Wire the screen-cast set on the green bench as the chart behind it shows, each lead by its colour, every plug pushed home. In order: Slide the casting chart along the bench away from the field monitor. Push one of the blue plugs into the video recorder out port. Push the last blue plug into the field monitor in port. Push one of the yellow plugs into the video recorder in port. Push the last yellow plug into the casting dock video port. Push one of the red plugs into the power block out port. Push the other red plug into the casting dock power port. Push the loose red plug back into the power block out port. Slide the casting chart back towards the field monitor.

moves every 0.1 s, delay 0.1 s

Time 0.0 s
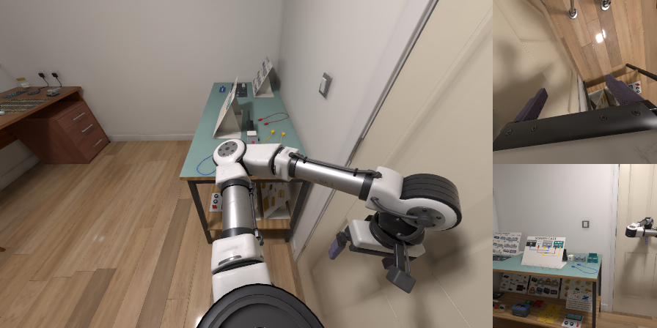C541 R573609291500600501402500517110e498572337

hold
R500497500
R500491500e500491500
R500482500e500483500
R500476500e501478500
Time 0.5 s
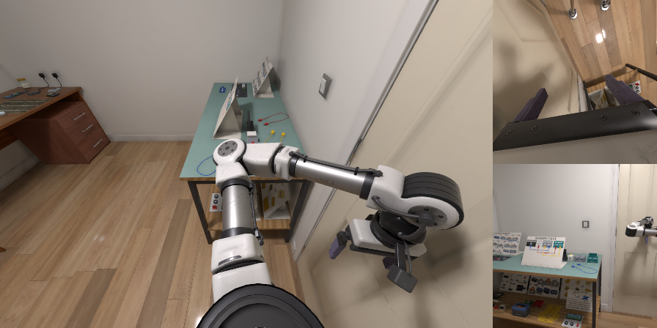C541 R573608291500600501402500517110e498571337

R500475500e501477500
R500477500e500477500
R500481500e500479500
R500487500e499483500
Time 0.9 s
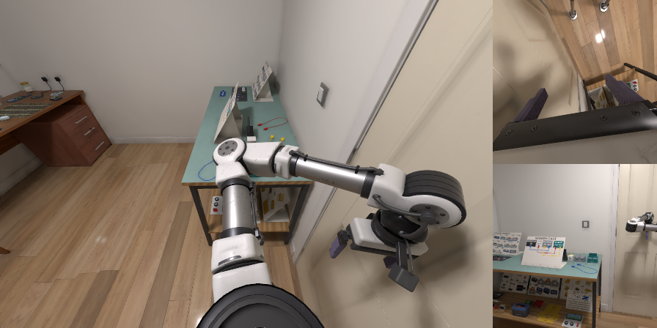C541 R573608291500600501402500517110e498571337

R500494500
hold
hold
hold
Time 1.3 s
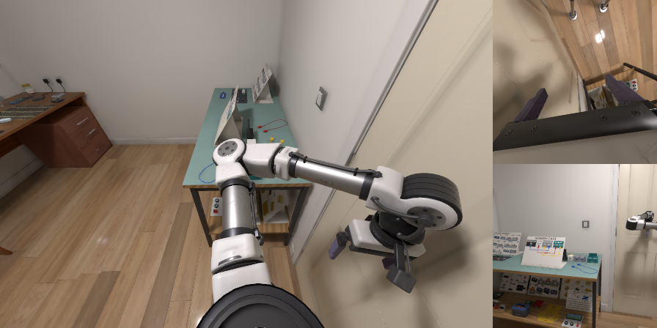C541 R573609291500600501402500517110e498571337

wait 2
B500501500
B501503499
B502506498
B503508497
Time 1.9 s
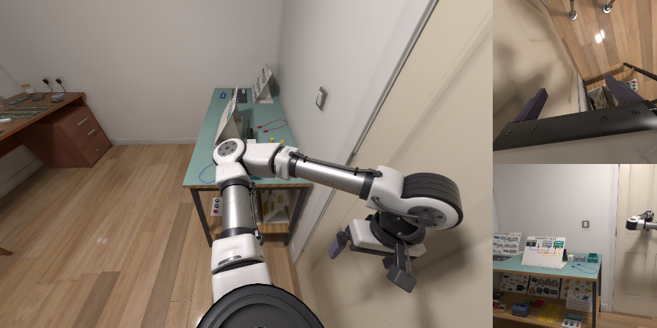C541 R573609291500600501402500517110e498571338

B503509497
B504511496
B504513495
B505515494
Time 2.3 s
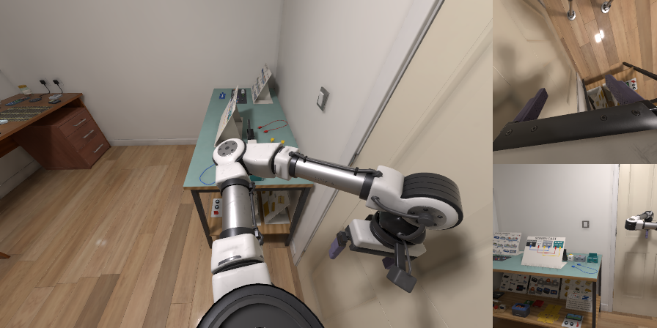C541 R573609291500600501402500517110e498571338

B506517494
B506519493
B507521492
B507523492
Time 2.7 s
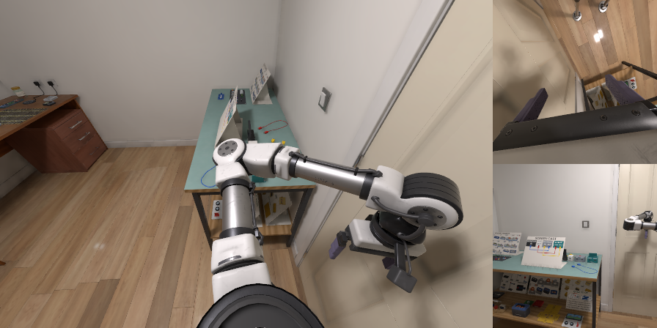C541 R573609291500600501402500517110e498571337

B508525492
B509526491
B510528490
B510530489
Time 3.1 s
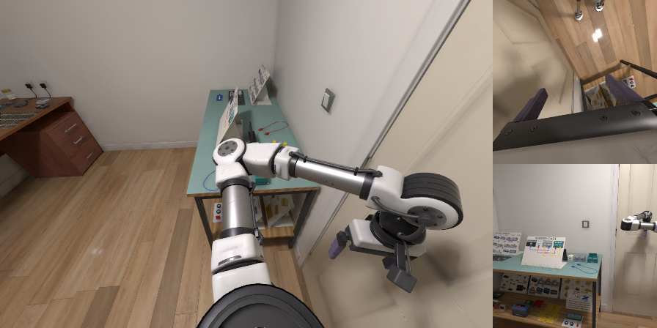C541 R573609291500600501402500517110e498571337

B510531488
B511532488
B511534488
B512536487
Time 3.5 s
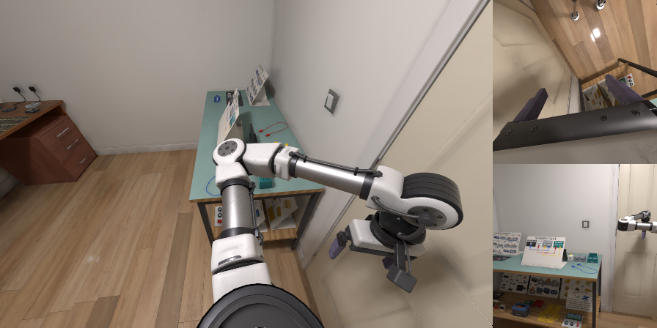C541 R573609291500600501402500517110e498571337

B512537487
B513538486
B513539486
B514540485
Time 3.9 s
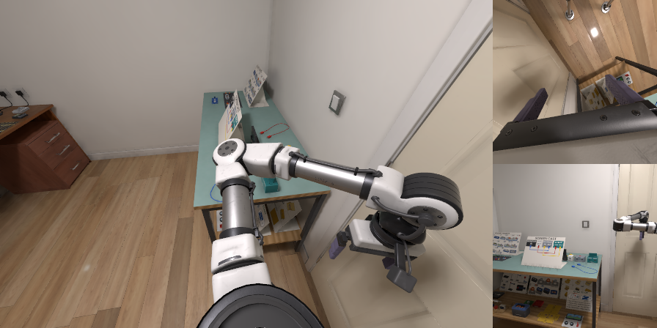C541 R573609291500600501402500517110e498571337

B514541485
B514542485
B515543485
B515544484
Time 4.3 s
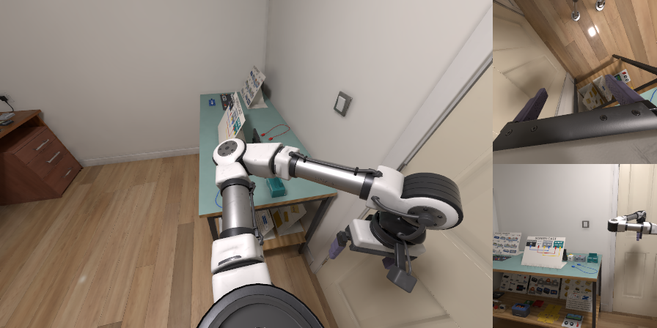C541 R573609291500600501402500517110e498571338

B515545484
B515546484
B516546483
B516546483
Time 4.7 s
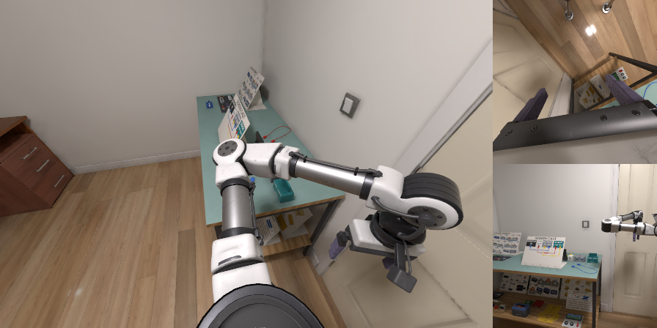C541 R573609291500600501402500517110e498571338

B516547483
B516547483
B516547483
B516547483
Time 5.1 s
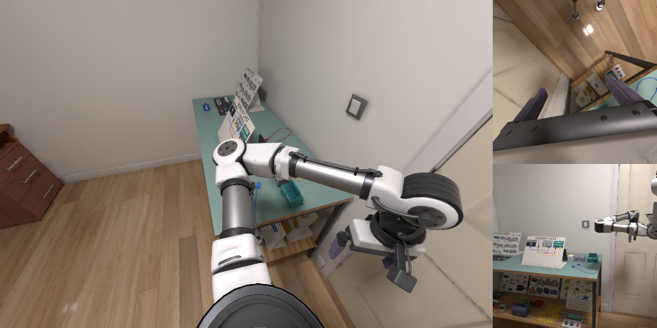C541 R573609291500600501402500517110e498571337

B516548483
B516548483
B516547483
B516547483
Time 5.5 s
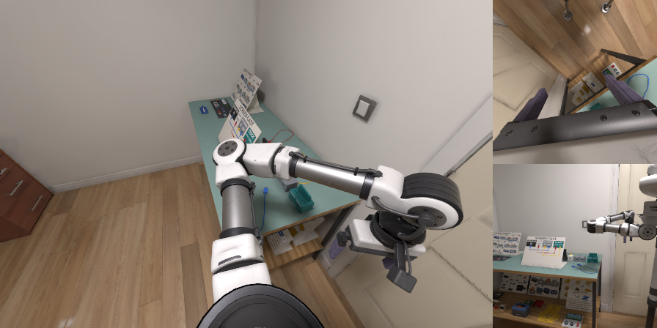C541 R573609291500600501402500517110e498571337

B516547483
B516546483
B516546483
B515545484
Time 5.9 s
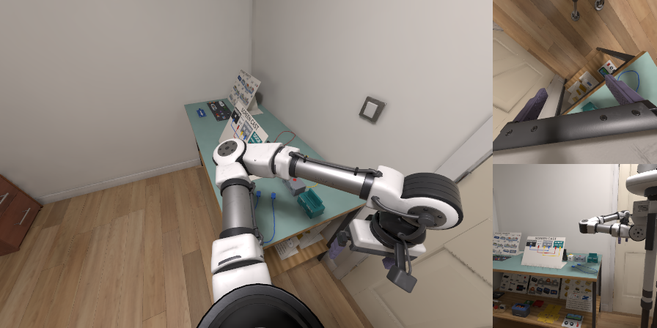C541 R573609291500600501402500517110e498571337

B515545484
B515544484
B515543484
B514542485
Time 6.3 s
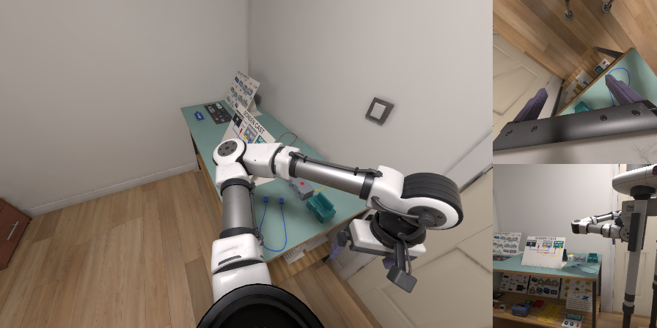C541 R573609291500600501402500517110e498571337

B514541486
B514540486
B513539486
B512538486
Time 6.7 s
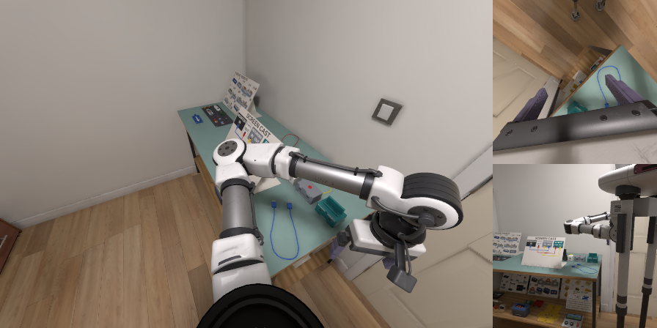C541 R573609291500600501402500517110e498571337

B512537486
B512535487
B512534488
B511532489
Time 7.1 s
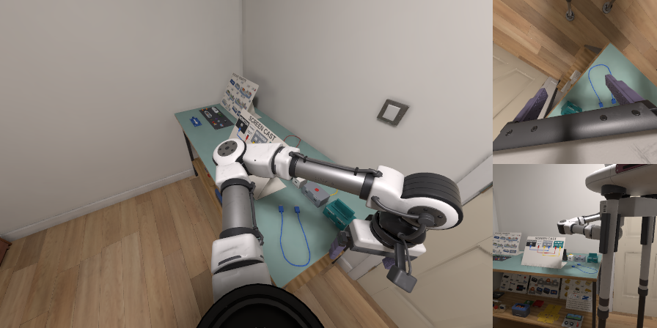C541 R573609291500600501402500517110e498571337

B510531489
B510529489
B509528490
B509526491
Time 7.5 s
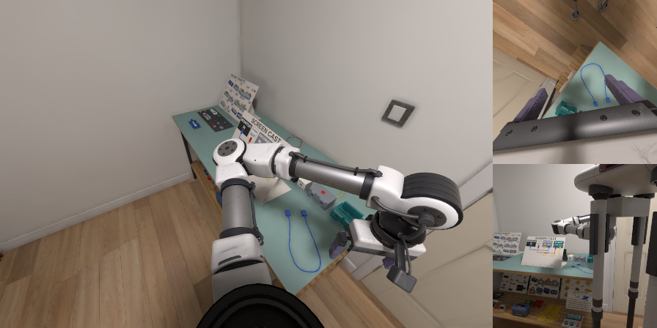C541 R573609291500600501402500517110e498571337

B508524491
B507522492
B507521493
B506519493
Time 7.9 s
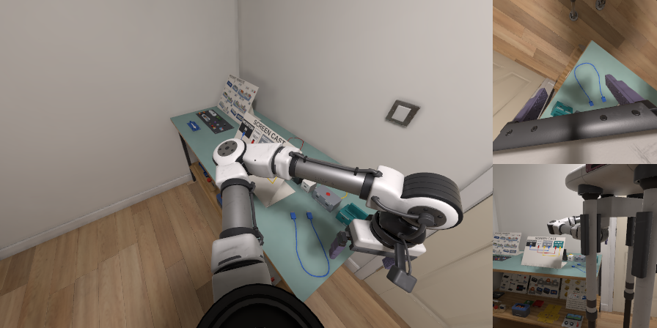C541 R573609291500600501402500517110e498571338

B506517493
B505515495
B504513496
B503511496
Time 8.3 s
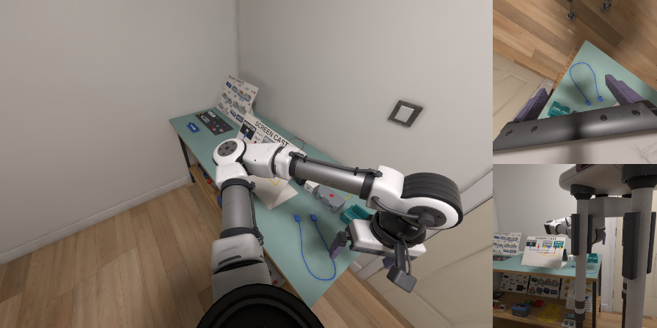C541 R573609291500600501402500517110e498571337

B503509496
B503507497
B502505498
hold
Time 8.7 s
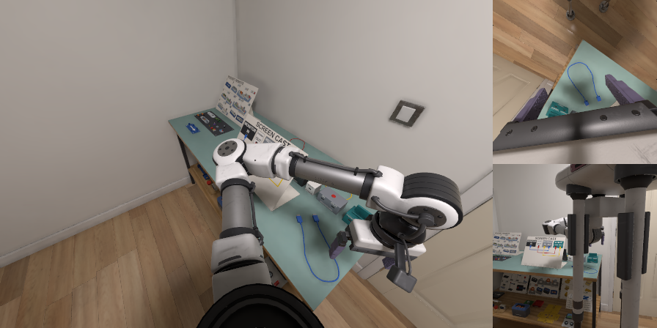C541 R573609291500600501402500517110e498571337

hold
hold
hold
hold
hold
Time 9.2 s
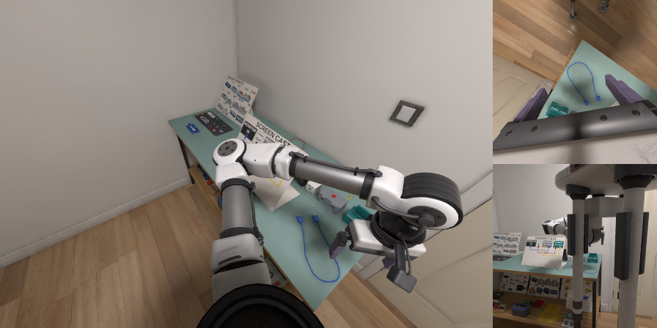C541 R573609291500600501402500517110e498571337

B501502499
B502505497
B504508494
B505511492
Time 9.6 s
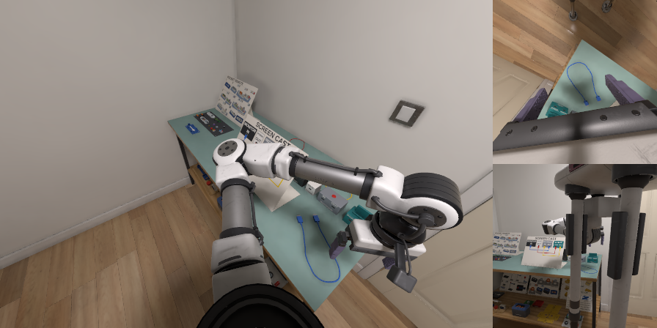C541 R573609291500600501402500517110e498571337

B507514491
B508517489
B510520487
B511523485
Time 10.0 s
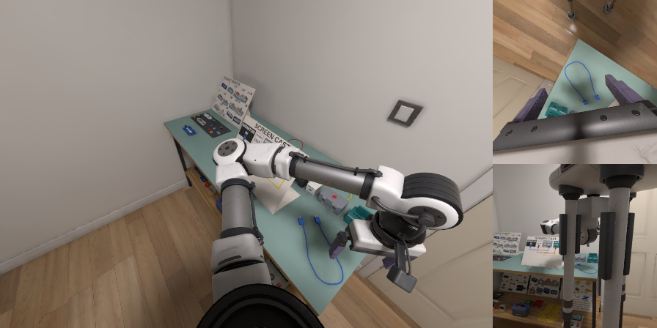C541 R573609291500600501402500517110e498571337

B513526483
B514528482
B515530480
B516532478
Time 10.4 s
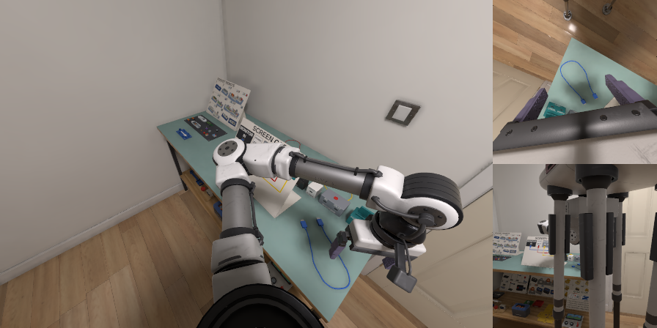C541 R573609291500600501402500517110e498571337

B517535477
B518537476
B519539475
B520540473
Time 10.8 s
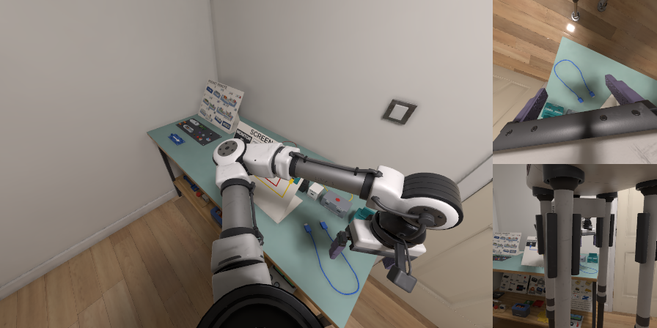C541 R573609291500600501402500517110e498571338

B520541472
B521542472
B522544471
B523545471
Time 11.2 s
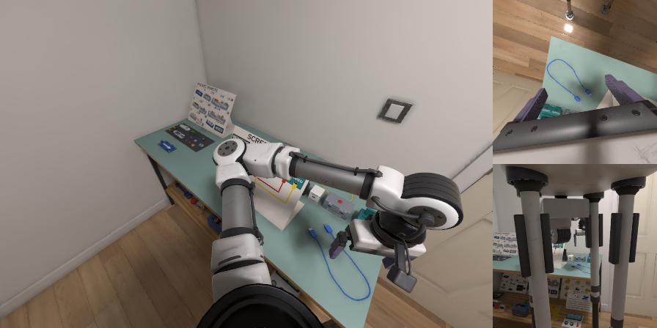C541 R573609292500600501402500517110e498571338

B523545470
B523545470
B523546469
B523546469
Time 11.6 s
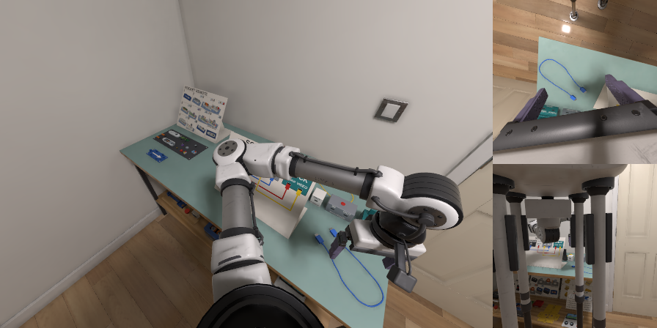C541 R573609291500600501402500517110e498571338

B523546470
B522545470
B522544471
B522543471
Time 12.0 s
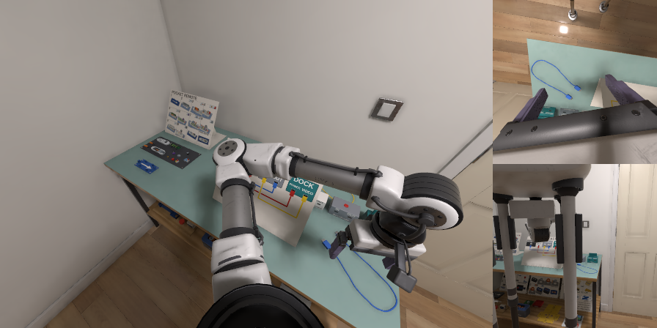C541 R573609291500600501402500517110e498571337

B522543472
B521542472
B520540473
B519539474
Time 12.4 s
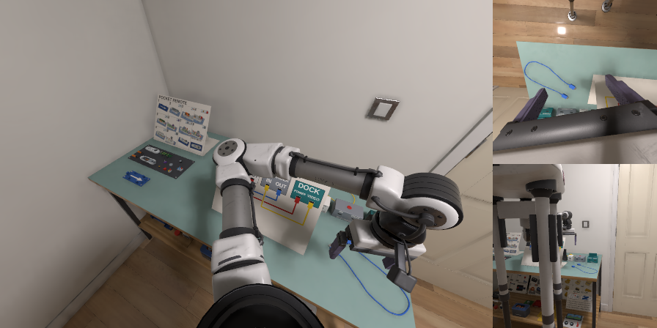C541 R573609291500600501402500517110e498571337

B518537476
B517535477
B516533478
B515531480
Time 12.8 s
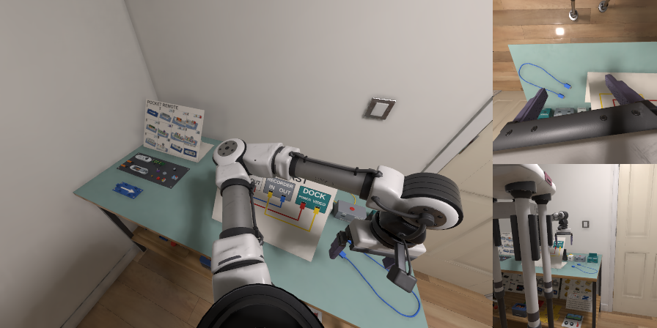C541 R573609291500600501402500517110e498571337

B514528481
B513525483
B511523485
B510521487
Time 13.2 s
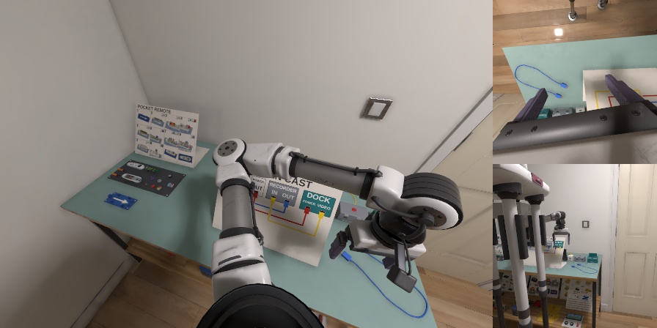C541 R573609291500600501402500517110e498571337

B508518488
B507514490
B506511492
B504508495
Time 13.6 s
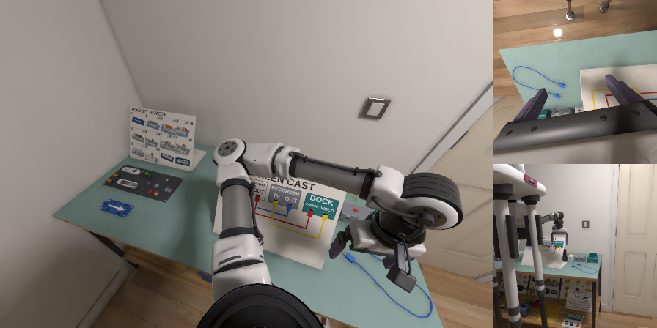C541 R573609291500600501402500517110e498571337

B502506497
hold
hold
hold
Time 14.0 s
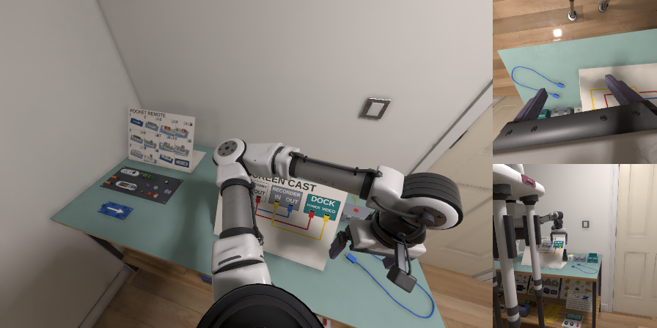C541 R573609291500600501402500517110e498571337

hold
hold
R496498507500498501460e490490498
R492496516500495502460e479475494
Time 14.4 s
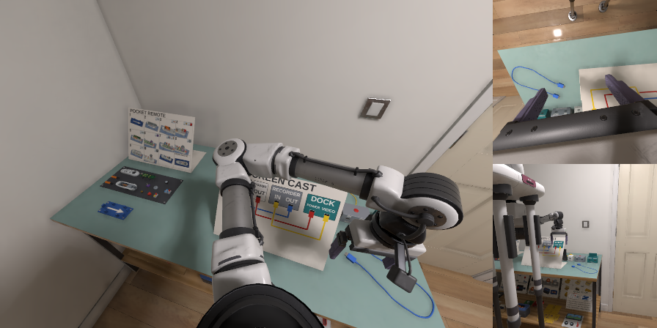C541 R572608292499600501401499516110e497570337

R486493527500490503460e466464489
R480489536500485505500e465470487
R476486542500479507500e467470484
R474485545499475509460e471467482
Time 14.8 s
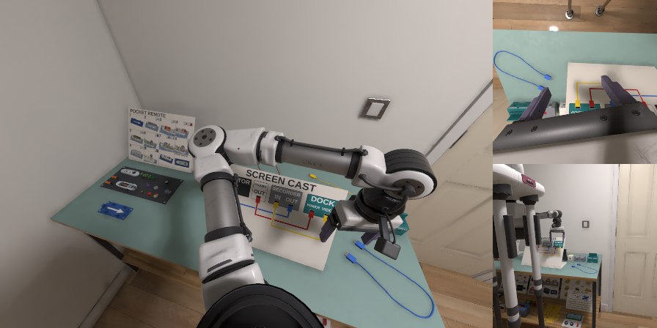C541 R565604307492600500400492495081e483556332

R473484546499473510460e477471483
R473483546498472510468
R474484546497471509500
R474486545495471509500
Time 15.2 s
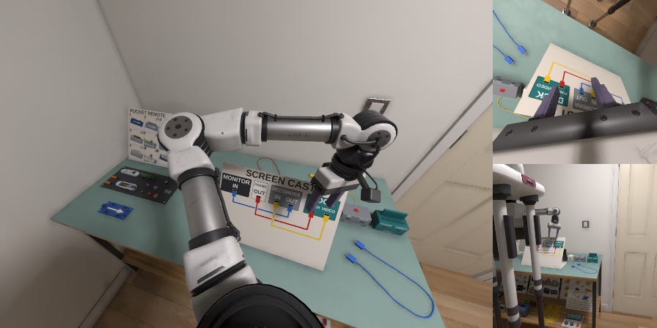C541 R553597326481598490413478456046e474548326

R474490545494471509500
R475495546493470510500
R476500546492470509500
R476506543491470508500
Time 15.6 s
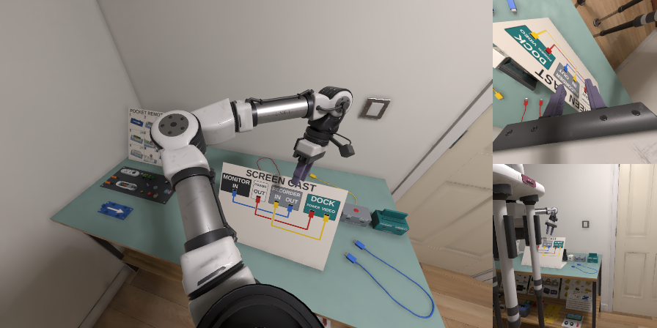C541 R542594346477593470443462427038e473547325

R477516535491473506500e502508504
R480524523492477505500e500501500
R486527506495486503500e495500498
R492526493e490504497
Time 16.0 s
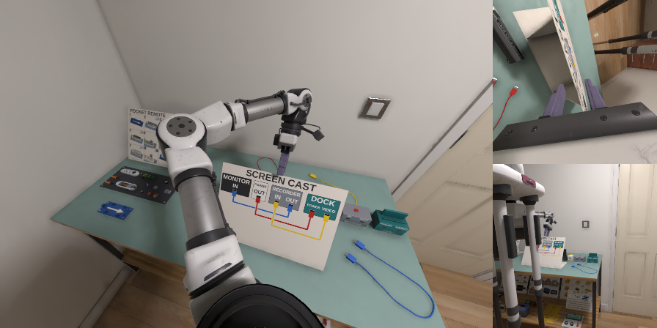C541 R534602355484586452472450418038e473549326

R496520489
R498513492
R499507496
hold
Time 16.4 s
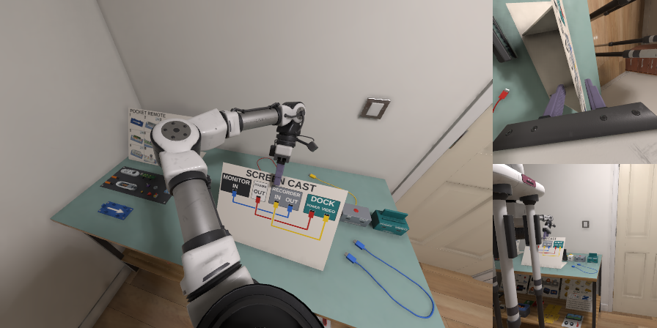C541 R532609352484587453472450418038e470551325

hold
hold
R500499501500500500462
hold
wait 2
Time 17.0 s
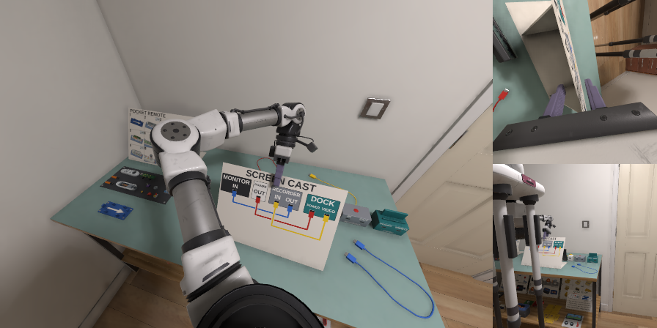C541 R532609352484587453472450418031e470551325

hold
hold
hold
hold
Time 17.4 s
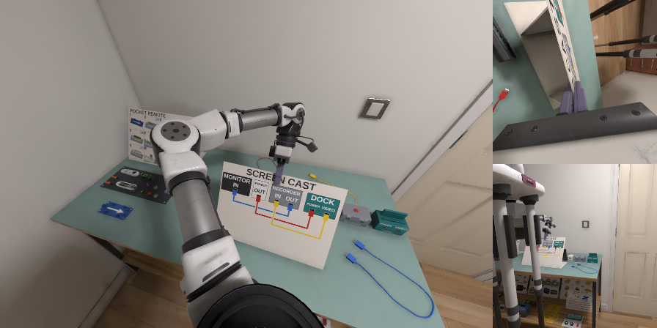C541 R532609352484587453473450418001e470551325

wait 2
R496501499
R491501498
R483500496
R477500495
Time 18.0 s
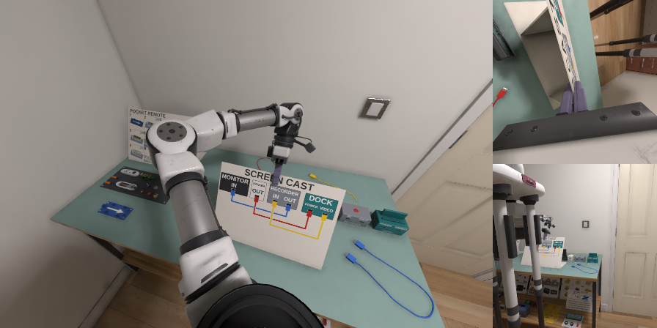C541 R529609352484587453472450418001e467551323

R473500494
R471500494
R470500494e479496484
R470500493e480495483
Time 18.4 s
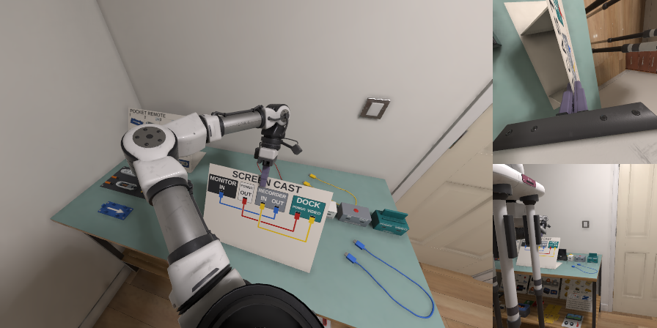C541 R516609349484587453472450418001e458550317

R471500493
R471500494
R471500494
R470500493
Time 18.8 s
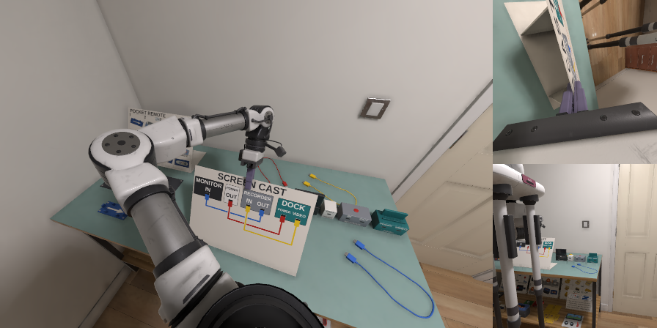C541 R504609346484587453472450418001e450549310

R470500493
R471500494
R471500494e486497482
R471500494e486496481
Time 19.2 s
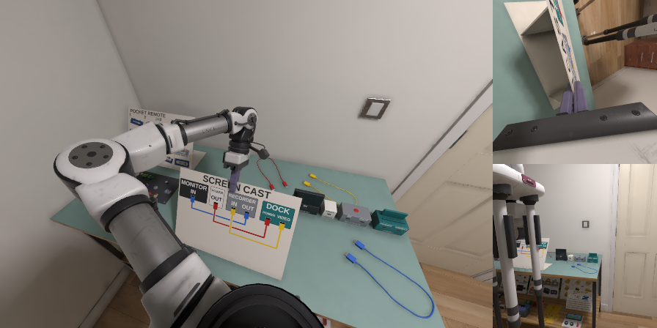C541 R491609344484587453472450418001e443549302

R472500494
R474499494
R478499495
R483499496
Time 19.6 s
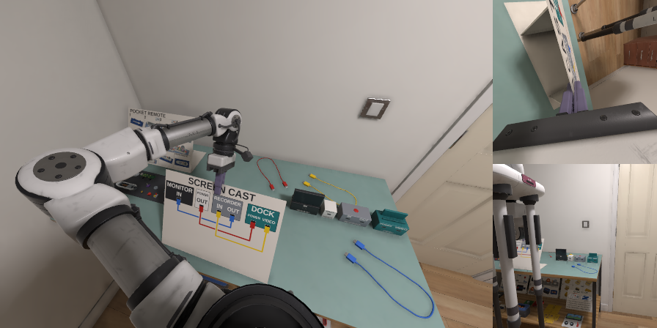C541 R480609341484587453473450418001e438548295

R488499498
R492500499
R496499499
hold
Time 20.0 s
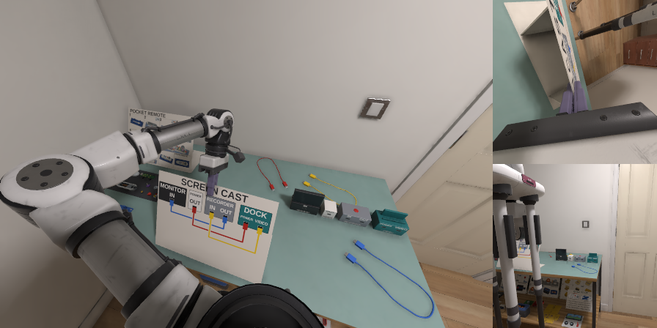C541 R476609340484587453473450418001e436549293

R500499500500500499500
hold
hold
hold
hold
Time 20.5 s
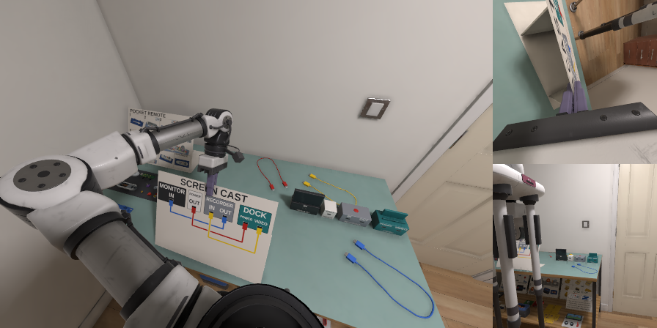C541 R476609340484587453473450418001e436549293

R501500500499500500537
hold
hold
hold
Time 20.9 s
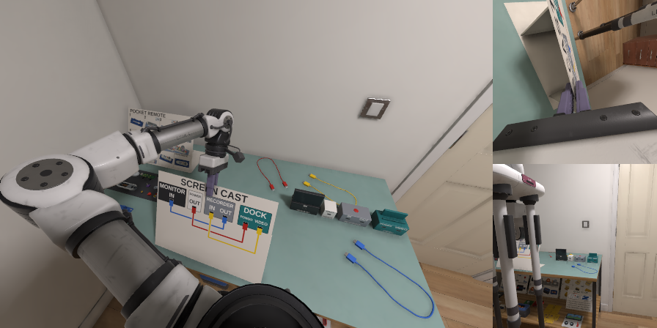C541 R477609340484586452473450418021e436549293

hold
hold
hold
hold
R501493504
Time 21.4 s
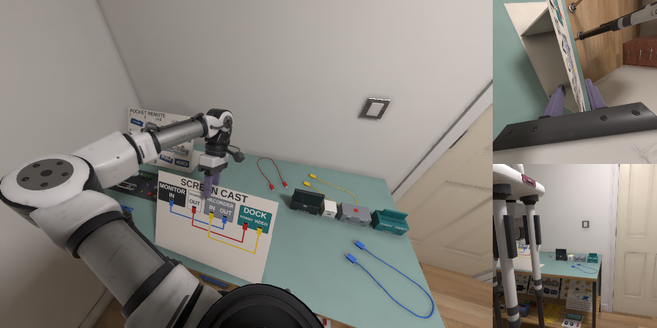C541 R477609340484586452472450418038e436549293

R503485508
R512478514501500500500
R521477517502501500500e517487516
R535487516503503501500
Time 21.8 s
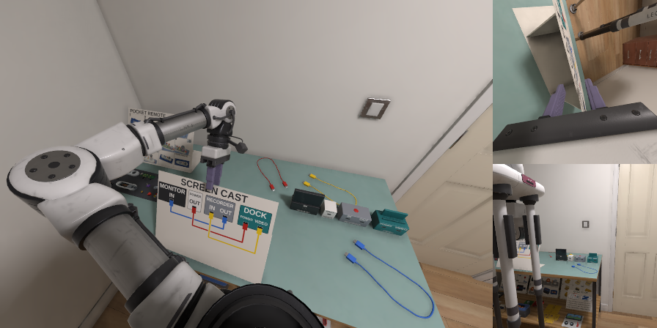C541 R482601346484587454472451418038e441545298

R546499512505504501500
R552510507506504501500
R551515503506505501500e522502524
R550518500506505501500e523501523
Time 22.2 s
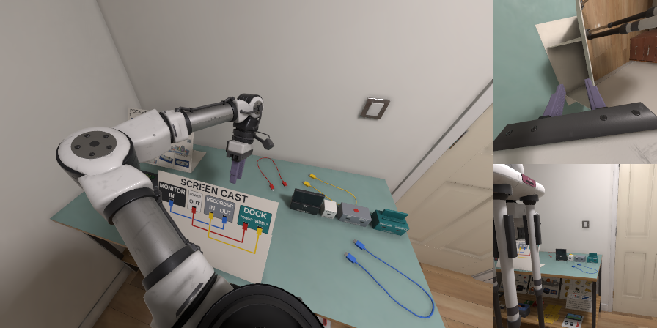C541 R502603349479590462467457416038e450545308

R550519498507505501500e524502522
R549520496507506501500e525504522
R549520494506506500500e527505522
R549520492506506500500e528504521
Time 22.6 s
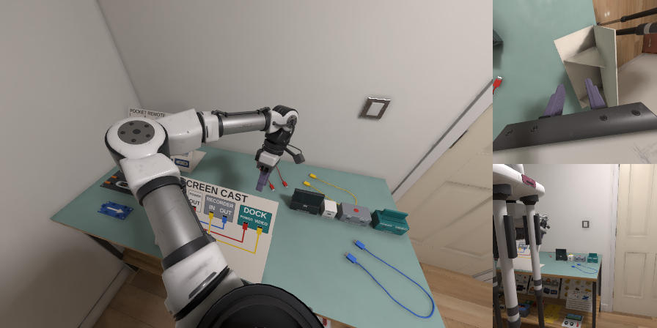C541 R523611348475593472461464415038e461546318

R548521490507506500500e531505521
R548521489507506500500e532506520
R548520488507506500500e535506519
R547520487507507500500e538506518
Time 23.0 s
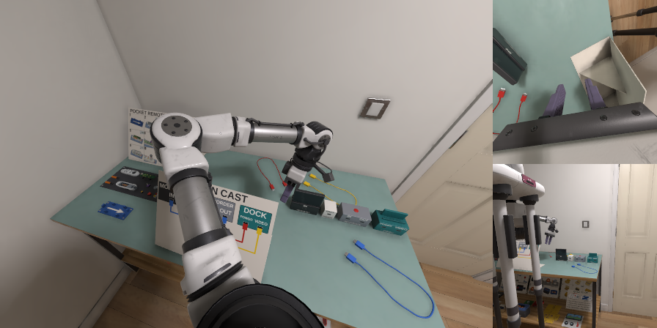C541 R544620343472595484454472416038e476548327

R548520487507507499500e539506516
R548521488506507499500e543508515
R547521488506507499500e545509513
R548520487507507499500e547508510
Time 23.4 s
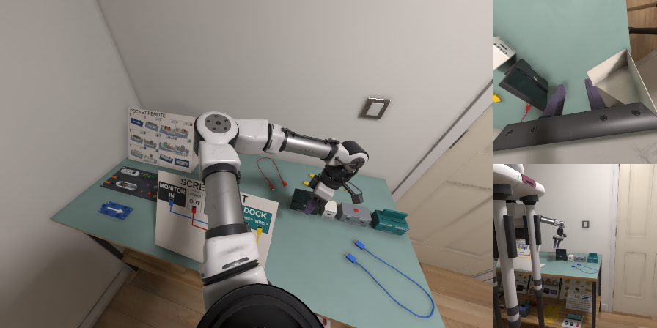C541 R565629338471596496445480419038e494552333

R548520487507507499500
R548520487507507499500
R548520488507507499500
R548521487507508499500e550511499
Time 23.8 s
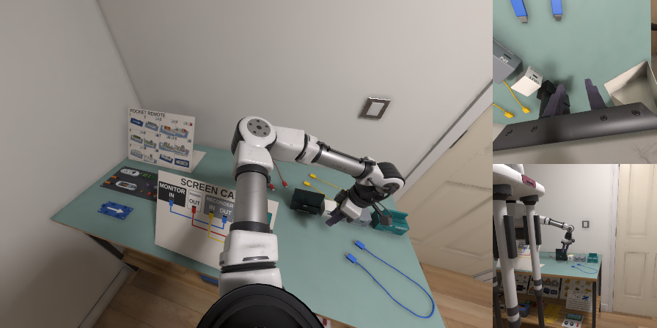C541 R585638333472596509437488423038e515557336

R548520487506508499500e551510495
R546519488506507498500
R542518489506507498500
R535515490505506498500
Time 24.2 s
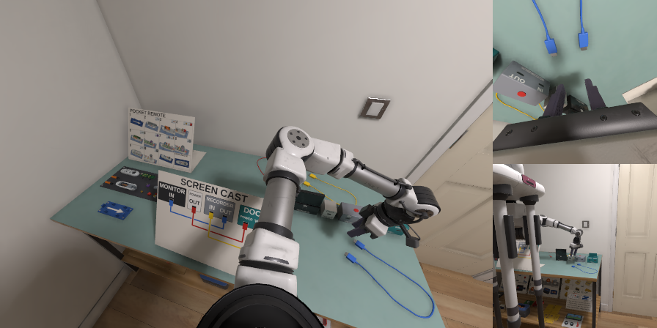C541 R605646328475595520429496430038e536562333

R529512492504505499500e529507491
R520508495503503499500
R513505497502502499500
R506503499
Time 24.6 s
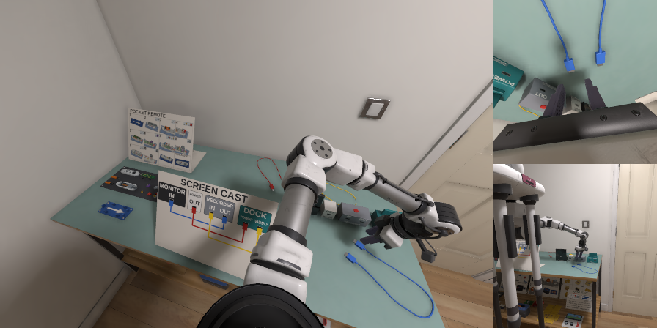C541 R614650325477594526425500434038e545565330

hold
hold
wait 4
R501505500
R501510499
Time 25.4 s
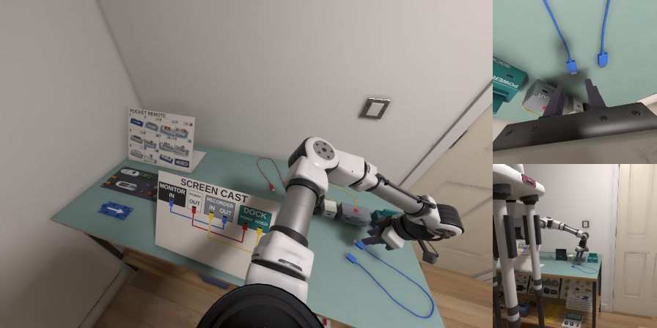C541 R615651325478594526425500434038e546566330

R501518499
R501523499
R501525500e507513498
R501524500e506511498
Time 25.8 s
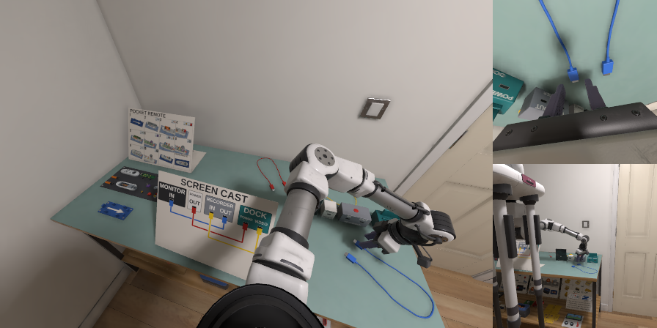C541 R615660325477594526425500434038e548571330

R501518500
R500512499
R500506499
hold
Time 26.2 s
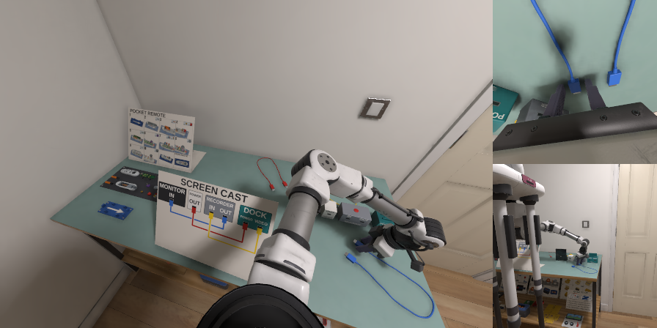C541 R616666325477594526425500434038e549574329

hold
R500500500500500500462
hold
hold
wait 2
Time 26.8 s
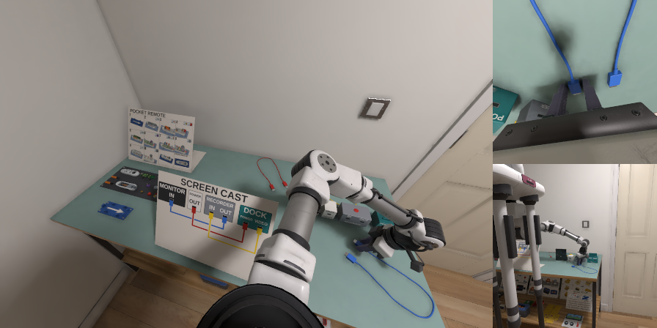C541 R616666325477594526425500434019e549574329

hold
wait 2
R500492501500501500500
R500483501500505500500
R501473501500517500500e490479503
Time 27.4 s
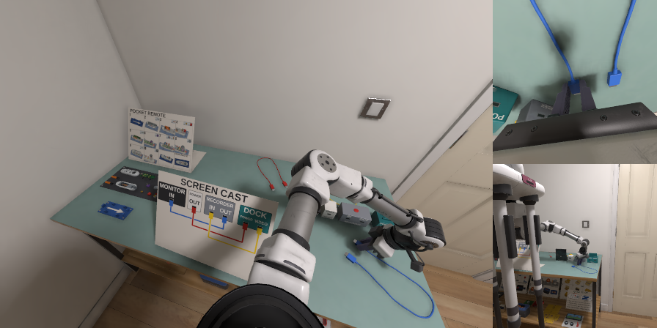C541 R616663325478594526424500435019e548572330

R502469500500530500500e487472503
R502471499500539500500e482473504
R502479498500542500500e479479505
R505497506499542500500e480491506
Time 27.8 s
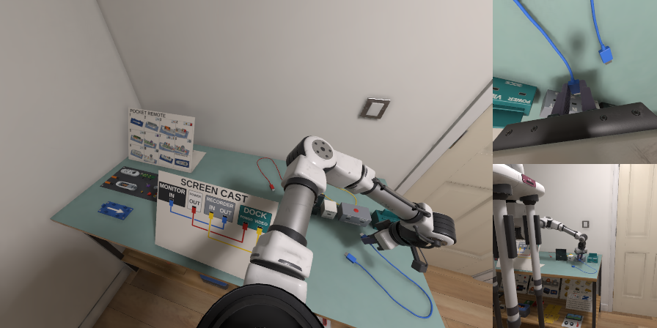C541 R616651325492594534403500476019e541562331

R508513516499538500500e482503507
R509520521500528499500e487511506
R508517522500518499500e493512504
R506512517500509500500e497507502
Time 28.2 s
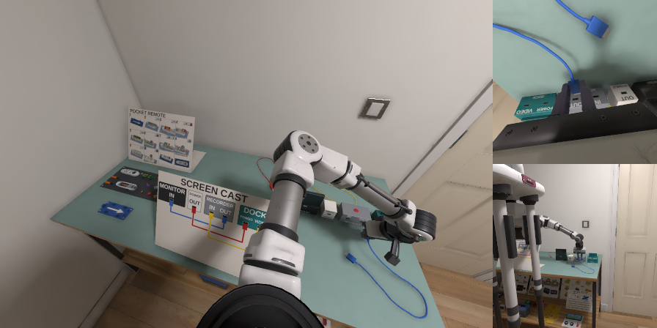C541 R620656331508594533403500524019e535564333

R504508511
R502504505
R500501502
R500500501
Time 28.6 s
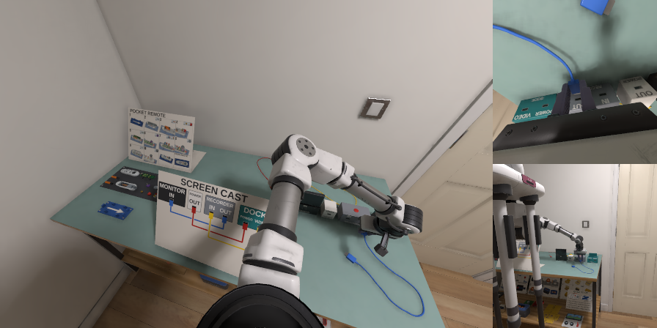C541 R621659336509594533404500529019e535566334

hold
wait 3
R501499501
R503499502
R503499503
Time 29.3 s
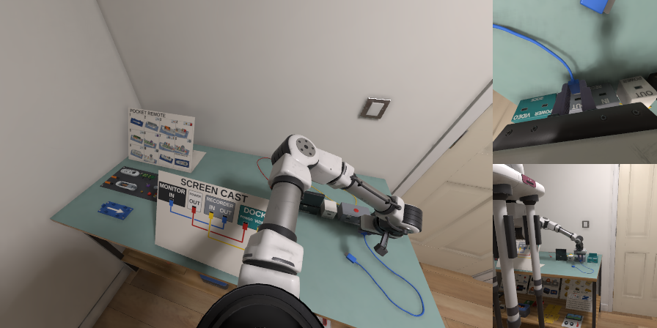C541 R621659336509594533404500529019e536566334

R503499504
R502500505
R501500505
R501500505
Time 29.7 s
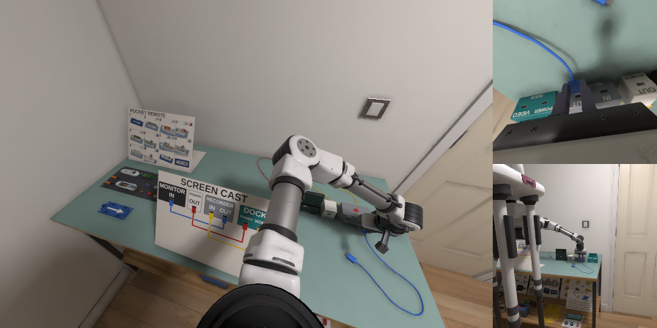C541 R622659338509594533404500528019e536566334

R502500505
R502500505
R502500505
R501500505
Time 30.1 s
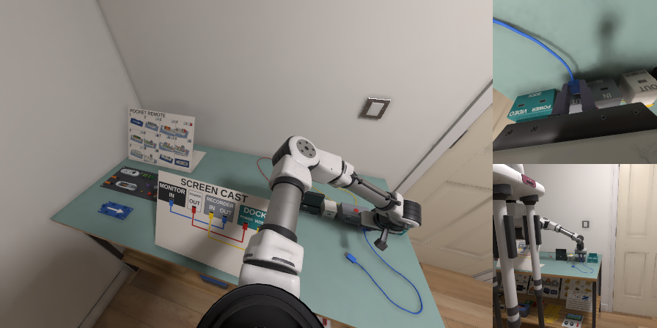C541 R623659340509594532404500528019e536567334

R501500506
R502500508501500499500
R503500509
R503500510
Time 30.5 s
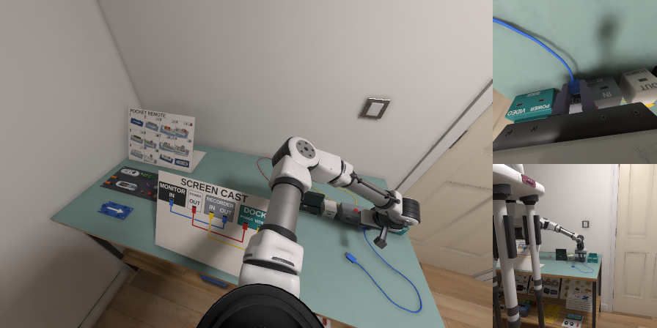C541 R623659341509594532404500528019e536568334

R503500511
R504500510
R503500508
hold
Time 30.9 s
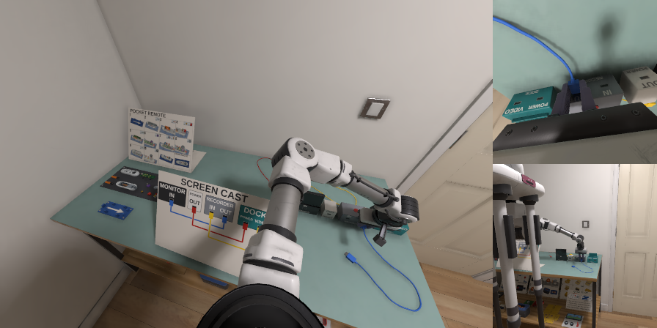C541 R624659342509595531404500528019e536568334

hold
R502500505
R501500502e501494499
R500500500e501494499
R500500499e499498500
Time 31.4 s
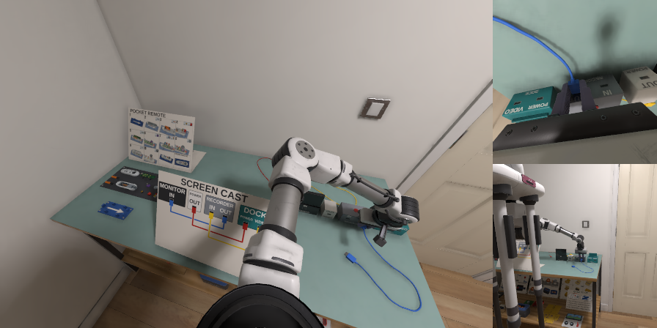C541 R624659342509594532404500528019e536567334

hold
hold
hold
R500500499500500500519
hold
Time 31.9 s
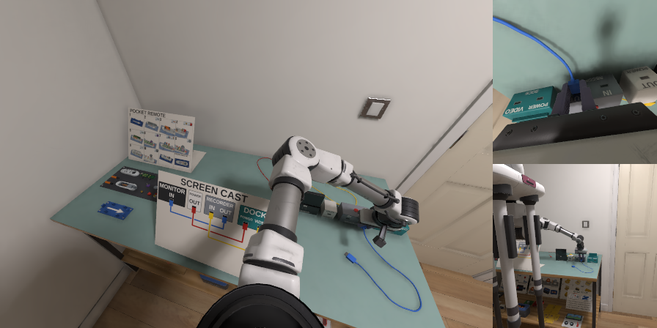C541 R624659342510594533404500528019e536567334

hold
hold
hold
hold
R499492498
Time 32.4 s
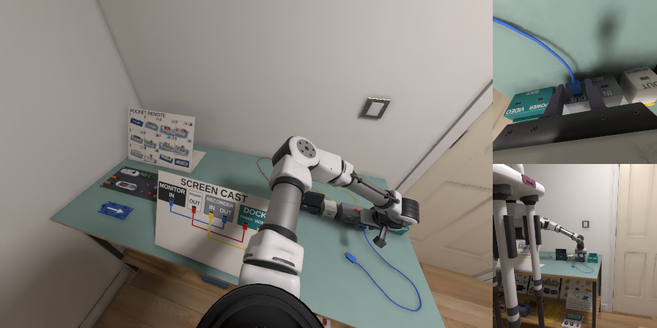C541 R624659342510594533404500529038e536567334

R497482495500499500500
R493472487499491500500
R487467479498481501500e500477496
R479472469497469501500e503478495
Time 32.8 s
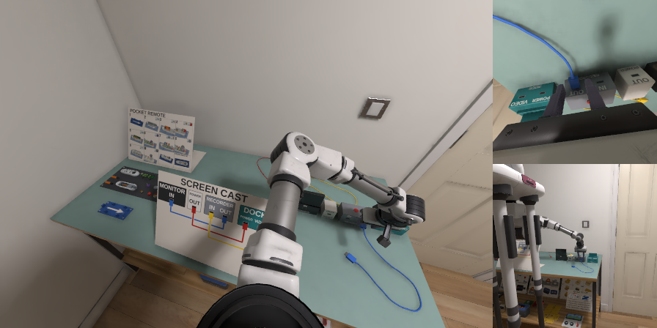C541 R621650338507594533402501520038e535560333

R473481461496460501500e503486496
R470493459496457501500e503495498
R471501460496459500500e500500500
R475507466497467500500e500504501
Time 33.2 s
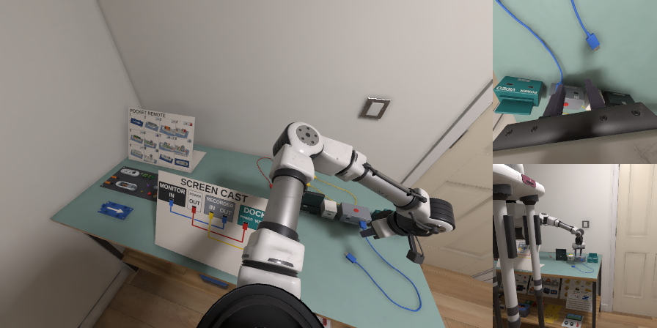C541 R610644322490596527406501465038e535557332

R481510473498476500500e501506501
R489512483499487500500e501506501
R495511492499494500500
R498507498
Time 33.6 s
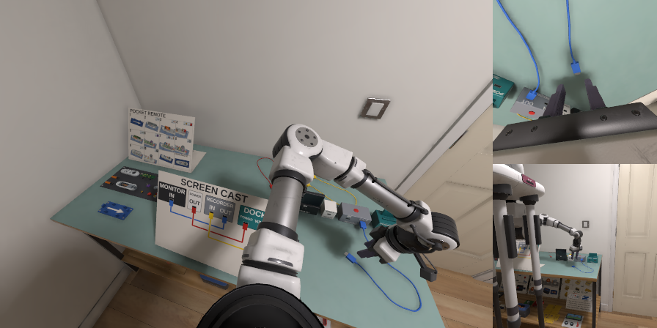C541 R604648312484597521421500439038e535559333

R500503500
hold
hold
hold
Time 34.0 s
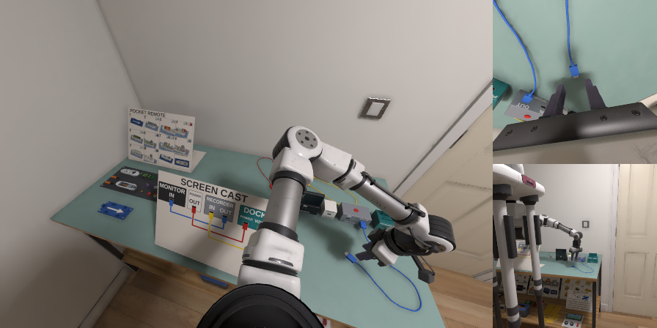C541 R603649312484597520422500438038e535560333

R499505500
R499511501
R498519501
R498525501
R498527501e506514500
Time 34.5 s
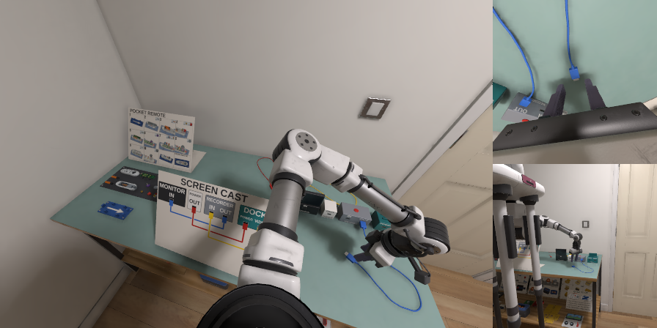C541 R603655312484597520422500438038e536564333

R499526501e505511500
R500520500
R500513499
R500506500
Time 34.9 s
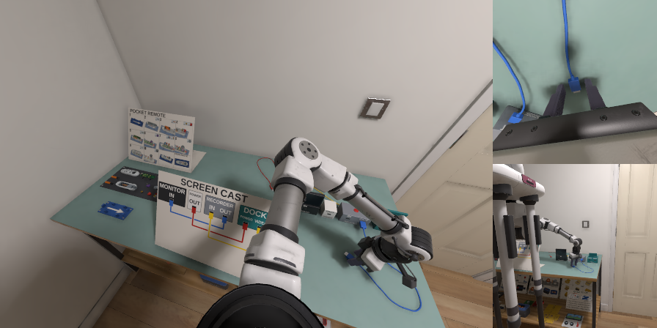C541 R603665312484597520422500438038e538569333

hold
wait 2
R500500500500500500462
hold
hold
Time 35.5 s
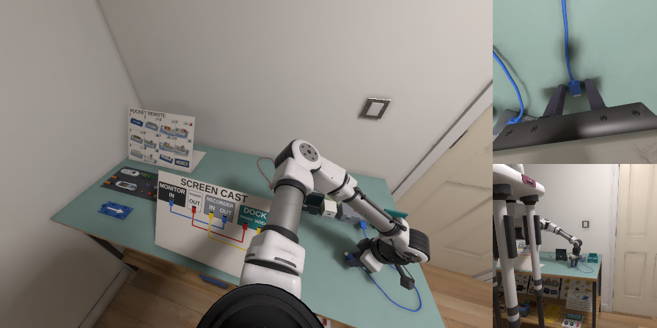C541 R603666313484597520422500438038e538569333

hold
hold
hold
hold
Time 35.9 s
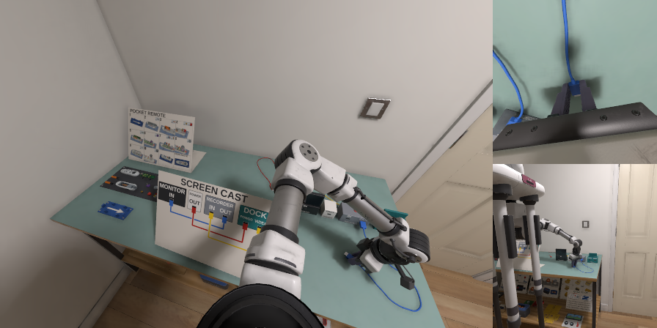C541 R603666313484597520422500438019e538569333

hold
R500493500
R500484501
R497472503500504500500
R493464506500509500500e484474501
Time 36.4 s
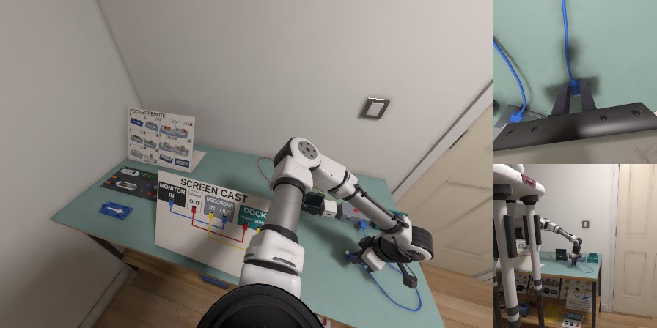C541 R602660313485597521420500440019e536566334

R481466513500516500500e469470503
R471474520500522500500e457473504
R464486525500526500500e448480504
R461496527500529500500e444486502
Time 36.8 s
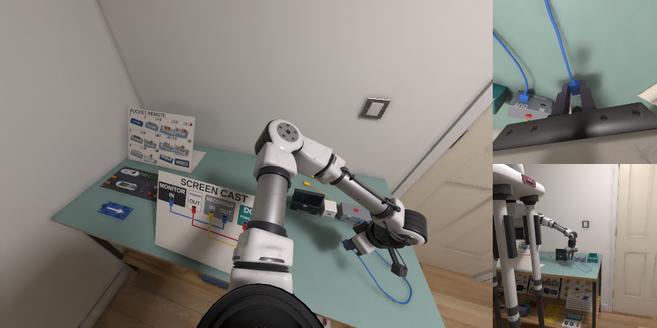C541 R591648321491597525406500466019e519555335

R459502527500530500500e441490499
R460504527500529500500e442490495
R462505528500527500500e439501494
R465507531500524500500e441513493
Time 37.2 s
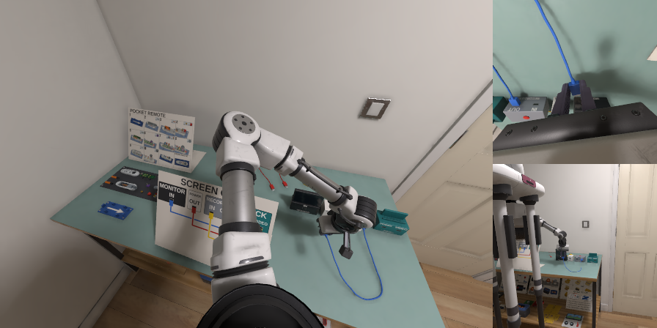C541 R574650333502597526400500508019e494552334

R474511534500518499500e456514493
R484515536500513500500e475509495
R494517532500507500500e493511500
R500515525e502512503
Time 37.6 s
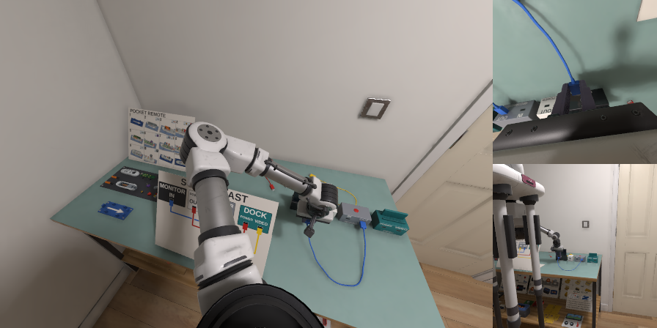C541 R566656347507597524404500528019e481558332

R503511517e504508503
R503507511
R502503506
hold
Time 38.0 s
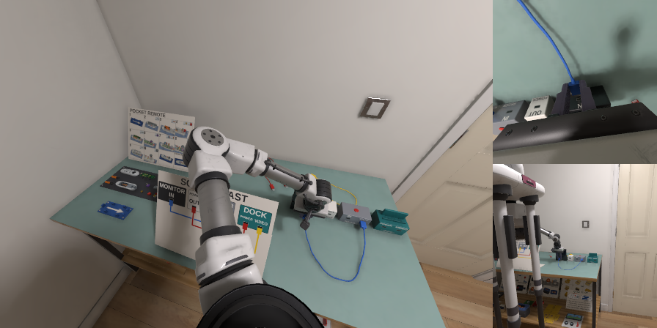C541 R567659352507597525404500528019e483560333

hold
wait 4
R500500501
R500501503500501500500
R500502505
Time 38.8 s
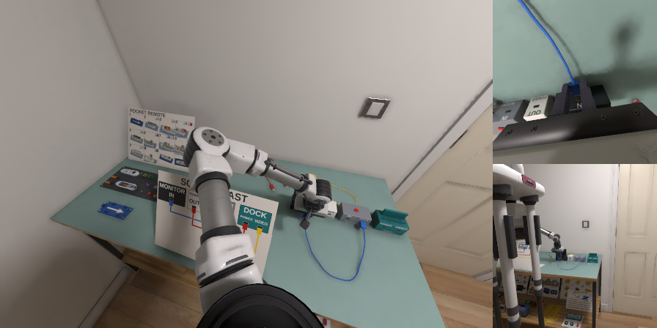C541 R567659353507597525404500529019e483560333

R501501506500501500500
R501500505
R502500505
R502500505
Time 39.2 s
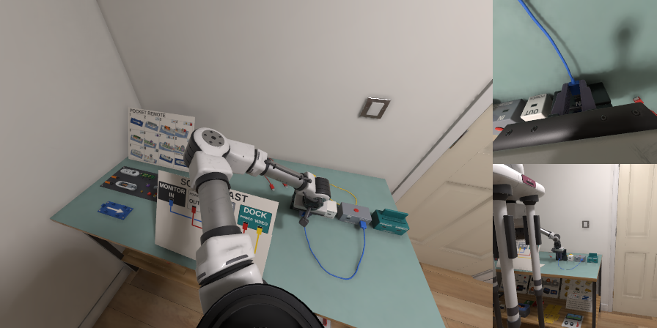C541 R567659355507597525404500529019e483561333

R502500505
R501500505
R502500507
R502500508
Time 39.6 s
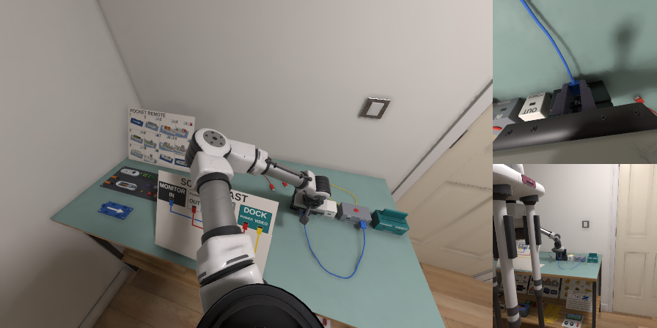C541 R567659356507597524404500529019e483561333

R503500509
R503500510
R504500511
R503500508
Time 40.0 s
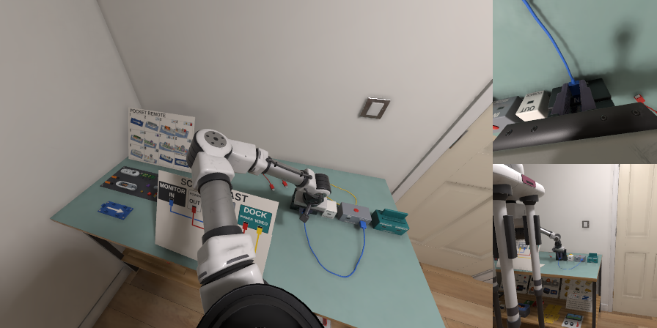C541 R568659358507597523404500529019e484562334

hold
hold
R502500505
R501500502e499495499
R500500500e499495499
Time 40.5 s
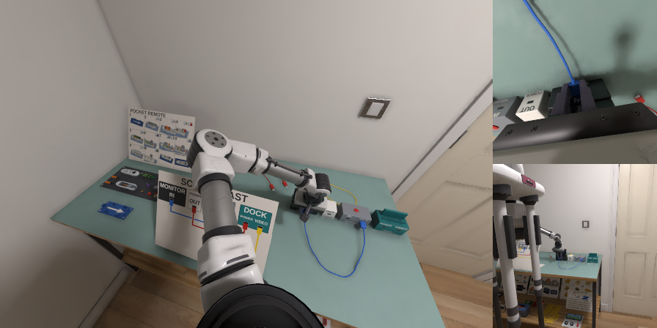C541 R568659358507597523404500529019e484561333

R500499499
hold
R500499499
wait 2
R500499499500500500519
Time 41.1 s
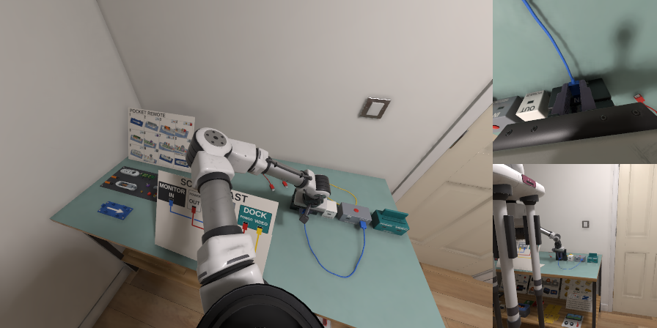C541 R568659358507597525404500529019e484561333

hold
hold
hold
hold
hold
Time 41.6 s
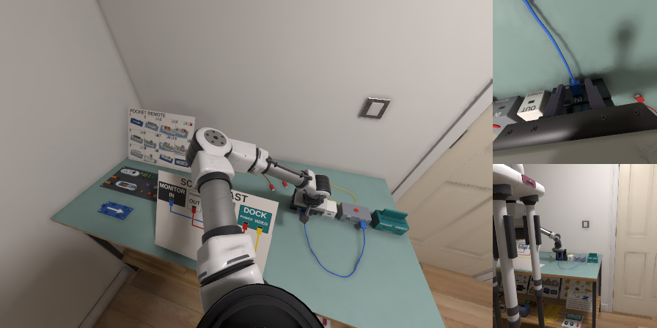C541 R568659357507597525404500529038e484561333

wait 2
R499492498
R499482497
R499468496500498500500
R500457497500495499500e494473491
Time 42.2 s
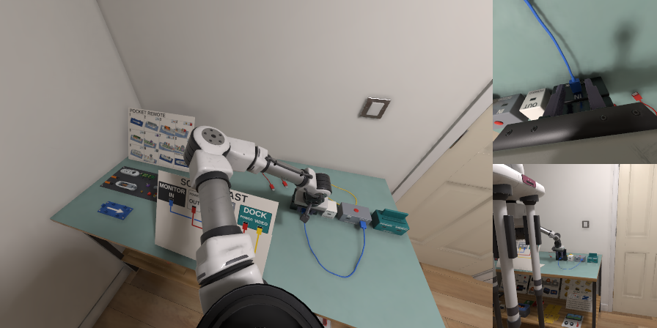C541 R567654356507597525404500529038e482557332

R502449501501491499500e494479492
R505448508501486499500e496488495
R510459524502480500500
R515473541502475501500
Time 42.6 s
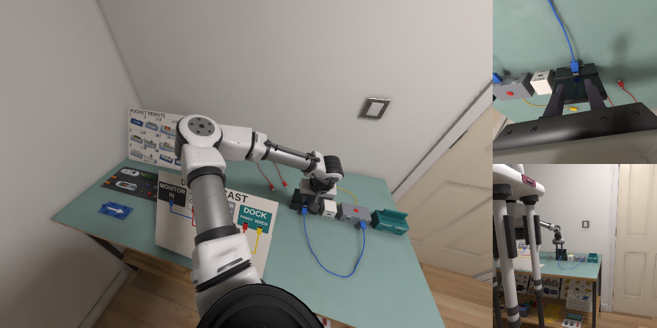C541 R569633358505596527401502513038e482550330

R519491550502472501500e540503512
R518507552503470501500e546513514
R517521550503470502500e549520513
R516530546502471502500e551529512
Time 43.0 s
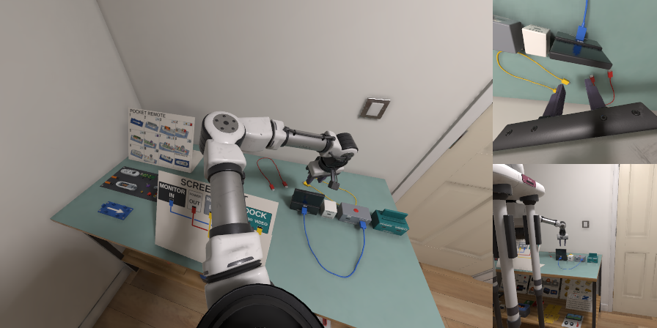C541 R576630379492595529404501472038e500554335

R516533541502472501500e550530508
R514533537502474501500
R511528531502478502500
R508524524502482502500
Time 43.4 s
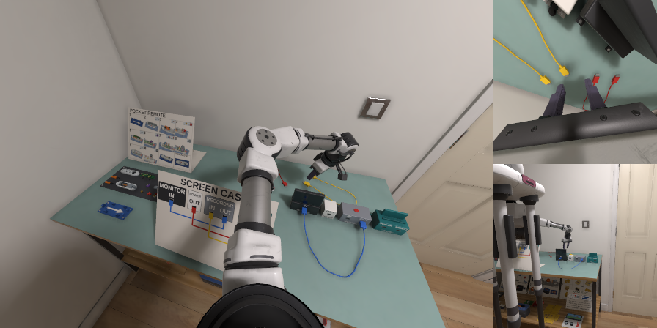C541 R582643395479595525423499436038e521567337

R506517517502487501500
R504511511502492500500
R502506506
hold
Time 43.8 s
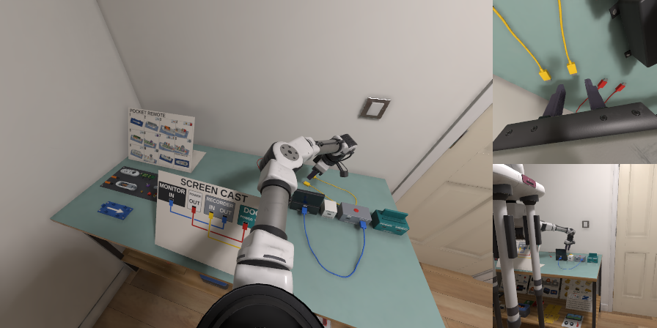C541 R585649402474594522435500424038e529574336

R500501501500500500500
hold
hold
hold
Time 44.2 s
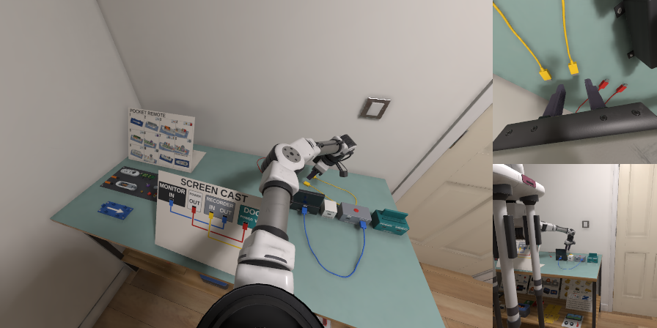C541 R585649402474594522435500424038e530574336

Re503493499
Re506487498
Re508484497
R499500499e510483497
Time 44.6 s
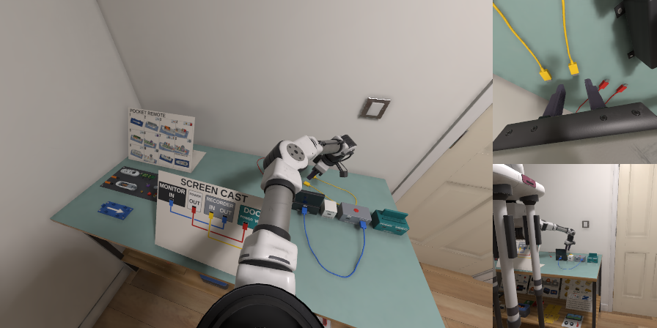C541 R585649402474594522435500424038e532570335

Re510483496
R499500500e512485496
Re513486495
hold
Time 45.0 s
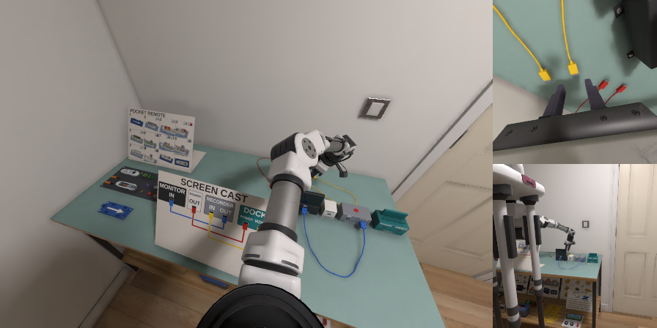C541 R585649402474594523435500424038e536563333

hold
hold
R499505500
R498511501500499501500
R498518501e500518503
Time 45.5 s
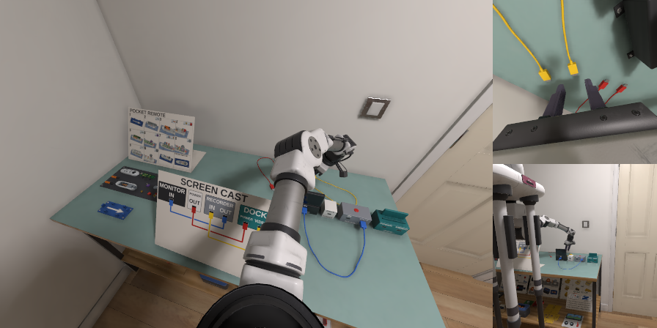C541 R585650402474594522435500424038e537564333

R498524501e498523504
R498526501e496524503
R500525500e496523501
R500518500e497518501
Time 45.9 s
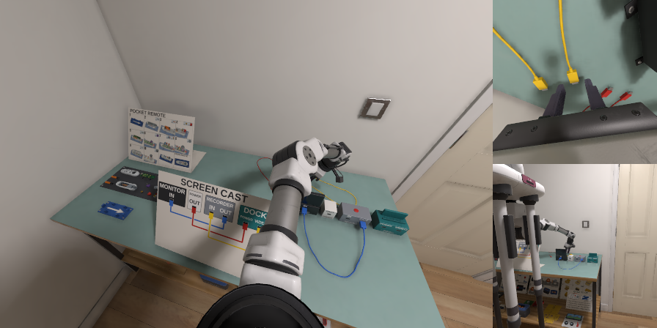C541 R584660403473594522435500424038e536574334

R500512500
R500506500
hold
hold
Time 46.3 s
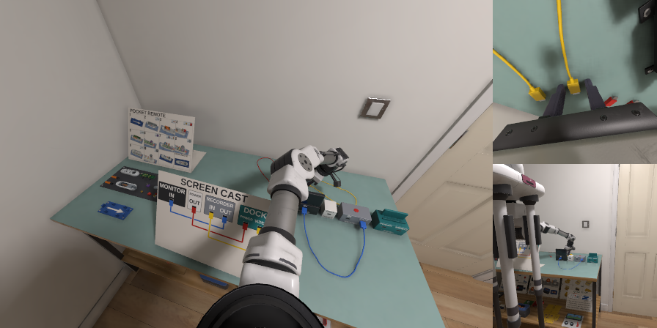C541 R584665402473594522436500424038e536577334

R500500500500500500462
hold
hold
hold
hold
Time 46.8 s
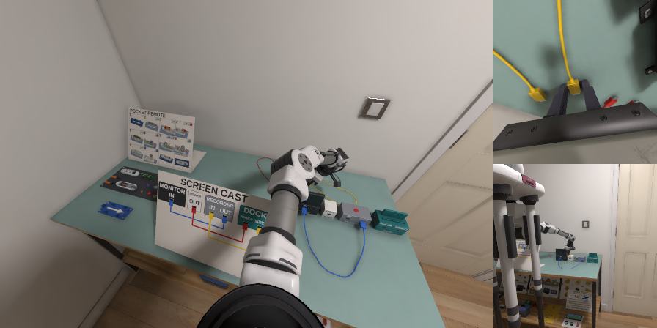C541 R584665403473594522436500424019e536577334

hold
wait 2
R500492500e495498502
R501483499e490495502
R503471497500502499500e487485503
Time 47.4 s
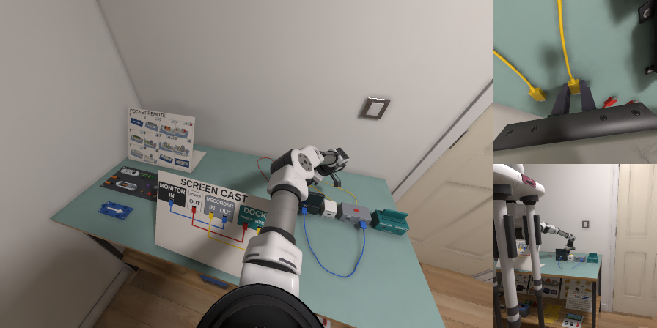C541 R584663402473594522436500424019e534576335

R507463491500506500500e487473501
R514462481500514500500e489466501
R522468471500521500500
R525478463500525500500
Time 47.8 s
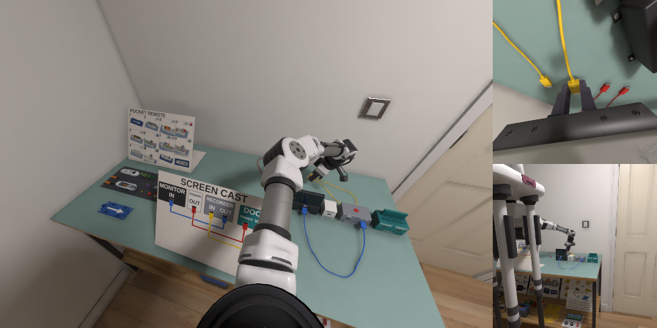C541 R588649397477594526425500434019e529563335

R526488457500527499500
R522494453500526499500e490480498
R517497450499525499500e490480497
R512498448499524499500
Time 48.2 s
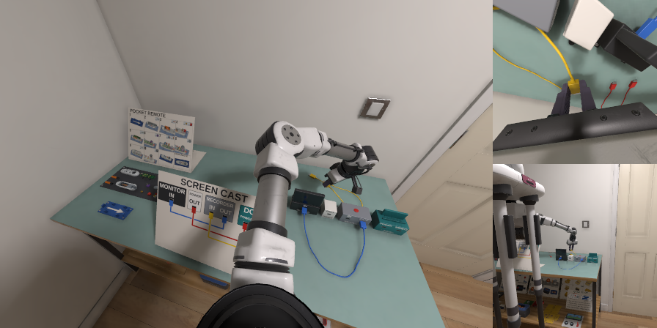C541 R598644378489593534406501467019e524554334

R509500447499523499500e483498502
R507504447499522500500e487504503
R507509449499521500500e495501501
R510517455499520500500e505503500
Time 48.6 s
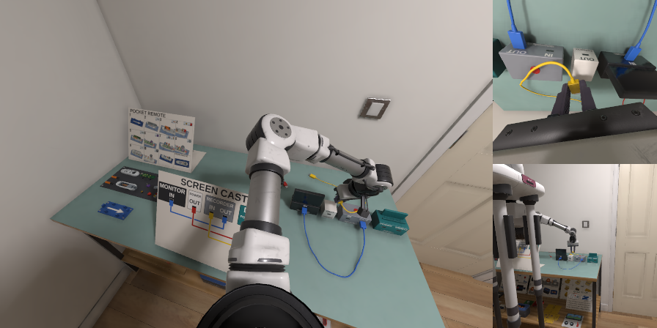C541 R602645356501594535400501500019e519553334

R512524463499518501500
R511528475500513501500
R509526486500509500500
R506520494500506500500
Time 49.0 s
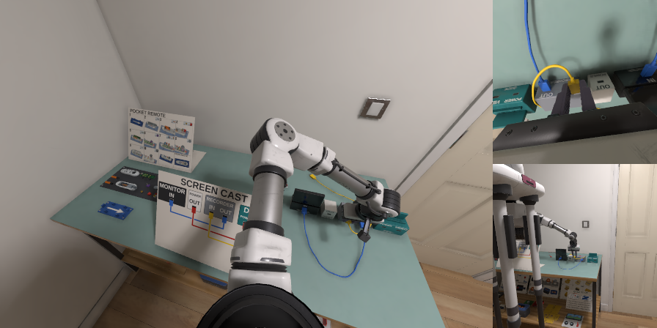C541 R607655342508594534403500523019e524559335

R504512497500504500500
R502506499
Re503498499
hold
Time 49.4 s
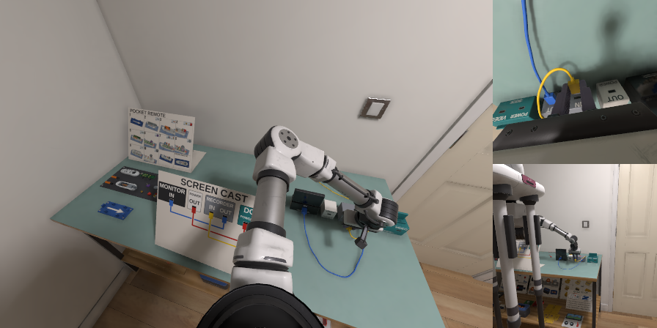C541 R609659341510594533404500528019e525561335

hold
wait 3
R501499501
R503498502500501500500
R503498503500502500500
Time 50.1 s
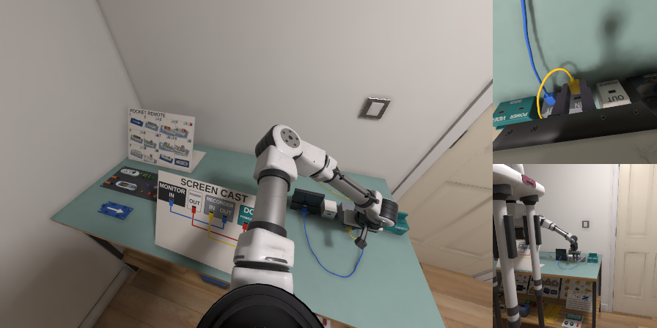C541 R609659341510594533404500528019e525560335

R502499504
R501500505
R502500505
R502500505
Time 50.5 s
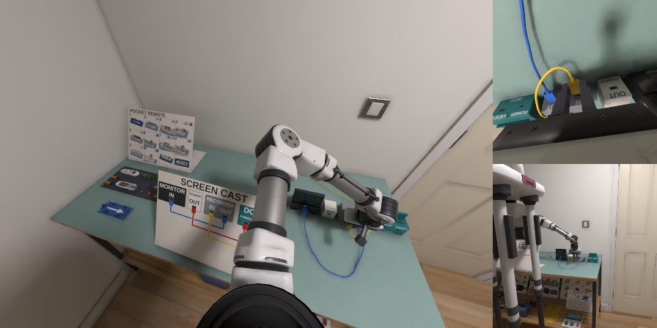C541 R610659343510594533404500530019e525561335

R502500505
R501500505
R501500506
R502500508
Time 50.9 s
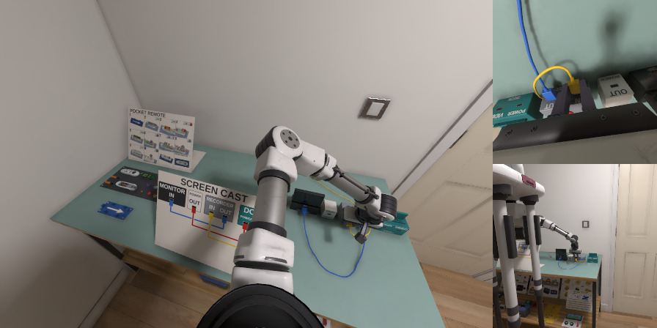C541 R610659345510594532404500530019e525561336

R503500508
R503500509
R503500510
R504500511
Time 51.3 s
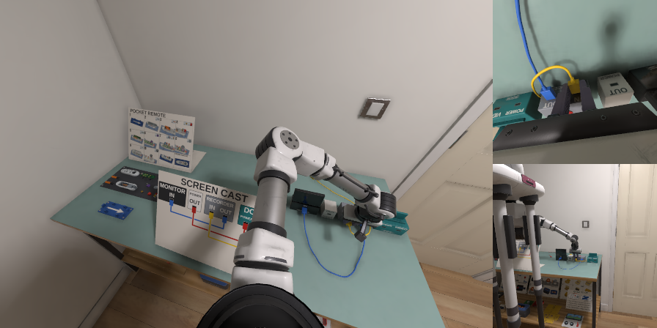C541 R611659346509595531404499530019e526562336

hold
hold
R502500504
R501500502
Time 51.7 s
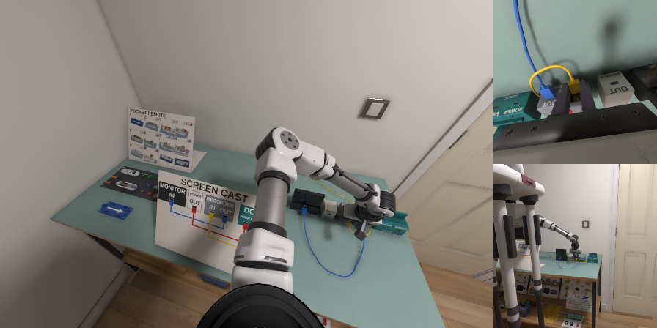C541 R611659347509595531404499529019e526562336

R500500500
R500500499e501495499
Re502496499
hold
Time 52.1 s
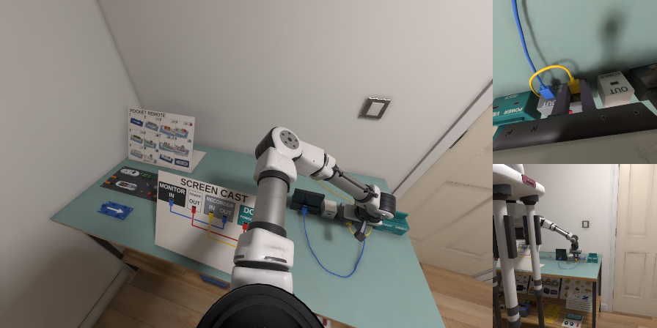C541 R611659346510594533404500529019e526561335

hold
hold
hold
R500500498
hold
hold
R500500500500500500500
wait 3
R500500500500500500519
hold
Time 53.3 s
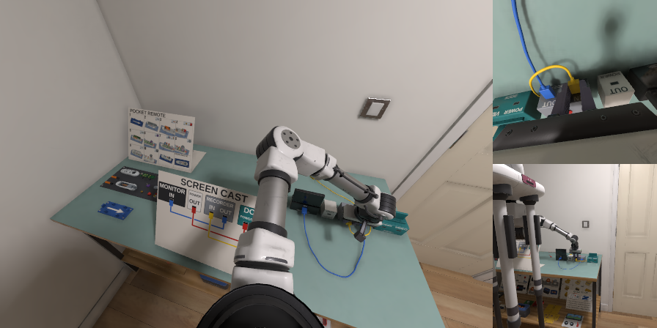C541 R611659346510594533404500529019e526561335

hold
hold
hold
hold
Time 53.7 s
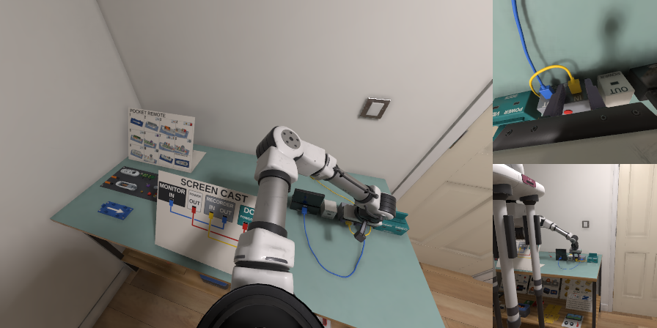C541 R611659346510594533404500529038e526561335

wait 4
R500500501499500500500
hold
hold
hold
R499492497
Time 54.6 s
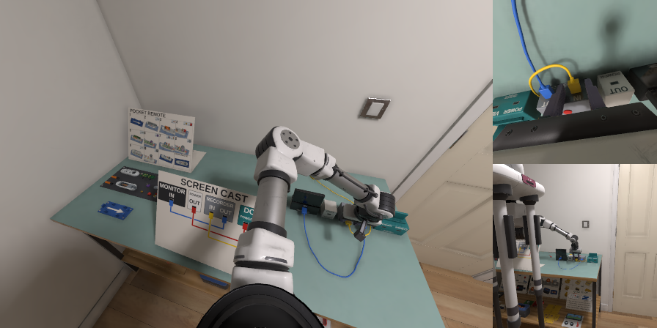C541 R611659347510594533404500529038e526561335

R498482495
R496470499500499500500e491479497
R494463508501497500500e488475496
R491469527502491500500e489483497
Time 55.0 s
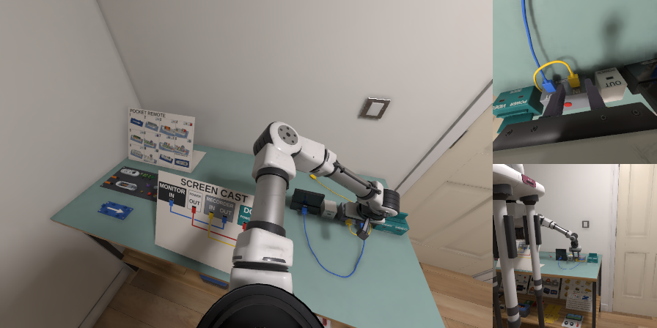C541 R609650346510594533404500528038e522554334

R490482545503484500500e493494499
R490493555503478500500e501504501
R489498558504475500500e508507501
R489500558505473500500e515511501
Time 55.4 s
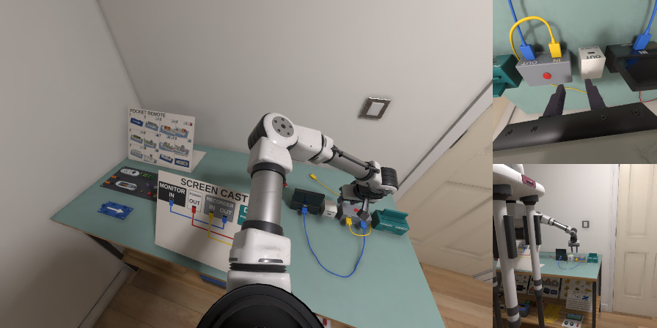C541 R605642365501593538400500503038e522554334

R489500557506471501500e520514500
R488501557506471502500e525518499
R489501557505472502500e530521497
R490501555505476502500
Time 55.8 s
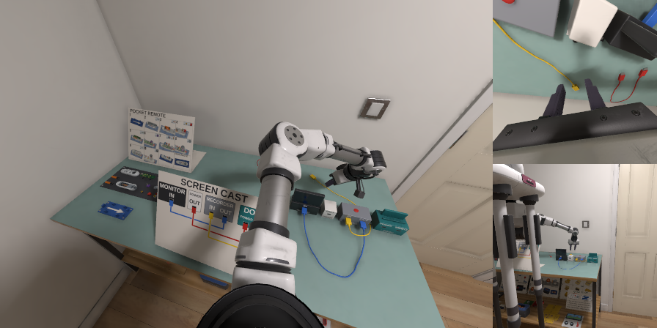C541 R600642389483590541407500462038e532561334

R491503550504480502500
R492508540503485502500
R495512530503490502500
R497513517502495501500
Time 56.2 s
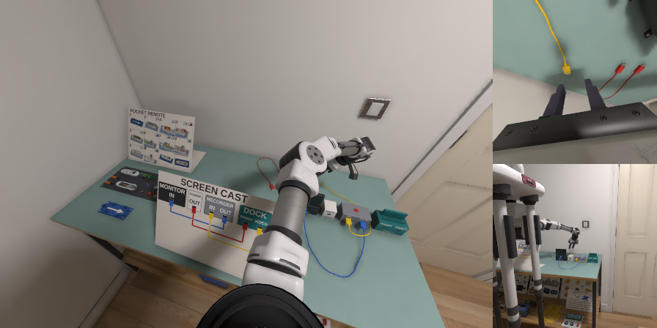C541 R596644408470588538421500438038e546575331

R499512507
R500507502
hold
hold
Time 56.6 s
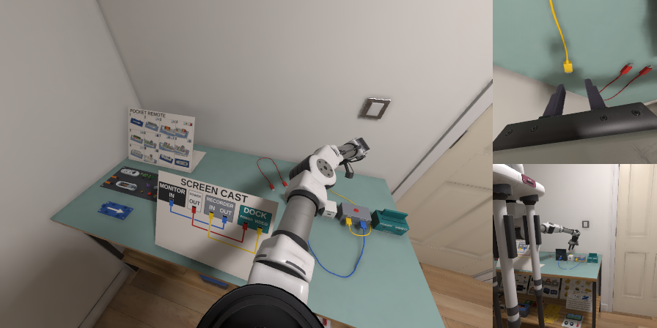C541 R595648411469587538423500436038e548578330

hold
hold
R500505503500501500500
R500511505500503500500
R501519507500508500500
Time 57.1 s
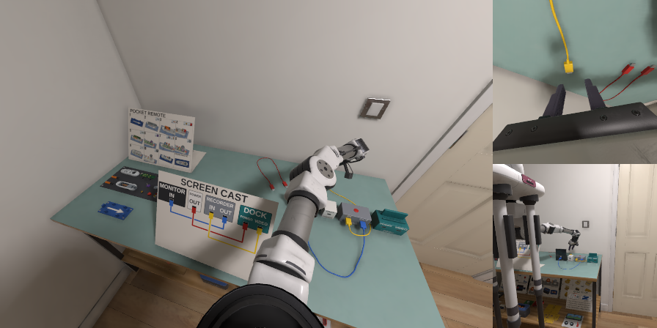C541 R595651412469587539422500438038e549580329

R501524508501511500500
R501528506501509500500
R501528503500506500500e505515497
R501521501500504500500
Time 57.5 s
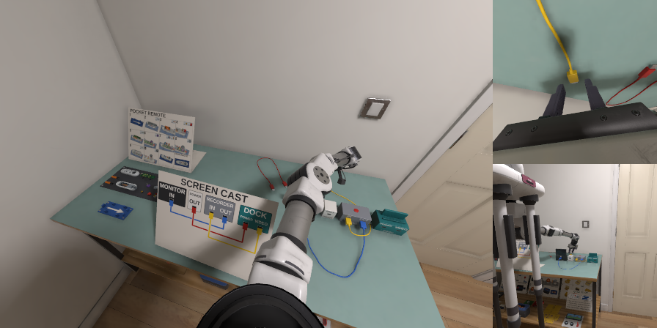C541 R596662414474587543415500448038e549586329

R500513500
R499506500
hold
hold
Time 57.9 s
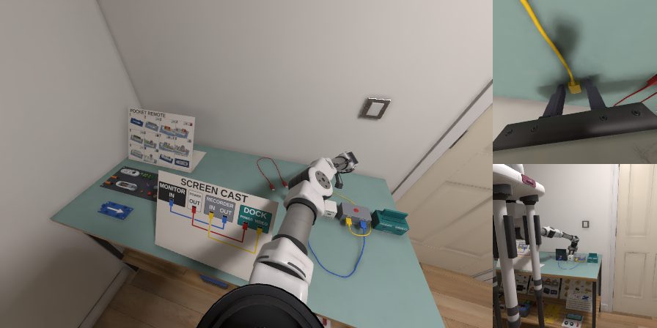C541 R596665415475586544414500450038e549588329

R500501500500500500462
hold
hold
hold
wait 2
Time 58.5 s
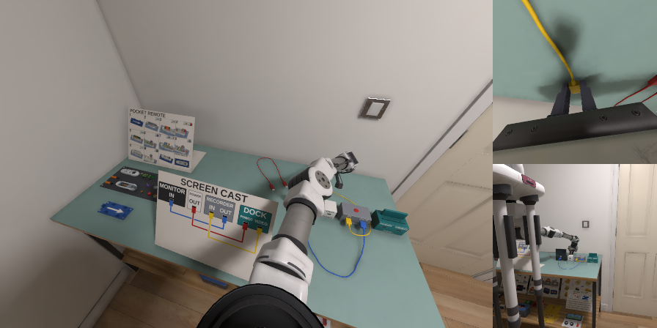C541 R596665415475586544414501450019e549588329

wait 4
R500493500
R500482500
R501467500
R503457498
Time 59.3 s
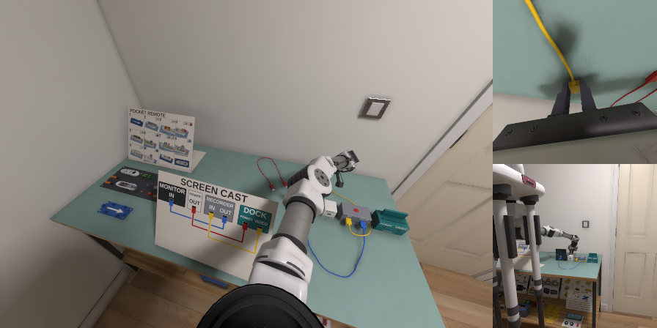C541 R596660415475586544414500450019e546583330

R509454489500503500500
R518458479499506500500e491461502
R527472468499509501500
R534486460499512501500
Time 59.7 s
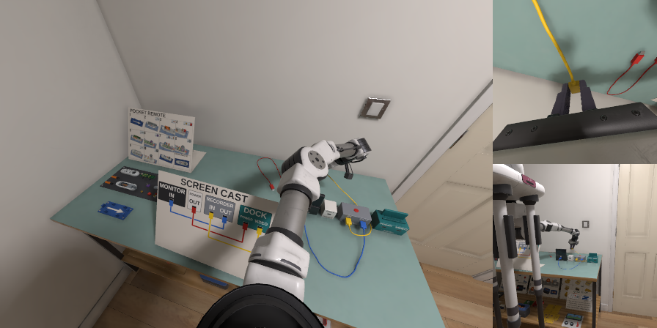C541 R601642409478586545411501455019e543568331

R537496456500515500500
R536499456500516499500
R535500454500517500500e504487496
R533500452499518500500e505485495
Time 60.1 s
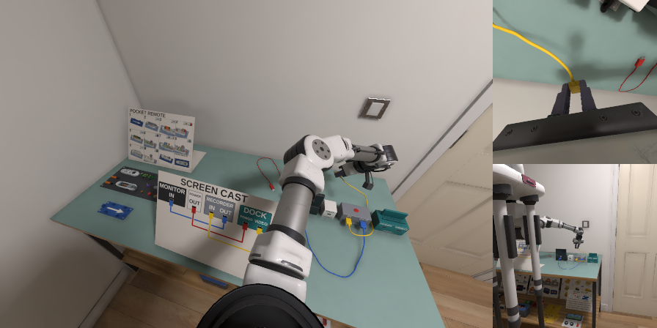C541 R617640390488586549403500475019e543563330

R527500449499518500500e500484496
R518501447499518500500e495487499
R511500445499517500500e493485499
R508500444499516500500e494484498
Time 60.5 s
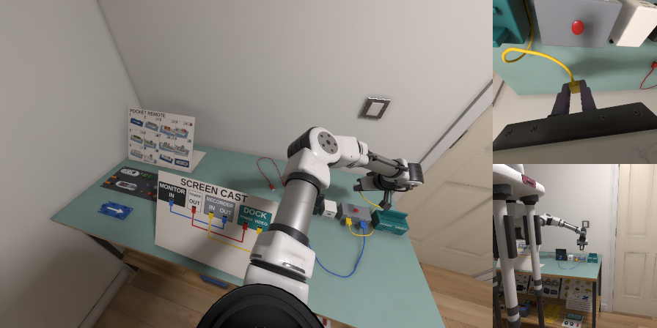C541 R627640368501586550400500502019e542556329

R512501444500515500500e502489496
R518503446500514500500e511495494
R525506450499511500500e521502491
R531507454499507500500e529507488
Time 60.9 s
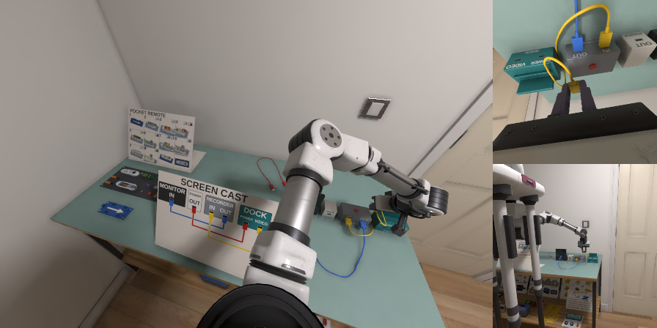C541 R633641345511586549403500524019e547553327

R535509456e536512484
R535512458500501500500e538515481
R528521466e533520483
R521529478e527523486
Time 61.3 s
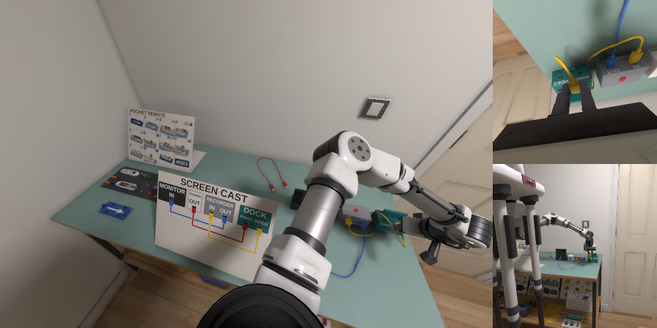C541 R648645326513587548404500528019e562559320

R513531496e515522493
R507526509e507519498
R504517513
R503509510
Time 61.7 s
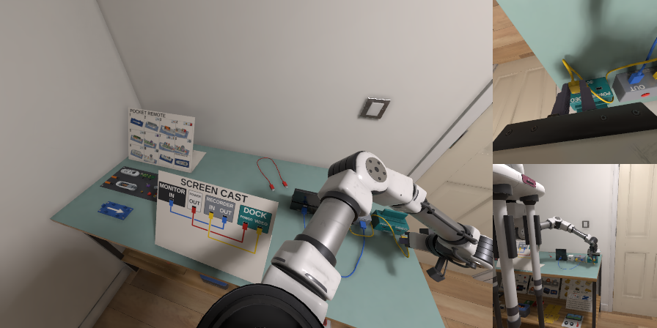C541 R653657326513587548404500528019e566568318

R502504506
hold
hold
hold
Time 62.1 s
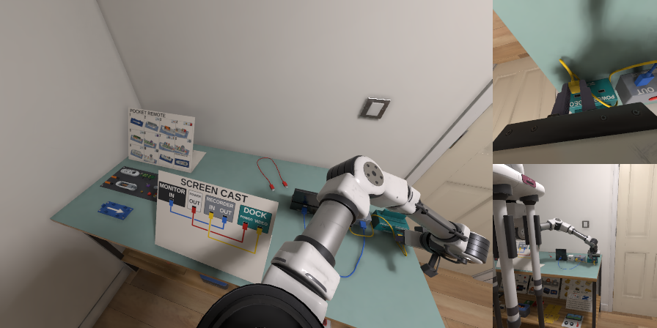C541 R653659328514587548404500528019e566569318

R500500500
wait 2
R500500501
R502499503
R503498505
R503498505
R502499505
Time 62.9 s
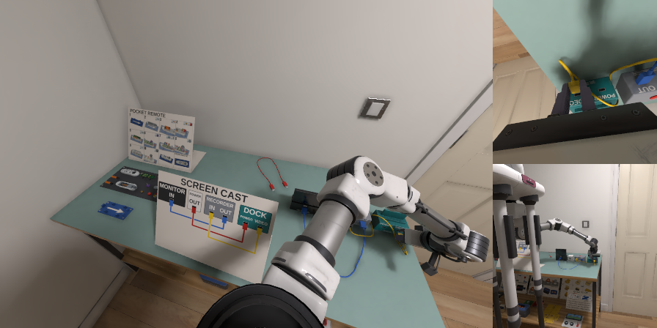C541 R654659329514587548404500528019e566569318

R501500505
R501501505
R502500506
R502500507
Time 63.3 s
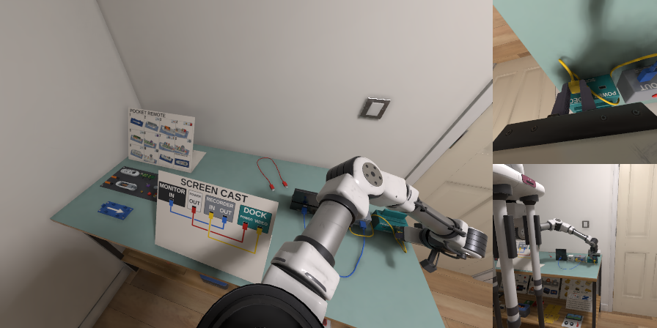C541 R655659331513587547404500528019e566570318

R503500508
R503500510
R503500510
R504500512
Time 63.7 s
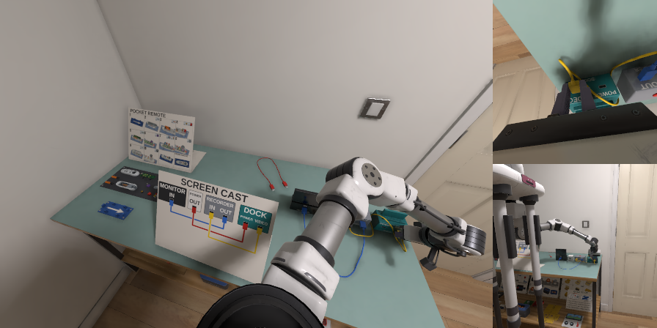C541 R655658332513588546404499528019e566571318

hold
R503500509
hold
hold
R502500505e501497499
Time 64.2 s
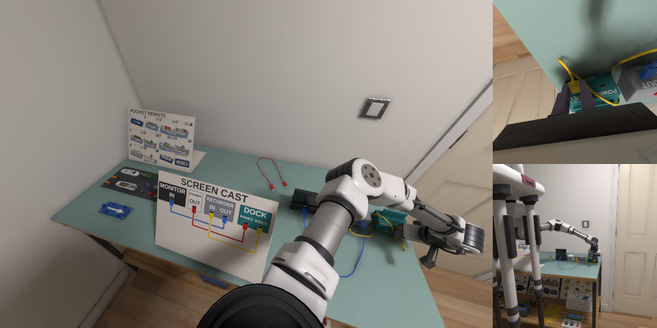C541 R655659333513588546404499528019e566571318

R501500502e501496499
R500500501e502497499
R500500500
R500500499
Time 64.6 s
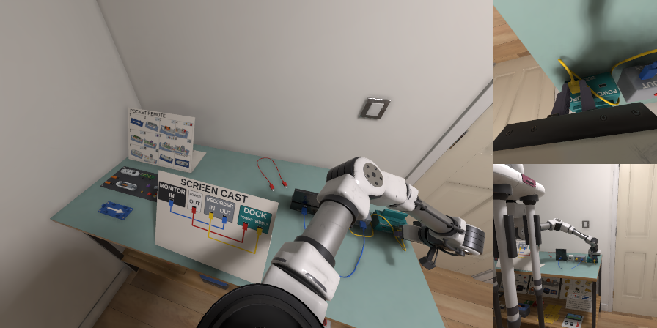C541 R655659332514587547404500528019e566570318

hold
hold
hold
R500500499500500500519
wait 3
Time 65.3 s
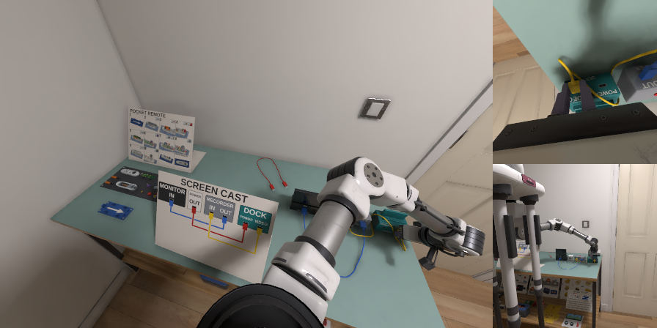C541 R655659332514587548404500528021e567570317

hold
hold
hold
hold
R499492499
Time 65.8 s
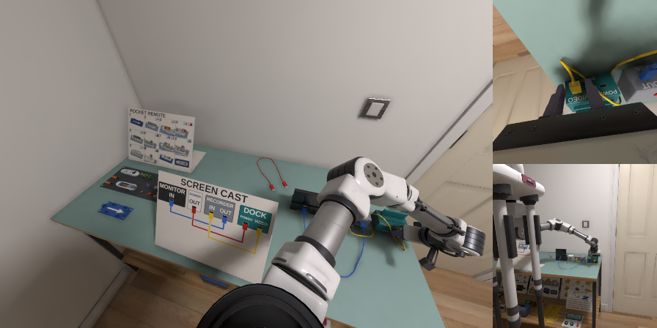C541 R655659332514587548404500528038e567570317

R497483498500501500500
R491473501500505500500
R483468507499510500500e473473515
R474471517498517501500e459471521
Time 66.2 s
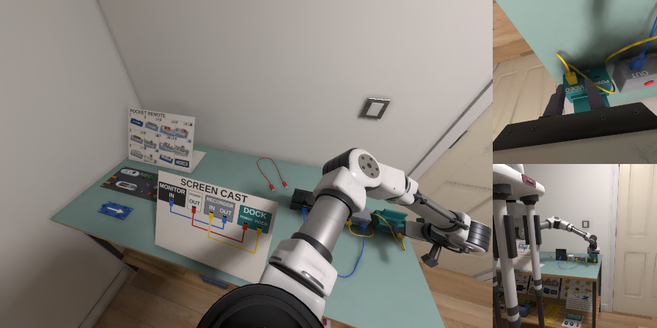C541 R651649332517587546406500535038e560562321

R466479526497522501500e447476525
R462487531497524501500e441482524
R462491532497526501500e442488520
R462494533498527502500
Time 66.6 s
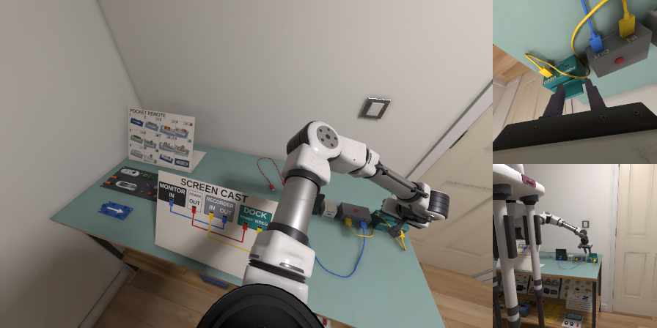C541 R636642344530589535424500565038e536553331

R462494534498527502500
R462496534498528502500
R462497534498529502500e451512508
R462497534499529503500
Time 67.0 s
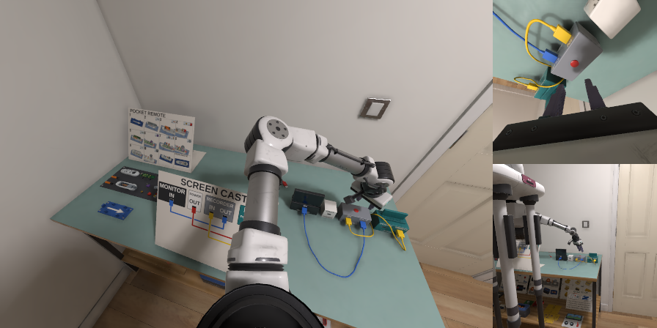C541 R619640359537591519456500590038e514556336

R461497534500530503500
R460498533500531503500
R458498533500531503500e473523501
R456499530501531503500e482519501
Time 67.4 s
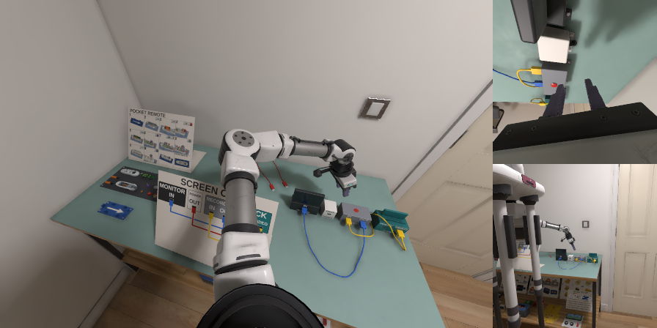C541 R602639373537593501498499600038e499566337

R454501527501532504500e486517500
R452503524501532504500e488514499
R451504522502531503500e489511499
R449506520502531502500e488510498
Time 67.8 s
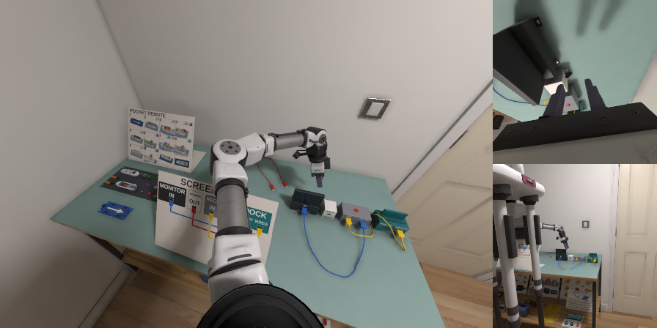C541 R581640383529595487543499590038e493572337

R449508519502531502500e492509499
R449511519502530503500e495508499
R450513519502530502500e498507500
R452513519502528502500
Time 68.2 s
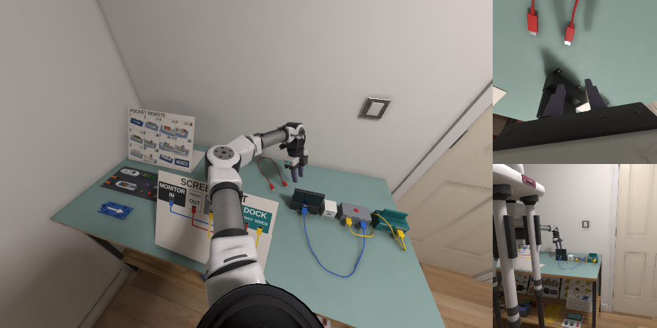C541 R559644391519596478578499563038e490576336

R455513517502526502500
R462511514501522501500
R470509512501517501500
R480506508501512501500
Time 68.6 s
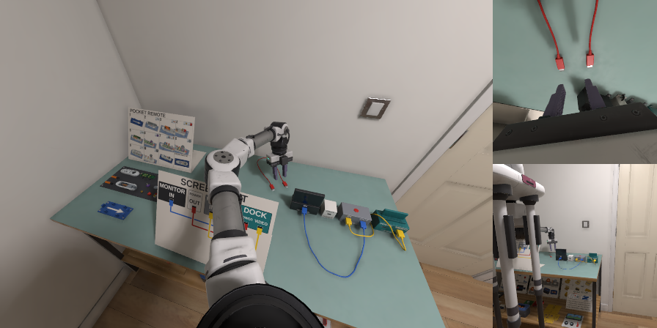C541 R543648398510596475594500535038e490580336

R487504505501508501500
R493502503
hold
R500500501500500500500
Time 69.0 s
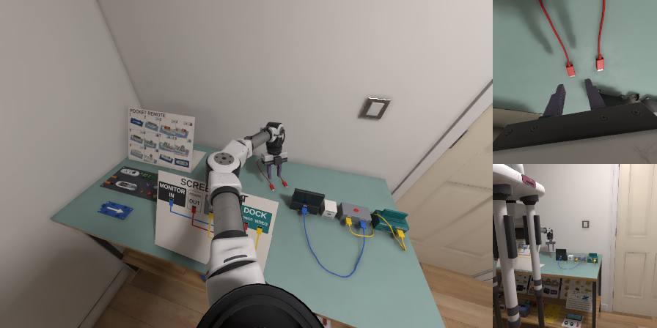C541 R539650399507597475596500528038e490580336

hold
hold
hold
Re502492501
R500500499
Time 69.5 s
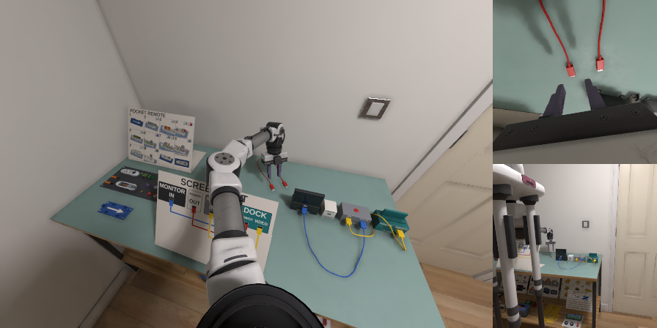C541 R539650399507597475596500528038e490579336

R500500499
Re510474501
R500501500e515464502
R498498501e513470500
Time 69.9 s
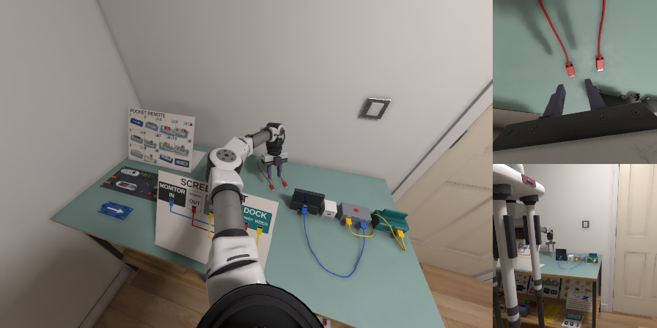C541 R540650399507597475596500528038e494570337

R499501499e511481500
Re513482500
R500500500499500500500e516484499
R499499500e514487499
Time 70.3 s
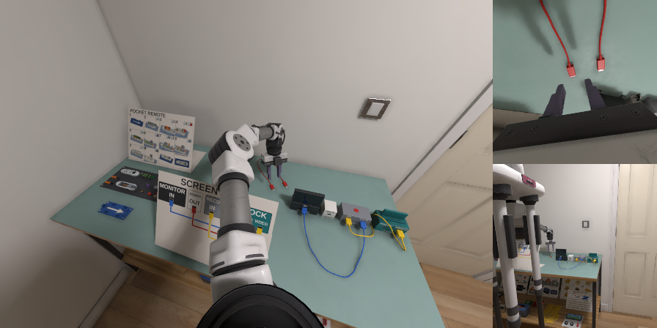C541 R539650399507597475596500528038e499563337

R499500500e508493499
hold
hold
hold
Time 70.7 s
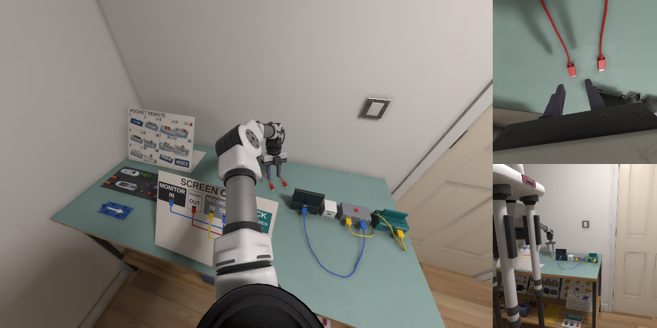C541 R539649399507597475596500528038e501561336

R499505500
R498511499
R497518499500499500500e492516502
R497523499e490522502
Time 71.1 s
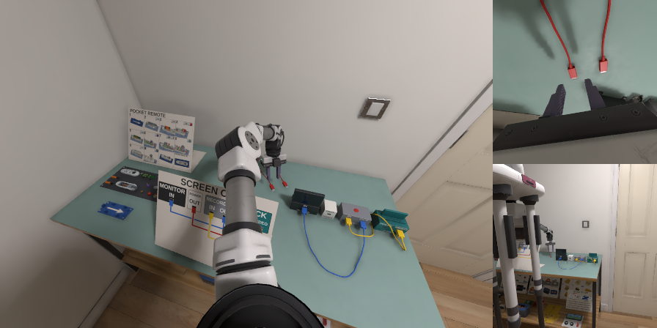C541 R539654399507597475596500528038e500564337

R497527499e494523502
R499526500501500500500e495522501
R500519500e495519501
R500512500
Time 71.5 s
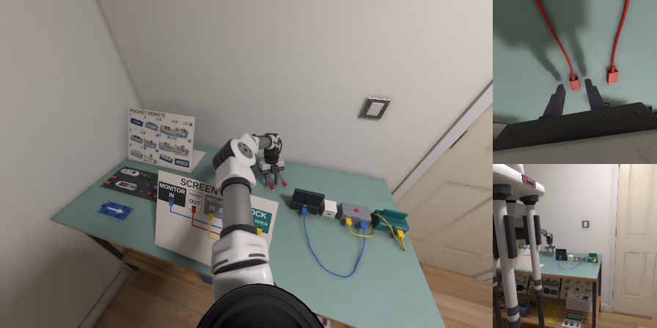C541 R538664399507597475596500529038e497574337

R500506500
hold
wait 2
R500500500500500500462
hold
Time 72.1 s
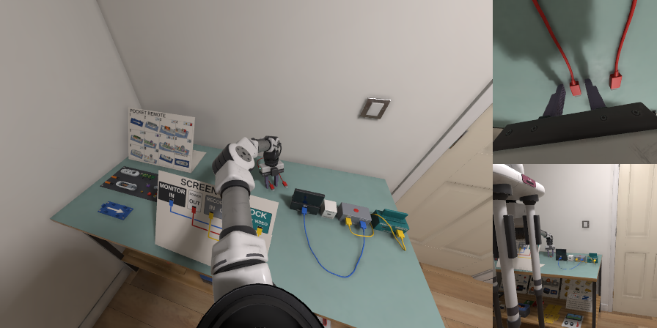C541 R538666399507597476596500529038e497575338

hold
hold
hold
hold
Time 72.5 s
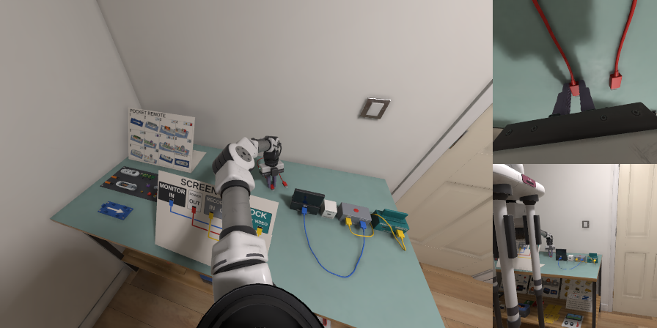C541 R538666399507597476596500529016e498575338

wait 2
R500491500
R501481500e493495500
R505469499500496500500e488492499
R512462497500491500500e488484497
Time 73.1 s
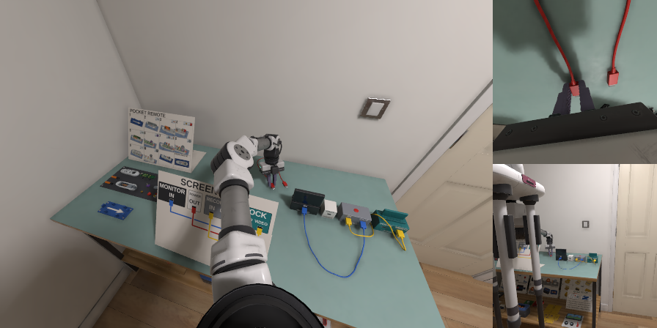C541 R538660399507597476596500529016e494573337

R525459494500482500500e493477497
R538464489499473500500e498474496
R548473487499467499500e504474497
R552481486500464499500e506476497
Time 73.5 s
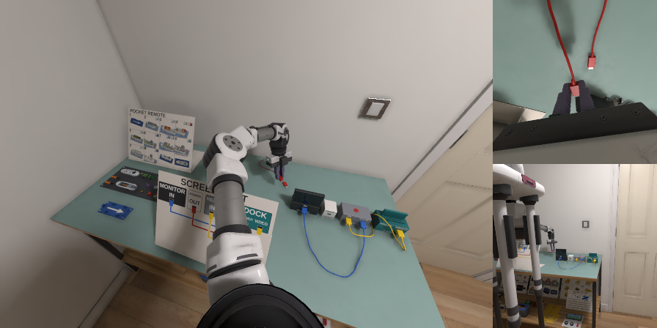C541 R550645395515597479582500557016e493562336

R553486485500461500500e504484497
R553488485500460500500e509485498
R553489485500460500500e513485498
R552489483500461500500e517483498
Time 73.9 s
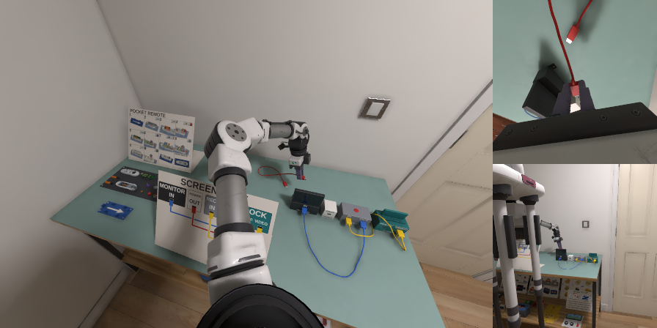C541 R573639389524597491539499592016e498554335

R548489478500460500500e515486498
R543489472500460500500e514485497
R531490462500463500500e507483495
R519492452500466501500e501482494
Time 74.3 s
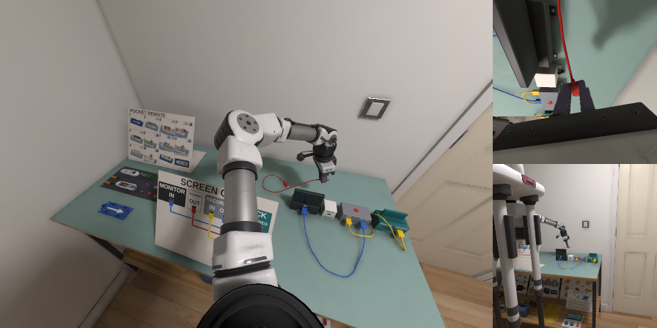C541 R593634379526596506482498598016e503548333

R510496447500467501500e498487495
R506500447500467500500e499495498
R501513452499465500500e500514505
R495527459498462500500e503524509
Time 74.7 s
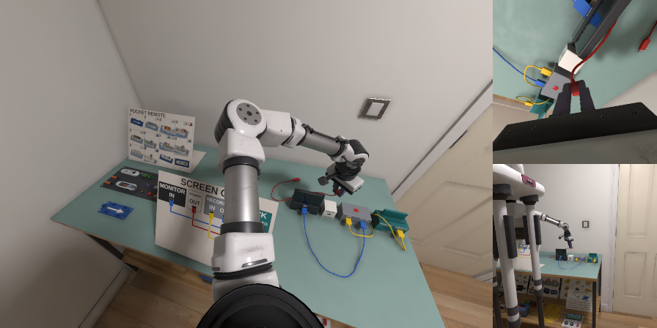C541 R597634357520596518439497579016e503546333

R490538471498465499500e508521507
R487542482499470500500e510518506
R488538491499477500500e509517505
R492532495500484500500
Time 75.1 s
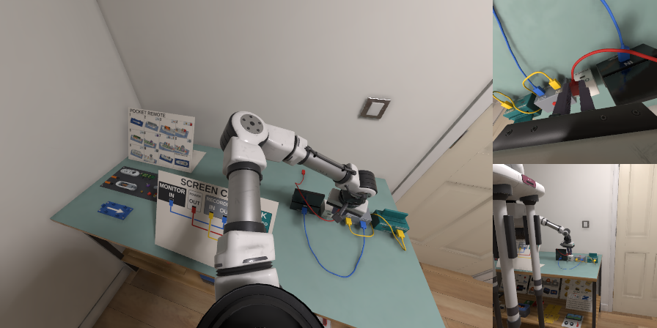C541 R593650346510597524409499542016e506555336

R495523498500490499500
R497514499500494499500
R498506500500497500500
R499502500
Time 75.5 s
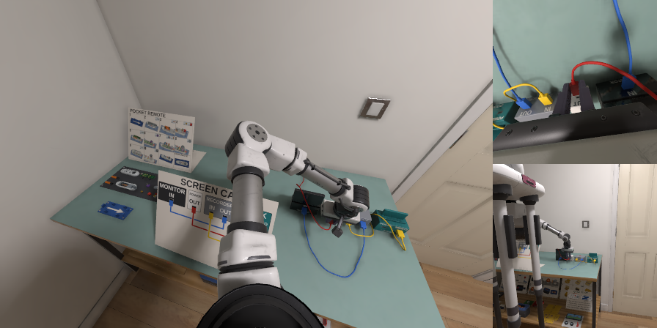C541 R591658345508597525404500529016e507559336

R500501500
hold
hold
hold
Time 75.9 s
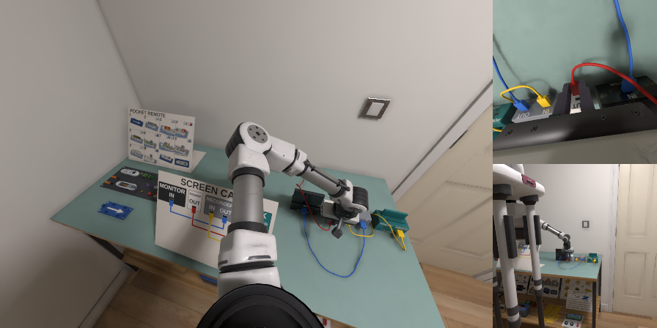C541 R591659345507597525404500529016e507559337

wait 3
R501501502500499500500
R502502504500498500500
R502502504
R502501505
R501500505
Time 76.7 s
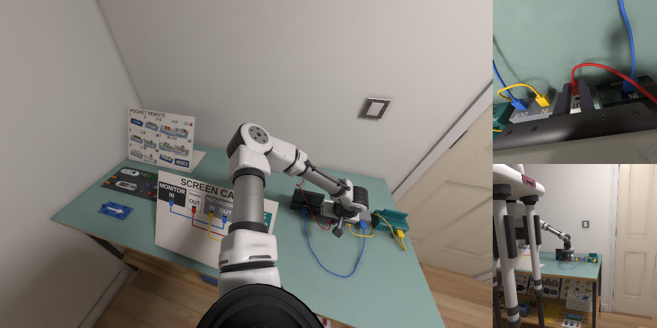C541 R592659347507597525404500527016e508560337

R501500505
R502500505
R502500505
R502500506
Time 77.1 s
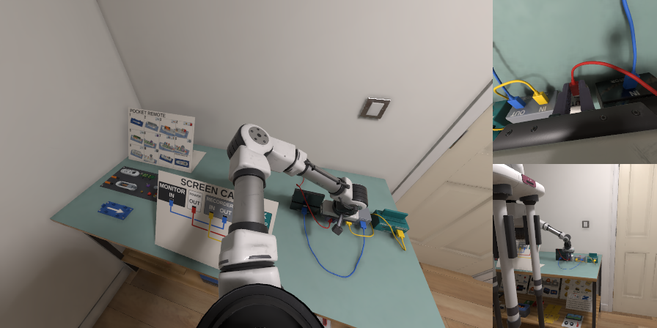C541 R592659349507597525404500527016e508561337

R502500507
R502500508
R503500509
R503500510
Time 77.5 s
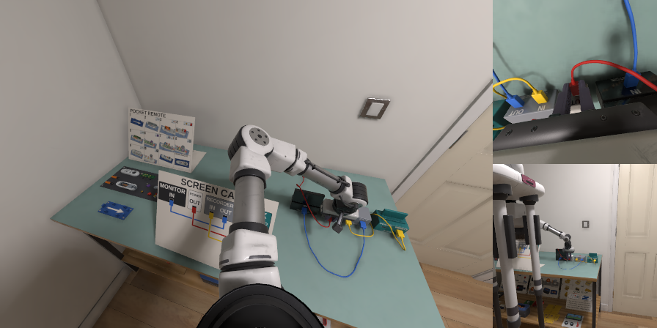C541 R592659350506597524404500527016e509562337

R503500511e501499500
Re501498500
hold
hold
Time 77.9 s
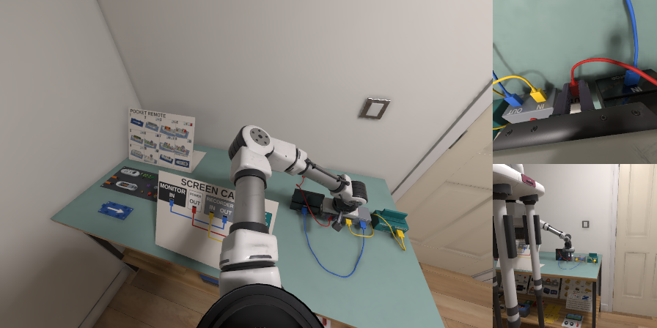C541 R593660351506597523404500527016e509562337

hold
R502500505
R501500502
R500500500
R500499499
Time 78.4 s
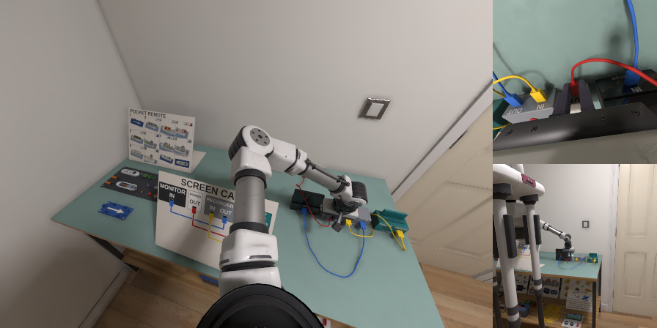C541 R593660350507597524404500527016e509561337

hold
R500499499
hold
hold
R500499499500500500522
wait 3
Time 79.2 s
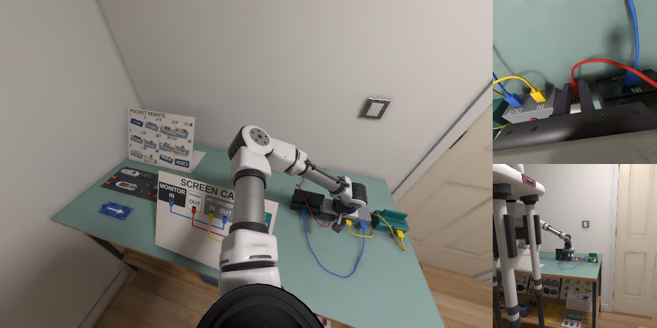C541 R593660350507597525404500527016e509561337

hold
hold
hold
hold
hold
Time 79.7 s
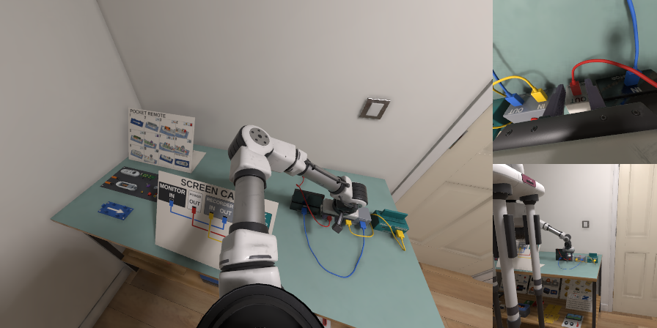C541 R593660350507597525404500527038e509561337

hold
R499493498
R499484498e497487497
R504473504501501500500e498482496
R510467515502501499500e501483496
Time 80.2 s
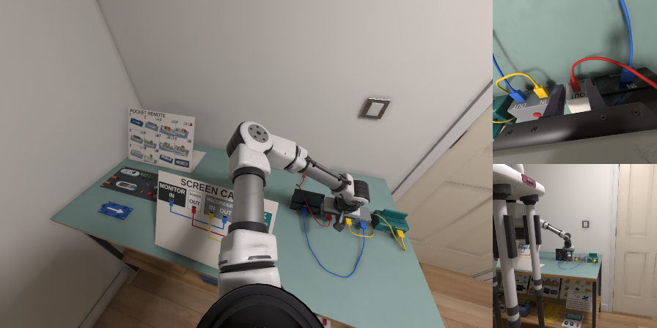C541 R593653350507596525404500528038e508557336

R516472531503501499500e506491498
R519482543504502499500e510501500
R515491551505502498500e509508502
R506496554505502498500e504509502
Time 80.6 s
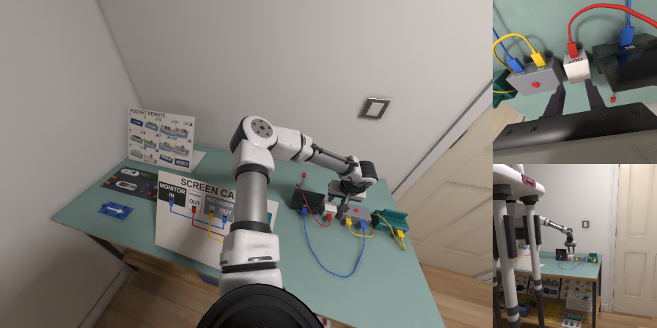C541 R600644367510595530405500530038e511556336

R496499555505502498500e498509502
R488500555506502498500e493509502
R483502554506501498500e490510502
R481504552506501498500e490512502
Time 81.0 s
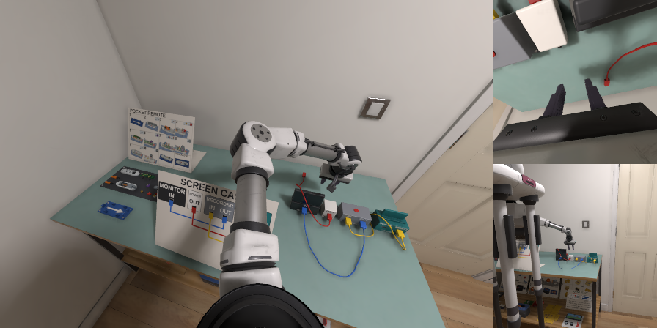C541 R596644390513592537405500532038e509560337

R480505549506501498500e489514502
R480506545506501498500e491513502
R482506537506501498500e491511501
R485506529505501498500e494509501
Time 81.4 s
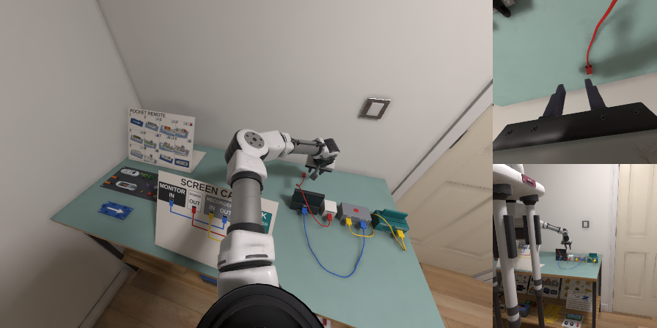C541 R587646409516588544406500534038e505565337

R490504520
R494502513502500499500
R498501506
R499501502
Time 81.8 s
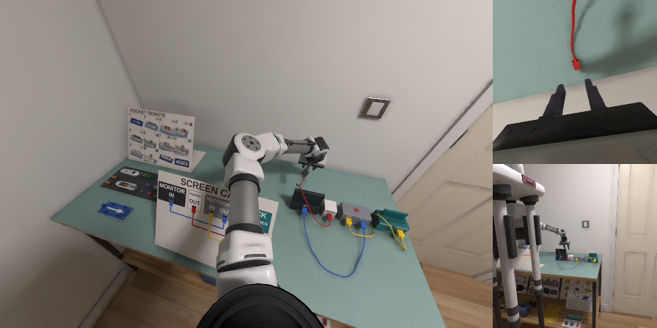C541 R584647415517587547406500534038e504567338

hold
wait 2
Re503492499
Re509482498
R500500499e513477497
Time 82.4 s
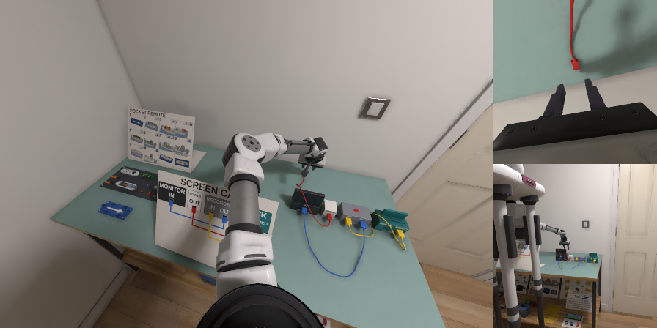C541 R584647415517587547406500534038e506564337

R499501500e516476496
R499501500e517477495
Re518479495
R499500500e516483495
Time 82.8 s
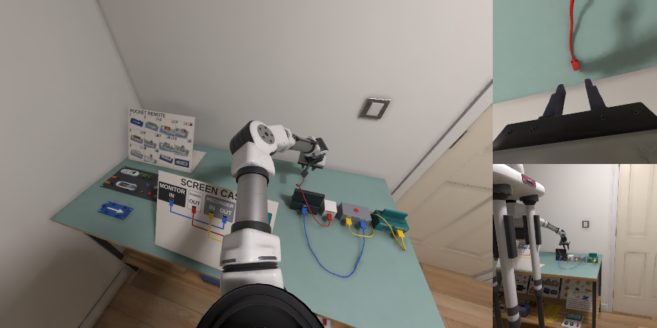C541 R584647415518586547406500534038e513555335

Re511489496
hold
hold
hold
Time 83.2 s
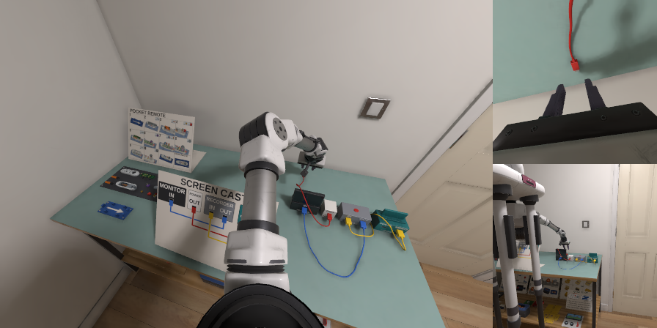C541 R584647415518586547406501534038e516552334

R500504504498500501500
R500510508496499502500e501522506
R500520510493498503500e501538508
R499527510490498504500e505551508
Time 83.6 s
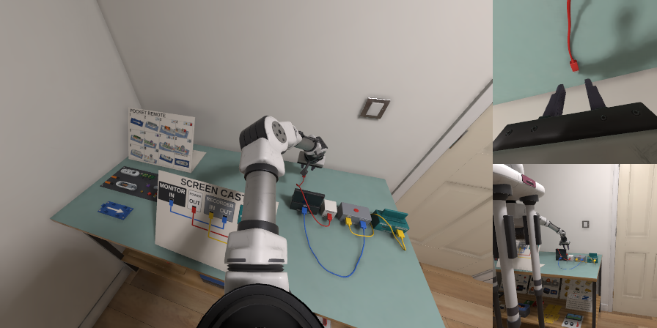C541 R584650417516589543406500534038e516561337

R499532506491498503500e507550505
R499531502493499502500e509539502
R499523500
R500514500499499501500
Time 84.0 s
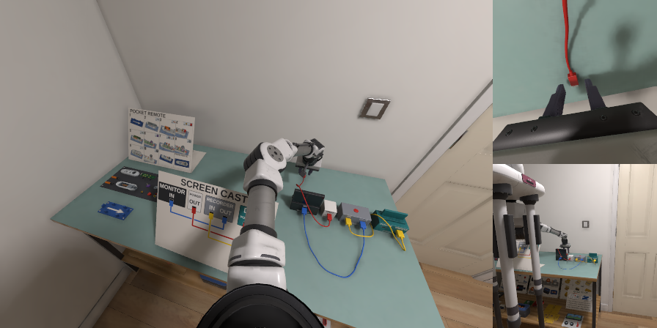C541 R583663419511594532405500531038e520578338

R500506500
hold
R500500500
hold
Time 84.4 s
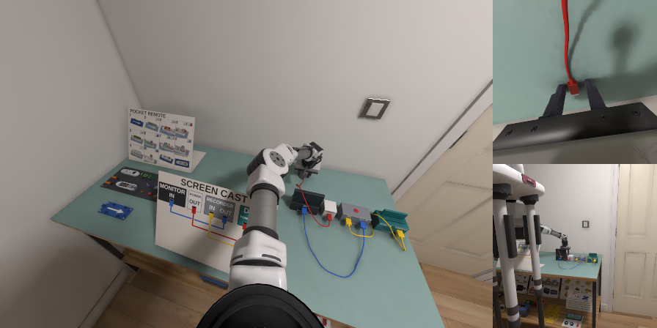C541 R583666419510594532405500531038e520579338

R501500500501500500462
hold
R500500500500500500500
hold
hold
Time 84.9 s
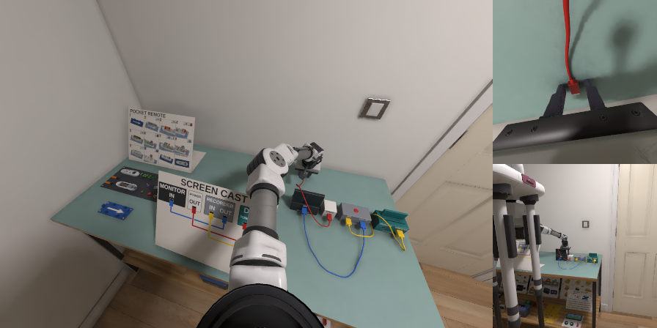C541 R583666419510594533405500531022e520579338

hold
hold
hold
R501493497
R502483494
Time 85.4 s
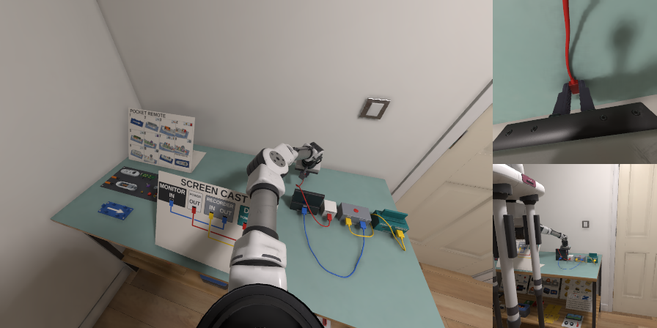C541 R584666419510594533405500531016e520578338

R504470490
R506461487e491469499
R509455482e492463497
R510454477e491462495
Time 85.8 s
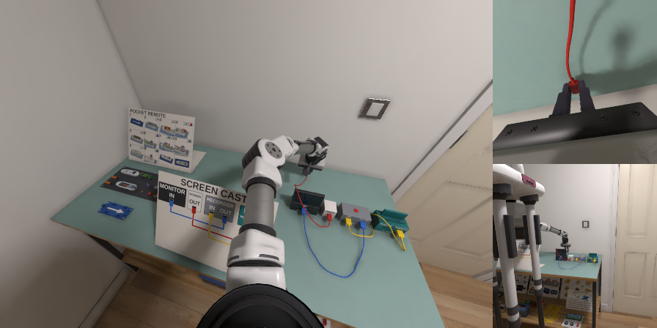C541 R586652414510594533405500531016e516565337

R511456471e492461493
R512462464e489468493
R514469458e488478495
R515474454e488487497
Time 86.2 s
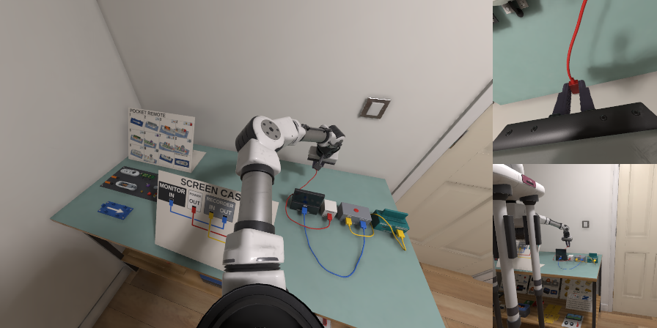C541 R591634401510594533405500531016e511552335

R516478452e490493498
R516479452e492496499
R516481451499499500500e495501500
R517482450e500506502
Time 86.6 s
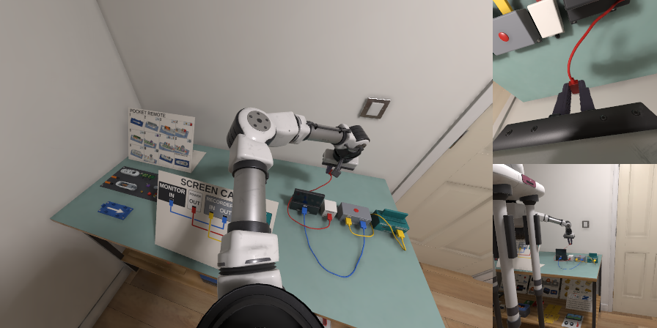C541 R597625380510594533405500530016e508549334

R519487450e505506502
R521492451500500500500
R522501450
R523507451
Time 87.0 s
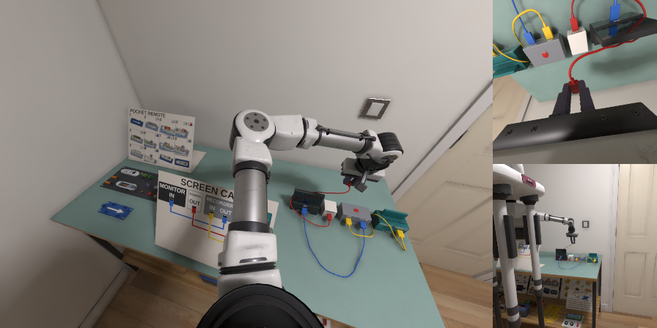C541 R606620359510594533405500530016e512550334

R524511452e529501498
R525513453500499500500e532499496
R526514452e534504496
R528515451e537507495
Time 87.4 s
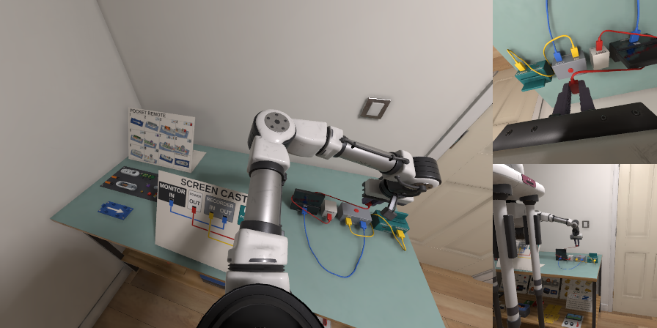C541 R615625340509594534404498529016e525550333

R532519452e539511494
R531526460e540517493
R528537478e535524494
R526544493e532529494
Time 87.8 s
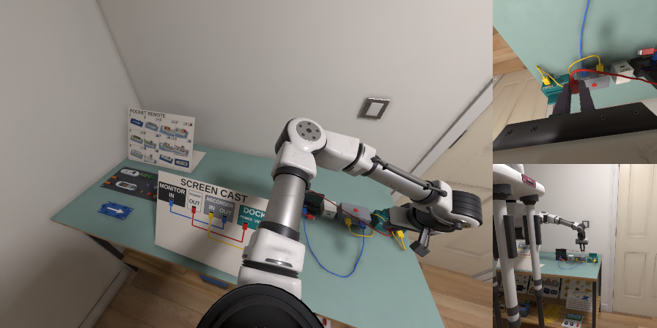C541 R628635322509594533404499529016e541558330

R524544505e525530495
R520541513e518528496
R515533519e512522497
R511524520
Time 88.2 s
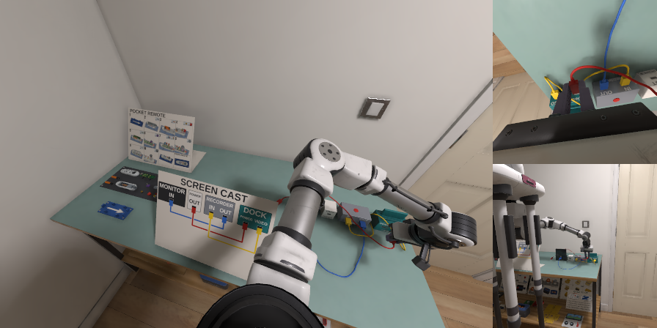C541 R637653325509594533404499529016e550569328

R507514516
R504508511
R502504506500500500500
hold
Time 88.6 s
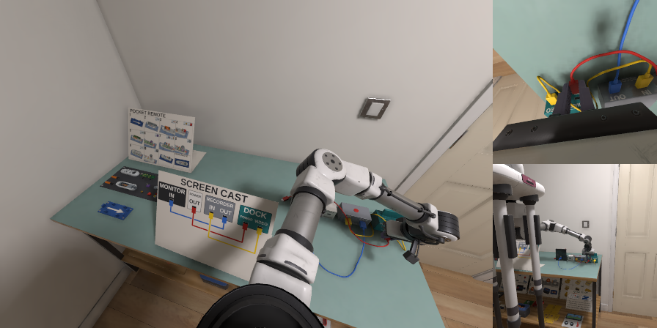C541 R640659331510594533404500529016e551573328

hold
hold
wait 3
R501499501499500500500
R502498503498499500500
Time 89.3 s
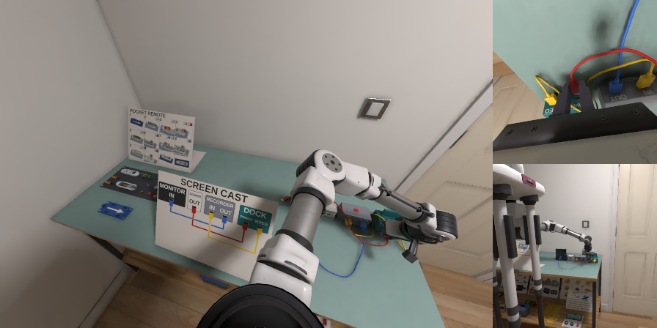C541 R640659331510594533404500529016e551573328

R503498504
R503499504
R502500504
R502500505
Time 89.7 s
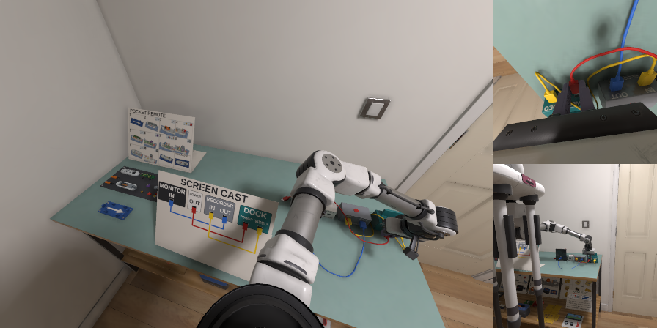C541 R641659333509595531404500528016e552574328

R502500505
R502500505
R501500505
R501499506
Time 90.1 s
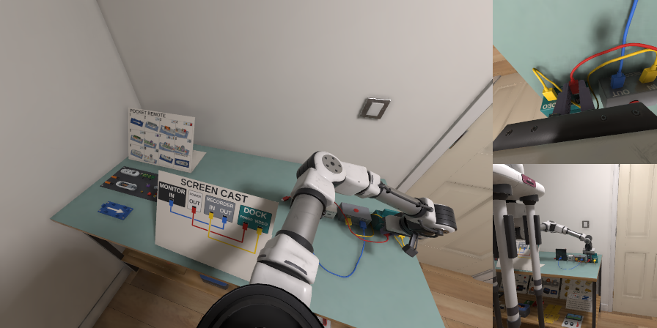C541 R642659335509595531404500528016e552574328

R501499507
R502499508
R502499509
R502499510
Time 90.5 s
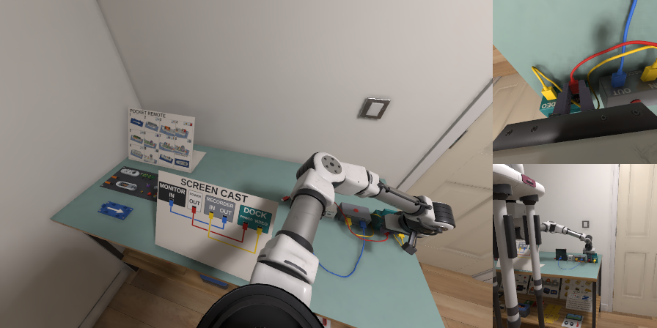C541 R642659336509595530404500528016e552575328

R503500511
R503500511
hold
hold
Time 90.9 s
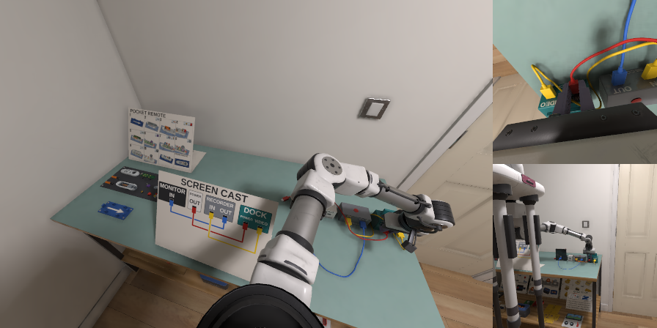C541 R643659337509595530404500528016e552575328

R501500505
R500500502e500496500
R500500500e502494499
R499500499e500497500
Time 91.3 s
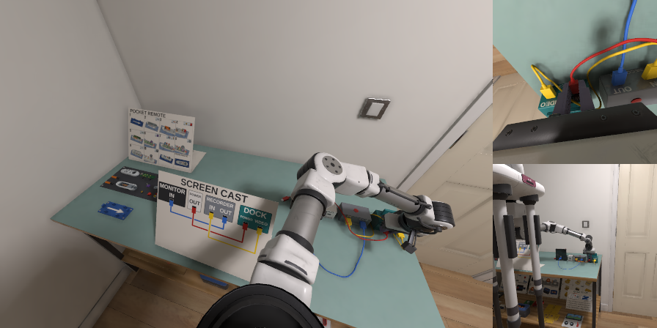C541 R643659337509595531404500528016e552574327

hold
hold
hold
R499499499499500501522
hold
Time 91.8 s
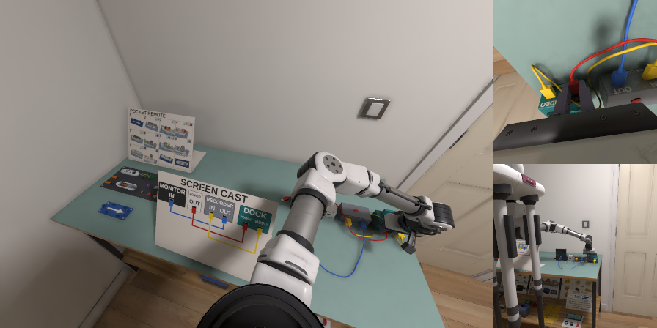C541 R643659337510594531404500528016e552574327

hold
hold
hold
hold
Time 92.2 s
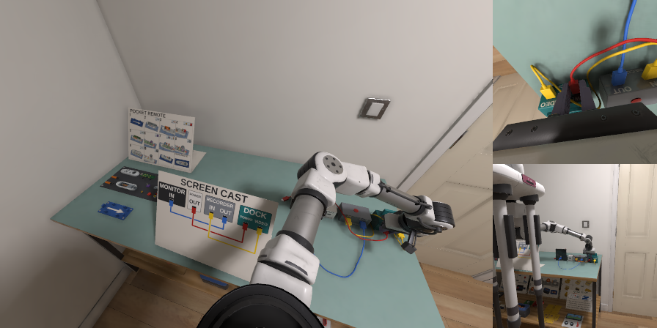C541 R642659336509595531404500528033e552574327

R500501500
hold
hold
hold
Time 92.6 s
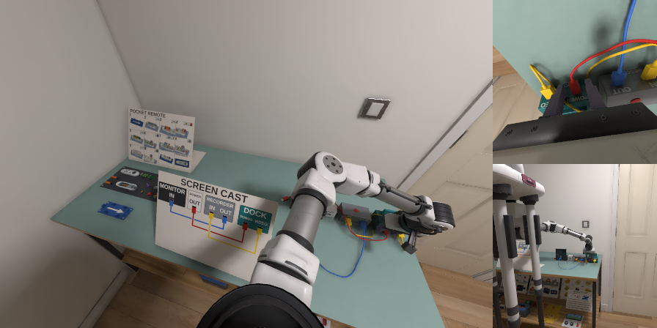C541 R642659336509595531404500528038e552574327

R500492499
R498482499500499500500
R492470501499496500500
R483464505498493501500e483478506
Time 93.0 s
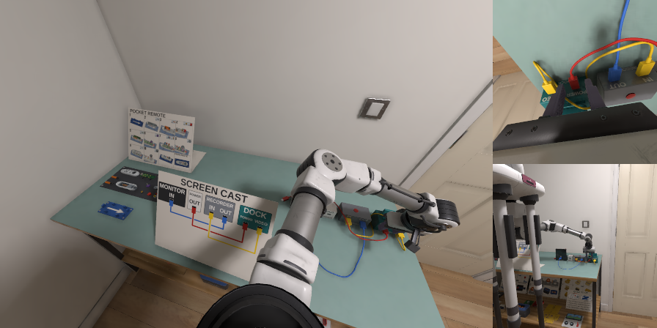C541 R641652336508595530403500526038e550571328

R470465511496487501500e477475508
R460470518494482502500
R454476522492479502500
R452481523491478501500e460489511
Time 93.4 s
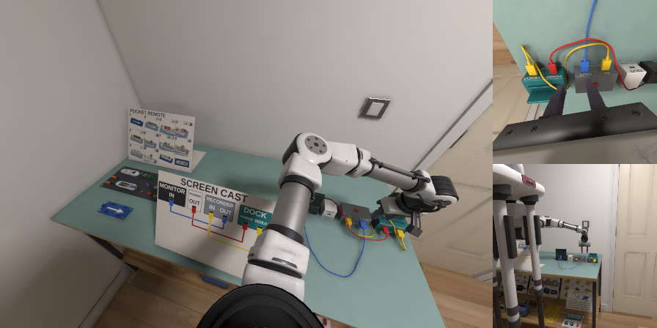C541 R625638343500597524400500502038e537562333

R451484523491478501500
R451484523492478500500
R452486523492477499500e457496506
R452487524491477499500e457494503
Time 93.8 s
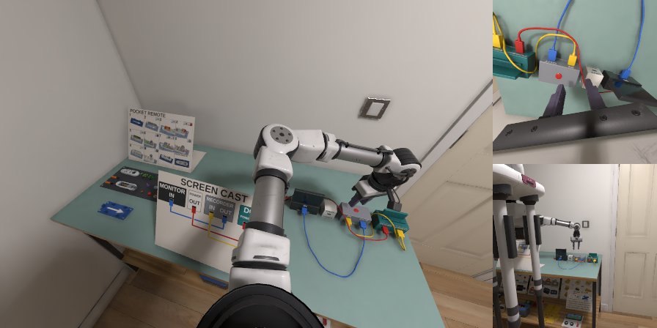C541 R605632352496599511405499470038e519559336

R452489523491477498500e457495501
R453491524492477497500
R453494524492477496500
R452498524492477495500
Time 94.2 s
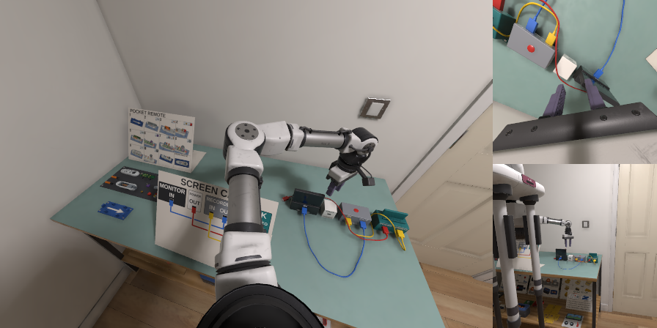C541 R584628362499600497420498440038e499559336

R452501524493477494500e454506493
R453503525494476494500e457506491
R455507526495474493500e457510489
R458513525495472491500e457515487
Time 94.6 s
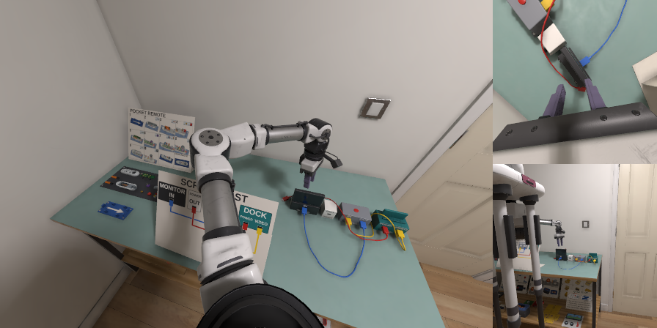C541 R564630373511599490446498416038e480563332

R468524519496471490500e460520486
R479534513498471490500e468523488
R491536506499475491500e476522490
R498531502500481493500
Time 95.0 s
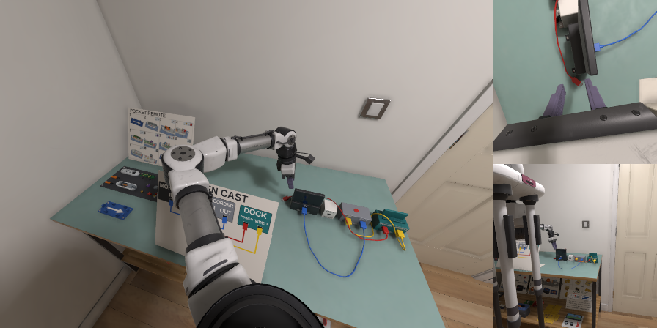C541 R554642379529595494484499401038e466571327

R501522500501487496500
R501513500501492497500
R501506500500496498500
R500503501
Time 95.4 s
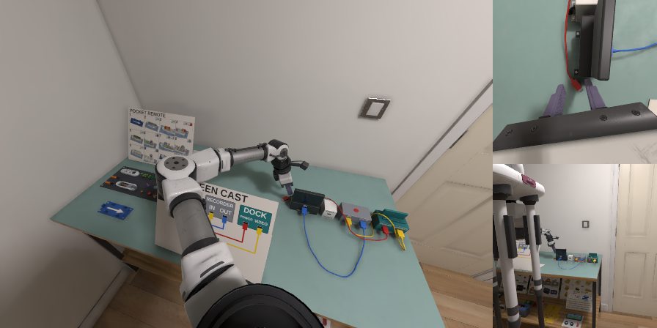C541 R554649379535594499498500400038e463576326

hold
hold
hold
R500500499e504488502
Re508472503
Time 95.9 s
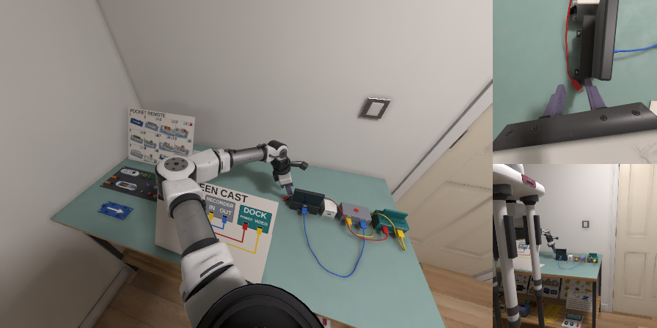C541 R554649379535594499498500400038e464574326

Re512462503
R500500500e514461502
R499501500e518463502
Re519465501
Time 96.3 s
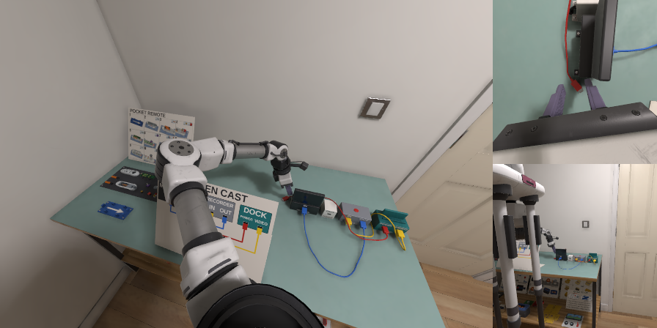C541 R554649379535594500498500400038e470558327

R499500500500500501500e521468501
Re522471500
Re521476500
Re513485499
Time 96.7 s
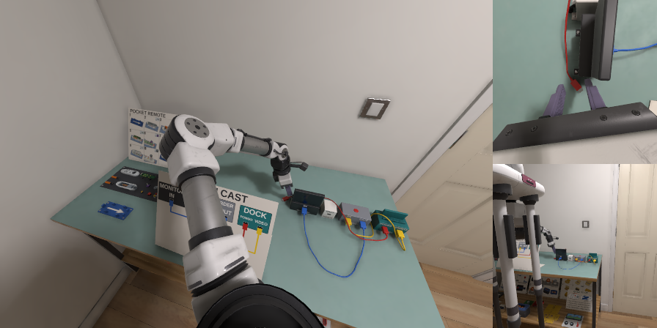C541 R554649379534594500498500400038e478546327

hold
R499501500
hold
hold
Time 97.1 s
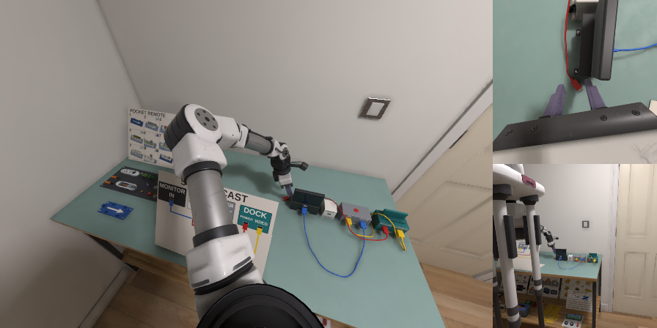C541 R554649379534594500498500400038e480545327

R499503501500498499500
R498507501500496499500e495507501
R496513502499493499500e492513502
R496518503500490498500e490516502
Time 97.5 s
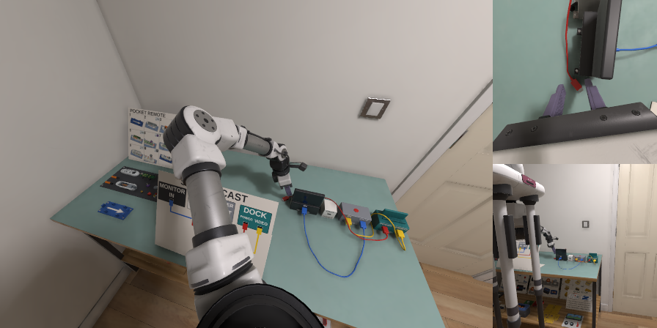C541 R553651380535594501502500400038e478548327

R498522503500492498500e491520503
R499523501500495498500e492523504
R500521501e493522503
R500517500e497517503
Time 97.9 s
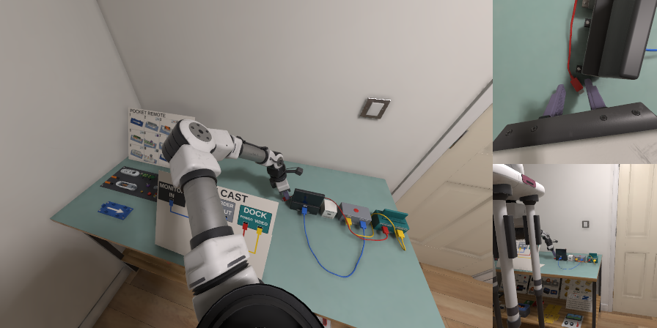C541 R552661380537593504512500401038e474557329

R500512500e500509502
R500507500e501506502
R500504500
hold
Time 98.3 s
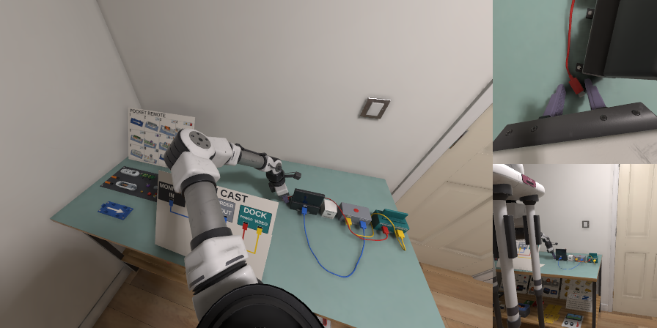C541 R552665381537593504512500401038e474560329

hold
hold
R500500500500500500462
hold
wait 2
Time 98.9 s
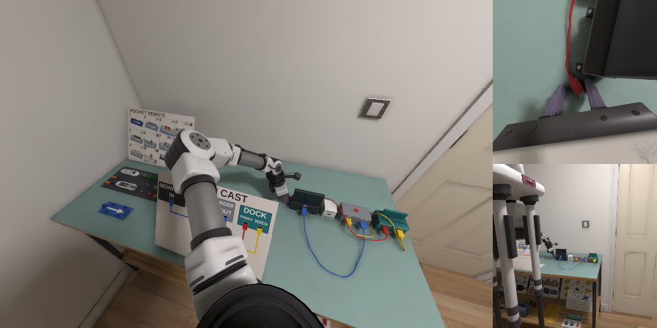C541 R552666381537593504512500401029e474560329

hold
hold
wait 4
R501498504
R503495509
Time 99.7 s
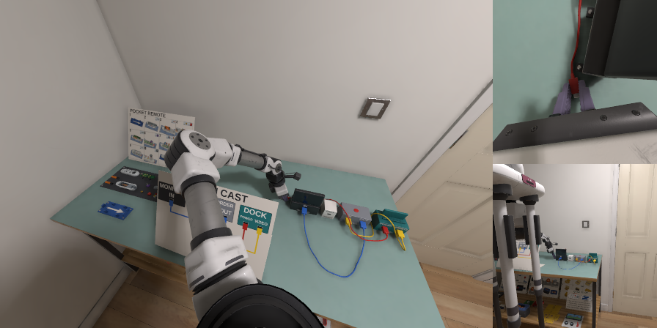C541 R552666381537593504512500401016e474560330

R505492515500501500500
R508490520500504500500
R515490520500512500500
R522493517501519500500
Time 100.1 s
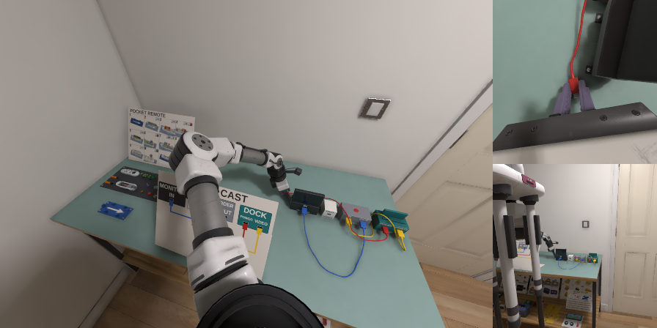C541 R555662388538593502508499400016e477565332

R526498512501522500500e527519511
R526502507500521500500
R520506504500516500500
R512511502500509500500
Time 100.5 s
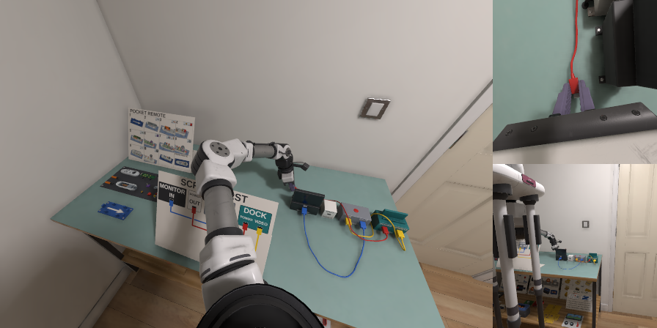C541 R565662392536593491477499403016e489574336

R506511501501504500500
R502508500
R500504500
hold
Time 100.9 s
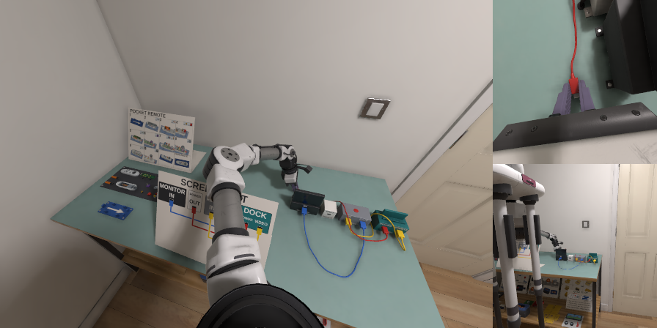C541 R568665392536593490471500404016e491577336

hold
R500500500499500500522
hold
R500500500500500500500
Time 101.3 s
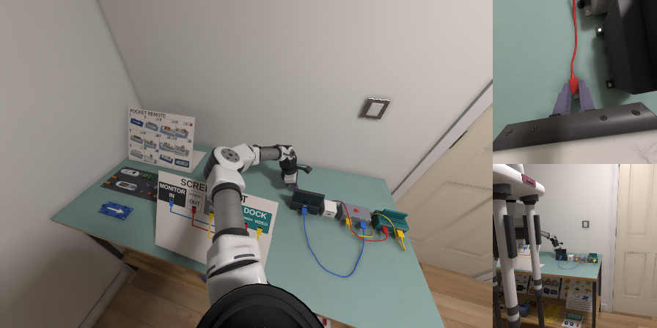C541 R568666392536593489471499404016e491577336

hold
hold
hold
hold
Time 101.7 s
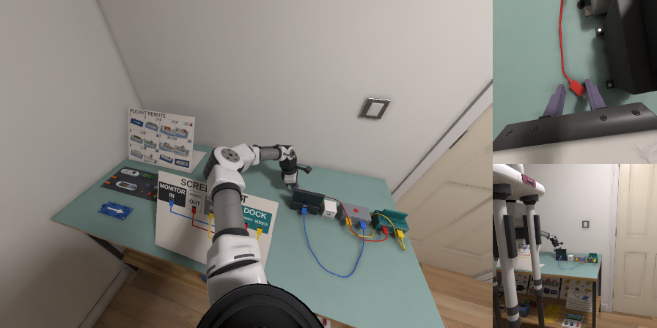C541 R568666392536593489472500404038e491577336

hold
R500500500501498503500
R500500500502495508500
R500500499503492514500
R498500499504490520500
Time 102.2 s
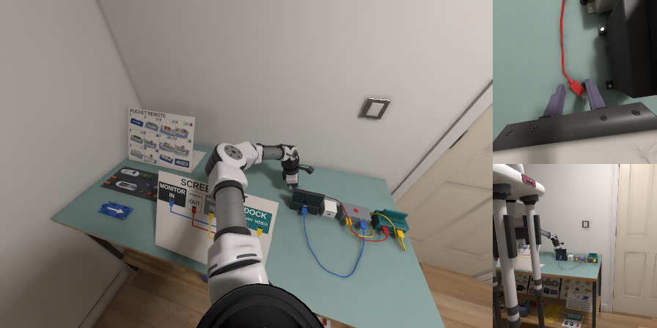C541 R568666392526596494478500402038e495572337

R498500499504488523500e536480502
R499500499503487525500e538496502
R499501500502487525500e539507501
R499501500501488524500e541514500
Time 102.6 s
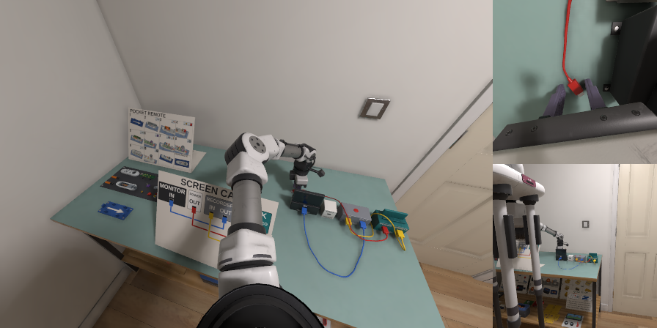C541 R567665392492600500497500400038e511568338

R499501500500490520500
R500501499500492516500e533516498
R499500499500494512500
R500500499499496508500e513513499
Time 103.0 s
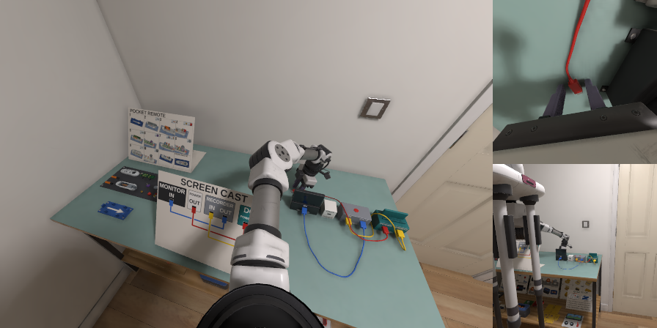C541 R567665391469595497510500401038e524574337

hold
R500501500
hold
hold
R500500500500500500462
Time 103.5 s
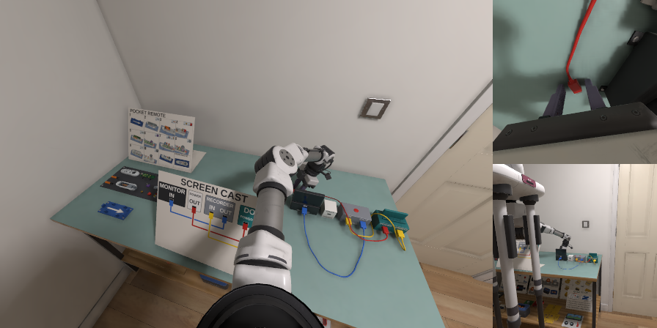C541 R567665391466594496512500401038e526577337

hold
hold
hold
hold
hold
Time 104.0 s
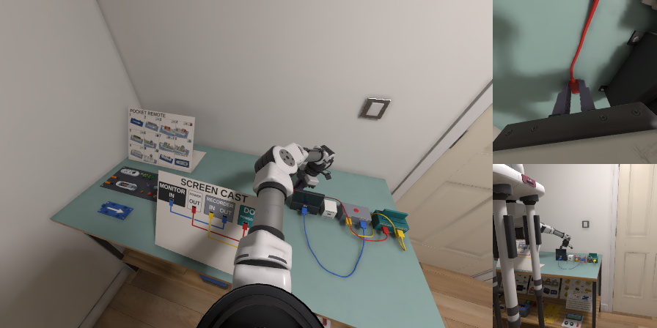C541 R567665392466594496512500401016e526577337

hold
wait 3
R503493499
R506483498
R511470498500502500500
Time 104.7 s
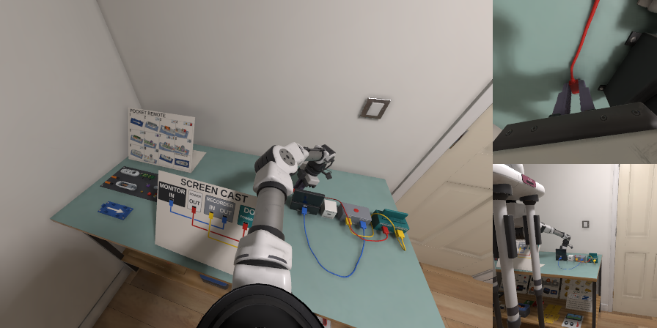C541 R568662391466594496512500401016e526575337

R516461497500504500500e506476497
R523456493500511500500
R528456489500518500500
R534461485500523500500
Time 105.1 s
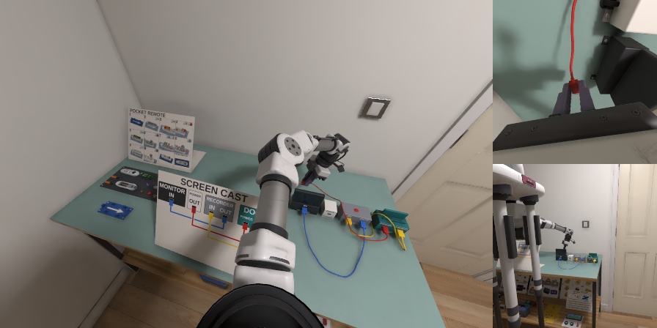C541 R577644388466594502496500400016e528563335

R539467481500526500500e514476492
R541471478500530500500e516477492
R541474475500532500500e513477491
R535478467499534500500e503479493
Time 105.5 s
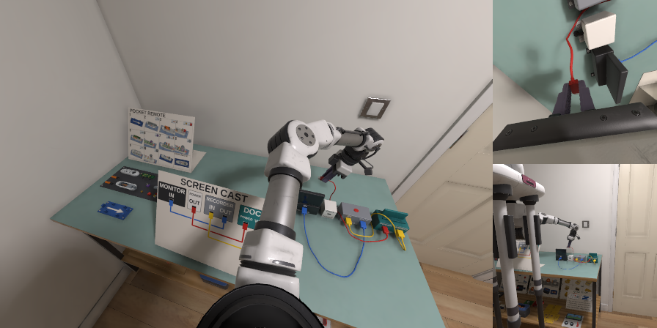C541 R594631379469594516455500411016e534554332

R526480459499535500500e490484498
R514485452499536499500e476492504
R504490448499536499500e467501508
R496496447500535499500e465505508
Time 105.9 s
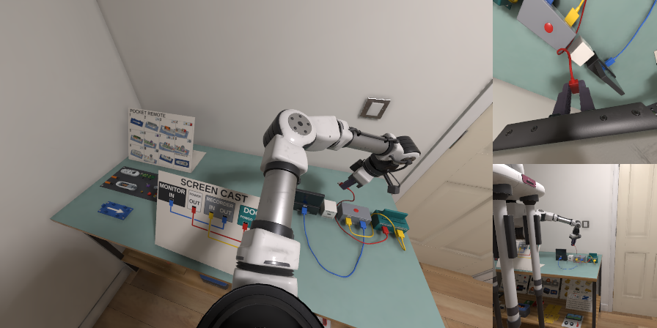C541 R602625359482594529416500446016e525550333

R491502448500534500500e468502505
R486512450499533500500e472499502
R483521452499531500500e474500502
R480529458499529500500e476506503
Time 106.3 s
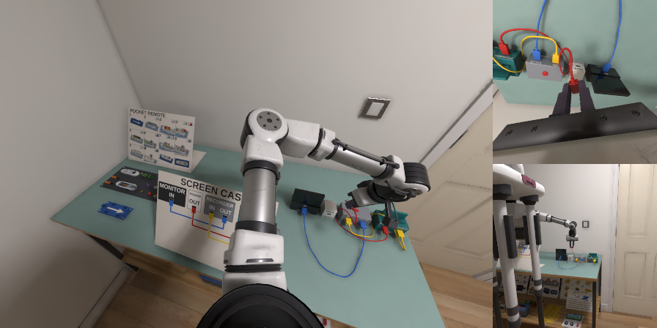C541 R597629338498594535400500493016e513550334

R479535465499526500500e478512504
R482543481499521500500e482519505
R487547499499517500500e486523505
R494543518499510500500e490524505
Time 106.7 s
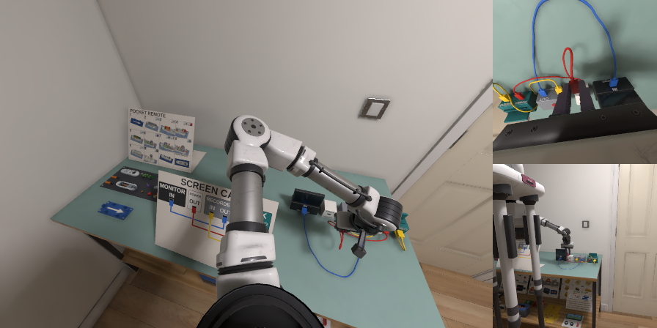C541 R589647330508594533403500526016e505557336

R499534530e495521504
R503524532e498516503
R505515529e500511502
R505507522e501506501
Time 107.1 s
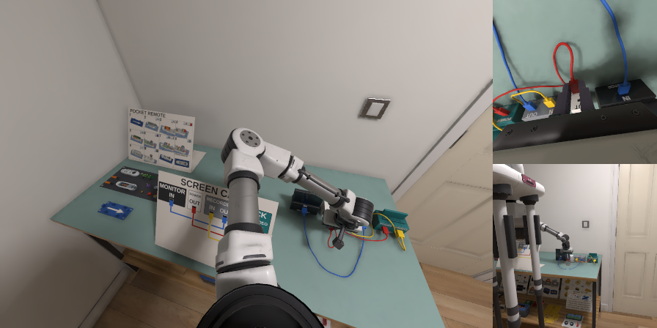C541 R590658342509594532404500528016e504564337

R503504514e502501500
R502502507e502501500
hold
hold
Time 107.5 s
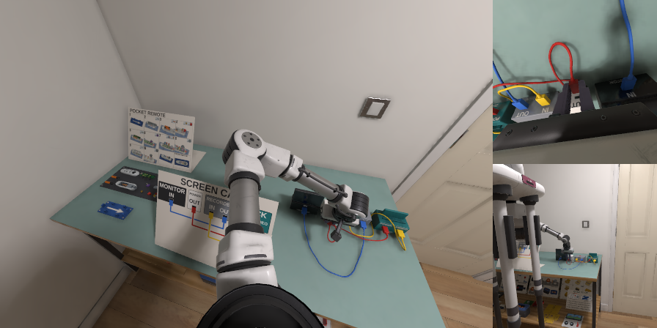C541 R591659346509594533404500528016e505565337

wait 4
R501500501
R502501503500501500500
R503502504
R502501505
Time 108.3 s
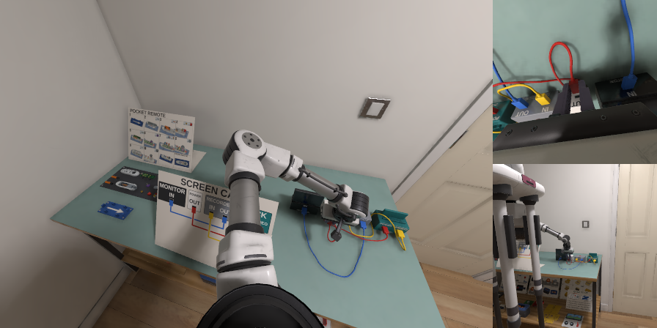C541 R591659347510594533404500529016e505565337

R501500505
R501500505
R502500505
R502500505
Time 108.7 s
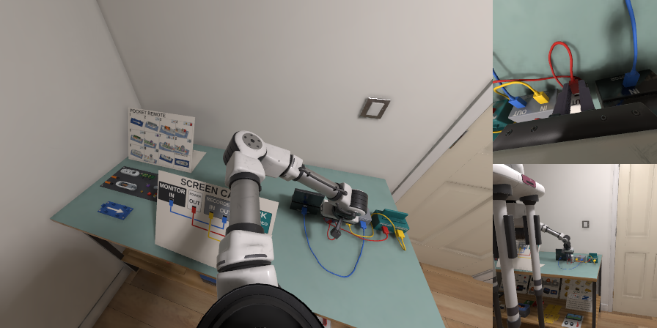C541 R592659349510594533404500529016e505566338

R502500506
R502500507
R502501508
R503501509
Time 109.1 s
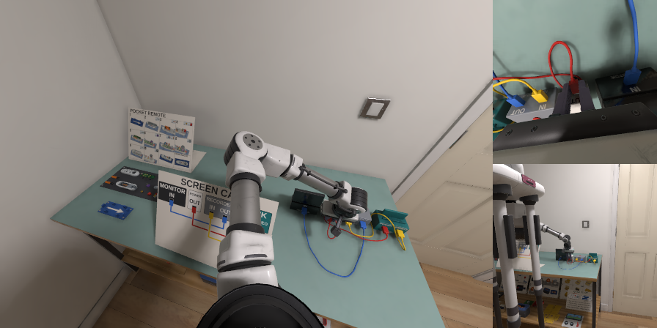C541 R593659350509594532404500529016e505566338

R503501510
R504501512502500499500
hold
R503501509
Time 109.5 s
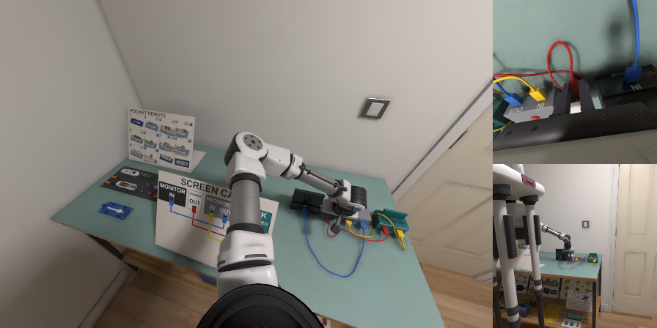C541 R593659352509595531404499529016e506567338

hold
hold
R502501505
R501500502e499498500
R500500500e499497500
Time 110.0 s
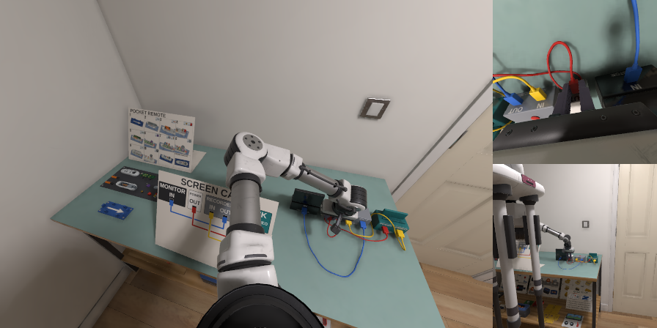C541 R593659351509594532404500529016e505566338

R500500499e499498500
R500500499e499500500
Re499500500
hold
hold
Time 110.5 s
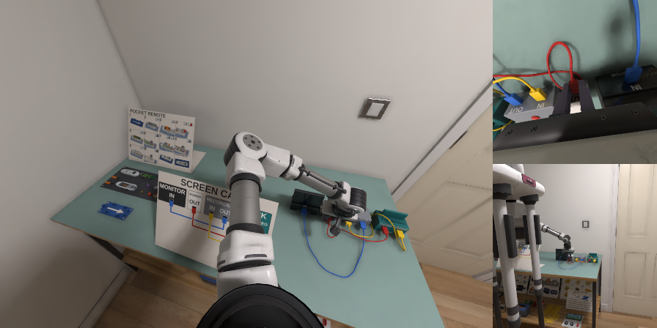C541 R593660351510594533404500529016e505566338

R500500499500500500522
hold
hold
hold
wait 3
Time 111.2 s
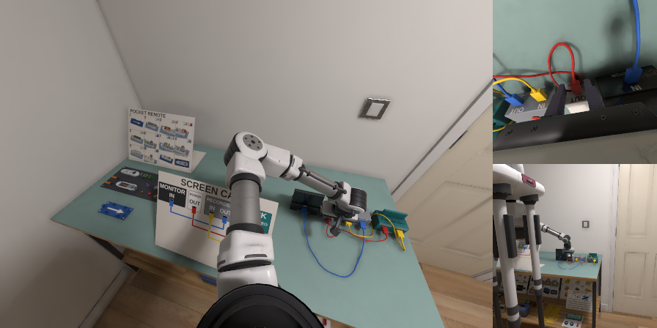C541 R593660351510594533404500529038e505566338

hold
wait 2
R499493498
R497483496
R493471493e489480496
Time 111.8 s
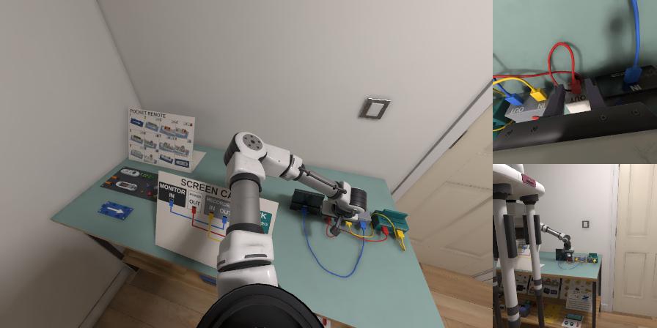C541 R592658350510594533404500529038e504565337

R488463492e485471493
R476461494499496501500e476470491
R466462497499492503500
R457468501498488505500e465487490
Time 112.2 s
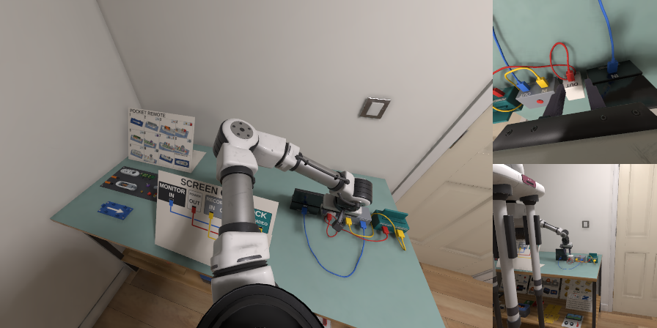C541 R585642348508594533403499526038e495552334

R452473503497484506500e464494490
R449476504496481506500e465500490
R448476505496479507500e468498489
R448477504495477508500e473495488
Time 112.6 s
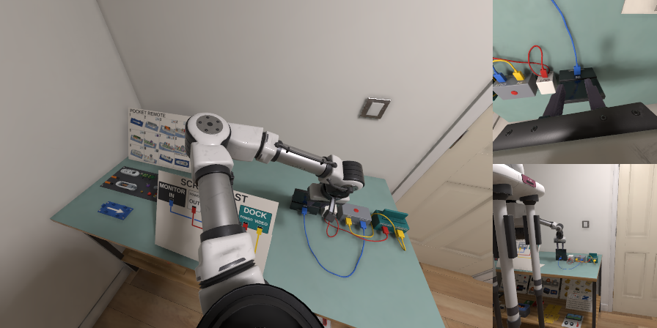C541 R565630348493596529400492502038e479551329

R448477504494475508500e474498488
R449476503493474508500e473503489
R449476503492473507500
R449476502492473507500
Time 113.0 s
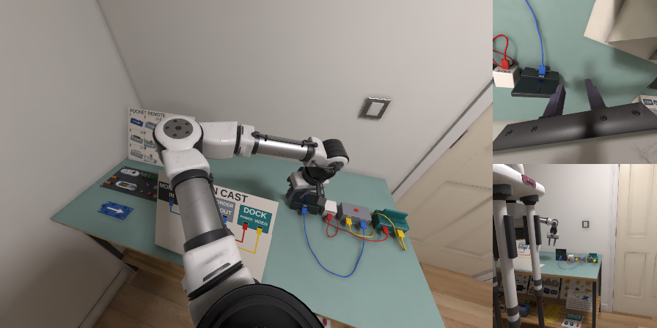C541 R543620349475596514407481468038e468550324

R450476502491473506500
R451476501490473505500e478489481
R451476501490473504500e479488480
R452476501490475503500e481487479
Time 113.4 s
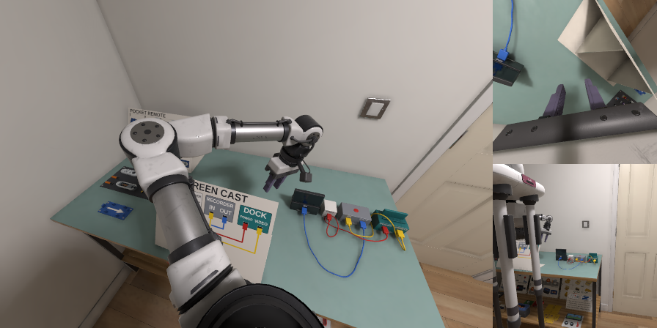C541 R522610350468594490428469438038e458545315

R453476502491476503500e484485479
R453476502491478502500e485487479
R453476502491480501500e484491480
R452480500492482500500e483496480
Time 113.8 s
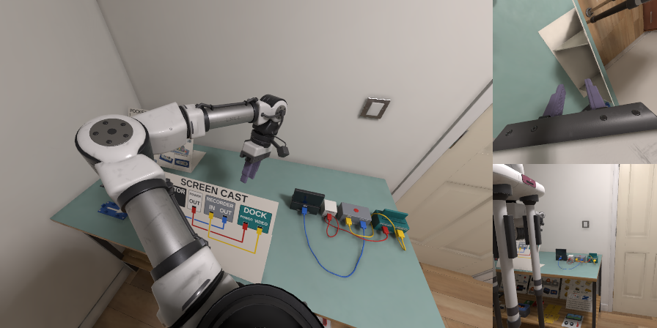C541 R501599350473590467453458423038e451540306

R453487497493483500500e482499480
R461504490495487500500
R470520484497491500500
R482527482498496500500
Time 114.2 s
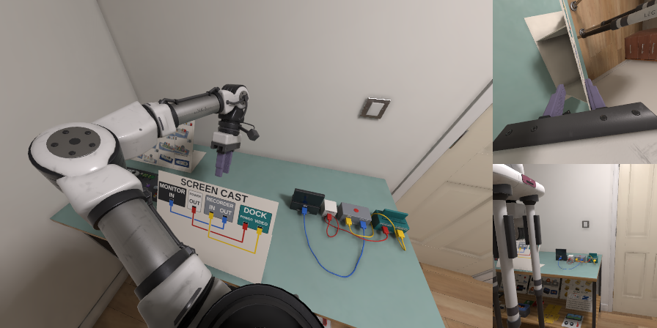C541 R483597348483587454470451418038e443542298

R491525485
R496519489
R498512493
R499506497
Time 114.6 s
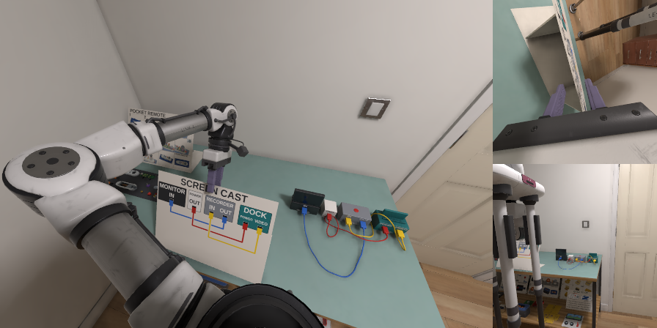C541 R479607342484587453472450418038e438546295

hold
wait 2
R500500500500500500462
hold
hold
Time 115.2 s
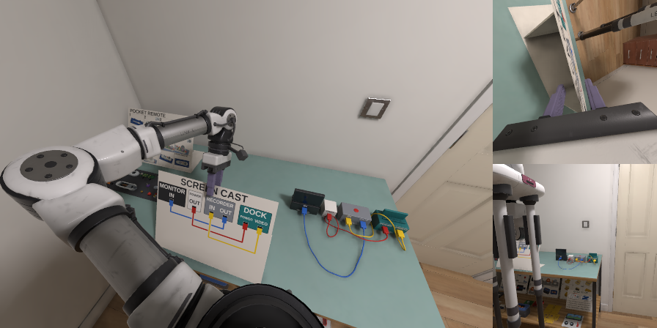C541 R479608341484587453472450418038e438546295

hold
hold
hold
hold
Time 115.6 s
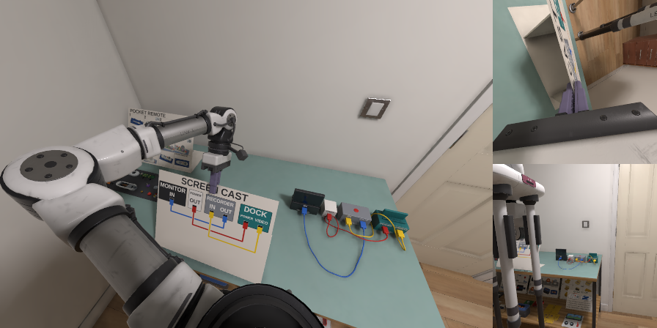C541 R479608341483587453472450418001e438546295

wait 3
R505500501
R510500502
R517500504e507498509
R522500505e510498513
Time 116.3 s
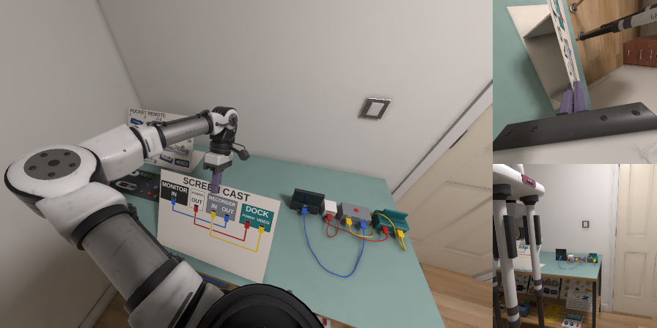C541 R482608342483587453472450418001e440546297

R526499505e512500516
R528499505e513501517
R529499506e515500518
R529499506
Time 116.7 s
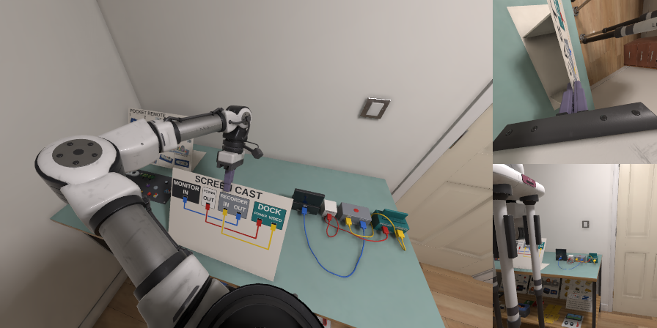C541 R493608344484587453472450418001e446546304

R529499506
R529499506
R530499506
R530499506
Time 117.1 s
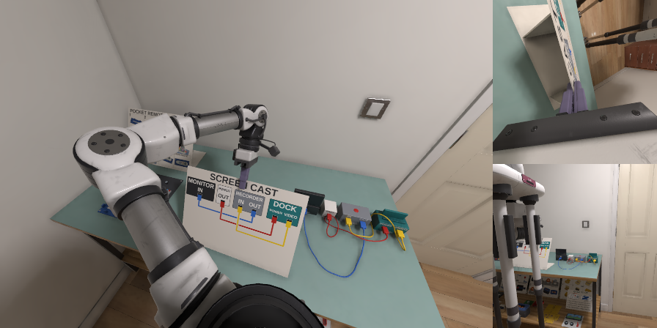C541 R506608347484587453472450418001e453547311

R529500506
R528500506e520500515
R527499505e521498514
R526499505
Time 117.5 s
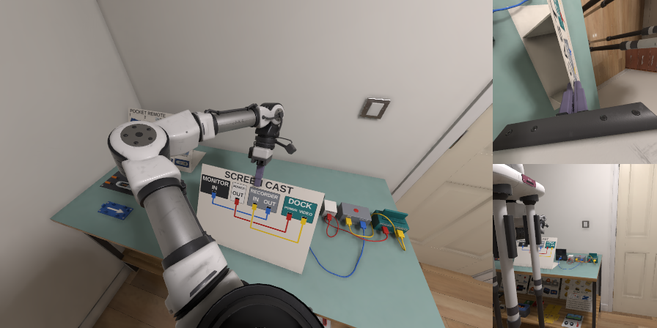C541 R518608349484587453472450418001e461547318

R522499504
R517499503
R512499502499499500500
R508499502
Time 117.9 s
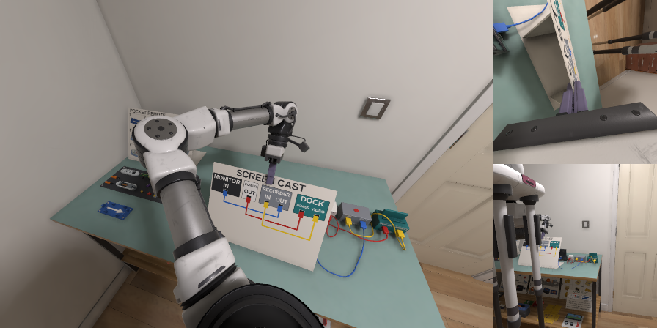C541 R527607351484587453472450418001e467548322

hold
R501500500
hold
hold
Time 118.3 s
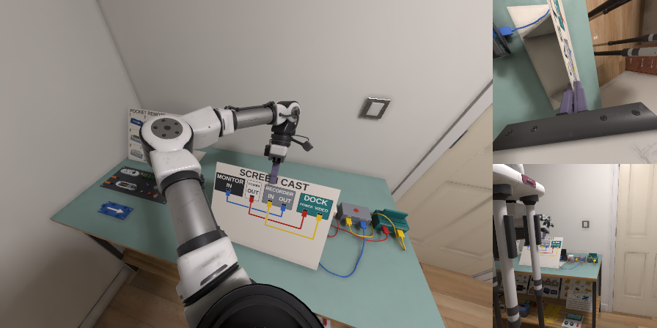C541 R528608352484587453473450418001e467548323

R500499500500500500537
hold
hold
hold
hold
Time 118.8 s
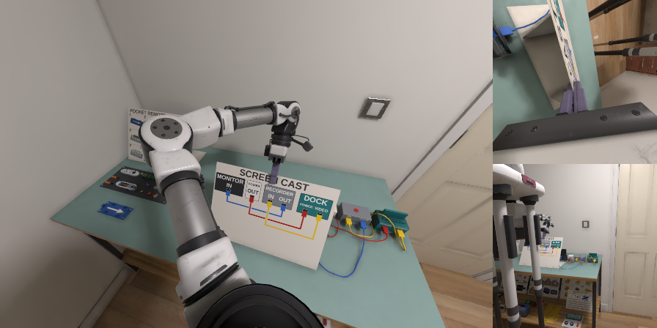C541 R528607352484587453473451418012e467548322

hold
hold
hold
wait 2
R501495503
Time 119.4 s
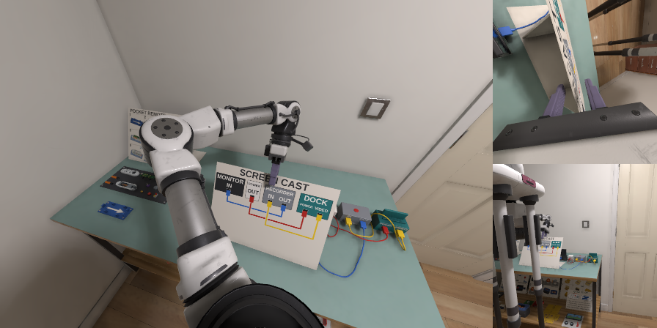C541 R528607352484587453473450418038e467548323

R502489506
R504481511
R505474515
R505469517
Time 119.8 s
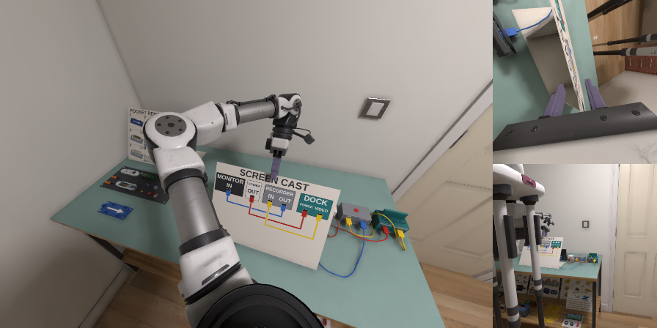C541 R530600356484587453473450418038e471546324

R505467518e519488504
R506470517e521485503
R505474515e522480500
R503482511e518481498
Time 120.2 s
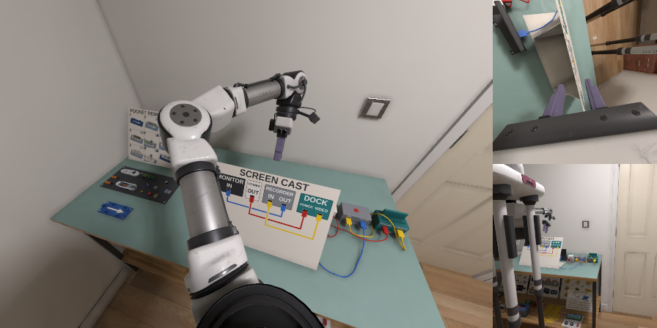C541 R532587363485587453473450418038e479540325

R502488506e513485497
R501495503e507492499
hold
R500500500
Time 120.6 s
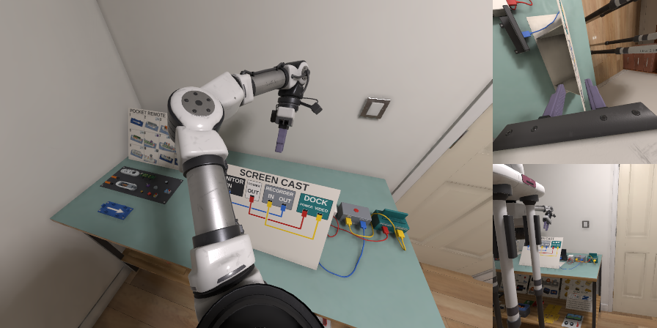C541 R533584365484587453472450418038e483536324

hold
hold
hold
hold
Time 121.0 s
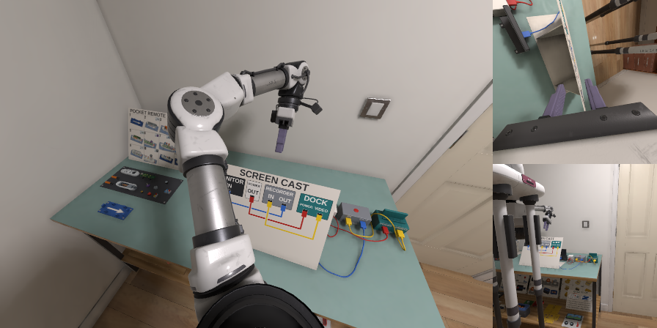C541 R533584365484587453472450418038e483536324

hold
hold
hold
hold
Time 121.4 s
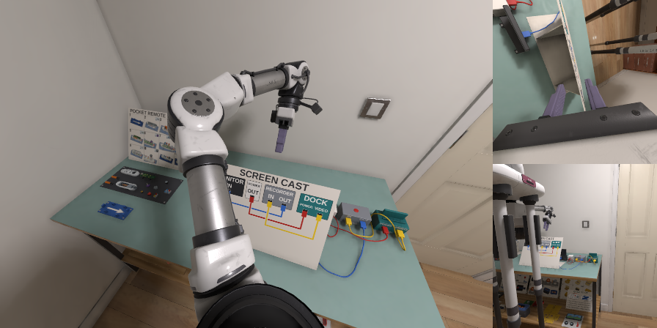C541 R533584365484587453472450418038e483536324

done
